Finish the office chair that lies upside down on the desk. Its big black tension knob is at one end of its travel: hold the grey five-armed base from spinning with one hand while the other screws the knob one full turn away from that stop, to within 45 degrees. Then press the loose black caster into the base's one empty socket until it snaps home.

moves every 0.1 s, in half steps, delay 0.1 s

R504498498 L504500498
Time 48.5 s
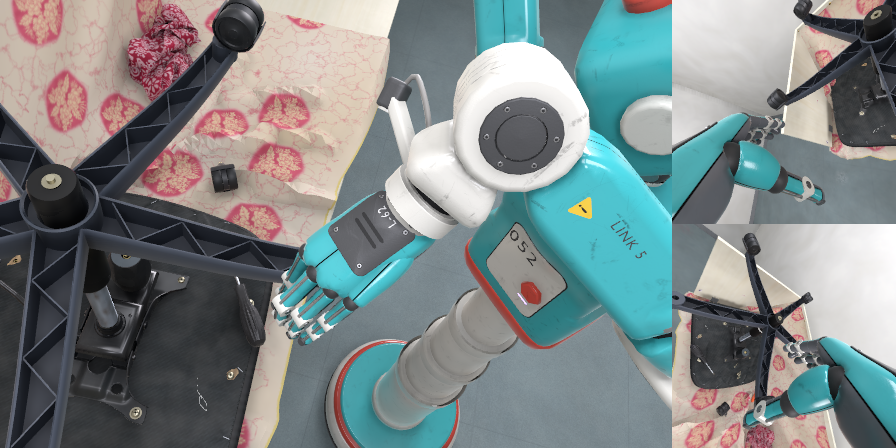C561 R511571362500600500413500450063t510492581i514569582m503570583r492570580l481569568e554575393 L510582287500600500586500550063t510508581i514431582m503430583r492430580l481431568e568573275

R504502498 L504502498
R504510498e494514499 L504510498e490520499
R504522498e492526499 L504522498e486536498
R502532498e492536497 L504534498e486548498
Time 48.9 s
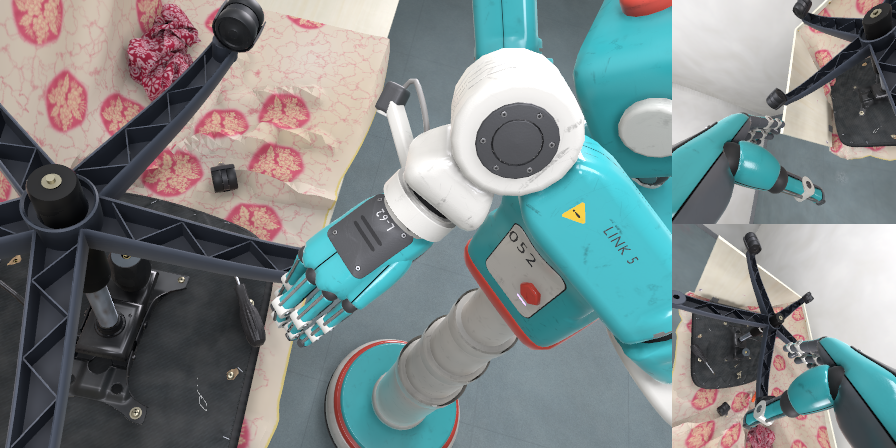C561 R512572362500600500414500450063t510492581i514569582m503570583r492570580l481569568e554576393 L510584287500600500586500550063t510508581i514431582m503430583r492430580l481431568e567574275

R502540498e492544499 L504542498e487554494
R504550498e491552505 L506550499e487558490
R506552499e491552505 L506552499e487558490
R504548500e494550503 L504550498e489556495
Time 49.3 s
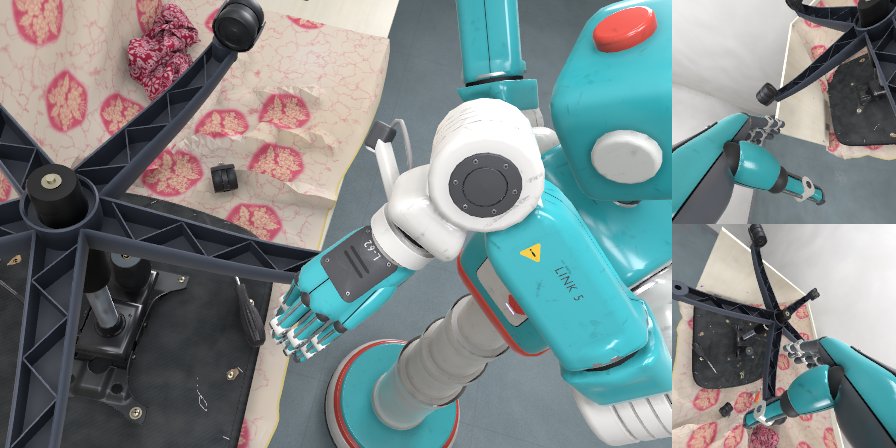C561 R511582362500600500414500450063t510492581i514569582m503570583r492570580l481569568e552585394 L509594286500600500586500550063t510508581i514431582m503430583r492430580l481431568e565586273

R504542500e494544499 L504544498e490552499
R504542498e494544499 L504542498e490550501
R504538498e494542497 L504540500e492548503
R504538498e494542497 L506540501e492548501
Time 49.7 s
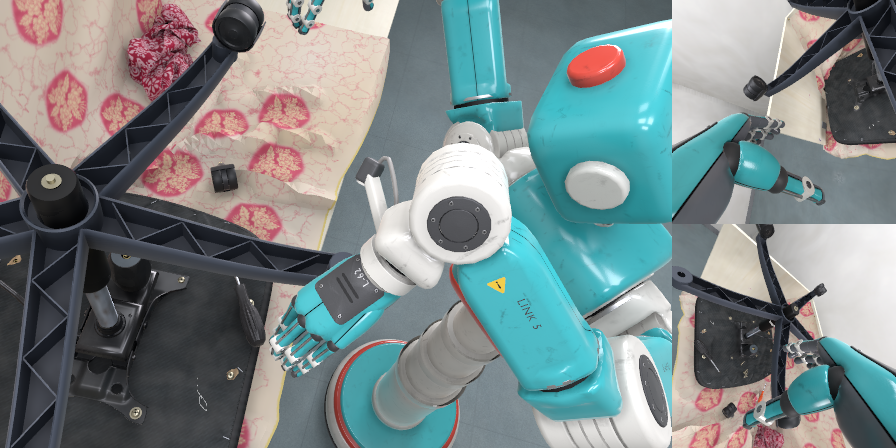C561 R511592362500600500413500450063t510492581i514569582m503570583r492570580l481569568e551596394 L509603286500600500586500550063t510508581i514431582m503430583r492430580l481431568e563597272

R504542498e494544499 L506542499e490550499
R504544498e494544499 L504544498e490550499
R504540498e494542497 L504540498e492548503
R504540498e494544497 L504542498e490548501
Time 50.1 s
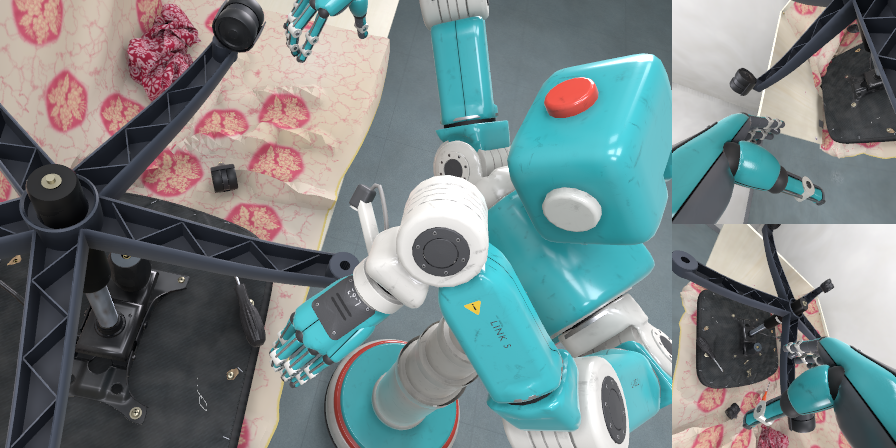C561 R511601362500600500413500450063t510492581i514569582m503570583r492570580l481569568e551605394 L509613286500600500586500550063t510508581i514431582m503430583r492430580l481431568e561607271

R504542500e494544499 L504542500e490550501
R504540500e494542497 L504540500e490548501
R504536498e495540495 L504538498e492544503
R504538498e494542497 L504540498e492548501
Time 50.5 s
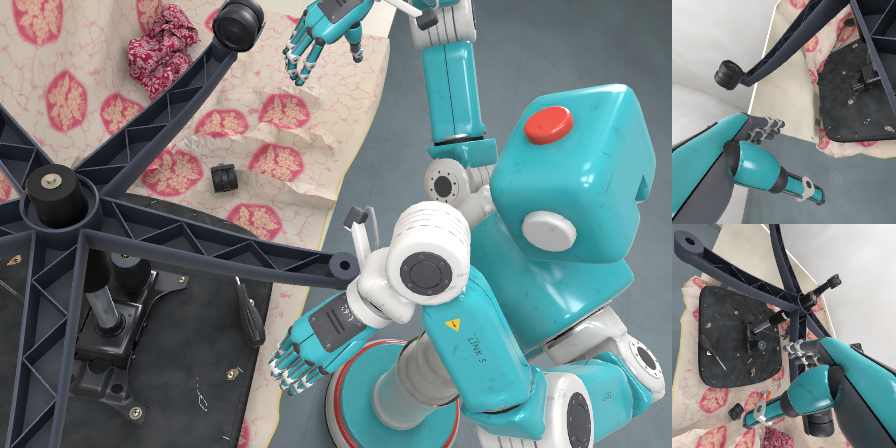C561 R511610362500600500413500450063t510492581i514569582m503570583r492570580l481569568e550615394 L509621286500600500586500550063t510508581i514431582m503430583r492430580l481431568e559618271

R504540498e494542497 L506540499e490548501
R504540500e494544497 L506540501e492546501
R504536500e495540495 L504536500e496540504
R504526500e495532489 L504526498e499530508
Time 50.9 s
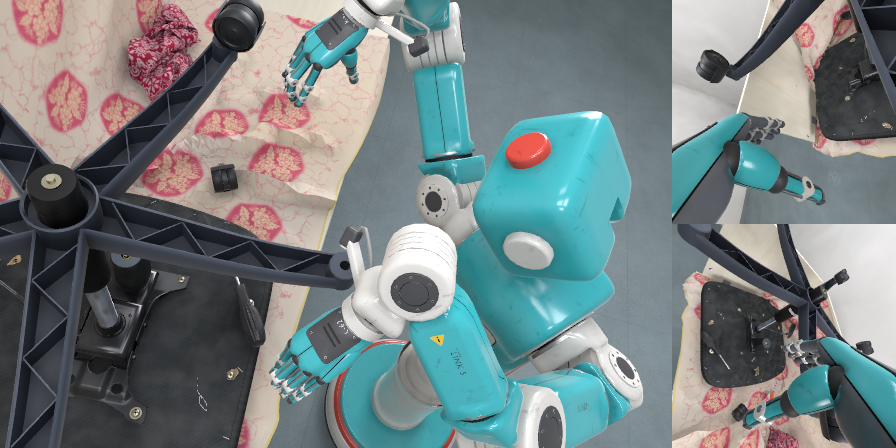C561 R511619362500600500413500450063t510492581i514569582m503570583r492570580l481569568e549624394 L509630286500600500586500550063t510508581i514431582m503430583r492430580l481431568e558628270

R506514499e497520492 L506516499e501518506
hold
hold
L504500500
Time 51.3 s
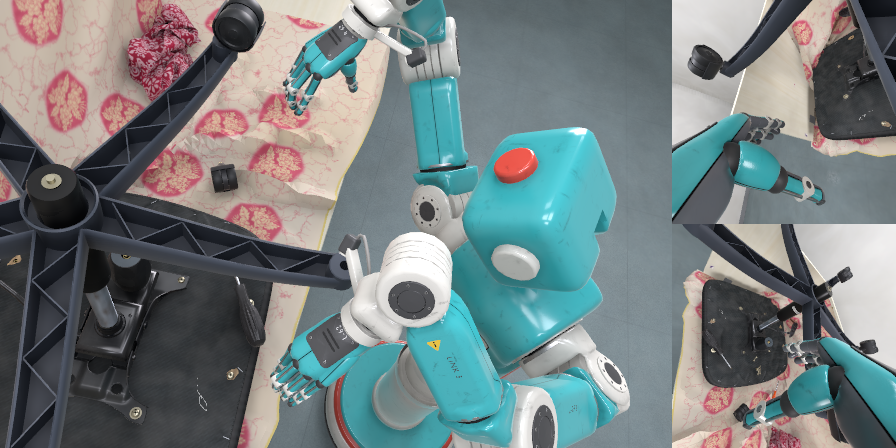C561 R512621362500600500413500450063t510492581i514569582m503570583r492570580l481569568e549629392 L510633286500600500586500550063t510508581i514431582m503430583r492430580l481431568e558632271

hold
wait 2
Rt500497499i500504498m500502499r500501500
Rt500491495i500511494m500508496r500505498l500502499
Rt499486492i500515490m500513492r500510495l499507495
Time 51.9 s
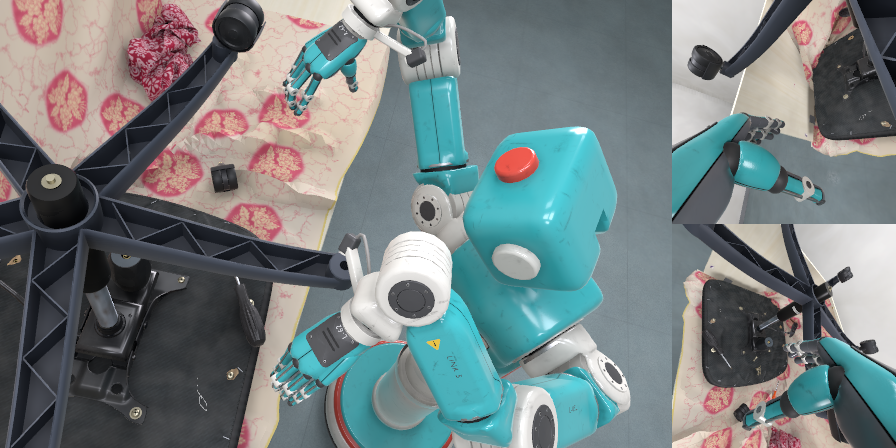C561 R512622362500600500413500450063t510491581i514571582m503571582r492571580l481569568e549629392 L510633287500600500586500550063t510508581i514431582m503430583r492430580l481431568e558632271

Rt499487490i500515489m500514490r500515490l499509493
Ri500511491m500511492r500511492l498512488
Ri500506494r500507494
Rt501498498i500504495r500504496
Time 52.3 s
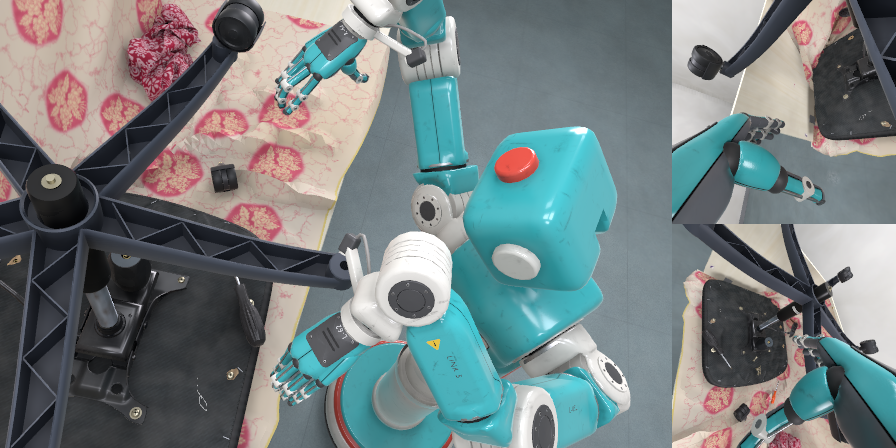C561 R512622362500600500413500450063t509477571i514586573m502587572r492585571l480580558e549629392 L510633287500600500586500550063t510508581i514431582m503430583r492430580l481431568e558632271

Ri500503496r500502498
Ri500502497
Ri500502497
R502500500498498504500t500504505i500487508m500489508r500489508l502491509 L504502498504498500500t500495501i500505501m500505500r500505500l500504502
R500500502495494509500t500511508i500487507m500488508r500488509 L502506498510494497500
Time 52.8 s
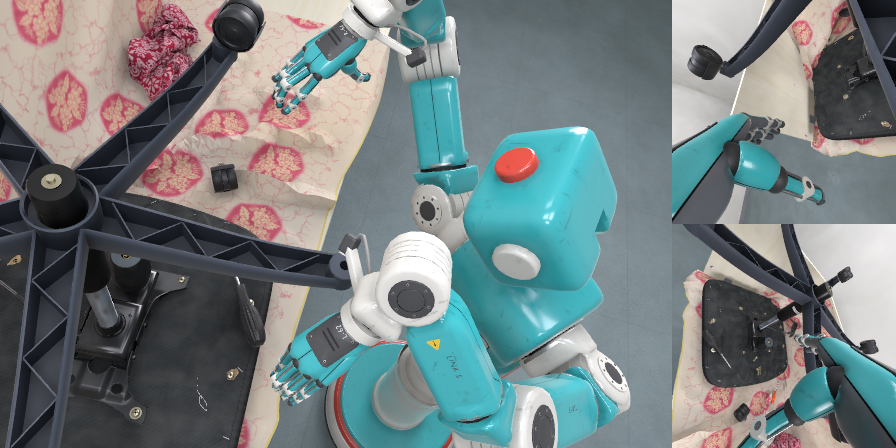C561 R512622362500600500414500450063t510475570i513587572m502588571r492588569l479582555e549629393 L510633287500600500586500550063t510507581i514431582m503430583r492430580l481431568e558632271

R497500506490488515500m500489507r500490507l501495504 L500510500517490494500t500495500i500505500m500505500r500505500e502496502
R495500507488484521500t500508504l500498501 L498514502523484491500t500494501i500503500m500501500r500503500l500502501e504494504
R493502507485482524500t500506503i500495501m500498500 L498516502529482489500t501475499i500512501m500506500e502494502
R493504509485482526500t500494496i501502498m500499500 L498518500531482490500t499500500i500500499m500502500e502498500
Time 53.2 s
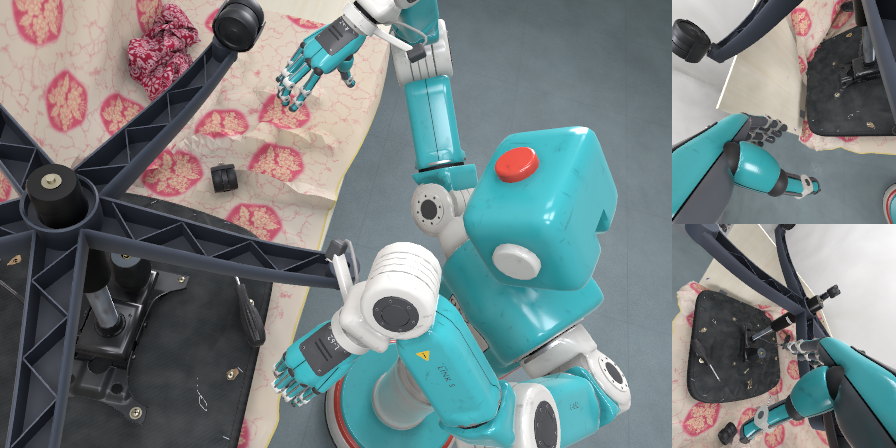C561 R510622363488599491420485442063t510486578i513572581m503575580r492576577l482572565e548633396 L509635287505599515581487557053t510499583i514438583m503436583r492436580l481436570e559631271

R493506509485482526500t500497499i501504498 L498518498531480490500t500506499i500497499
R493510511485484526500t500499500m500500501 L498518500529480489500e498502500
R491514511485484528500t500501501 L500518502529482489500i500498500m500499500e500500498
R489518509485486528500t500502501i500503498 L500516502529480489500e500504498
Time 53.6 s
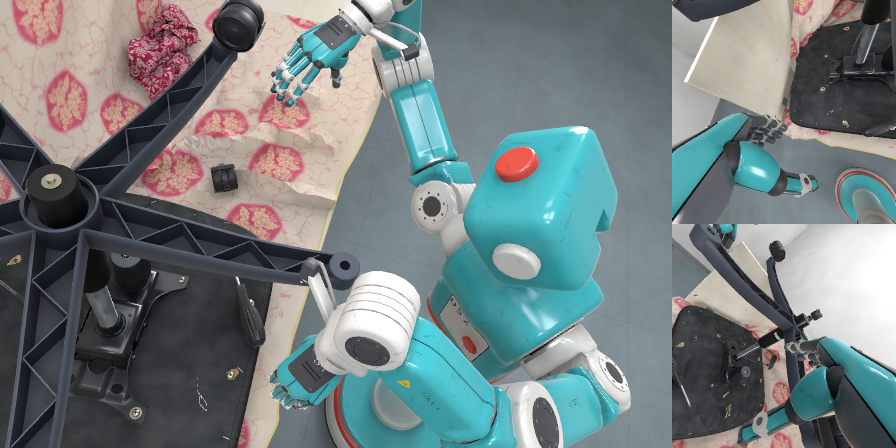C561 R507624366471593477433463436063t510485578i514572581m503575580r492576577l482572565e543644400 L508639288509592538570467563052t510500582i514437582m503438583r492437580l481436570e559631271

R485524506487486529500t500508503i500499500m500498501 L500514502529480489500e496506498
R481532504486486531500t500502501i500503498m501500500 L500512502529482489500e494508497
R474544501486488531500m500501500 L500510502531482490500
R464560496488490531500e431598440 L500506504531480490500
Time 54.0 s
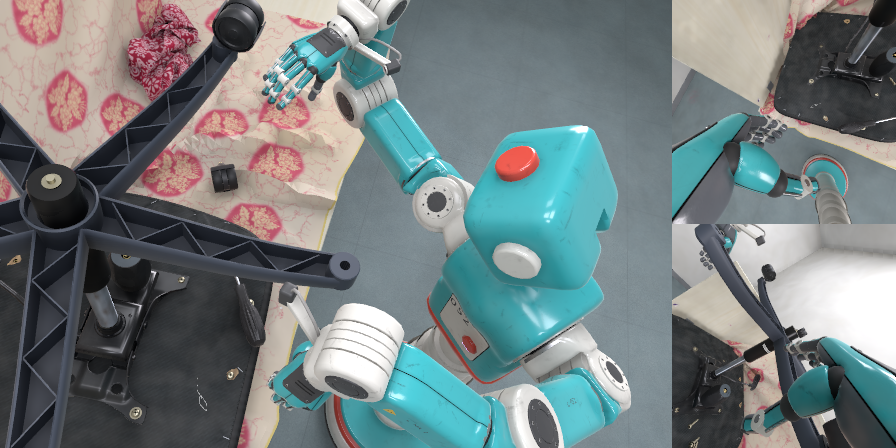C561 R502630367454581463450443435063t510489580i514571582m503574580r492576577l481572565e532660399 L507642289509580559558448563053t510501582i514437583m503437583r492437580l481436570e559632269

R457572491489492529500i500503498e460606443 L502502504529480489500
R451578488491494523500e487602452 L503500506529482491500
R449580488494498517500 L503496508529482491500
R450578482496500514500 L503494508529482489500
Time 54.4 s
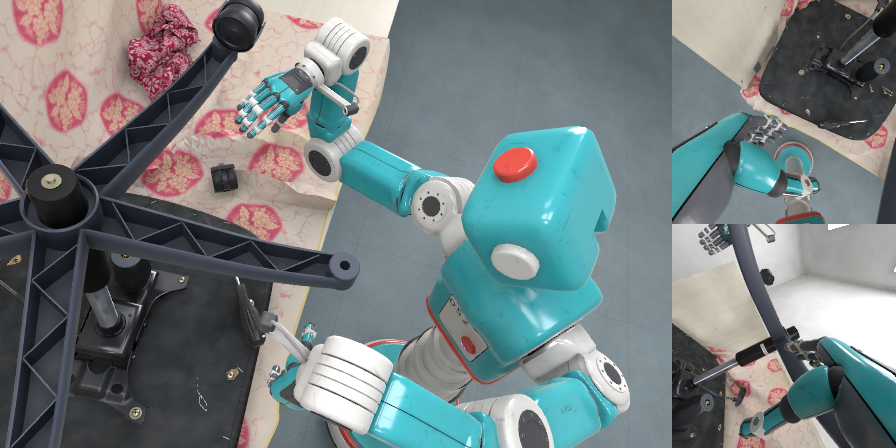C561 R491645365442568455466429438063t510487579i514572581m503575580r492576577l481573565e522681387 L505642291505564576545430556053t510501582i514437583m503437583r492437580l481436570e558634268

R448578480499500510500 L503492508532480488500
R446576478501500506500 L505490509531480490500
R445576473 L505488511529482489500
R445574473502502500500 L505488511529482489500
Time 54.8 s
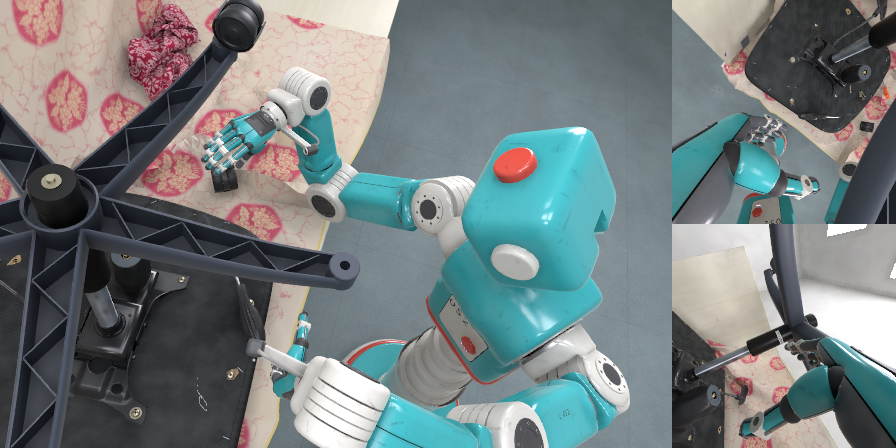C561 R479662360437563454471427439063t510487579i514572581m503575580r492576577l481573565e524697376 L505639293497545589531416544053t510501582i514437583m503437583r492437580l481436570e557636267

R443572473504502498500 L503490512531480490500
R443570471504502496500 L505490511531480490500
R441566467505504493500 L505490513529482489500
R437562467505504489500 L502488516529482489500
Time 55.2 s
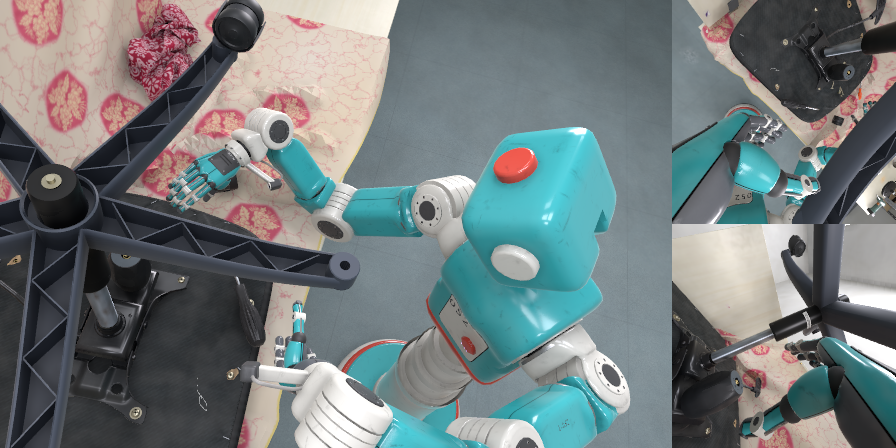C561 R465678354438566457468429437063t510487579i514572581m503575580r492576577l481573565e527703370 L504636296487525596518405527053t510501582i514437583m503437583r492437580l481436570e557638264

R432550464508502483500 L501488526529482491500
R428532459509500477500 L498490536527482491500
R432514460509498471500 L495494546521488492500
R447502468510496467500 L492498551510494497500
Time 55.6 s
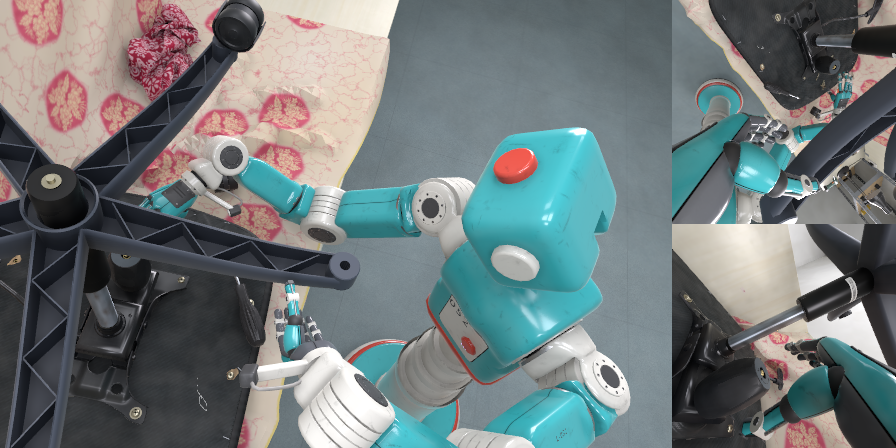C561 R450689346449577461458438433063t510487579i514572581m503575580r492576577l481573565e521699366 L502633302475506597509401508053t510501582i514437583m503437583r492437580l481436570e557641261

R464500478510496469500 L492500547
R482510486507496475500 L498500534
R493524491504496480500 L502502518500500500500
R499538494 L503502506
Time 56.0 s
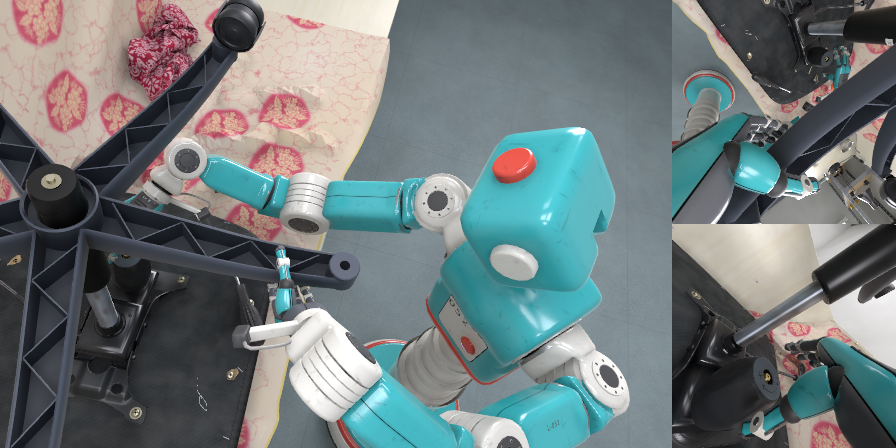C561 R443692341468588465449453428063t510487579i514572581m503575580r492576577l481573565e512686363 L500633311474504596508401506053t510501582i514437583m503437583r492437580l481436570e554642266

R502542496
R504532498
R504516498
R506506499i500502498
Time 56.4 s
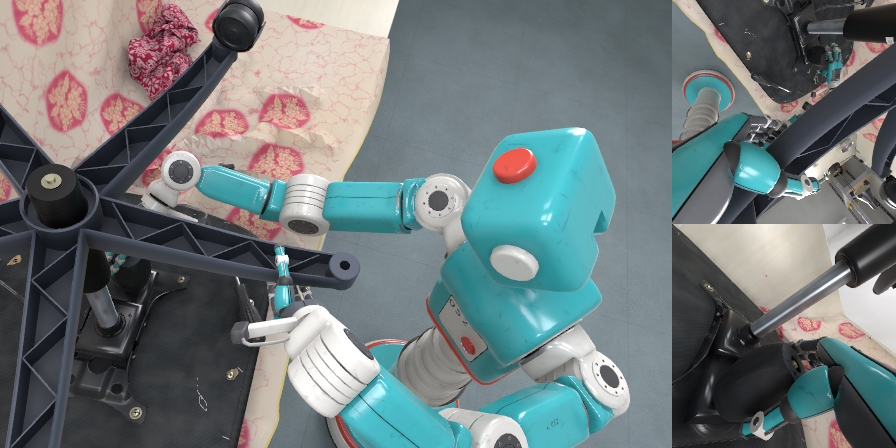C561 R442699341470589465448454428063t510487579i514573580m503575580r492576577l481573565e512685362 L500634312474504596508401506053t510501582i514437583m503437583r492437580l481436570e554642266

Ri500501498
Ri501500498
hold
Ri501500497
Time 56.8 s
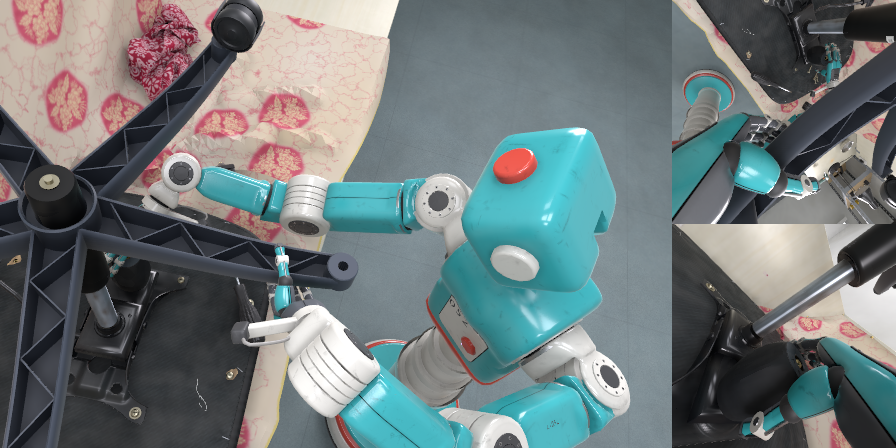C561 R442700341470589465448454428063t510487579i514574580m503575580r492576577l481573565e512685362 L500634312474504596508401506053t510501582i514437583m503437583r492437580l481436570e554642266

Ri500501500
L510498499
L512498497
hold
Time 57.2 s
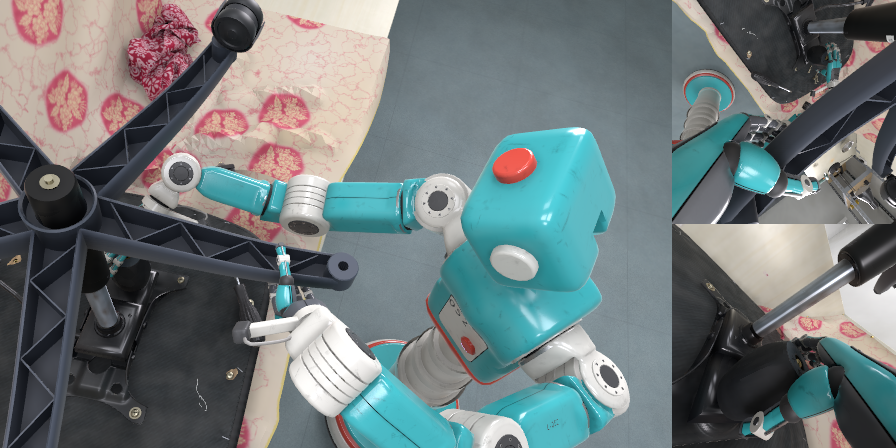C561 R442700341470589465448454428063t510487579i514575579m503575580r492576577l481573565e512686362 L500633312474504596508401506053t510501582i514437583m503437583r492437580l481436570e554642266

hold
hold
hold
hold
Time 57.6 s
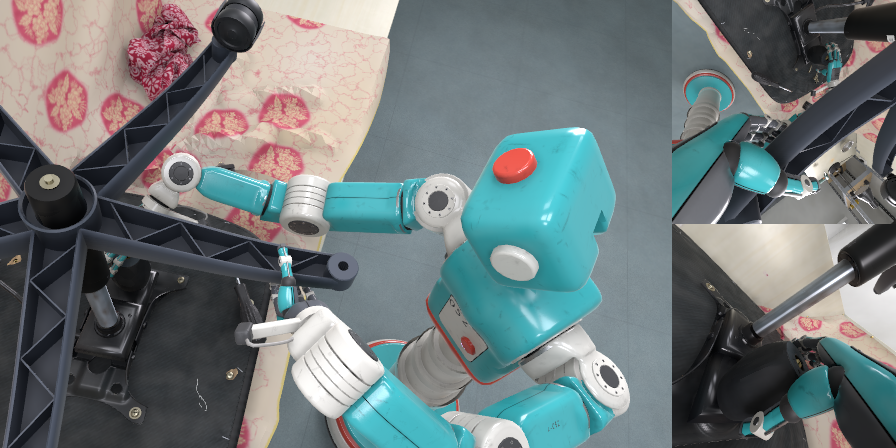C561 R442700341470589465448454428063t510487579i514575579m503575580r492576577l481573565e512686362 L501633312474504596508401506053t510501582i514437583m503437583r492437580l481436570e554642265

hold
hold
hold
hold
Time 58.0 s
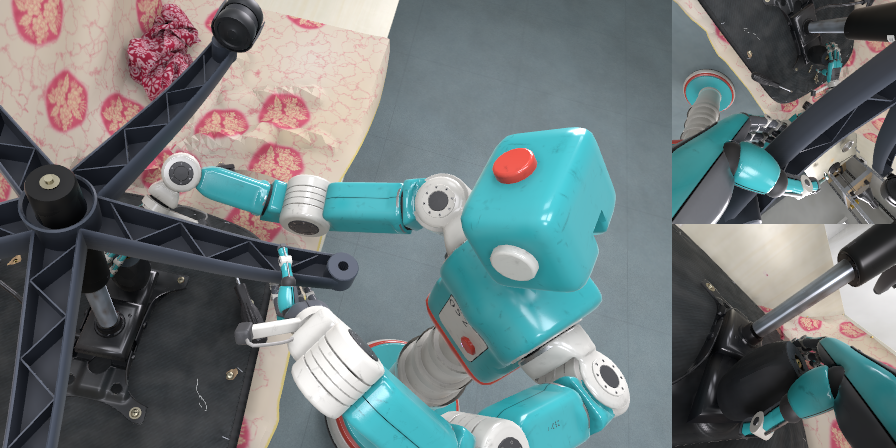C561 R442700341470589465448454428063t510487579i514575579m503575580r492576577l481573565e512686362 L501633312474504596508401506053t510501582i514437583m503437583r492437580l481436570e554642265

hold
hold
hold
hold
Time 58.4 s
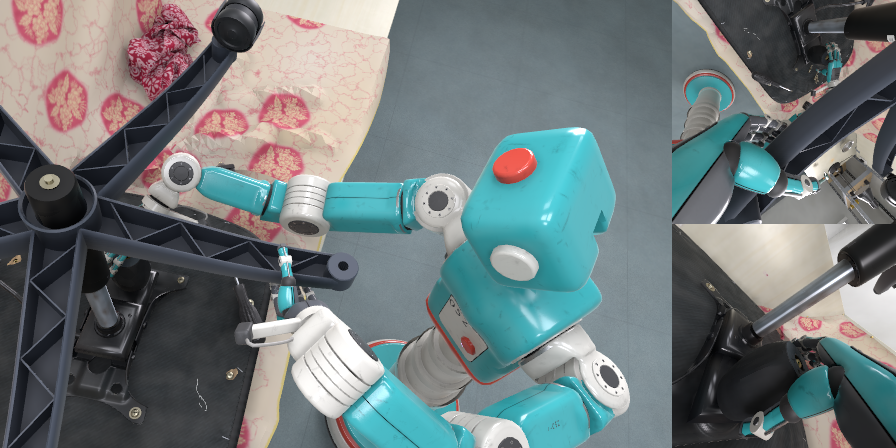C561 R442700341470589465448454428063t510487579i514575579m503575580r492576577l481573565e512686362 L501633312474504596508401506053t510501582i514437583m503437583r492437580l481436570e554642265

Rt500501501i500499501m500498501r500498501 Lt500499500i500502500m500501500r500501500l500501501
Rt500512503i500489503m500487502r500487503l500487507 Lt500495500i500505500m500505500r500505500l500510502
Rt500514503i500488503m500487502 Li500505500l500503501
Rt500512502i500493502m500489501r500490501 Lt500496500i500505500m500505500r500505500l500505501
Rt500505500i500506498m500494500r500495500l501496502 Lt500496500i500505500m500505500r500505500l500502499
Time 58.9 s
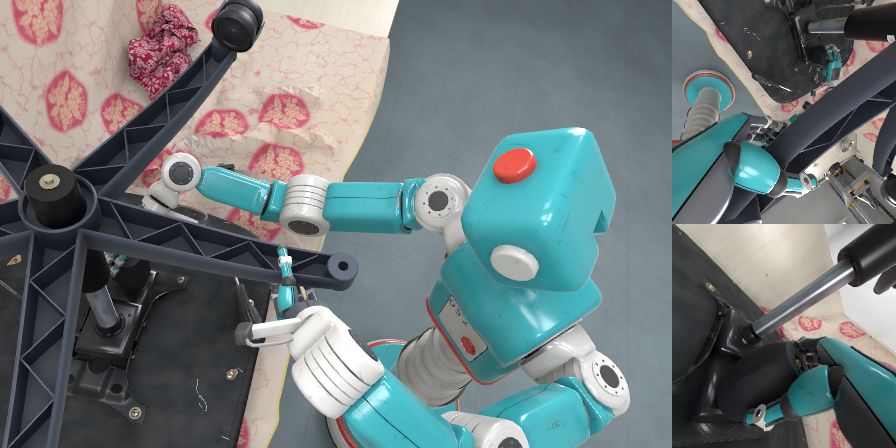C561 R442700341470589465448454428060t510496582i514568581m503565582r492565580l481563571e512686362 L501633312474504596508401506046t510497582i514442583m503441583r492440580l482444573e554642265

Rt500506501i499488502m500496500r500494500 Lt500496500i500505500m500505500r500505500l500502499
Rt501529499i499473501m500490500 Lt500496500i500505500m500505500r500505500l500499499
Rt503548487i499462496m501484499r500492500 Lt500496500i500505500m500505500r500505500l499498498
Rt504552482m501483498r501492500 Lt500496500i500505500m500505500r500505500
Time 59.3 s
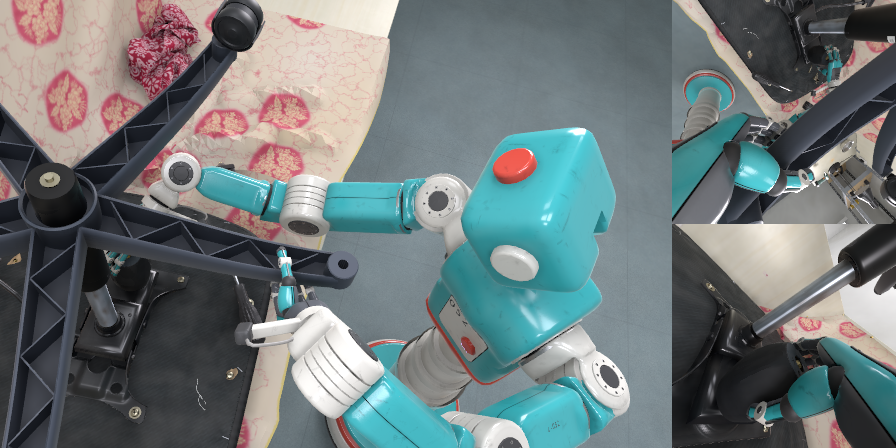C561 R442700341470589465448454428056t510498582i514564582m502563583r491559580l482559572e512685362 L501633311474504596508401506035t510493582i514448583m503447583r492446580l483448574e554642265

Rt504555481i499464491m501480496r501492499l500498500 Lt500496500i500505500m500505500r500505500l500496499
Rt504558479r501492499l500494500 Lt500496500i501500500m500505500r500505500l500494499
Lt499500500i500499500m500505500r500505500
Rr501492499 Lt499499500i500502500m500501500r500505500l500499500
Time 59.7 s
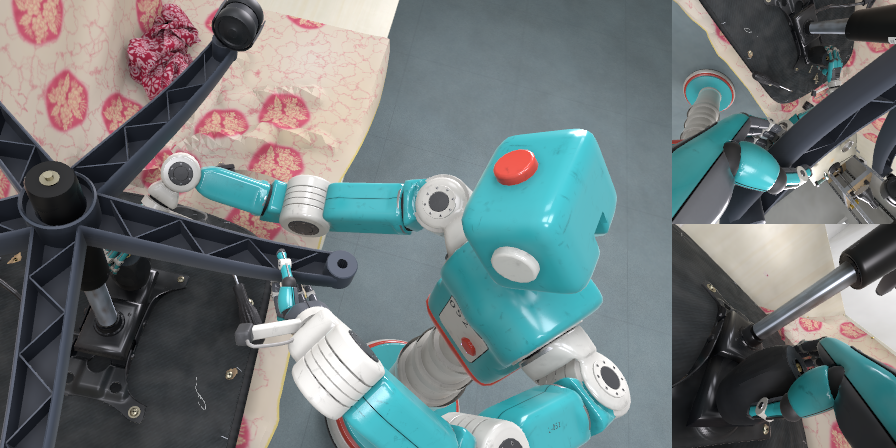C561 R442699340470589466448455428053t510498582i510561582m501560583r491557580l482556572e512685362 L501633311474504596508401506028t510490582i514451583m503453583r492453580l482443572e554642266

Lt501476493i499514497m500506498l500502501
R506502501 Lt505459478i499524491m500511495l500503501
Lt508454464i499529485m500516492r501508497
Lt507456465r501509497
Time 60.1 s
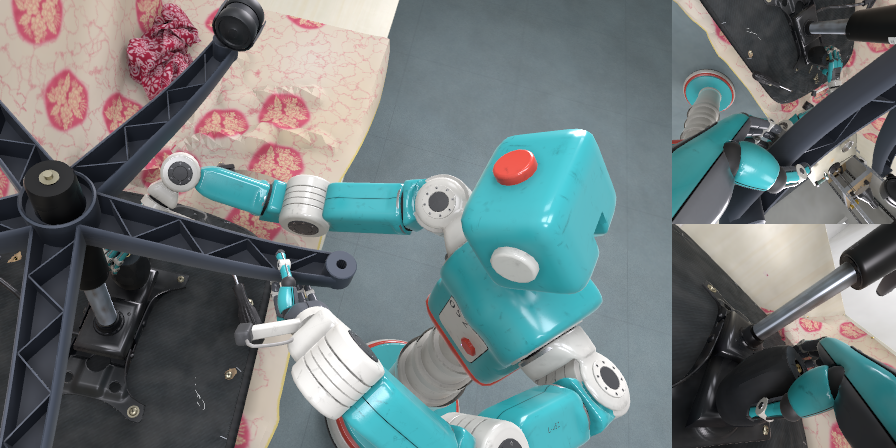C561 R442699341470589466448455428053t510497582i511561582m501560583r490557580l482553572e512685362 L501633311474504596508401506024t511487582i514452583m503454583r492456581l482443573e554642266

Lt506455464i499530484m502517492l500501500
Rt504560478i502466492 Lm503516493
R506502501498518500500 Lt507455463i499529485
R504502498494544497500
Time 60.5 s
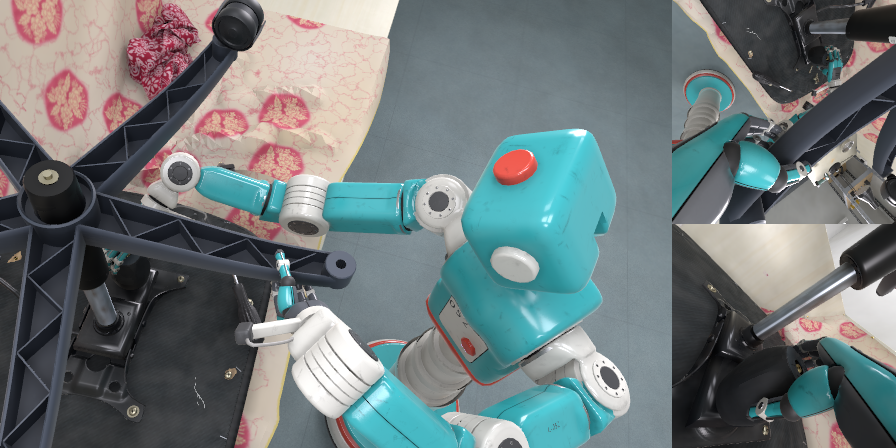C561 R442699341470589466448455428053t510497582i511561582m501560583r490557580l482553572e512685362 L501633312474504596508401506024t512488582i514453582m506454582r492457580l482445573e554642266

R504502496492572497500e535566474
R504502496492590497500
R504502496490602497500i501468492m501482496r501492500l500497500
R506500497488606497500t512559479
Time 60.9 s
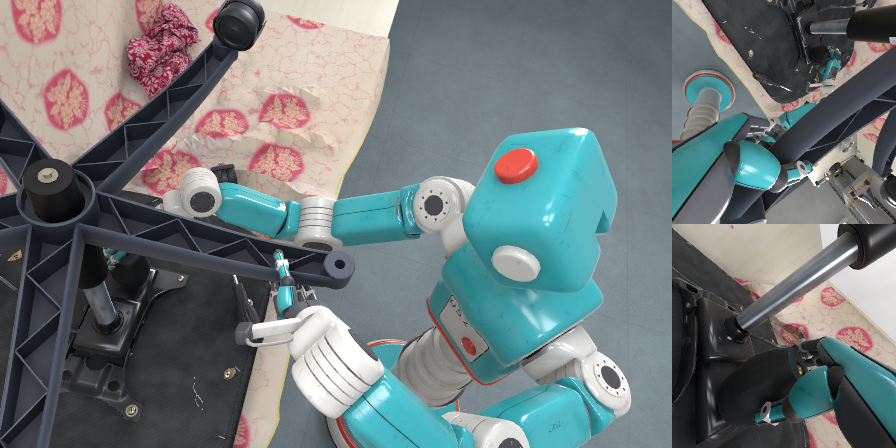C561 R442699340460589480420455460053t503498581i513560582m502560583r491558580l482554572e518697358 L501633312474504596508401506024t513487582i515453582m506454583r492457580l482445573e554641266

R506500499490588499500
R508500499494560501500t517558480i497469493m499480496r500490500l500500501e501498460
R508500499498542500500e496494485
R508500501498536500500t519557479r500490500l500498500e494490485
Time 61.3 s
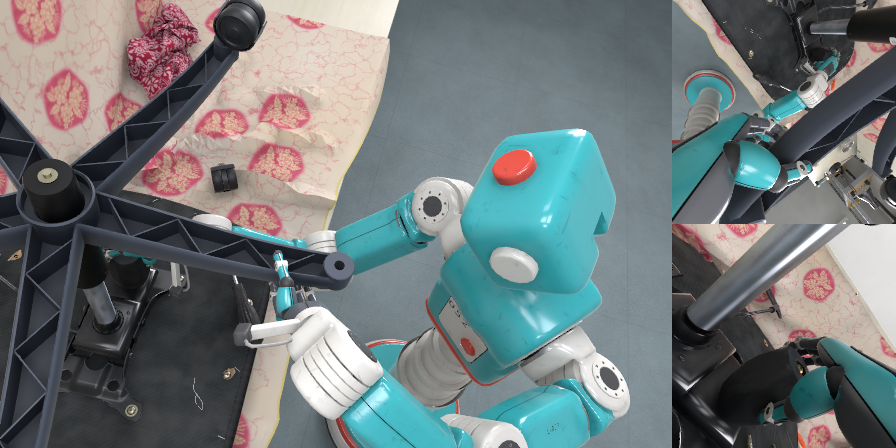C561 R441699340456590500412456516051t500500581i519559582m504562583r492561581l481553572e521700345 L501633311474504597508401506024t513488582i515453582m506454583r492457580l482445573e554641265

R508500499496534500500t519557478m498478495l501499500e492486483 L506500501
R508500497496534500500e490484485 Lt505454463i498528486m497518492l500501500
R508500499498532500500t518557477i492470492l501499500e489482489
R508500499498528500500e489482493
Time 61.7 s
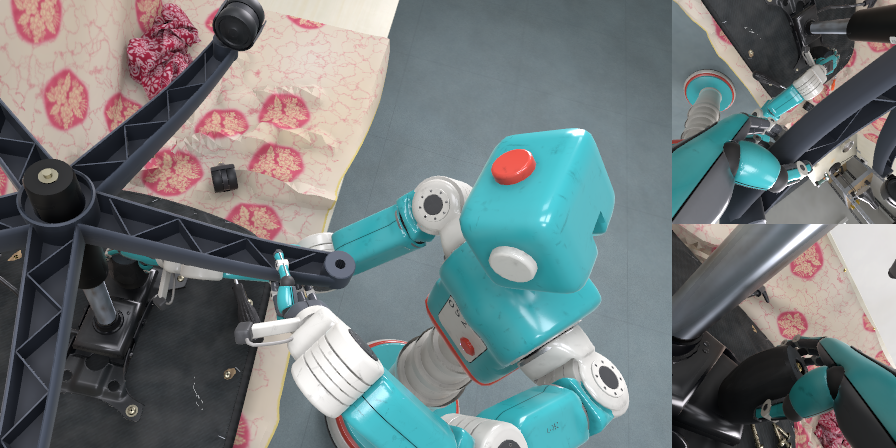C561 R441699340458590509417458538050t505500582i522558582m503562583r492561581l481552573e519698343 L501633312474504596508401506024t512487582i515453582m505454583r492457580l482445573e555642265

R508500499498524502500i492469491e491484495 Lm500516493
R508500499498522502500e491484491
R508500497500522502500t511557476i491468490r500492499
R508500497500522502500
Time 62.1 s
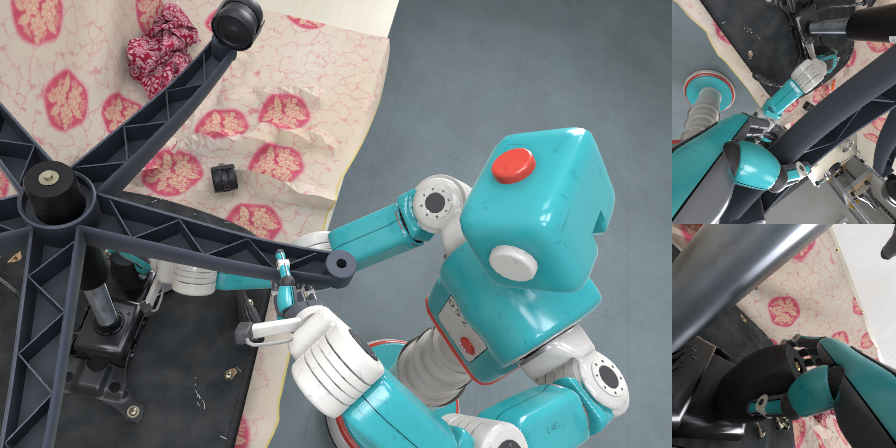C561 R441699340462591515424460552049t512500583i523557582m502561583r491559581l482551573e517694342 L501633312474504596508401506023t511487582i514453582m503455583r492457580l482446573e555642265

R506500497500518502500
Rt507556477i486472491m502478495r501490499
R508500499
hold
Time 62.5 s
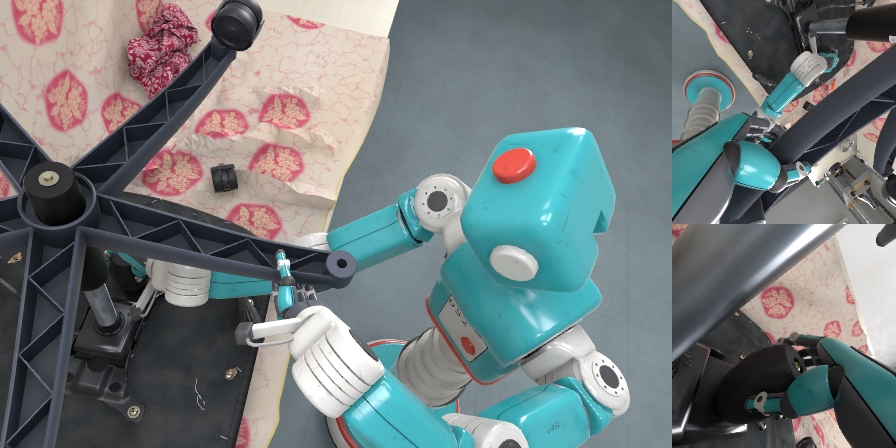C561 R441699340464591518430460560047t516501583i524555582m501561583r491558581l481551573e516692340 L501633312474504596508401506023t511487582i514453582m503455583r492457580l482446573e555642265

Rt504554478m503478494r504489499l502500500
Rt501554478m504477494
hold
Rt498553479l503499500
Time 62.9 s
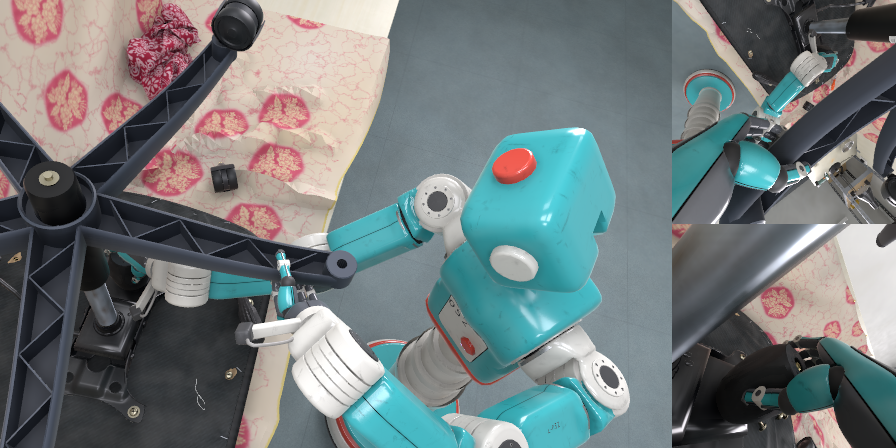C561 R441699340464591518430460560047t520503583i520558582m500561583r490557580l482551573e516692340 L501633312474504596508401506023t511487582i514453582m503455583r492457580l482446573e555642265

R506498501500500500500
Rt497553479r504489499
Rt496554479m505477494l503500499
hold
Rt497541491i494476495m504484497r502492499l502500500
Rt499510501i498495500m501496500r501498500l500500501
Rt501499500i501502500m499501500r500502500
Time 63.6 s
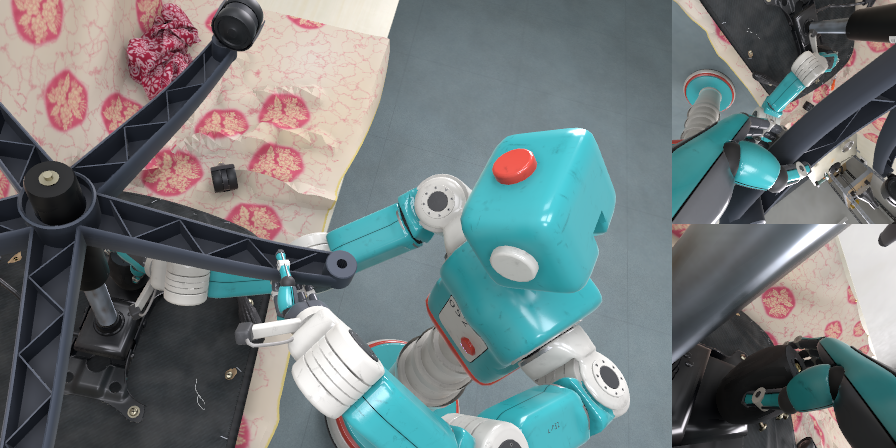C561 R441699340464592518430461560048t519502583i519558582m500561583r490557581l482551572e516691340 L501633312474504596508401506023t511487582i514453582m503455583r492457580l482446573e554642265

Rt500497499i500503500m499503500r500504500l501502501
Rt499494498i499507500m500507500r500509500l500508499
Rt495485495i497515497m502513497r501515497l500517494
Rt493488496i496515495m503510497r501512497
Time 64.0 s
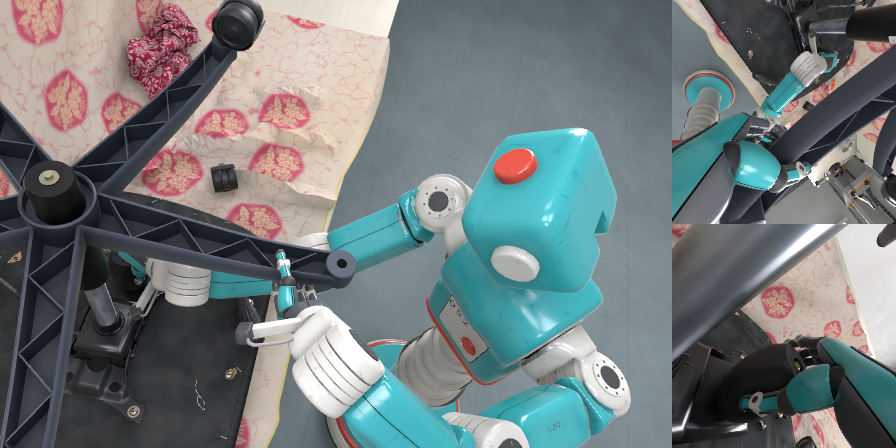C561 R441699340464591518430460560060t519497582i520566582m499567583r490565581l481556573e516692340 L501633312474504596508401506023t511487582i514453582m503455583r492457580l482446573e554642265

Rt493495498i494508497m503505498l500514492
R504500500500492502500i496499500m502500500l500508495
R508502503502468504500t498501500m501499500
R511504505505442505500t499500500i500498501
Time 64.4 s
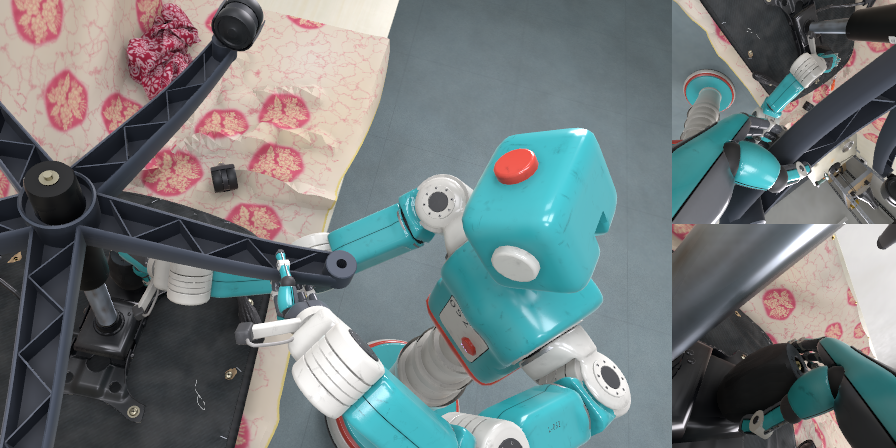C561 R441700340462591516427460556063t511489579i514575580m502574581r491574578l482570567e516692340 L501633312474504596508401506023t511487582i514453582m503455583r492457580l482446573e554642265

R509502505507418507500i500499500
R507498505507404507500
R505498505509398505500i500497501
R504498502509398505500
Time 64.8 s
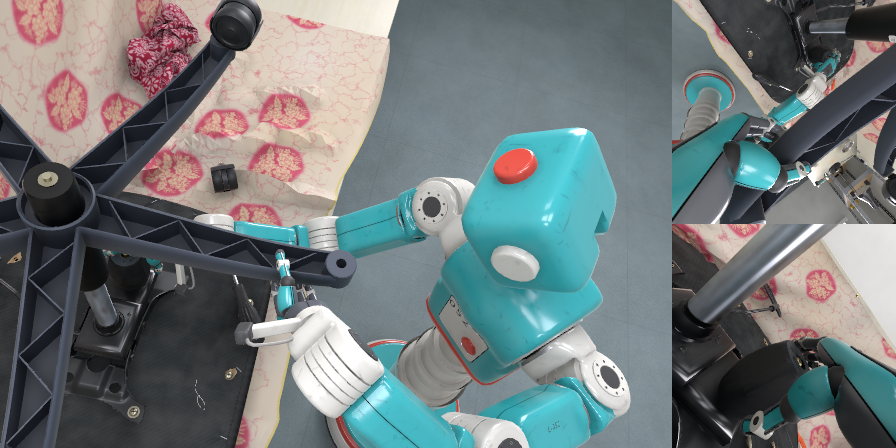C561 R442700340455589495411455501063t510489579i514574580m503574581r491574578l482570566e521701353 L501634312474504596508401506023t511487582i514453582m503455583r492457580l482446573e554642265

R504500504507400505500
R501498506505408505500
R499496506504422504500
R502494502504442504500
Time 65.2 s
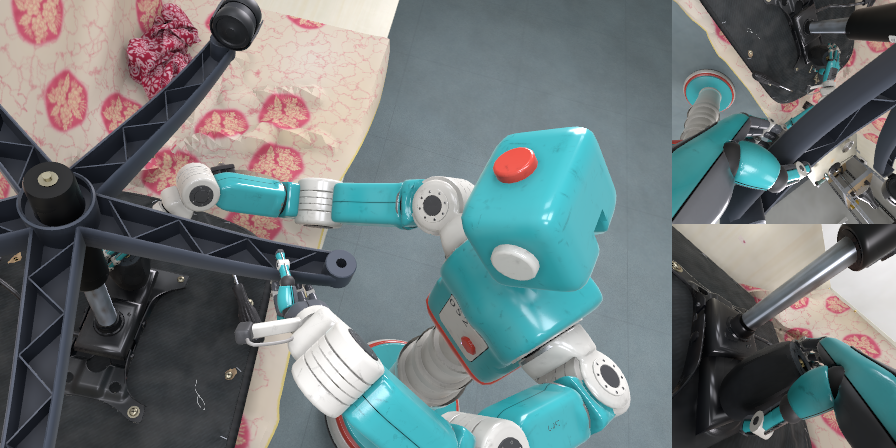C561 R442700341465589471434454441063t510489579i514574580m503574581r491574578l482571566e517693368 L501633312474504596508401506023t511487582i514453582m503455583r492457580l482446573e554642265

R506494499502468502500
hold
hold
Ri500501500
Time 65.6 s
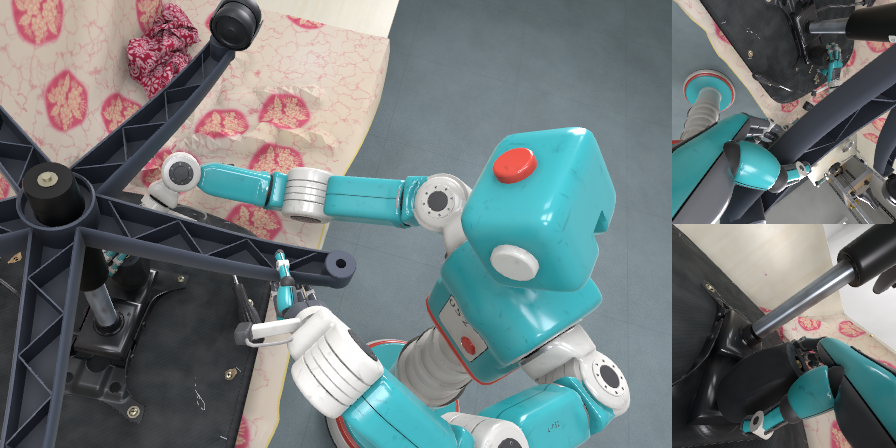C561 R442700341470589465448454428063t510489579i514573580m503574581r491574578l482571566e512684366 L501634312474504596508401506023t511487582i514453583m503455583r492457580l482446573e554642265

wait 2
Rt500501501i500497502m500497502r501497502l500498501
Rt499511503i500485503m500488502r501489502l500488506
Ri500492503m500488502r500488502
Rt500510501i500499500m500489500r500489501l500495502 Lt505455463r501509497
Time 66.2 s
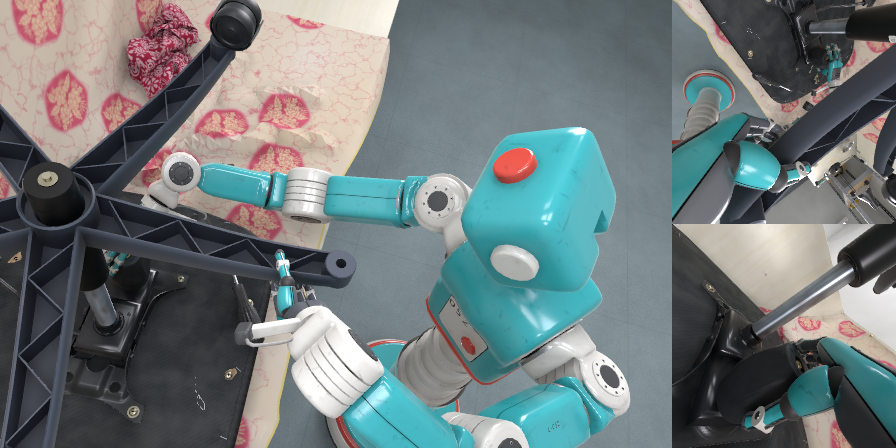C561 R442700341470589465447454429063t510494581i514568582m503566582r492567580l482563570e512684366 L501634312474504596508401506023t511487582i514453583m503455583r492457580l482446573e554642265

Rt500501500i500503499m500495500l500498501
Rt500509501i500486503l500501500
Rt502533497i499472502m500490499r500495500
Rt504551484i499463498m500483498r500492500
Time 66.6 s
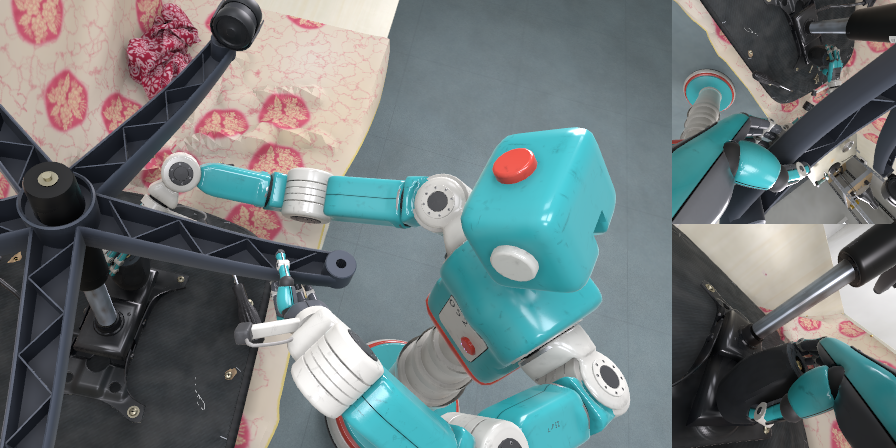C561 R442700341470589465447454429058t510497582i514567582m503563583r492561580l482559572e512684366 L501633312474504596508400506023t511487582i514453583m503455583r493457580l482446573e554642265

R506500501500502500500t505552482m500483497r500491500
R506502501498524500500t506556479i499468494m501478495l500498500
R506502499496552500500t507558478r501492499l500495500
R509502495494576497500i498471494
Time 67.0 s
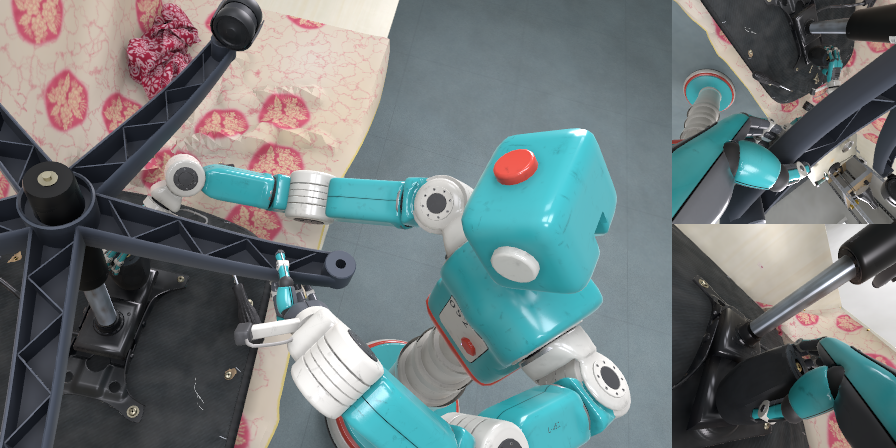C561 R442700341467589469439455435052t505498582i516559583m504561583r491558581l482558572e514686367 L501633312474504596508400506023t511487582i514453583m503455583r493457580l482446573e554642266

R509502493490592497500t513558478i497473494r501492499e529556477
R507500495488600499500t516558478m498478495e517550440
R506500497488604499500
R506498497490604497500t519558477m498477494
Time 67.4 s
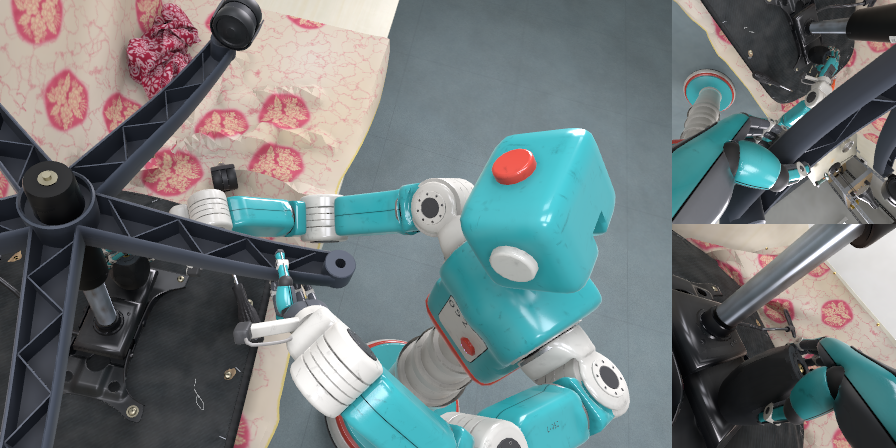C561 R442700340456589491411455489051t502499581i516559583m504562583r491559580l482555572e520698364 L500634312474504596508400506023t511487582i514453583m503455583r493457580l482446573e554642266

R506498497490602497500
R509498495492588499500
R509498495494572499500t515558476i497471494m499477495
R511498495498546502500
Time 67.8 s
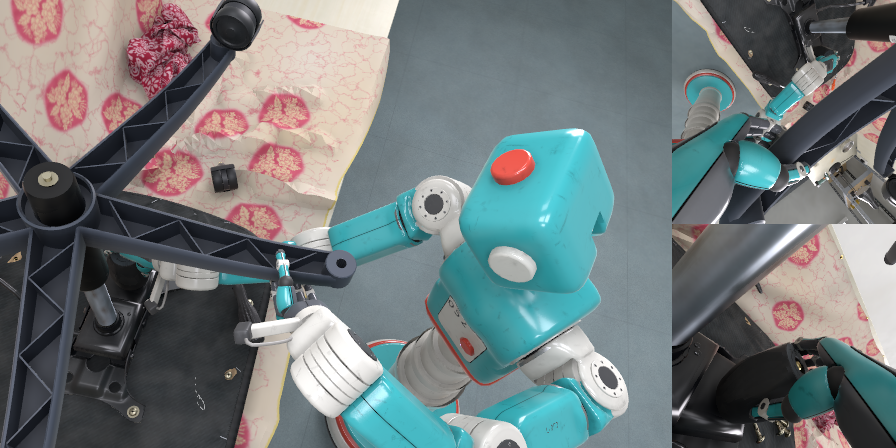C561 R441700340462591514423460550052t509499582i516560582m503561583r491557580l482555572e518696345 L501634312474504596508400506023t510487582i514453583m503454583r493457580l482446573e554642265

hold
Rt508558476i497469494r502493499
L504498498
hold
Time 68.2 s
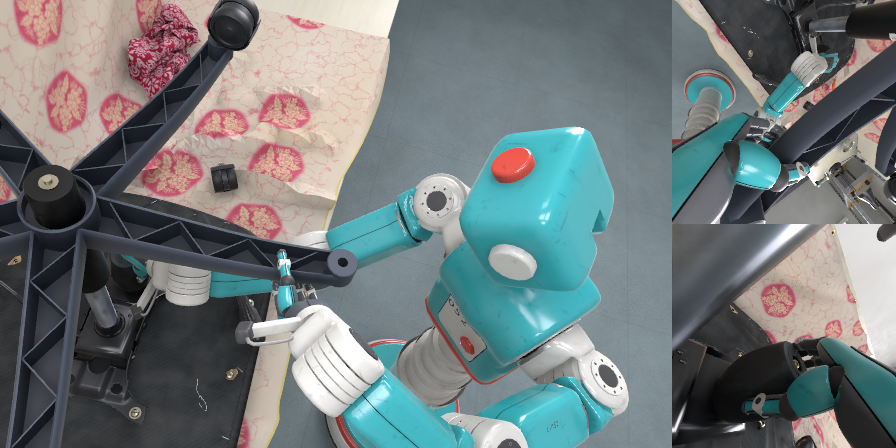C561 R442700340464592518430461560052t516498582i516560582m503560583r491555580l482555572e516692341 L501634312474504596508400506023t510487582i514453583m503454583r493457581l482446573e555642265

Rt503558477m500480495r502493500
hold
Rt501535496i498484499m500489499r501497500
Rt501503500i500499500m500499500r500500499
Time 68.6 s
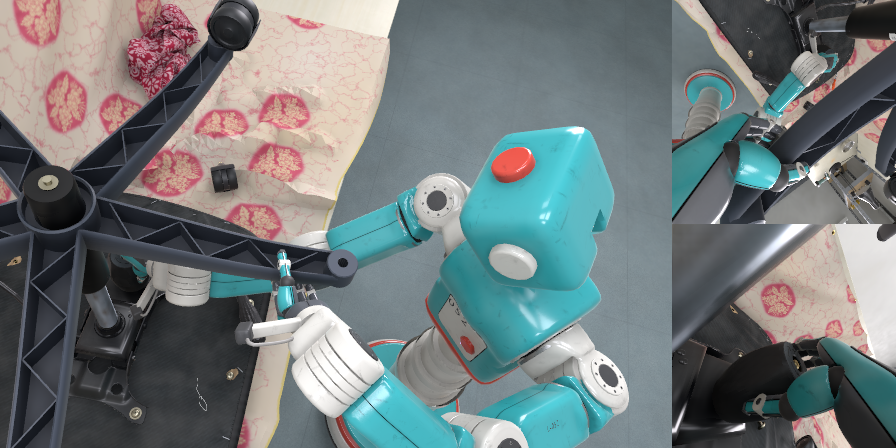C561 R442700340464592518430461560052t515498582i515560582m502560583r491555580l482555572e516692341 L501634312474504597508400506023t510487582i514453583m503454583r492457581l482446573e555642265

Rt501497500i500502500m500502500r500502499l500502500
Rt501495499i500503500m500503500r500503500l500504500
Rt500491497i500509498m500511498r501516499l500512497
R504496498t497491497i498510497m500513497r501519497l500516493
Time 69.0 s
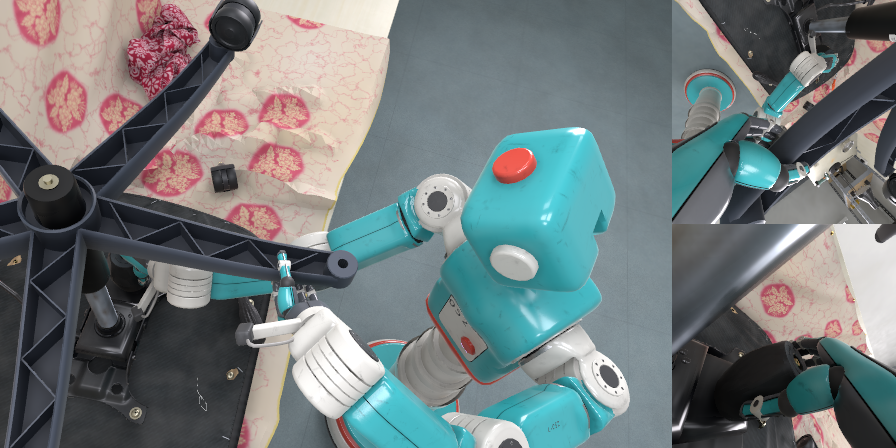C561 R442700340464591519431460560061t516495582i516567581m502565583r490559580l482558572e516692340 L501633312474504596508400506023t510487582i514453583m503454583r492457581l482446573e555642265

Rt496495498i498509497m500509497r501514497
Rt496498499i498503499m500502499r501504499
R506500501500486502500i499498501l499502499
R506500501502458504500i500497501
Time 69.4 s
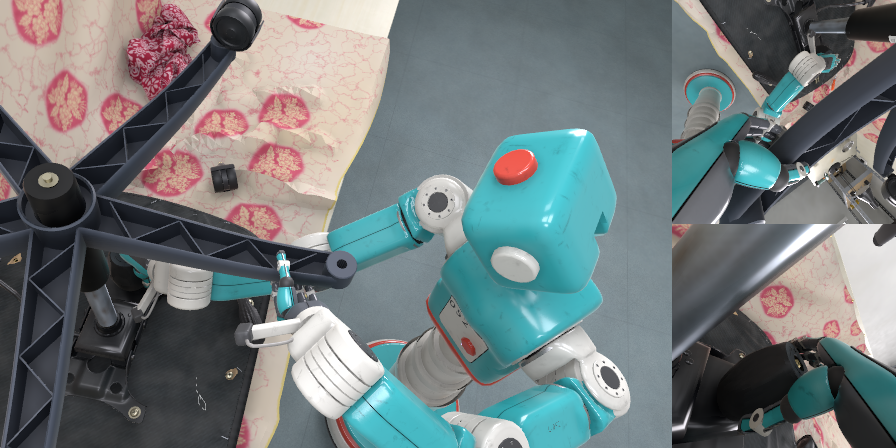C561 R442700339463591519430459559063t512488579i514576579m502575580r492576578l482573565e516692340 L501633311474504596508400506023t510487582i514453583m503454583r493457581l482446573e554642266

R506498503505430507500t499500500r500499500
R505498505507412507500e517530578
R505498505507404505500
R504498504507400505500
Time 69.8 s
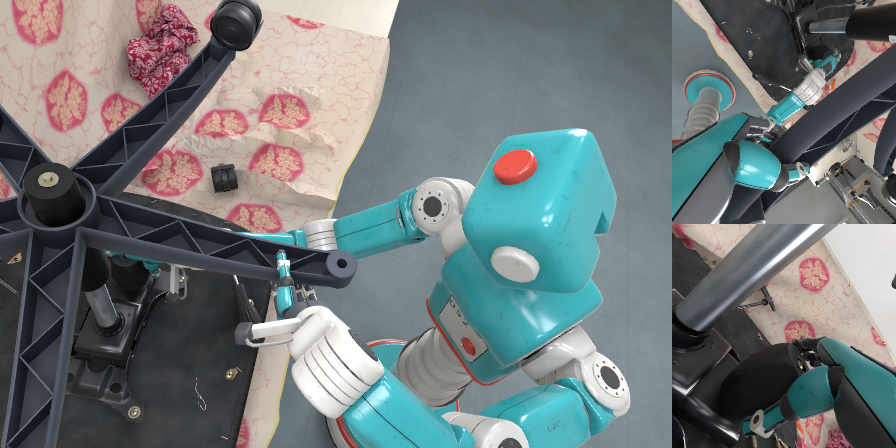C561 R442700340454589499412455514063t510488579i514574580m502574580r492574578l481573565e520700352 L501633312474504596508400506023t510487582i514453583m503454583r493457581l482446573e554642266

R504498504507400505500
R501498506507404505500 Lt507455464m500517492r500510496
R499496508505412505500
R499496506504426504500
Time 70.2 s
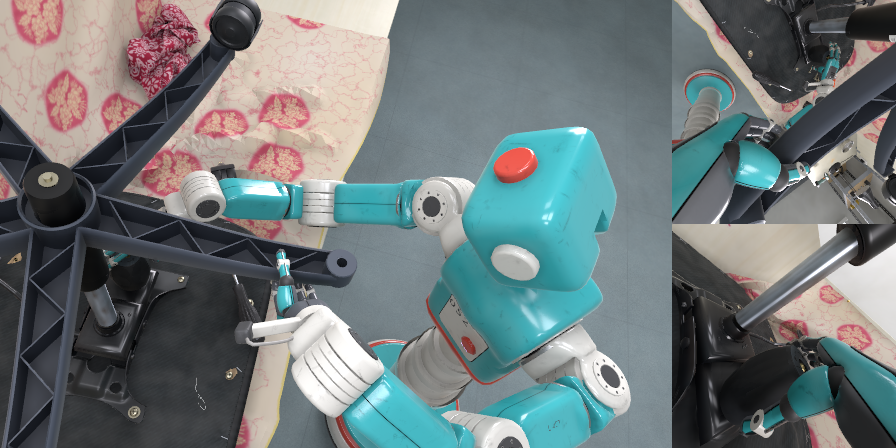C561 R442700340462589474427454450063t510488579i514574580m502574580r492574578l481573565e518694369 L501633312474504596508400506023t511487582i514453583m501455583r492457580l482446573e554642266

R504494500504446504500
R506494499502474504500 Lm503515493
R508496499
hold
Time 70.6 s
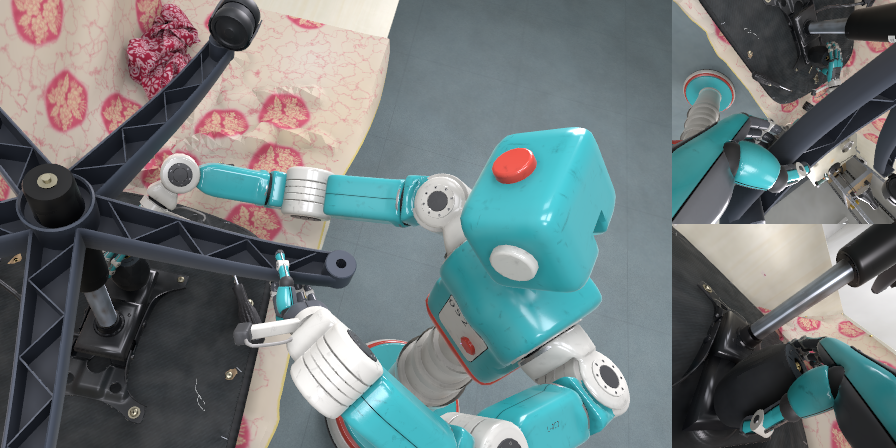C561 R441700340470588464448453429063t510488579i514574580m502574580r492574578l481573565e512684367 L500634312474504596508401506023t510487582i514453583m501455583r491457580l482446573e554642265

R508498499500500500500
hold
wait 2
Rt500503501i500497502m500495502r500496502l500496503
Rt500512503i500489503m500488502r500488502l501488507
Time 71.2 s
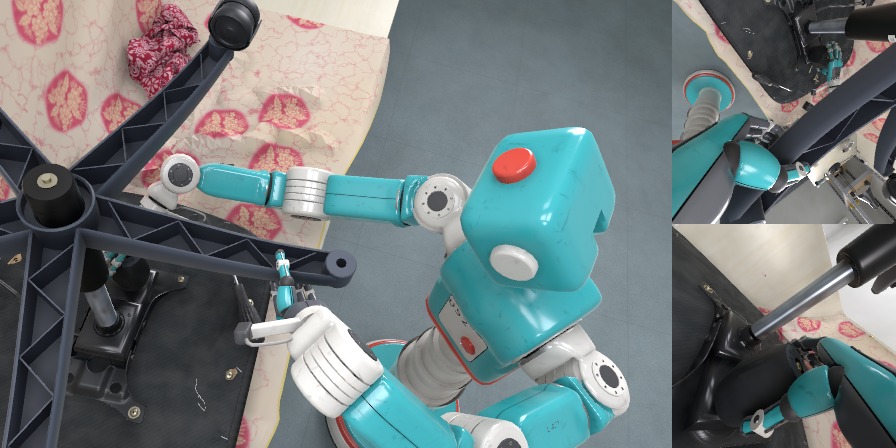C561 R442700340470588464448453429063t510488579i514574580m502574580r492574578l481573565e512684367 L500634312474504596508401506023t511487582i514453583m501455583r491457580l482446573e554642265

Ri500487503m500488502l501488506
Rt500507501i500490501m500488500r500488501l501491504
Rt500496498i500499500m500495500r500494500l500497501
Rt500505501i500495501m500498500r500496500l500498501
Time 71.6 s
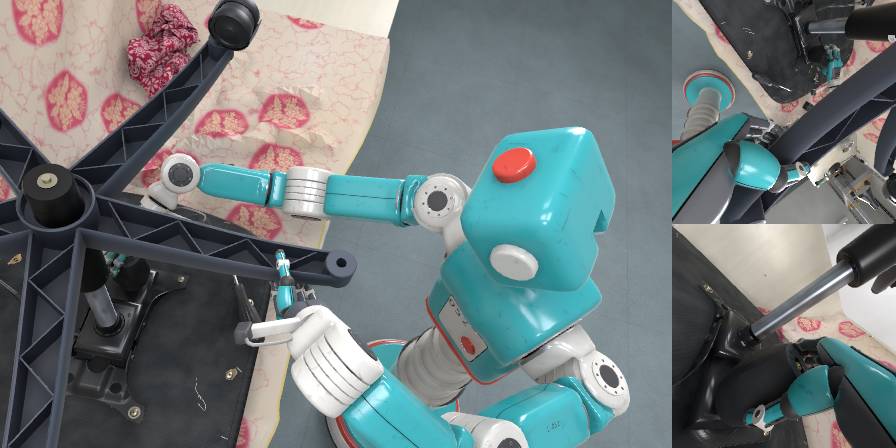C561 R442700340470588464448453429060t510493581i514563582m502563583r492562580l482560571e512684367 L501633312474504596508401506023t511487582i514453583m501455583r491457580l482446573e554642265

Rt501530501i499484501m500493500
Rt503550492i499471496m501485498
R506498501500504500500t504555484i499469494m501482497
R506498503500526498500t503556483i499469492m501480495r500498500
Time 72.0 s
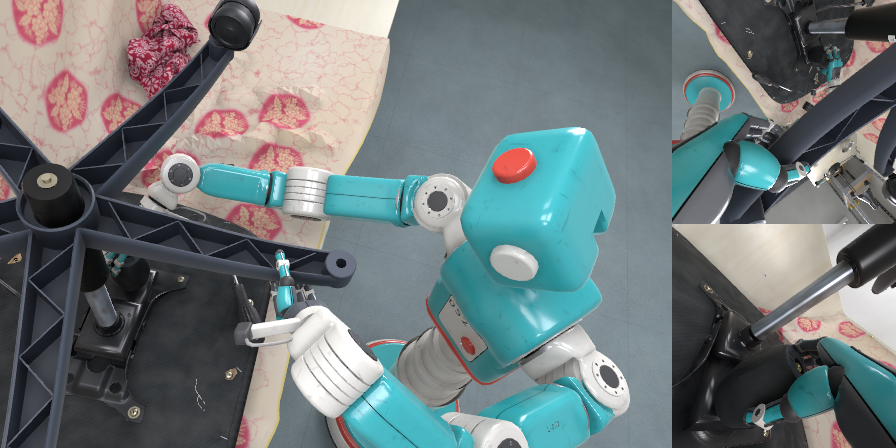C561 R442700340470588464448453429056t511494581i514559583m502561583r492558580l482559572e512684367 L501633312474504596508401506023t511487582i514453583m501455583r491457580l482446573e554642265

R508498501498552498500t504560481i498467491m501478495r500494500l500494500
R510500499494572497500t506560481m500477495e533554512
R510500497492586497500r500491499e526552485
R506500497490596497500t511557481m500476494r501490499l500498500
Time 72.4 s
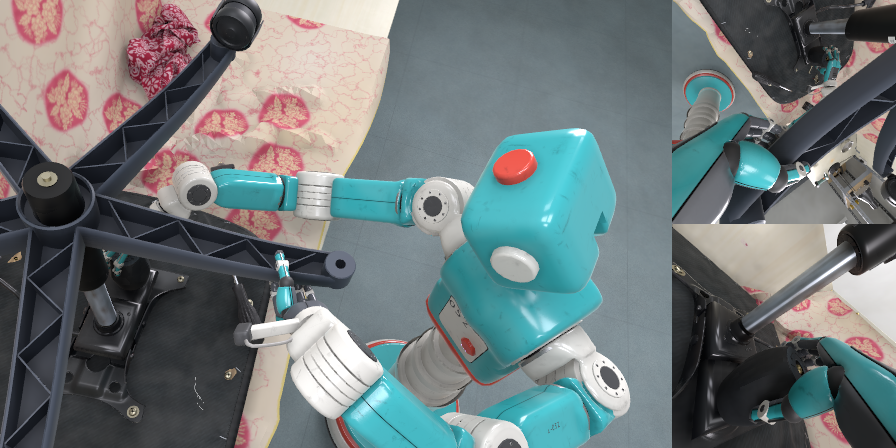C561 R442700340463589475426455450050t506498582i522555583m504561583r492559580l482553573e517691370 L500633312474504596508401506023t511487582i514453583m501455583r492457580l482446573e554642266

R506500499490604499500t515556480i490473490r501488499l501496500
R506498499490606499500t517556480i490473490m499475493l502496500
R508498499490602497500t518556480i490472489
R508498499492590499500
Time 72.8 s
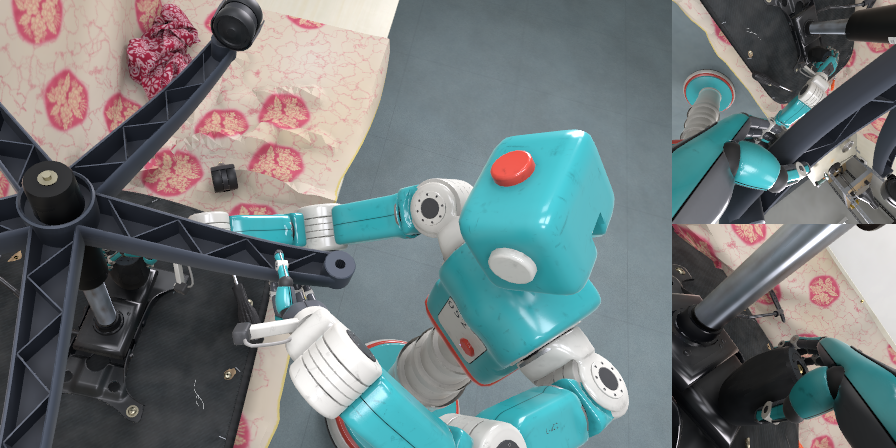C561 R441699340456590500411457514049t504499582i521555583m504562583r492560580l481552572e519698357 L500633312474504596508401506023t511487582i514453583m501455583r492457580l482446573e554642266

R510498499494574499500t506557479i494469490m501478495r501492499l502499500
R512498499498548502500 Lt506455464m502517492r501510496
R514498500500522502500i495467490r502492499l501501500
R514498500l501499500
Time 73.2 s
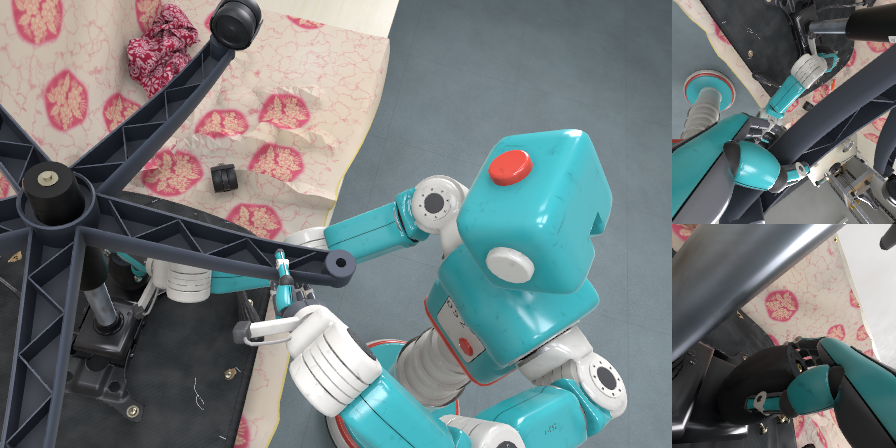C561 R441700340463591517429461558049t514501583i519558583m501562583r490558580l481551572e515692343 L500633312474504596508401506023t510487582i514453583m501455583r491457580l482446573e555642265

hold
Rt500556478i488471491
R508498501500500500500
hold
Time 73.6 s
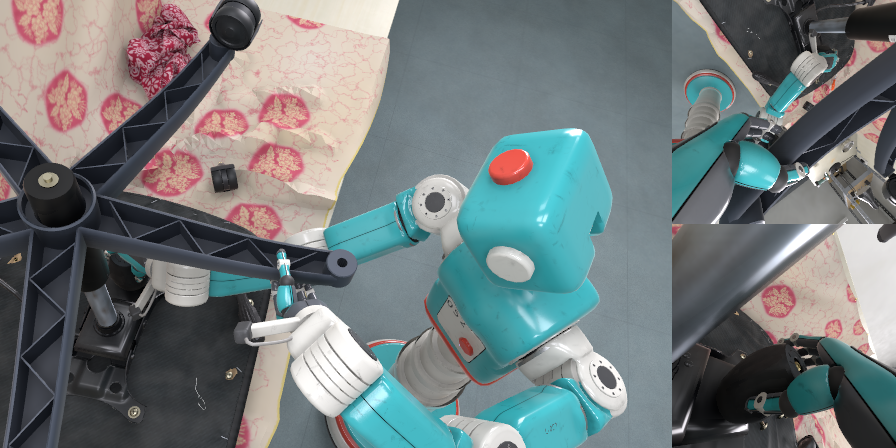C561 R441699340464592517430461560047t514501583i527553582m503562583r492559580l482551572e515692343 L501633312474504596508400506023t509487582i514453583m501455583r491457580l482446573e555642265

R508498501
Rr502491500l502501500
Ri486473491l503501500
R506498501500500500500i486472490l503499500
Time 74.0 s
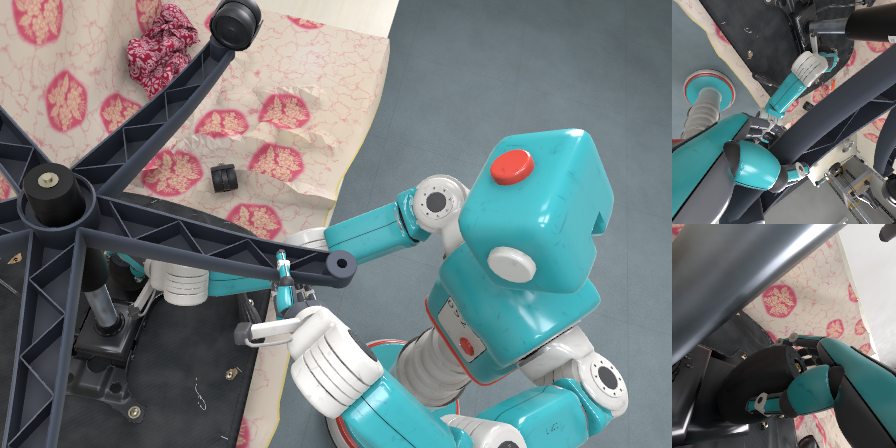C561 R441699340465592516430462561047t513500583i527552582m503562583r492559580l482552572e515691342 L501633312474504596508401506023t510487582i514453583m501455583r491457580l482446573e555642265

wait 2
Rr503491499l506498500
Rt501540493i493476494m502485498r502494500l503499500
Rt500510501i498495500m501496500r500499500l501500500
Rt500499500i500502500m500502500r500502500l500502500
Rt499497499i500504500m500503500r500504500l500504500
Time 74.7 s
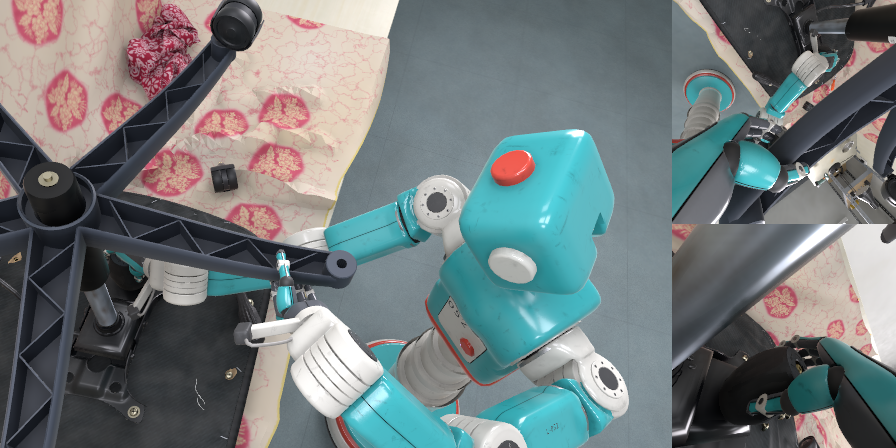C561 R441699339465592516430463560050t512499583i523555583m501563583r491560581l480552573e515691342 L500633312474504596508401506023t510487582i514453583m501455583r491457580l482446573e555642265

Rt499494498i499508500m500506500r500508500l500507499
Rt497486494i495519496m500511497r500513498l500516494
R506498501t499488495i492519494m501508497r501510497l501514494
Rt500496498i492510496l502509495
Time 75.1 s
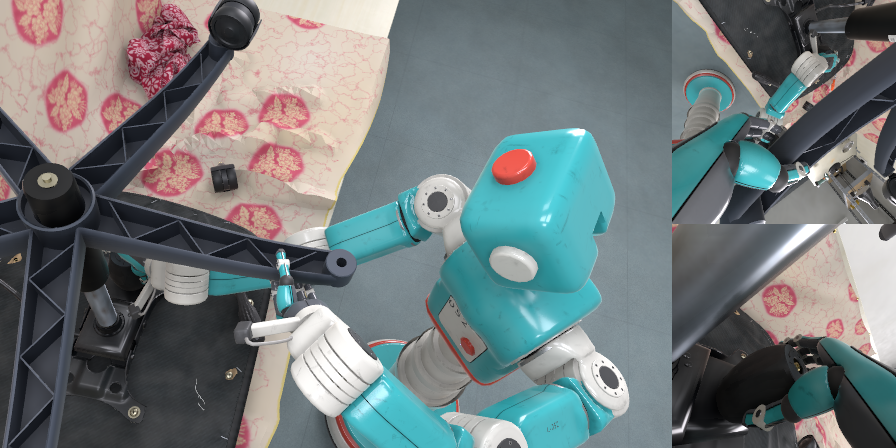C561 R441699340465592516430462561063t510489580i520571581m501572582r491571580l480565570e515691342 L500634312474504596508401506023t510487582i514453583m501455583r491457580l482446573e554642266

R508498501504492504500t501501501i496500500l501505497
R512500501507468507500t501502501
R514504504509440509500i500497501
R511502505509418507500t499500500
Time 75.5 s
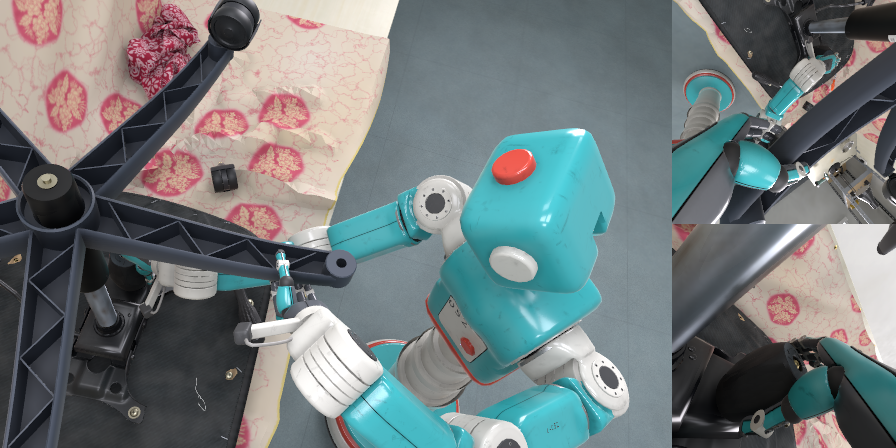C561 R442700340459590513422458547063t511488579i515575579m502574580r492574578l481572565e517695345 L500634312474504596508401506023t510487582i514453583m501455583r491457580l482446573e554642265

R509498505509406507500t499500500
R505498505507402507500
R504498504507402505500
R504498504508404503500
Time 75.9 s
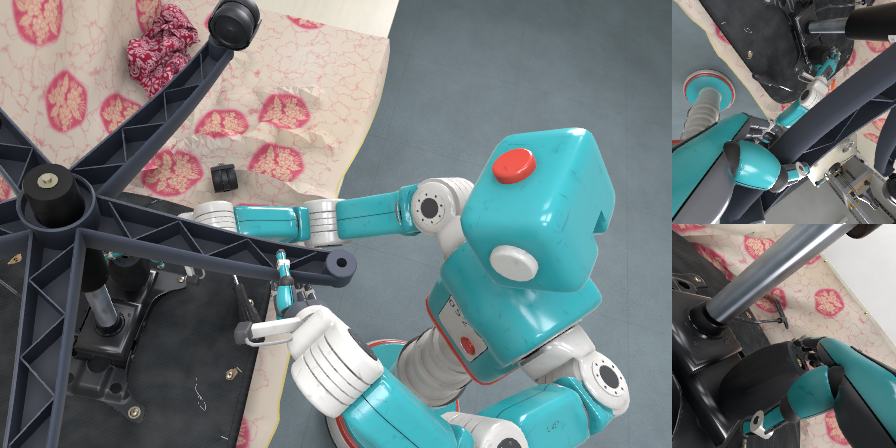C561 R443700340455588488413453484063t510488579i514573579m502574580r492574578l481572565e521700362 L501634312474504596508401506023t510487582i514453583m501455583r491457580l482446573e554642265

R501498506506410503500
R499496508504422504500
R502494504503438506500
R506494499502462504500
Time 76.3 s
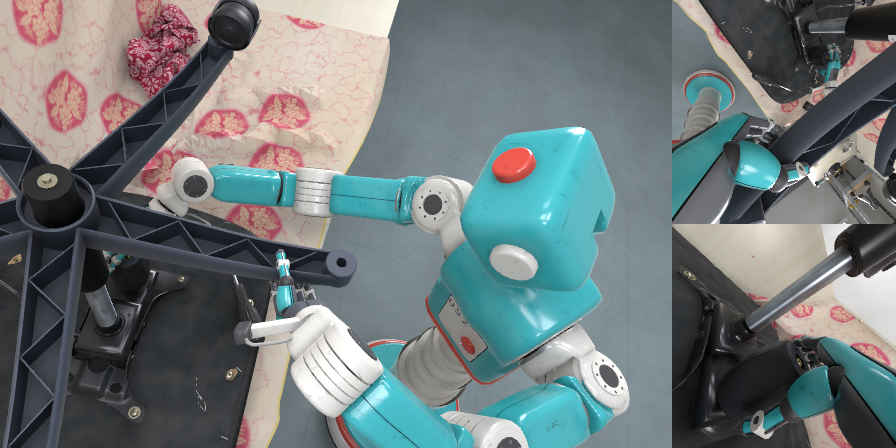C561 R442700341467588467440453435063t510488579i514573579m502574580r492574578l481572565e516689371 L500634312474504596508401506023t510487582i514453583m501455583r491457580l482446573e554642265

hold
hold
hold
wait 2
Rt500511503i499492504m501489503r500489502l500488506
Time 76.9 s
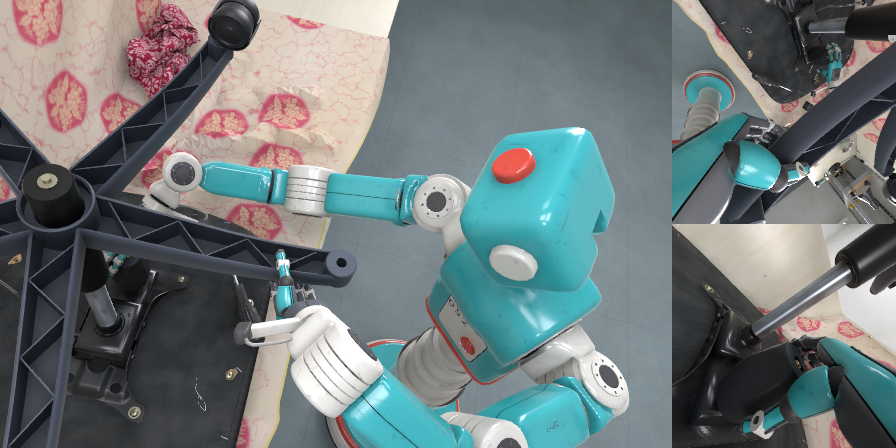C561 R442700341470588464448453429063t510488579i514573579m502574580r492574578l481572565e513684368 L500634312474504596508401506023t510487582i514453583m501455583r491457580l482446573e554642265

Ri499491504
Ri500489502m500490501
Rt500504500i500501499m500495500r500493501l501495502
Rt500502500i500498501m500498500r500499501l500502500
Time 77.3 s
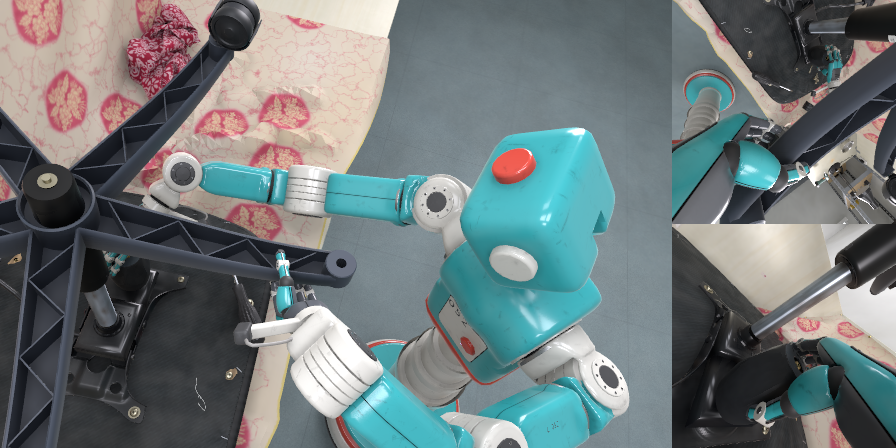C561 R442700341470588464448453429059t510497582i514567582m503564583r492563580l481561571e513684368 L500634312474504596508401506023t510487582i514453583m501455583r491457580l482446573e554642265

Rt501527499i499487503m500491500
Rt503546489i499471502m500485499r500497500
Rt504551483i499467500m500482498r500492500
R506500499500516500500t505553480i499466497m500477495l500498501
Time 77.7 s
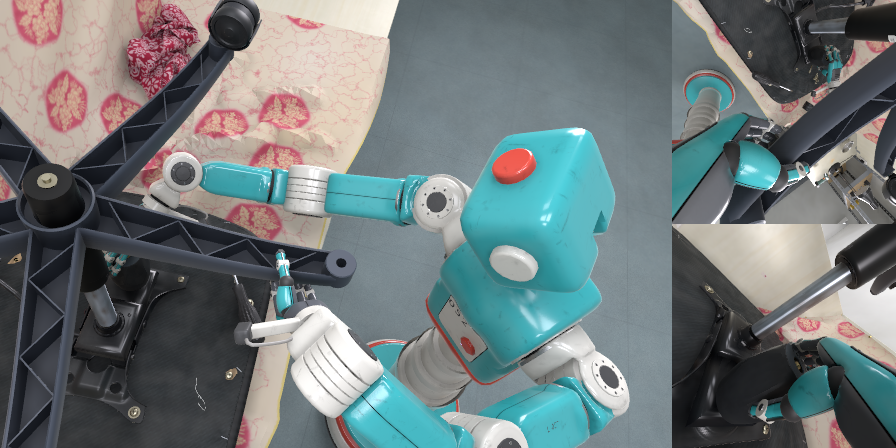C561 R442700341470588464448453429055t509500582i515566583m503563583r492561580l481563571e513684368 L500633312474504596508401506023t510487582i514453583m501455583r491457580l482446573e554642265

R504500498498544498500t507556477i498467495m501476495r501492500l501494501
R504502496496568496500i498470496
R507502495493582495500t511558476i497474496m499477495
R507502495490592497500e516546466
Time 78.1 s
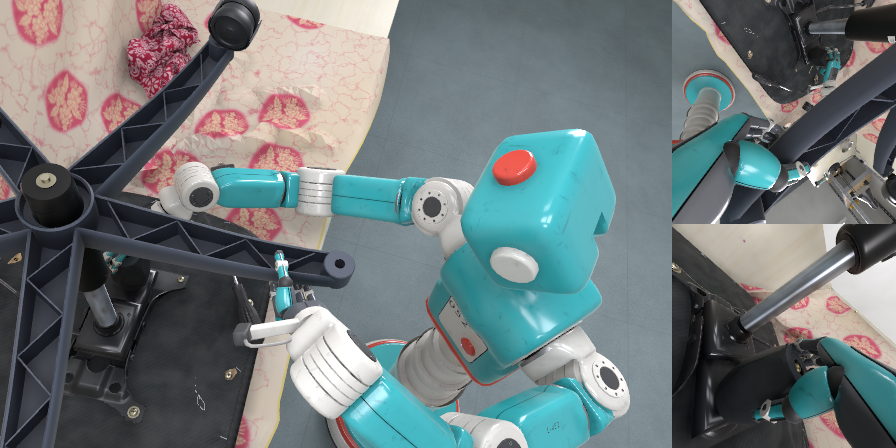C561 R442700340462589477425455451052t505499582i517559583m505562583r492559581l482557572e517690372 L500634312474504596508401506023t511487582i514453583m501455583r491457580l482446573e554642266

R507500495490600499500t514557476
R506500497490604499500
R506500497488604497500
R506498497490596497500t513557476
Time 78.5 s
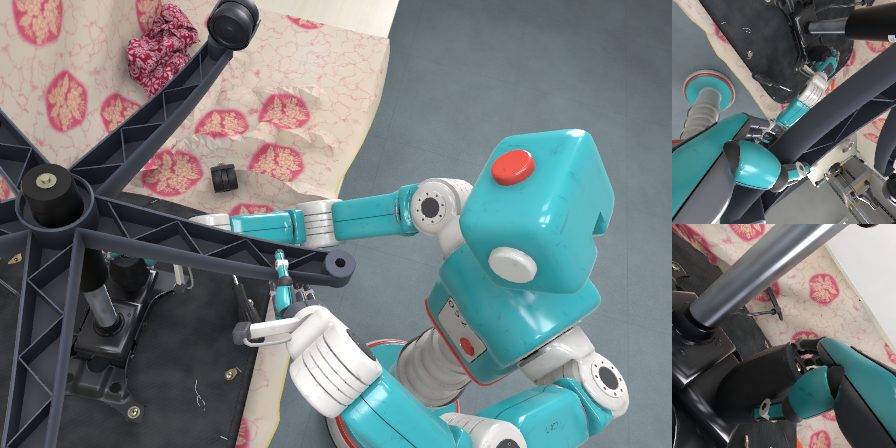C561 R442700340456590501411457515053t507499582i516561583m504563583r491559581l482557572e519698361 L500634312474504596508401506023t510487582i514453583m501455583r491457580l482446573e554642266

R506498497494580499500
R508498497496560502500
R510498499498532502500
R510498499
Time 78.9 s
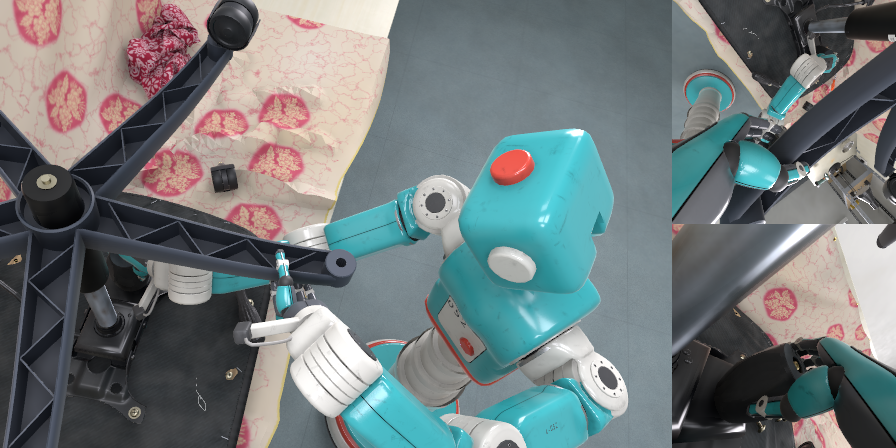C561 R441700340464592518429461559053t511499582i516561583m503562583r491558581l482557572e515692345 L500634312474504596508401506023t510487582i514453583m501455583r491457580l482446573e554642265

Ri496472496r501494499
hold
hold
hold
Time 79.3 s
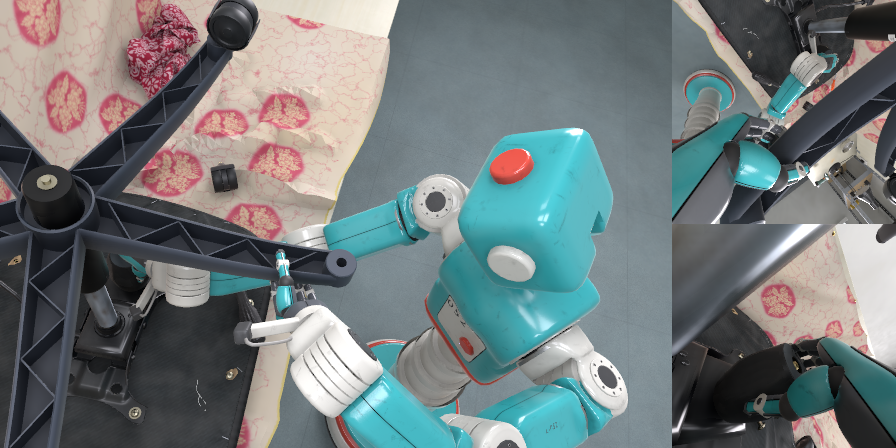C561 R441699340465592518430461560052t514499582i514561582m502561583r491556580l482557572e515691344 L500634312474504596508401506023t510487582i514453583m501455583r491457580l482446573e555642265

hold
hold
R506498501500500500500t503557475m501479495r502494500
hold
Rt502558476
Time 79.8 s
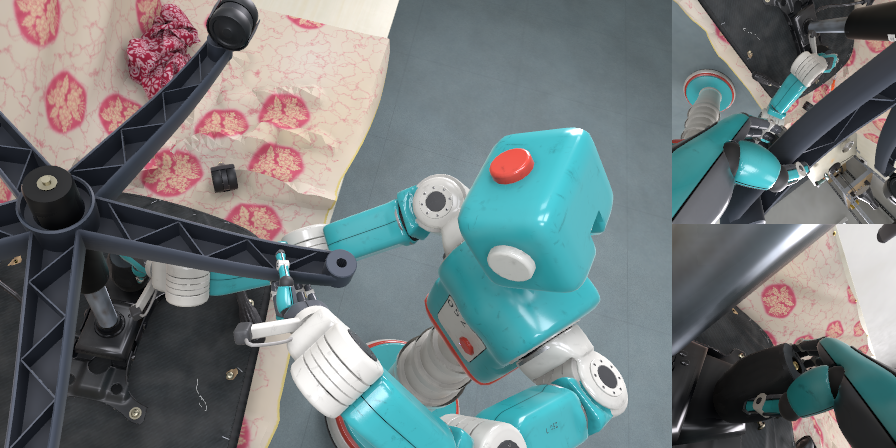C561 R441700340465592518429462559052t515499582i513561582m502561583r491556580l482557572e515691344 L500634312474504596508401506023t510487582i514453583m501455583r491457580l482446573e555642265

hold
R506498501500500500500
Rt501558476i499473497
hold
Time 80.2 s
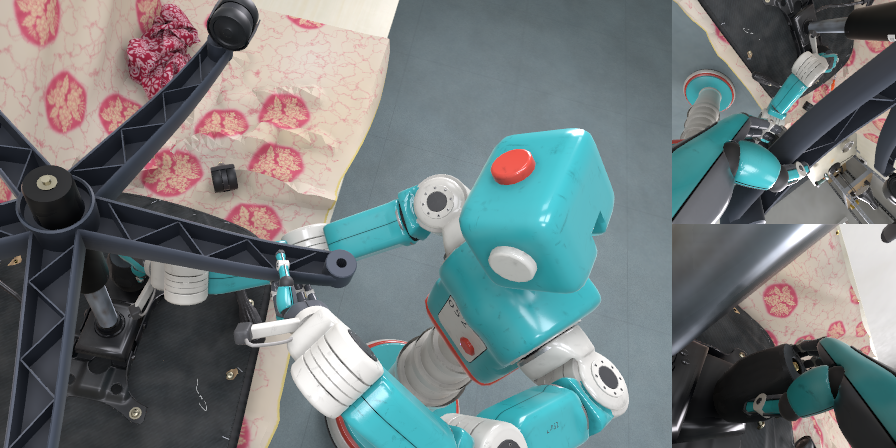C561 R441699340467593518428463559052t514499582i513561583m502560583r491556580l482557572e514691344 L500633312474504596508401506023t510487582i514453583m501455583r491457580l482446573e555642265

hold
Rt500553482i500477498m501482497
Rt498525499i500490501m501492500r501498500
Rt500499500i500501500m500501500r500501500l500501500
Rt500497500i499502500m500503500r500503500l500502500
Rt500496499i499504500m500504500r500505500l500503500
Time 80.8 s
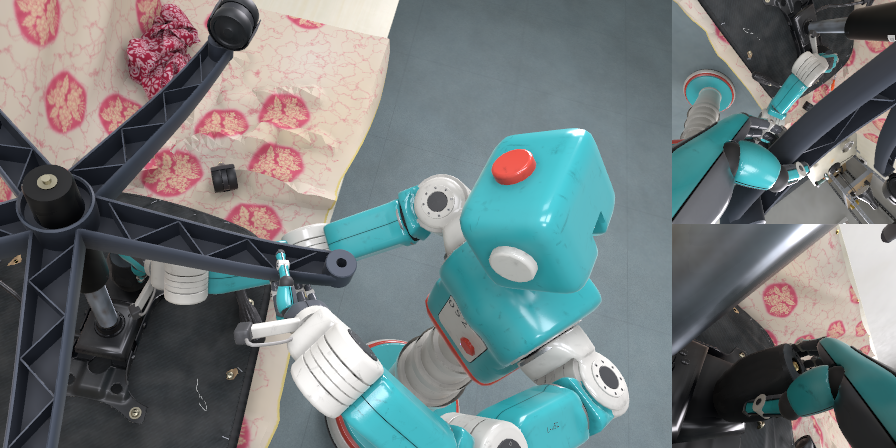C561 R441699340466592518429463559055t514497582i514562583m502561583r491556580l482557572e514691344 L501633312474504596508401506023t510487582i514453583m501455583r491457580l482446573e554642265

Rt498491496i499510497m500512498r500517498l500512495
Rt497492497i499510497m500510498r501515498
Rt497496498m500506498
R506496501t497500500i501501500l499504497
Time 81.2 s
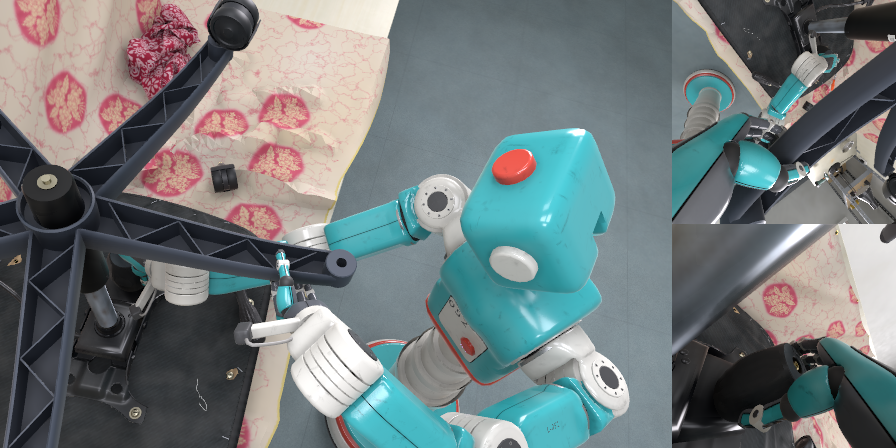C561 R442700340466592518429462559063t513489580i513572580m502572582r491571579l482567568e514691344 L501633312474504596508401506023t510487582i514453583m501455583r491457580l482446573e554642265

R508478501501504506500i501498501
R514458502m501500500
R527456507504496500500
R540468521507486495500i500499500
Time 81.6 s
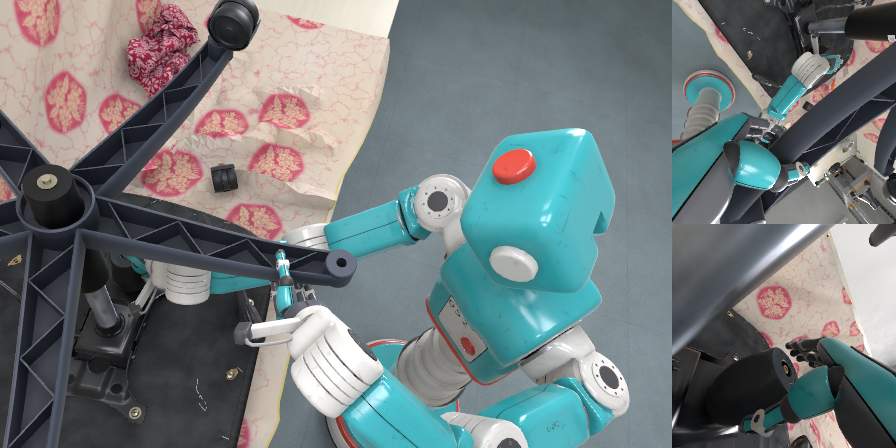C561 R442695340464591519431460560063t510489580i514573580m502573581r491574579l481571565e514690344 L501633312474504596508401506023t510487582i514453583m501455583r491457580l482446573e554642266

R552498534509478489500
R561528543512474485500
R560542551514472484500
R554538559514470482500
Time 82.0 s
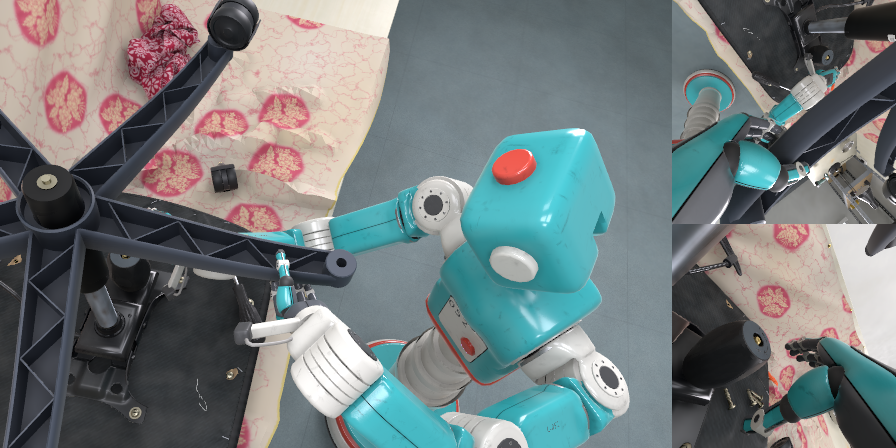C561 R452695347468592520420462547063t510489580i514572580m503573581r491574578l481571565e519698353 L501633312474504596508401506023t510487582i514453583m501455583r491457580l482446573e554642266

R545532564514470480500
R538526569514472482500
R531526576514472482500
R525528579514470482500
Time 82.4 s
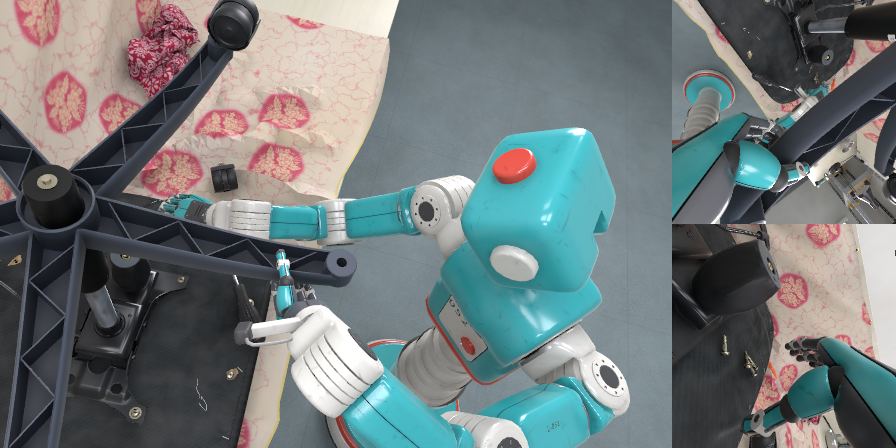C561 R462703361476594524408470524063t510489580i514572580m503573581r491574578l481571565e528705367 L501633312474504596508401506023t510487582i514453583m501455583r491457580l482446573e554642265

R525534579514470484500
R527540578514470484500
R531544578514470484500
R531544576514472484500
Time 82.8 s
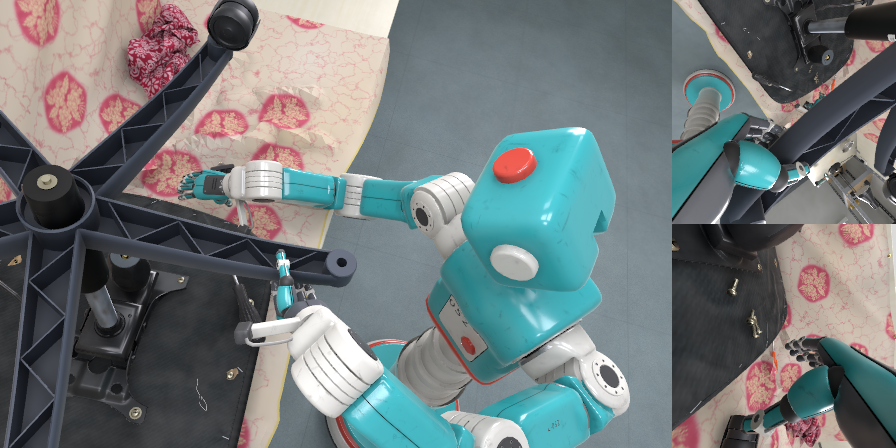C561 R467710378482594529402481499063t510489580i514572580m503573581r491574578l481571565e537705381 L501633312474504596508401506023t510487582i514453583m501455583r491457580l482446573e554642265

R526538568512474483500
R522528557510478485500
R517518542507484489500
R513510530505490493500
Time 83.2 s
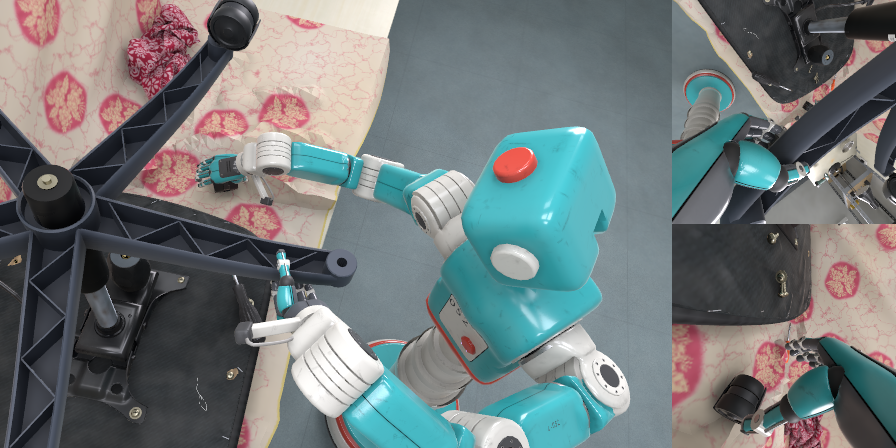C561 R472719393487593534402494479063t510489580i514572580m503573581r491574578l481571565e545702389 L501633312474504596508401506023t510487582i514453583m501455583r491457580l482446573e554642265

R508504517
hold
R504500498500500500500
hold
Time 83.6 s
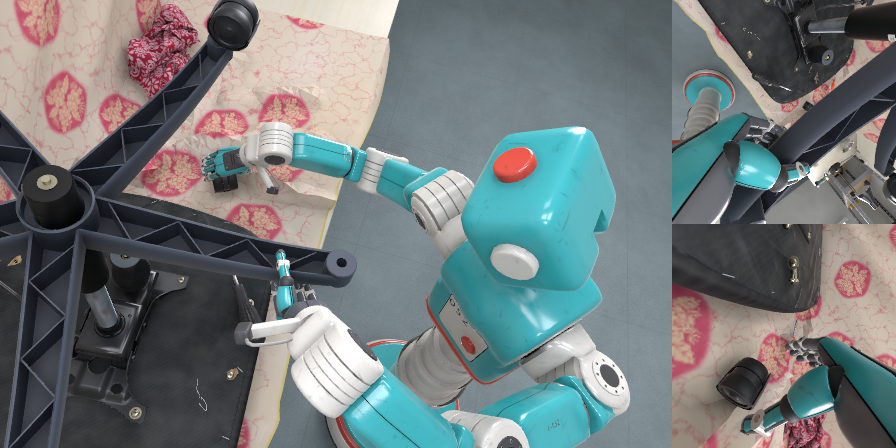C561 R474720397489593535403498474063t510489580i514572580m503573581r491574578l481571565e546701390 L501634312474504596508401506023t510487582i514453583m501455583r491457580l482446573e554642265

R504498498
hold
hold
R506498499
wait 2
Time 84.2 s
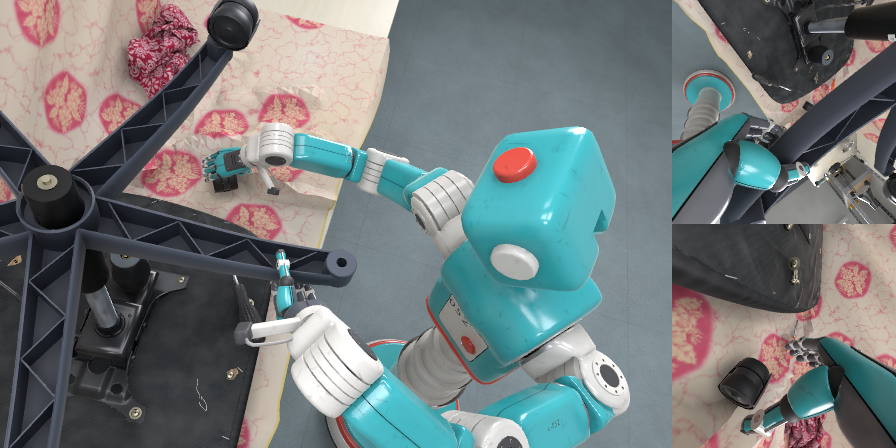C561 R474721397489593535403498474063t510489580i514572580m503573581r491574578l481571565e546701390 L501633312474504596508401506023t510487582i514453583m501455583r491457580l482446573e554642265

R502506504500498498500t500501501i500499501m500498501r500497501l500499501
R499516510t500505502i500496502m500496502r500495502l500496503
R494528513502498498500i500495502m500496502
R494536515t500505502i500495502m500496501r500496501
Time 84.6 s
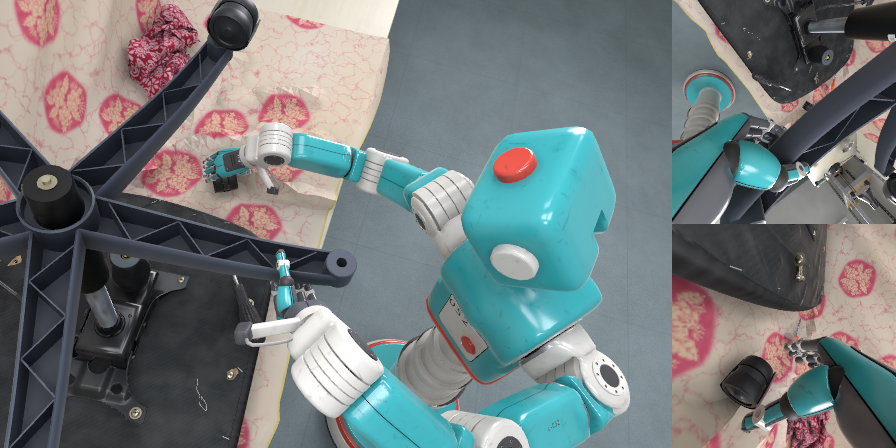C561 R473723399489593535404499473063t510492581i514570582m503570582r492570580l481569567e546701390 L501633312474504596508401506023t510487582i514453583m501455583r491457580l482446573e554642265

R494538517502498500500t500506502m500499500l500498501
R494538517t500501500i500499500m500498500
R496532514500498500500t500507501i500495501m500497500
R499526510t500499500i500501500m499500500
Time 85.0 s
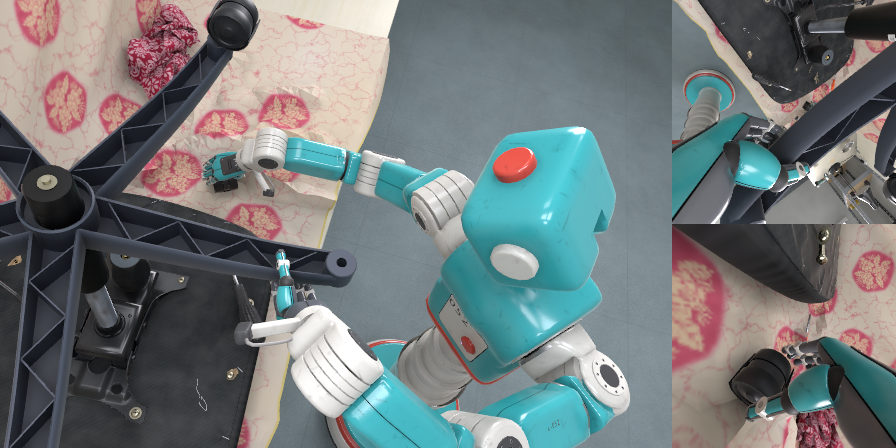C561 R471732403489593536404500472060t510497582i514565583m503568583r492567580l481567569e545701390 L501633312474504596508401506023t510487582i514453583m501455583r491457580l482446573e554642265

R501518508t500497499i500503499m499500500l501499501
R504510504t500496499m500501500
R504504500500500500500i500503499l501500500
Rl500501500
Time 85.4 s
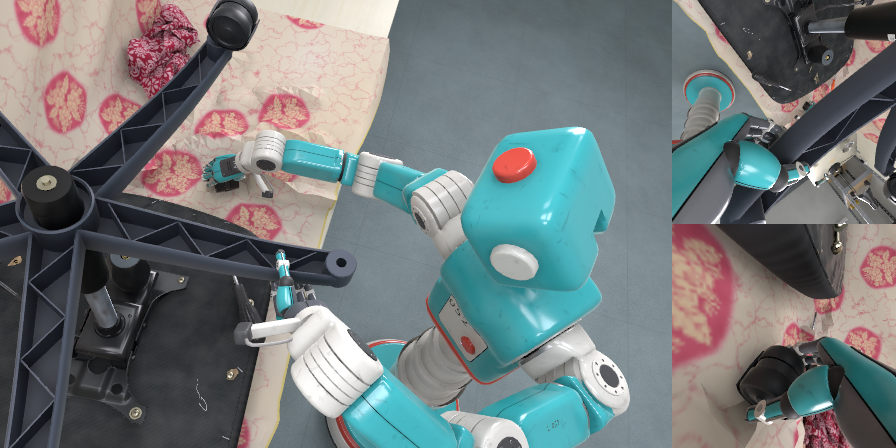C561 R471736404489593536404500472061t510495582i514565583m502567583r492567580l482566569e544702389 L501634312474504596508401506023t510487582i514453583m501455583r491457580l482446573e554642265

hold
Ri500502499
Ri500502498
Rt501505500i500502499m500497500
Rt502513500m500489500
Rt503522501i500502500
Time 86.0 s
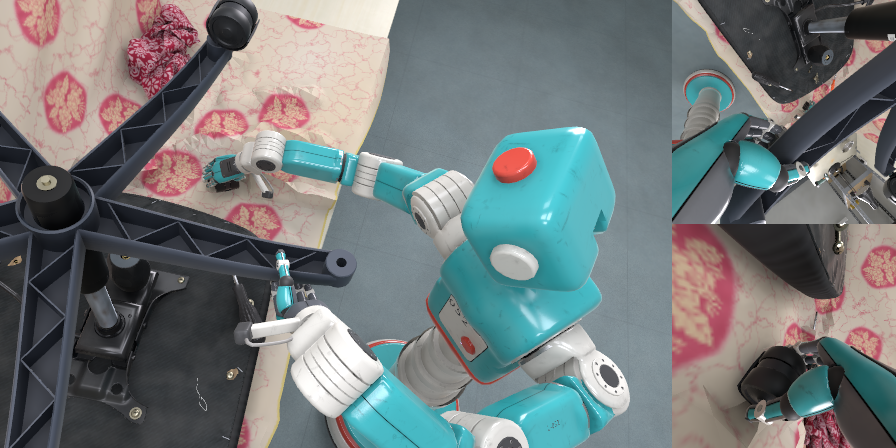C561 R471736404490593536404500472058t510498582i514566583m503565583r492567580l482567569e544702389 L501634312474504596508401506023t510487582i514453583m501455583r491457580l482446573e554642265

Rt501518501i500505498m499494502
Rt500516500i501499500m499495502
Rt500520498i501489502m498495502
Rt500522497i502488503m498494502
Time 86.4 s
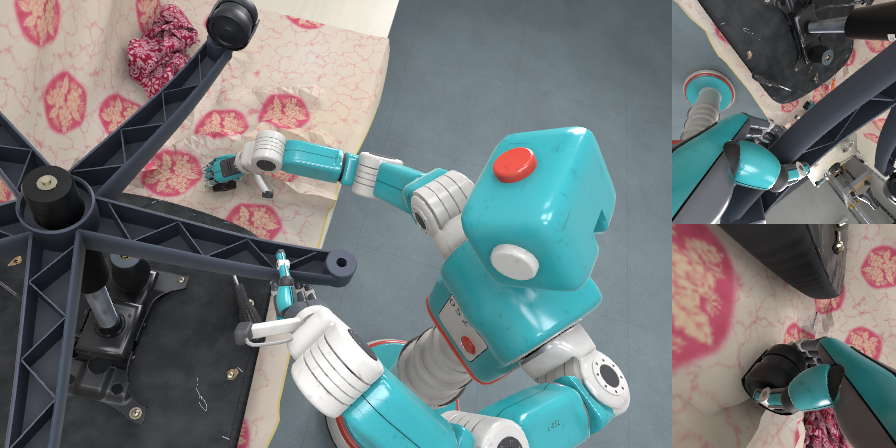C561 R471736404490593536404500472046t512510584i514569582m501562585r492567580l482567569e544702389 L501634312474504596508401506023t510487582i514453583m501455583r491457580l482446573e554642265

Ri503488502m499493501
Ri503488502
Ri503488501
Rt502522496i501489501
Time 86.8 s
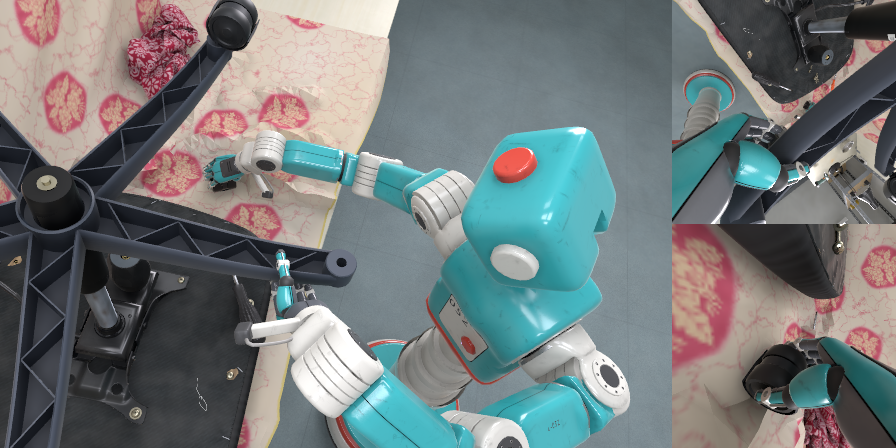C561 R471736404490593536404500472044t510510584i518564583m500562586r491567580l482567569e544702389 L501634312474504596508401506023t510487582i514453583m501455583r491457580l482446573e554642265

Rt503522496
hold
Lt505455464m502518491r501511495
R504490498
R506478499
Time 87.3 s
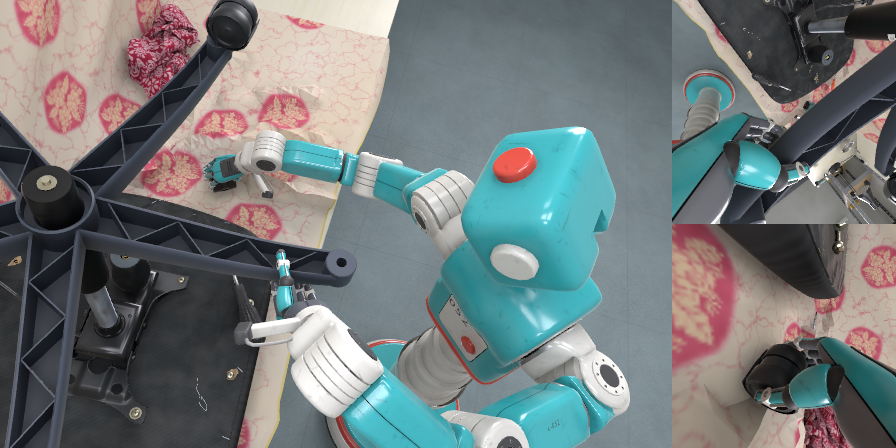C561 R471736404490593536404500472043t510510584i519563583m500563586r491567580l482567569e544702389 L501634312474504596508401506023t510487582i514453583m502455583r491457580l482446573e554642265

R508462497
R508448497
R510440497
R511438495
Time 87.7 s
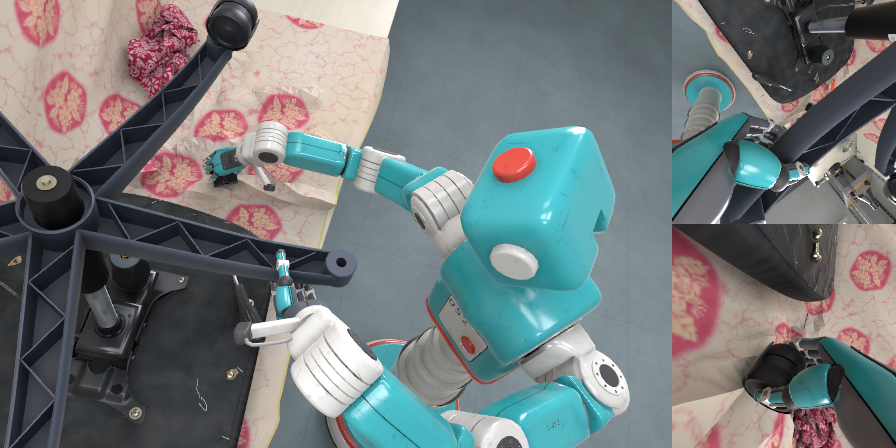C561 R472727404490593536404500472043t511510584i519563583m500563586r491567580l482567569e545700391 L501634312474504596508400506023t510487582i514453583m503455583r491457580l481446573e554642265

R511444495
R508456497
R506474499
hold
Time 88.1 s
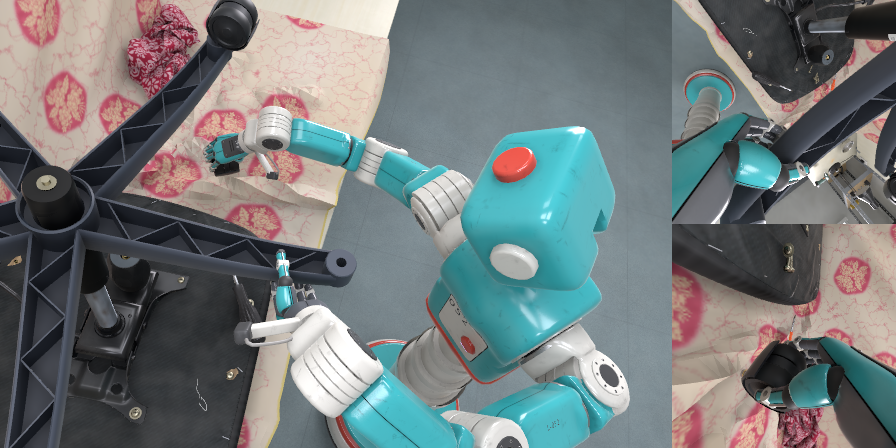C561 R473717403489593536404500472043t511510584i519563583m500563586r491567580l482567569e545697393 L501634312474504596508400506023t510487582i514453583m503455583r491457580l481446573e554642265

hold
hold
R514478487500492502500
R523456476499484506500
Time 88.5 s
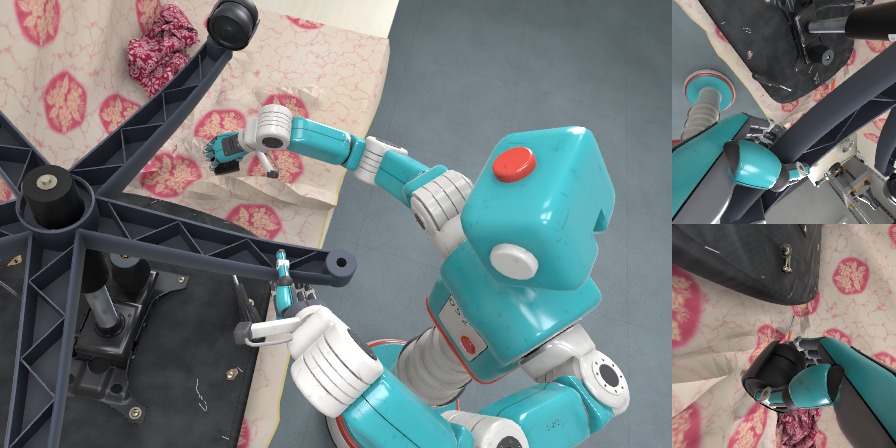C561 R473716403489593536404500471043t511510584i519563583m500563586r491567580l482567569e545697393 L501634312474504596508400506023t510487582i514453583m503455583r491457580l481446573e554642265

R532438464497476510500
R540424454495470511500
R540416448497466512500
R538416448497464512500
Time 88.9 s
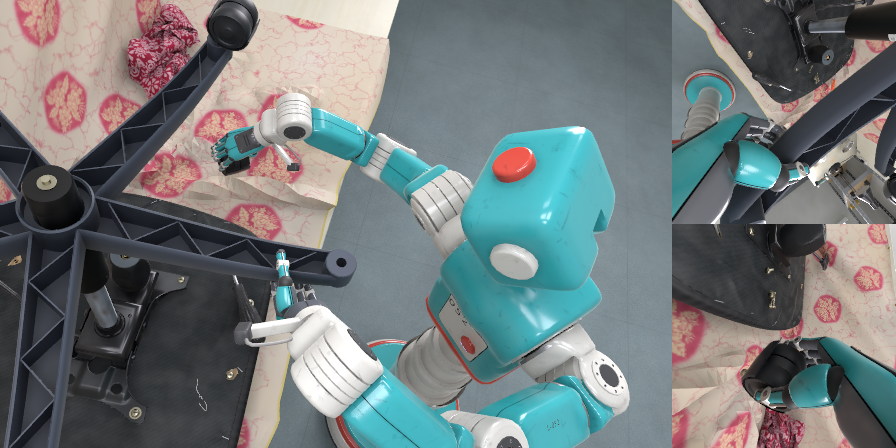C561 R480702394476592530412493454043t511510584i520563583m500563586r491567580l482567569e549697395 L501634312474504596508400506023t510487582i514453583m503454583r491457580l481446573e554642265

R537416446495464511500
R537416446494466513500
R535416446494466513500
R535416446495466511500
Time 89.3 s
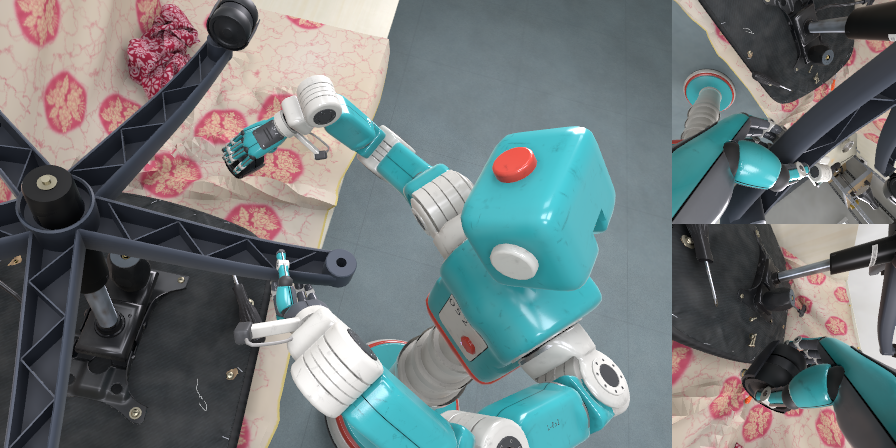C561 R486685383461590520428483433043t511510584i520563583m500563586r491567580l482567569e547694396 L501634312474504596508400506023t510487582i514453583m503455583r491457580l481446573e554642265

R535416444495464511500
R533418443496464514500
R533418445496466514500
R535416446495466511500
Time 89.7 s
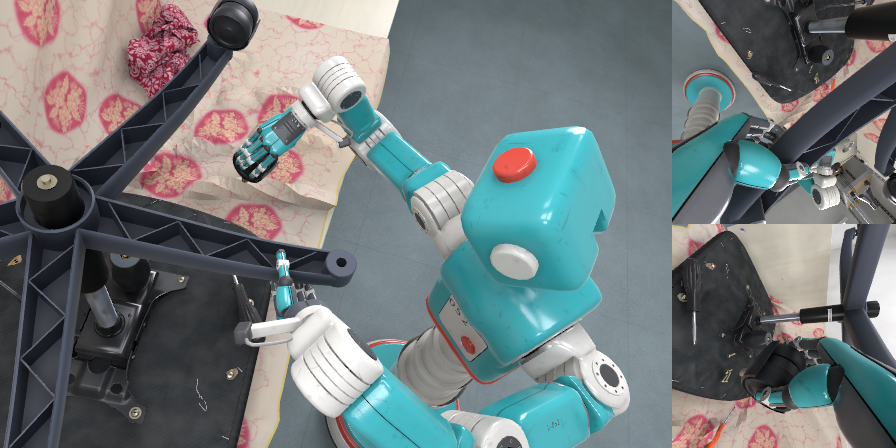C561 R493667371450586506449476417043t511510584i520563583m500563586r491567580l482567569e540687398 L501634312474504596508400506023t510487582i514453583m503455583r491457580l481446573e554642265

R535416444495464511500
R533416443497464512500
R533416443497466512500
R535416444495466511500
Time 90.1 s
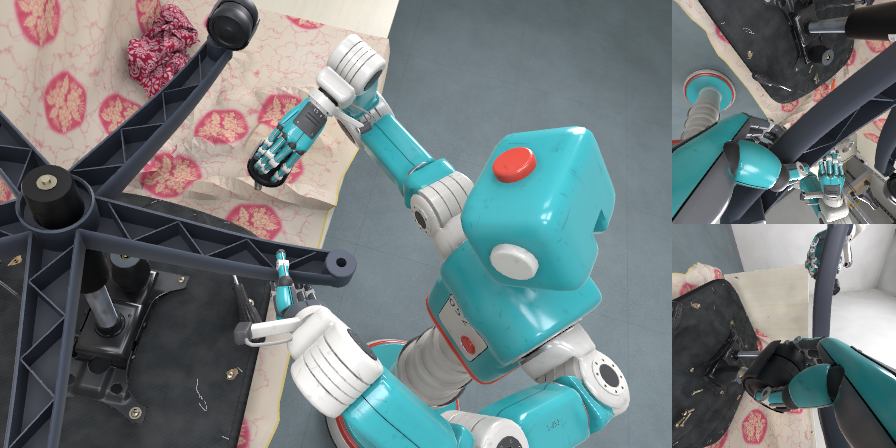C561 R499650358443582490474470408043t511510584i520563583m500563586r491567580l482567569e534673399 L500634312474504596508400506023t510487582i514453583m503455583r491457580l481446573e554642265

R535418446497466512500
R535420446497466512500
R537420444497466512500
R537420444497466512500
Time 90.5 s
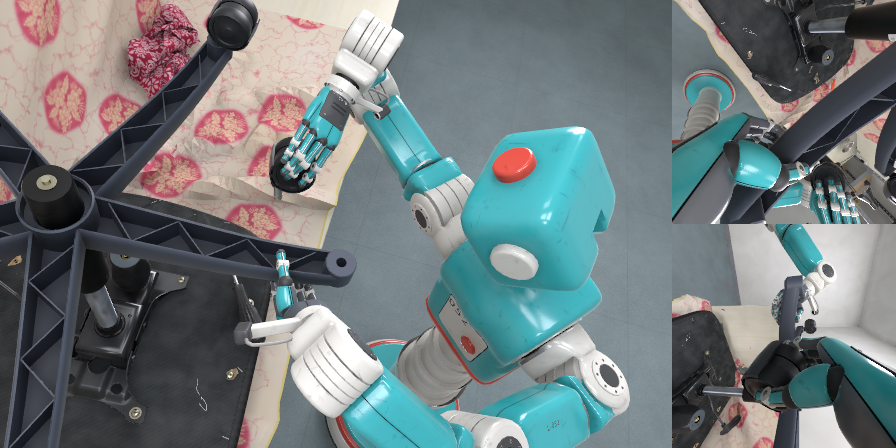C561 R506632346441576473501467406043t511510584i520563583m500563586r491567580l482567569e533657399 L501634312474504596508400506023t510487582i514453583m503455583r491457580l481446573e554642265

R537422444499466512500
R535424442499466512500e496430463
R537424440499464510500
R536430436499464510500
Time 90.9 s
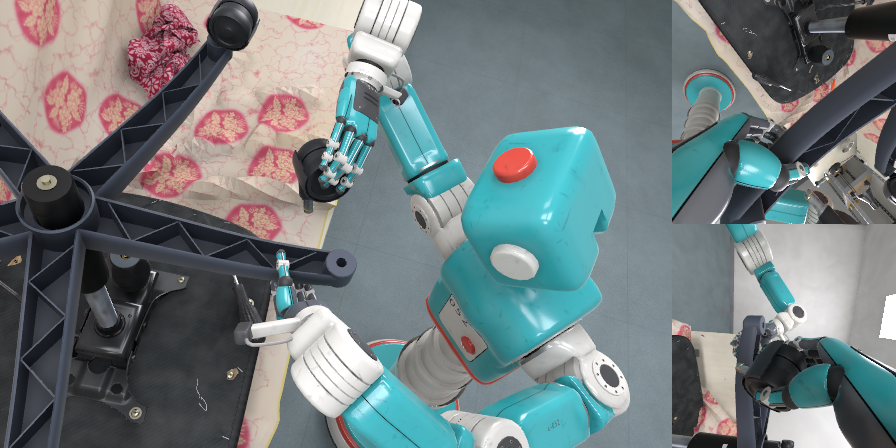C561 R513615333444571458527467409043t511510584i520563583m500563586r491567580l482567569e533640393 L501634312474504596508400506023t510487582i514453583m503455583r491457580l481446573e554642265

R534442431497468510500
R528460433497474510500
R516494451497482508500
R505522472498492504500
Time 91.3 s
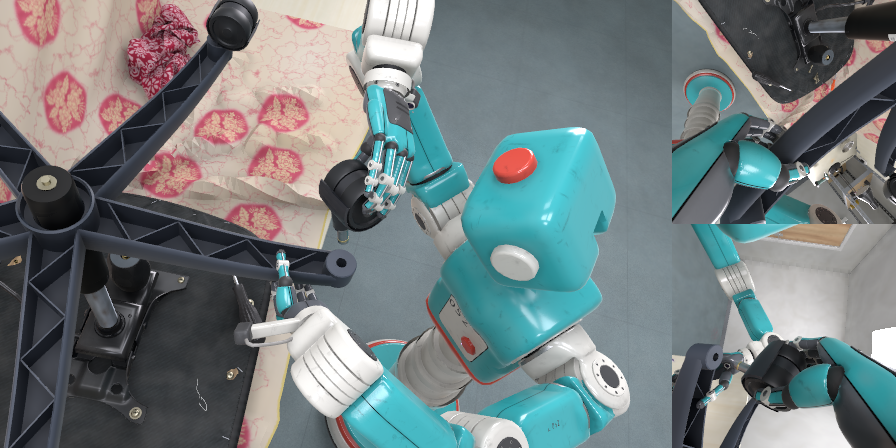C561 R519605319450567445548469418043t511510584i520563583m500563586r491567580l482567569e533628383 L501634312474504596508400506023t510487582i514453583m503454583r491457580l481446573e554642265

R503526488
R504518496
R504510498
hold
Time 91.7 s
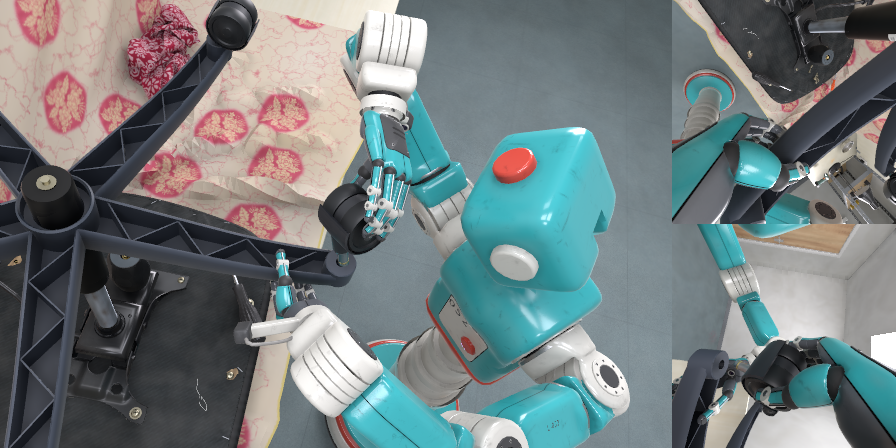C561 R519610317451566443550468419043t511510584i520563583m500563586r491567580l482567569e532630383 L500634312474504596508400506023t510487582i514453583m503455583r491457580l481446573e554642266

hold
hold
R506504501502498502500
R506510503504500502500
R507512505504500502500
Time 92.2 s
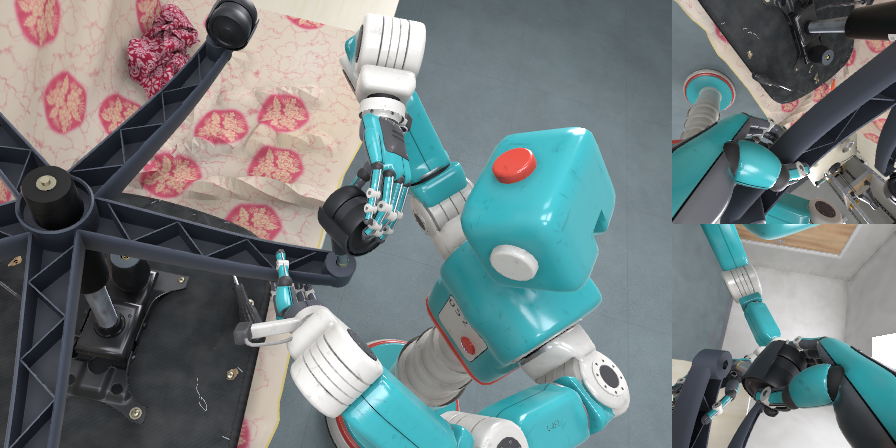C561 R519611317451566444551469419043t511510584i520563583m500563586r491567580l482567569e531631384 L500634312474504596508400506023t510487582i514453583m503455583r491457580l481446573e554642265

R507510505504500502500
R506508503
R504508498
R506508499
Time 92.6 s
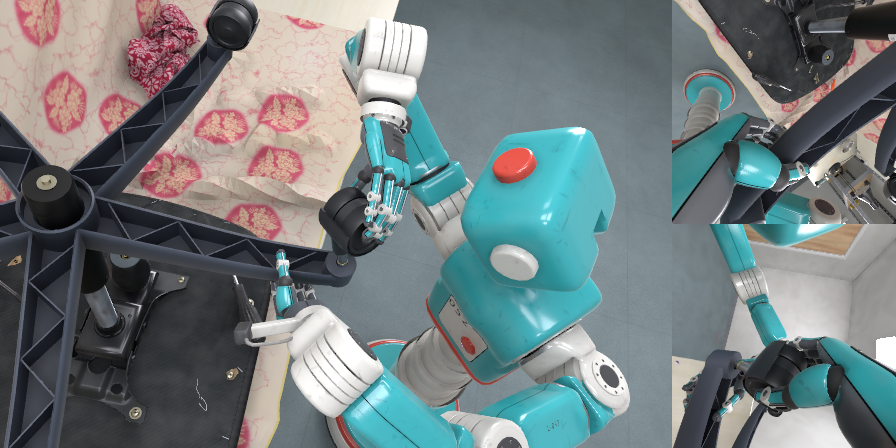C561 R519613318450567445551472419043t511510584i520563583m500563586r491567580l482567569e531632385 L501634312474504596508400506023t510487582i514453583m503454583r491457580l481446573e554642265

R506508501
R504506504
R502504504502500500500
R506502497513502508500
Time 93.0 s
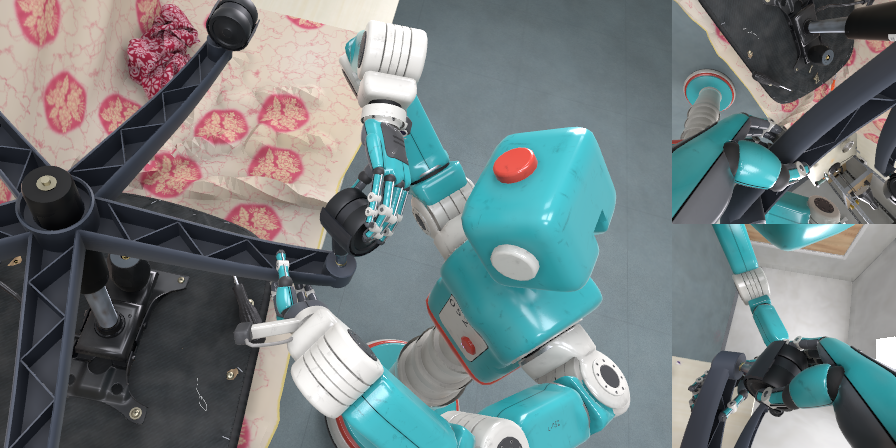C561 R520614319450567445551472419043t510511584i520563583m500564586r491567580l482567569e531633386 L501634312474504596508400506023t510487582i514453583m503454583r491457580l481446573e554642265

R511502489522502515500
R514504484526502517500
R514504484526504515500
R509502489517504510500
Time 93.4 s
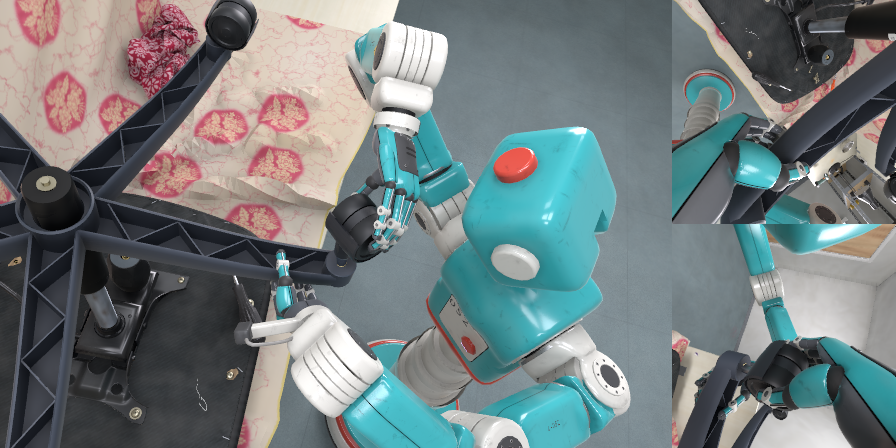C561 R521615317443569456552489415043t510511584i520564583m500564586r491567580l482567569e533629383 L501634312474504596508400506023t510487582i514453583m503454583r491457580l481446573e554642266

R507500495
hold
hold
R506502497504500502500
R509506495507500505500
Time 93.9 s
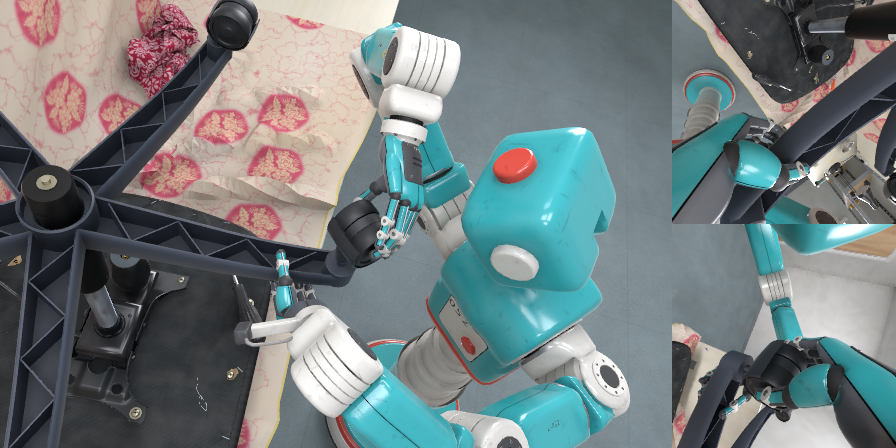C561 R521615316440570460551495414043t511511584i520563583m500563586r491567580l482567569e534627381 L501634312474504596508400506023t510487582i514453583m503454583r491457580l481446573e554642266

R507508495505500505500
R504508496
hold
hold
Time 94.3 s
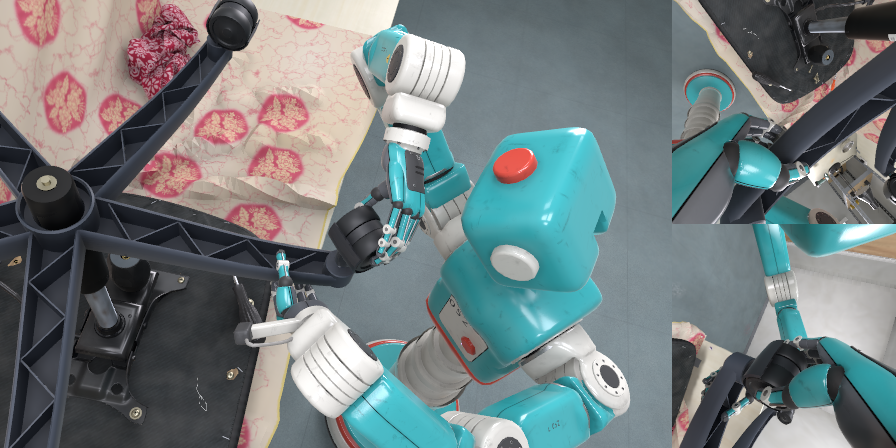C561 R522617315438569463551499414043t511511584i520563583m500563586r491567580l482567569e534626381 L501634312474504596508400506023t510487582i514453583m503454583r491457580l481446573e554642265

hold
Rt500508499i495495500m502497497r501495500
Rt499497498i494490500m502492498r501485500
Rt499498498i495491500r500478500
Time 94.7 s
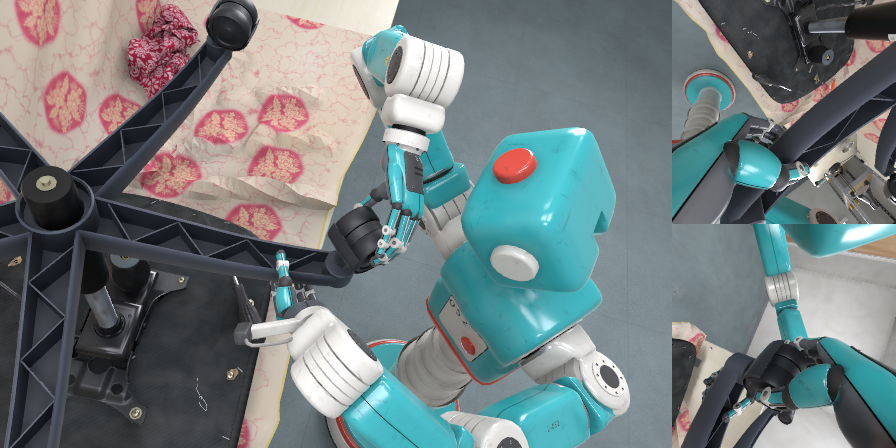C561 R522617315438569463551499414044t511510584i517563583m501563584r492564580l482567569e534626381 L501634312474504596508400506023t510487582i514453583m503454583r491457580l481446573e554642265

Rt499501498i498494500m501494499r498482501
Rt499505499i499498500m501499499r497483500
Rt499505499r498482499
Ri499498500m500500499r500479497
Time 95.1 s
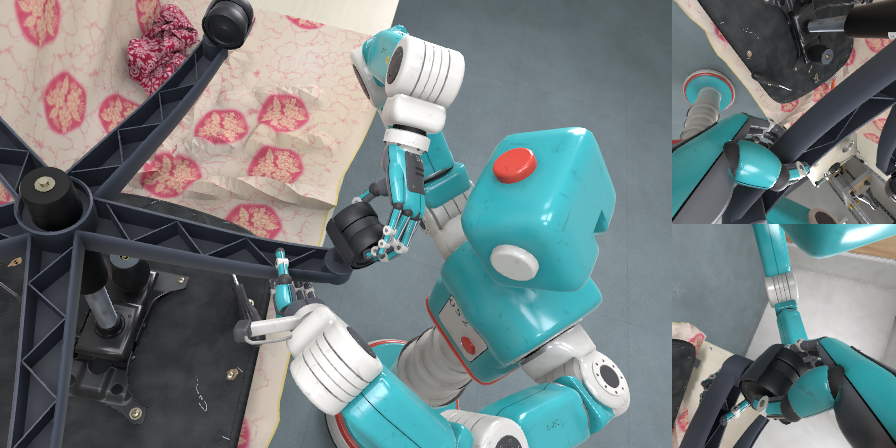C561 R522618315438569463551499414044t511504582i514559583m502559583r488556583l481567569e534626381 L500634312474504596508400506023t510487582i514453583m503454583r491457580l481446573e554642266

Rt498506499i499499499m501494498r503478495
Rt498507499i500498499
R500498502500502500500
Rt498506499i500497500
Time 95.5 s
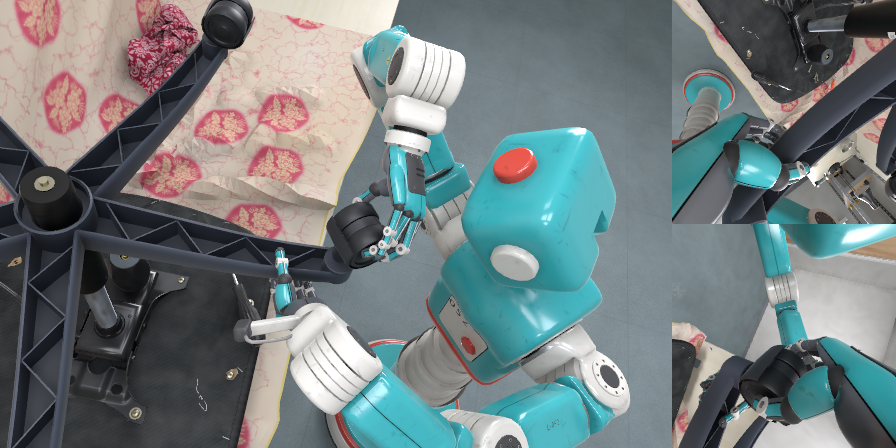C561 R522618315438569463551500414044t511504581i513558582m503557582r487553583l480566569e534626381 L500634312474504596508400506023t510487582i514453583m503454583r491457580l481446573e554642266

Ri498496499m501495498
R502498500t500512500i500493501m499498501r504489497l502499501
R504498496t502533492i501482499m499492500r505497497l502490503
R507498495t505549476i501472494m499486498l502486503
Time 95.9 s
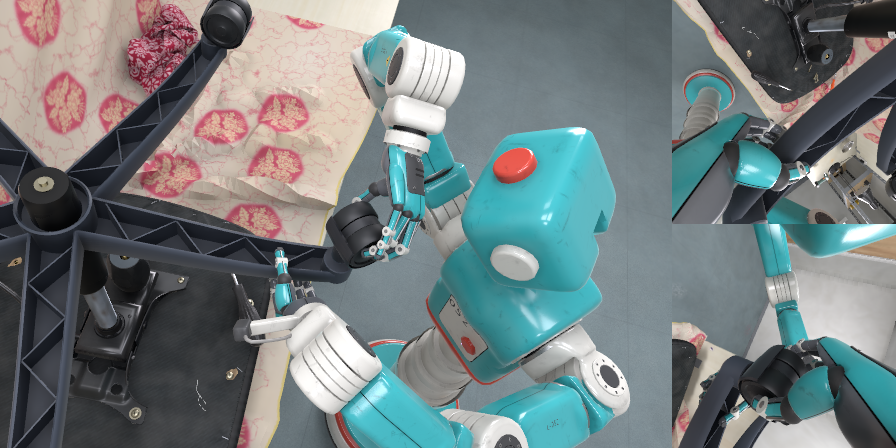C561 R522618315438569463551500414043t511504582i513557582m503557582r488554582l480566569e534626381 L500634312474504596508400506023t510487582i514453583m503454583r491457580l481446573e554642266

R507498495t506551468i500469490m500483495r502489497
R506498497i498468489m500482495r501490498l501494499
Rr501490498l501499500
Rl501497500
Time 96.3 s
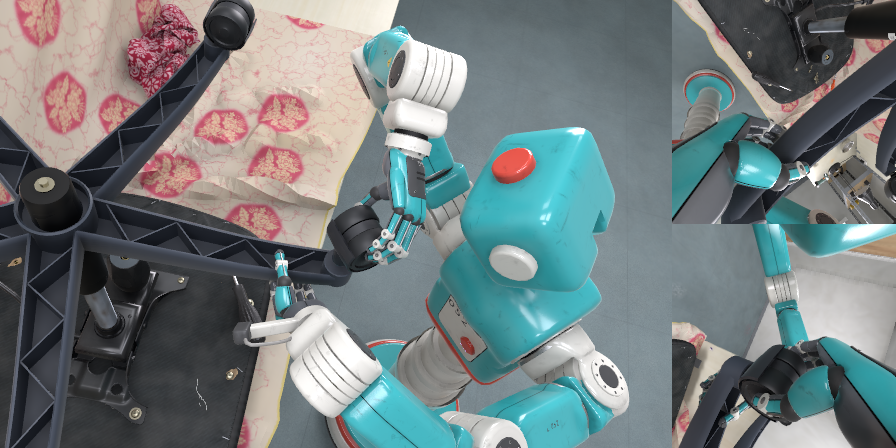C561 R522618314438570463551500414041t511505582i515556583m502555582r490555581l482554572e534626381 L500634312474504596508400506023t510487582i514453583m503454583r491457580l481446573e554642265

Rt506551467i497470490m501484496
hold
hold
R504502498
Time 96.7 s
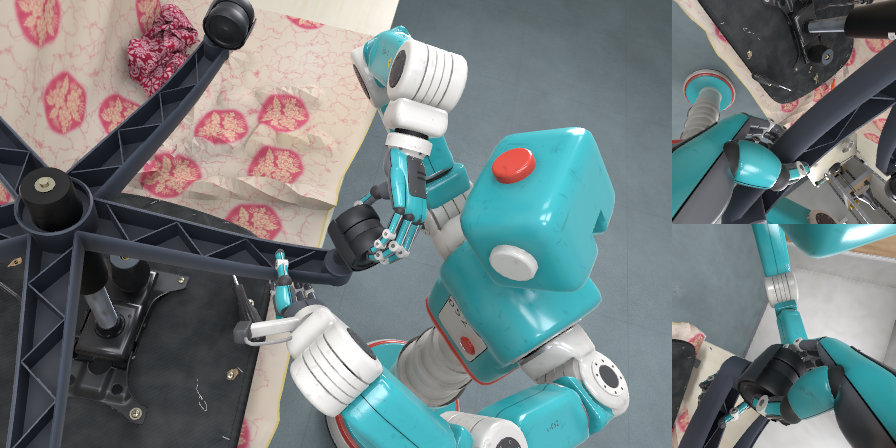C561 R522618314438569463551499414041t512505582i516555583m504555582r491554580l482554572e534626381 L500634312474504596508400506023t510487582i514453583m503454583r491457580l481446573e554642265

R504506498
R502510498r500492499l500496500
R500510498 L506496499
R498512498
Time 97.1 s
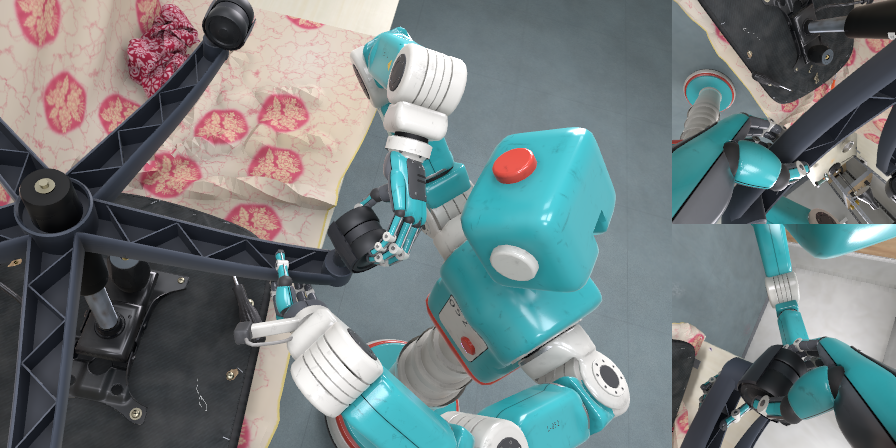C561 R523619314438569463551499414041t510504582i516554583m504554582r490554580l482554572e534626381 L500634312474504596508401506023t510486582i514452583m503454583r491457580l481446573e554642265

R496514498t509552466m500485496r500492500l501495501 L506494499
R496514498 Lt505456466i499531485m500520490r502512495
R495514495
R495514495t508551468i497470489m499484496r503492498l500496501 L506494499
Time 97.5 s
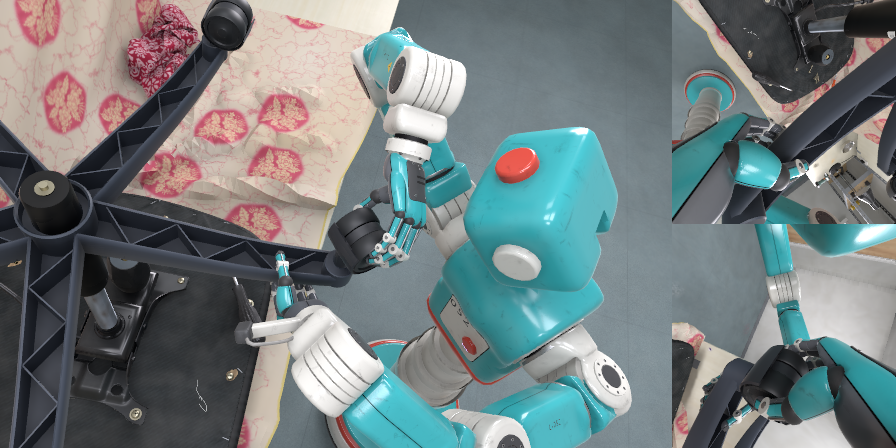C561 R523619314438569462551499414040t509504581i516555583m504555582r489555581l482555572e534627382 L501634312474504596508401507023t511485582i514451583m505452583r491456580l482446573e554642266

Lr502512495l500501500
R496512498
Lr501511495
Rt511552468i496471490l500497500 Lr500510496
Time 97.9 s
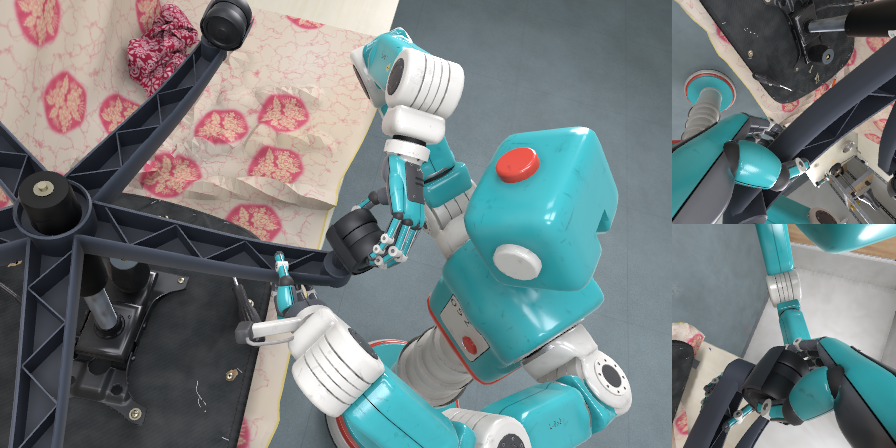C561 R522620314438569462551498414040t506504581i517554582m503555582r491556580l482556572e533627382 L501634312474504596508401507023t512485582i514451583m506452583r494455580l482447573e554642266

hold
R498506498
R500500500l500495501 L504498498
R502496500
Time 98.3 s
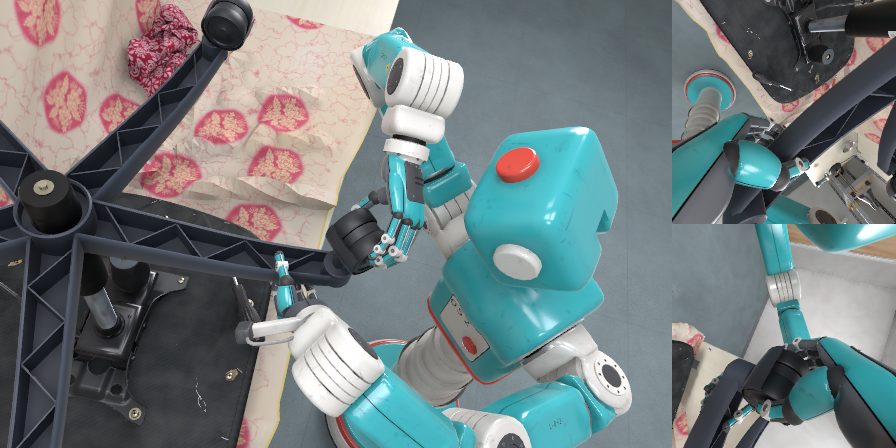C561 R522620314438569462551498414041t506504581i518554582m503555582r491555580l482556572e533627382 L501633312474504596508401506023t512485582i515451583m506452583r494455580l482447573e554642266

R504494500
R506494501
Rm500485496l499497500
hold
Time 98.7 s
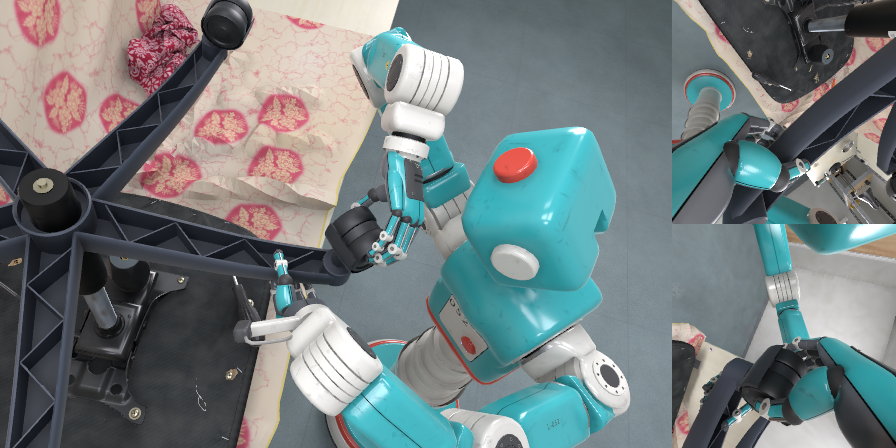C561 R522619314438570463551499414040t508504581i519554583m503555582r492555580l482555572e534626381 L500633312474504596508400506024t512486582i514451583m506453583r494456580l482447573e554642266

hold
R506494501
R506492501t508552468l500496501
L506500497
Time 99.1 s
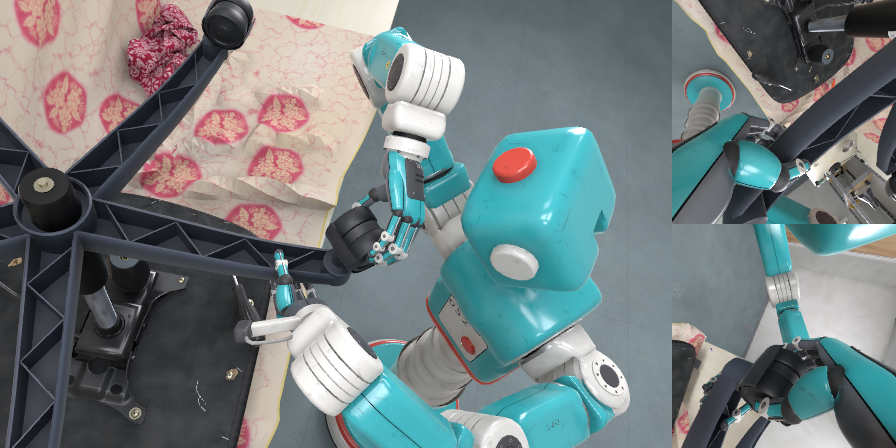C561 R522618314438570463551499414041t508504582i519554583m504555582r492555580l482555572e534626381 L501633312474504596508400506024t512486582i514452583m506453583r494456580l482447573e554642266

hold
Rl500498500
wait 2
Li499530486m498520489r500508497
Rl500496500
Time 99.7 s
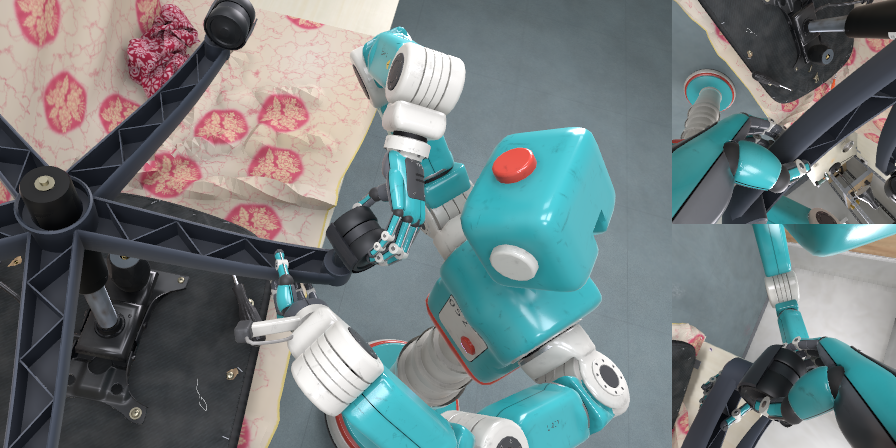C561 R522618314439570463551499414041t508504582i519554583m504555582r492555580l483555572e534626381 L501633312474504596508401506024t512487582i514452583m506453583r494457579l482447573e554642266

R504498500t501533491i496484497m499492499r500496500l500498500 Lt500468485i499516495m499511495r500504499
R504500500t500499500i499500500m500499500r500499500l500500501 Lt501498500i501500500m504501500r501500500
Rt500497500i501502500m500502500r500502500l500501500 Lt501502500i501498500m504497501r501498500l500499500
Rt500495500i502503500m500503500r500503500l500503500 Lt500504500i501497500m503496501r501496500l500497500
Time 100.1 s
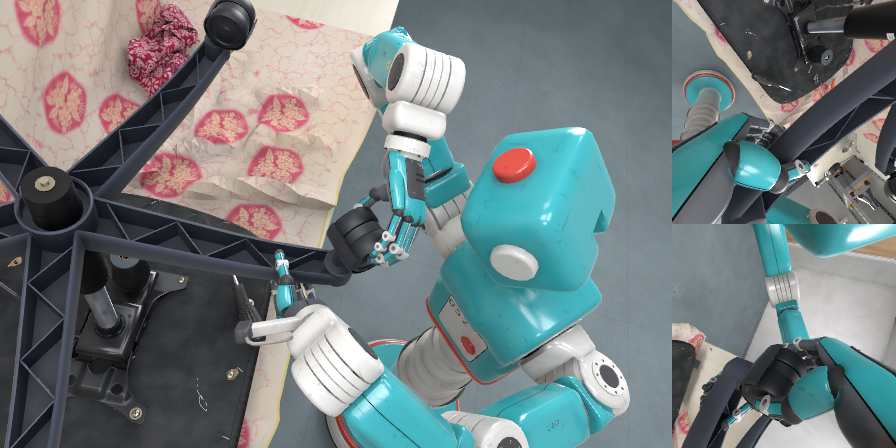C561 R522618314438569463551499414042t509504582i517556583m504556582r492557580l483557572e534626381 L501633312474504596508401506025t512487582i514451583m503453583r493455580l482447573e554642265

R506494501t500491499i501509500m500509500r500510500l499509497 Lt499510499i500491500m502490500r500491500l500493498
R510486503t501488498i498512499m499514499r500511500l499511495 Lt498517499i500483499m500482499r499484501l500489496
R515474508t501493499i496510499m499510500 L505500495t498512500i499489499m498488499r498486500l500490496
R520460514i496505499r500505500 L508500487t499505500i499496499l500496499
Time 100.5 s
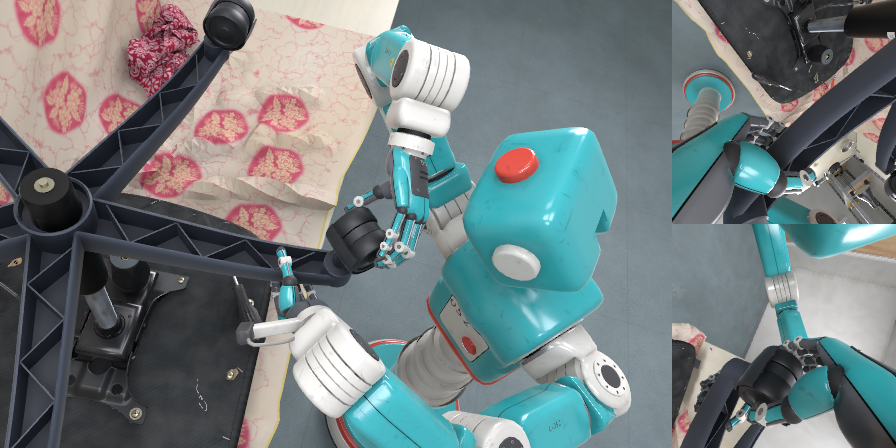C561 R523617315438569463551499414061t509494581i519565583m504565582r492566580l482564570e534626381 L501633312474504596508401506046t512497582i515440583m506442583r494445581l481440571e554642265

R522452519t501501501i497501500 L511498475m498500500l501502501
R520452522 L515498461t500499500i500501500l500502501
R515460524 L517498456r500499500
R512468521 L515498455
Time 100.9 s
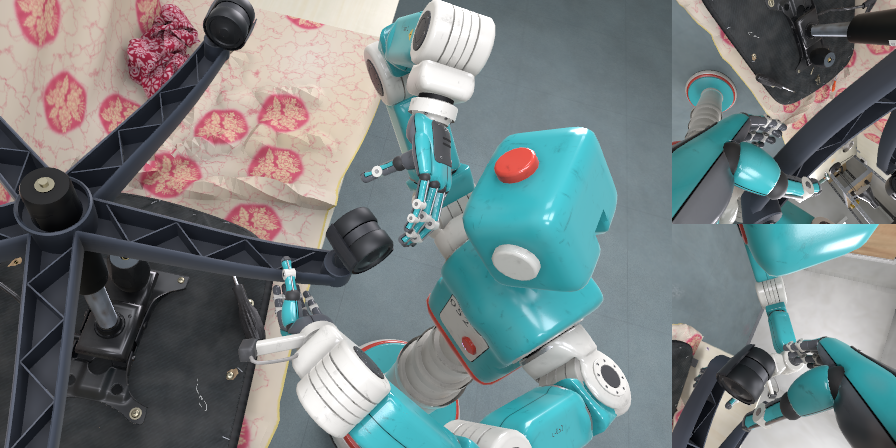C561 R527608319438570463551499414063t510491581i514570582m503570582r492571580l482568567e538622379 L502633307474504596508401506056t511502582i514436582m503436583r492437580l482437570e556642262

R508478515 L515498461
L514498469
L510498479
hold
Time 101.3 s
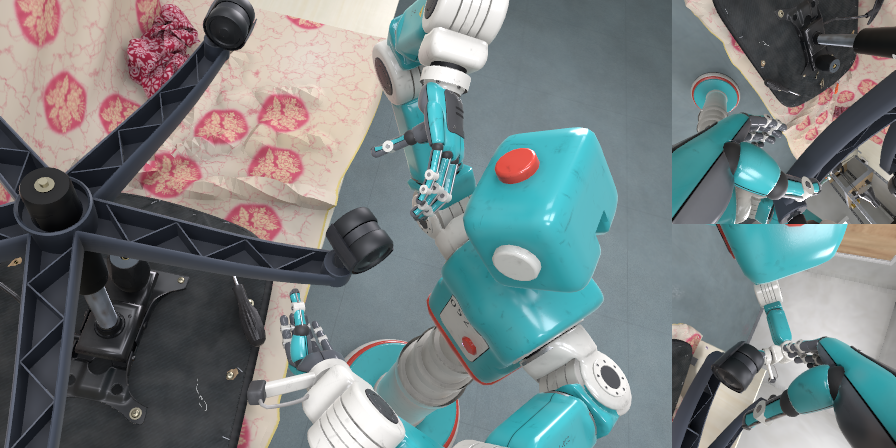C561 R528603322438569463551499414063t510492581i514570582m503570582r492571580l482568567e540620378 L504633298474504596508401506055t510502582i514436582m503436583r492436580l481436570e558643258

hold
R504498500
hold
hold
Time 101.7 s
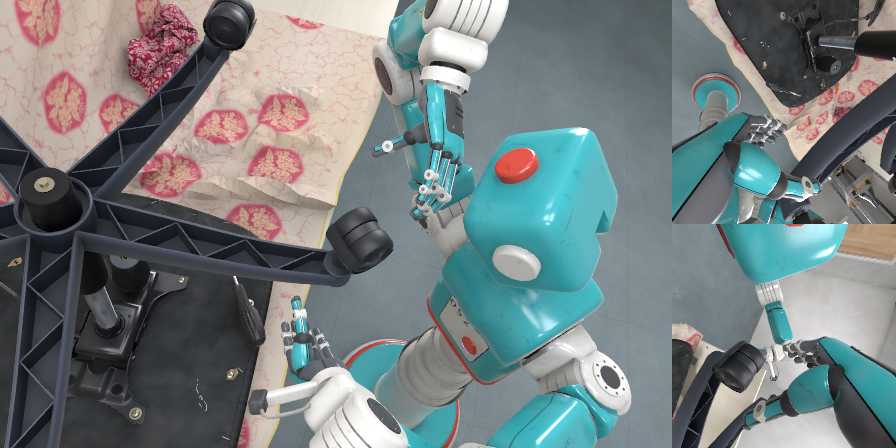C561 R528603322438569463551499414063t510492581i514570582m503570582r492571580l482568567e540620378 L505633297474504596508401506055t510502582i514436582m503436583r492436580l481436570e558643258

hold
hold
L504500500
hold
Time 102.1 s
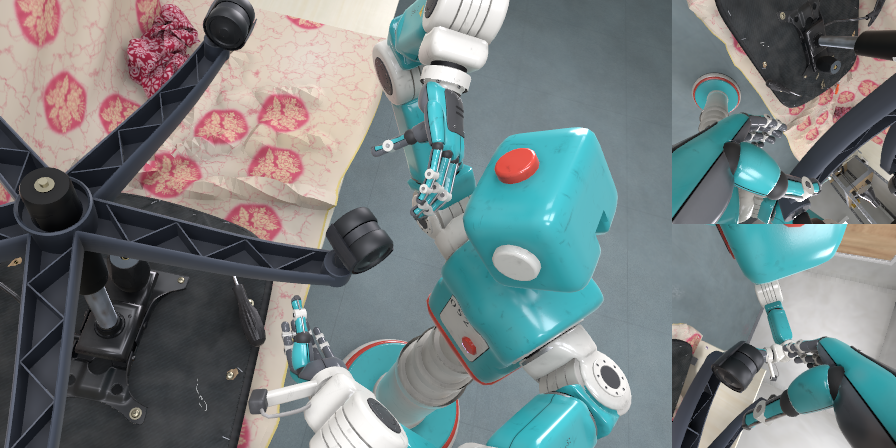C561 R528603322438569463551499414063t510492581i514570582m503570582r492571580l482568567e540620378 L505633297474504596508401506055t510502582i514436582m503436583r492436580l481436570e558643258

hold
hold
hold
hold
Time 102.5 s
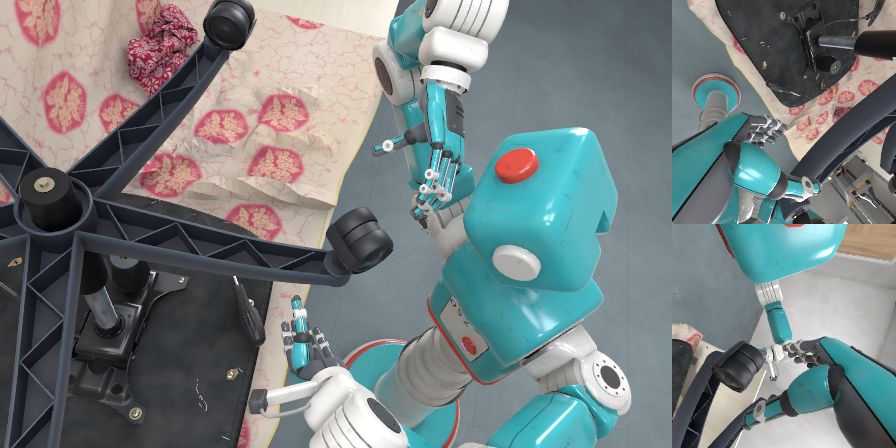C561 R528603322438569463551499414063t510492581i514570582m503570582r492571580l482568567e540620378 L505633297474504596508401506055t510502582i514436582m503436583r492436580l481436570e558643258

done
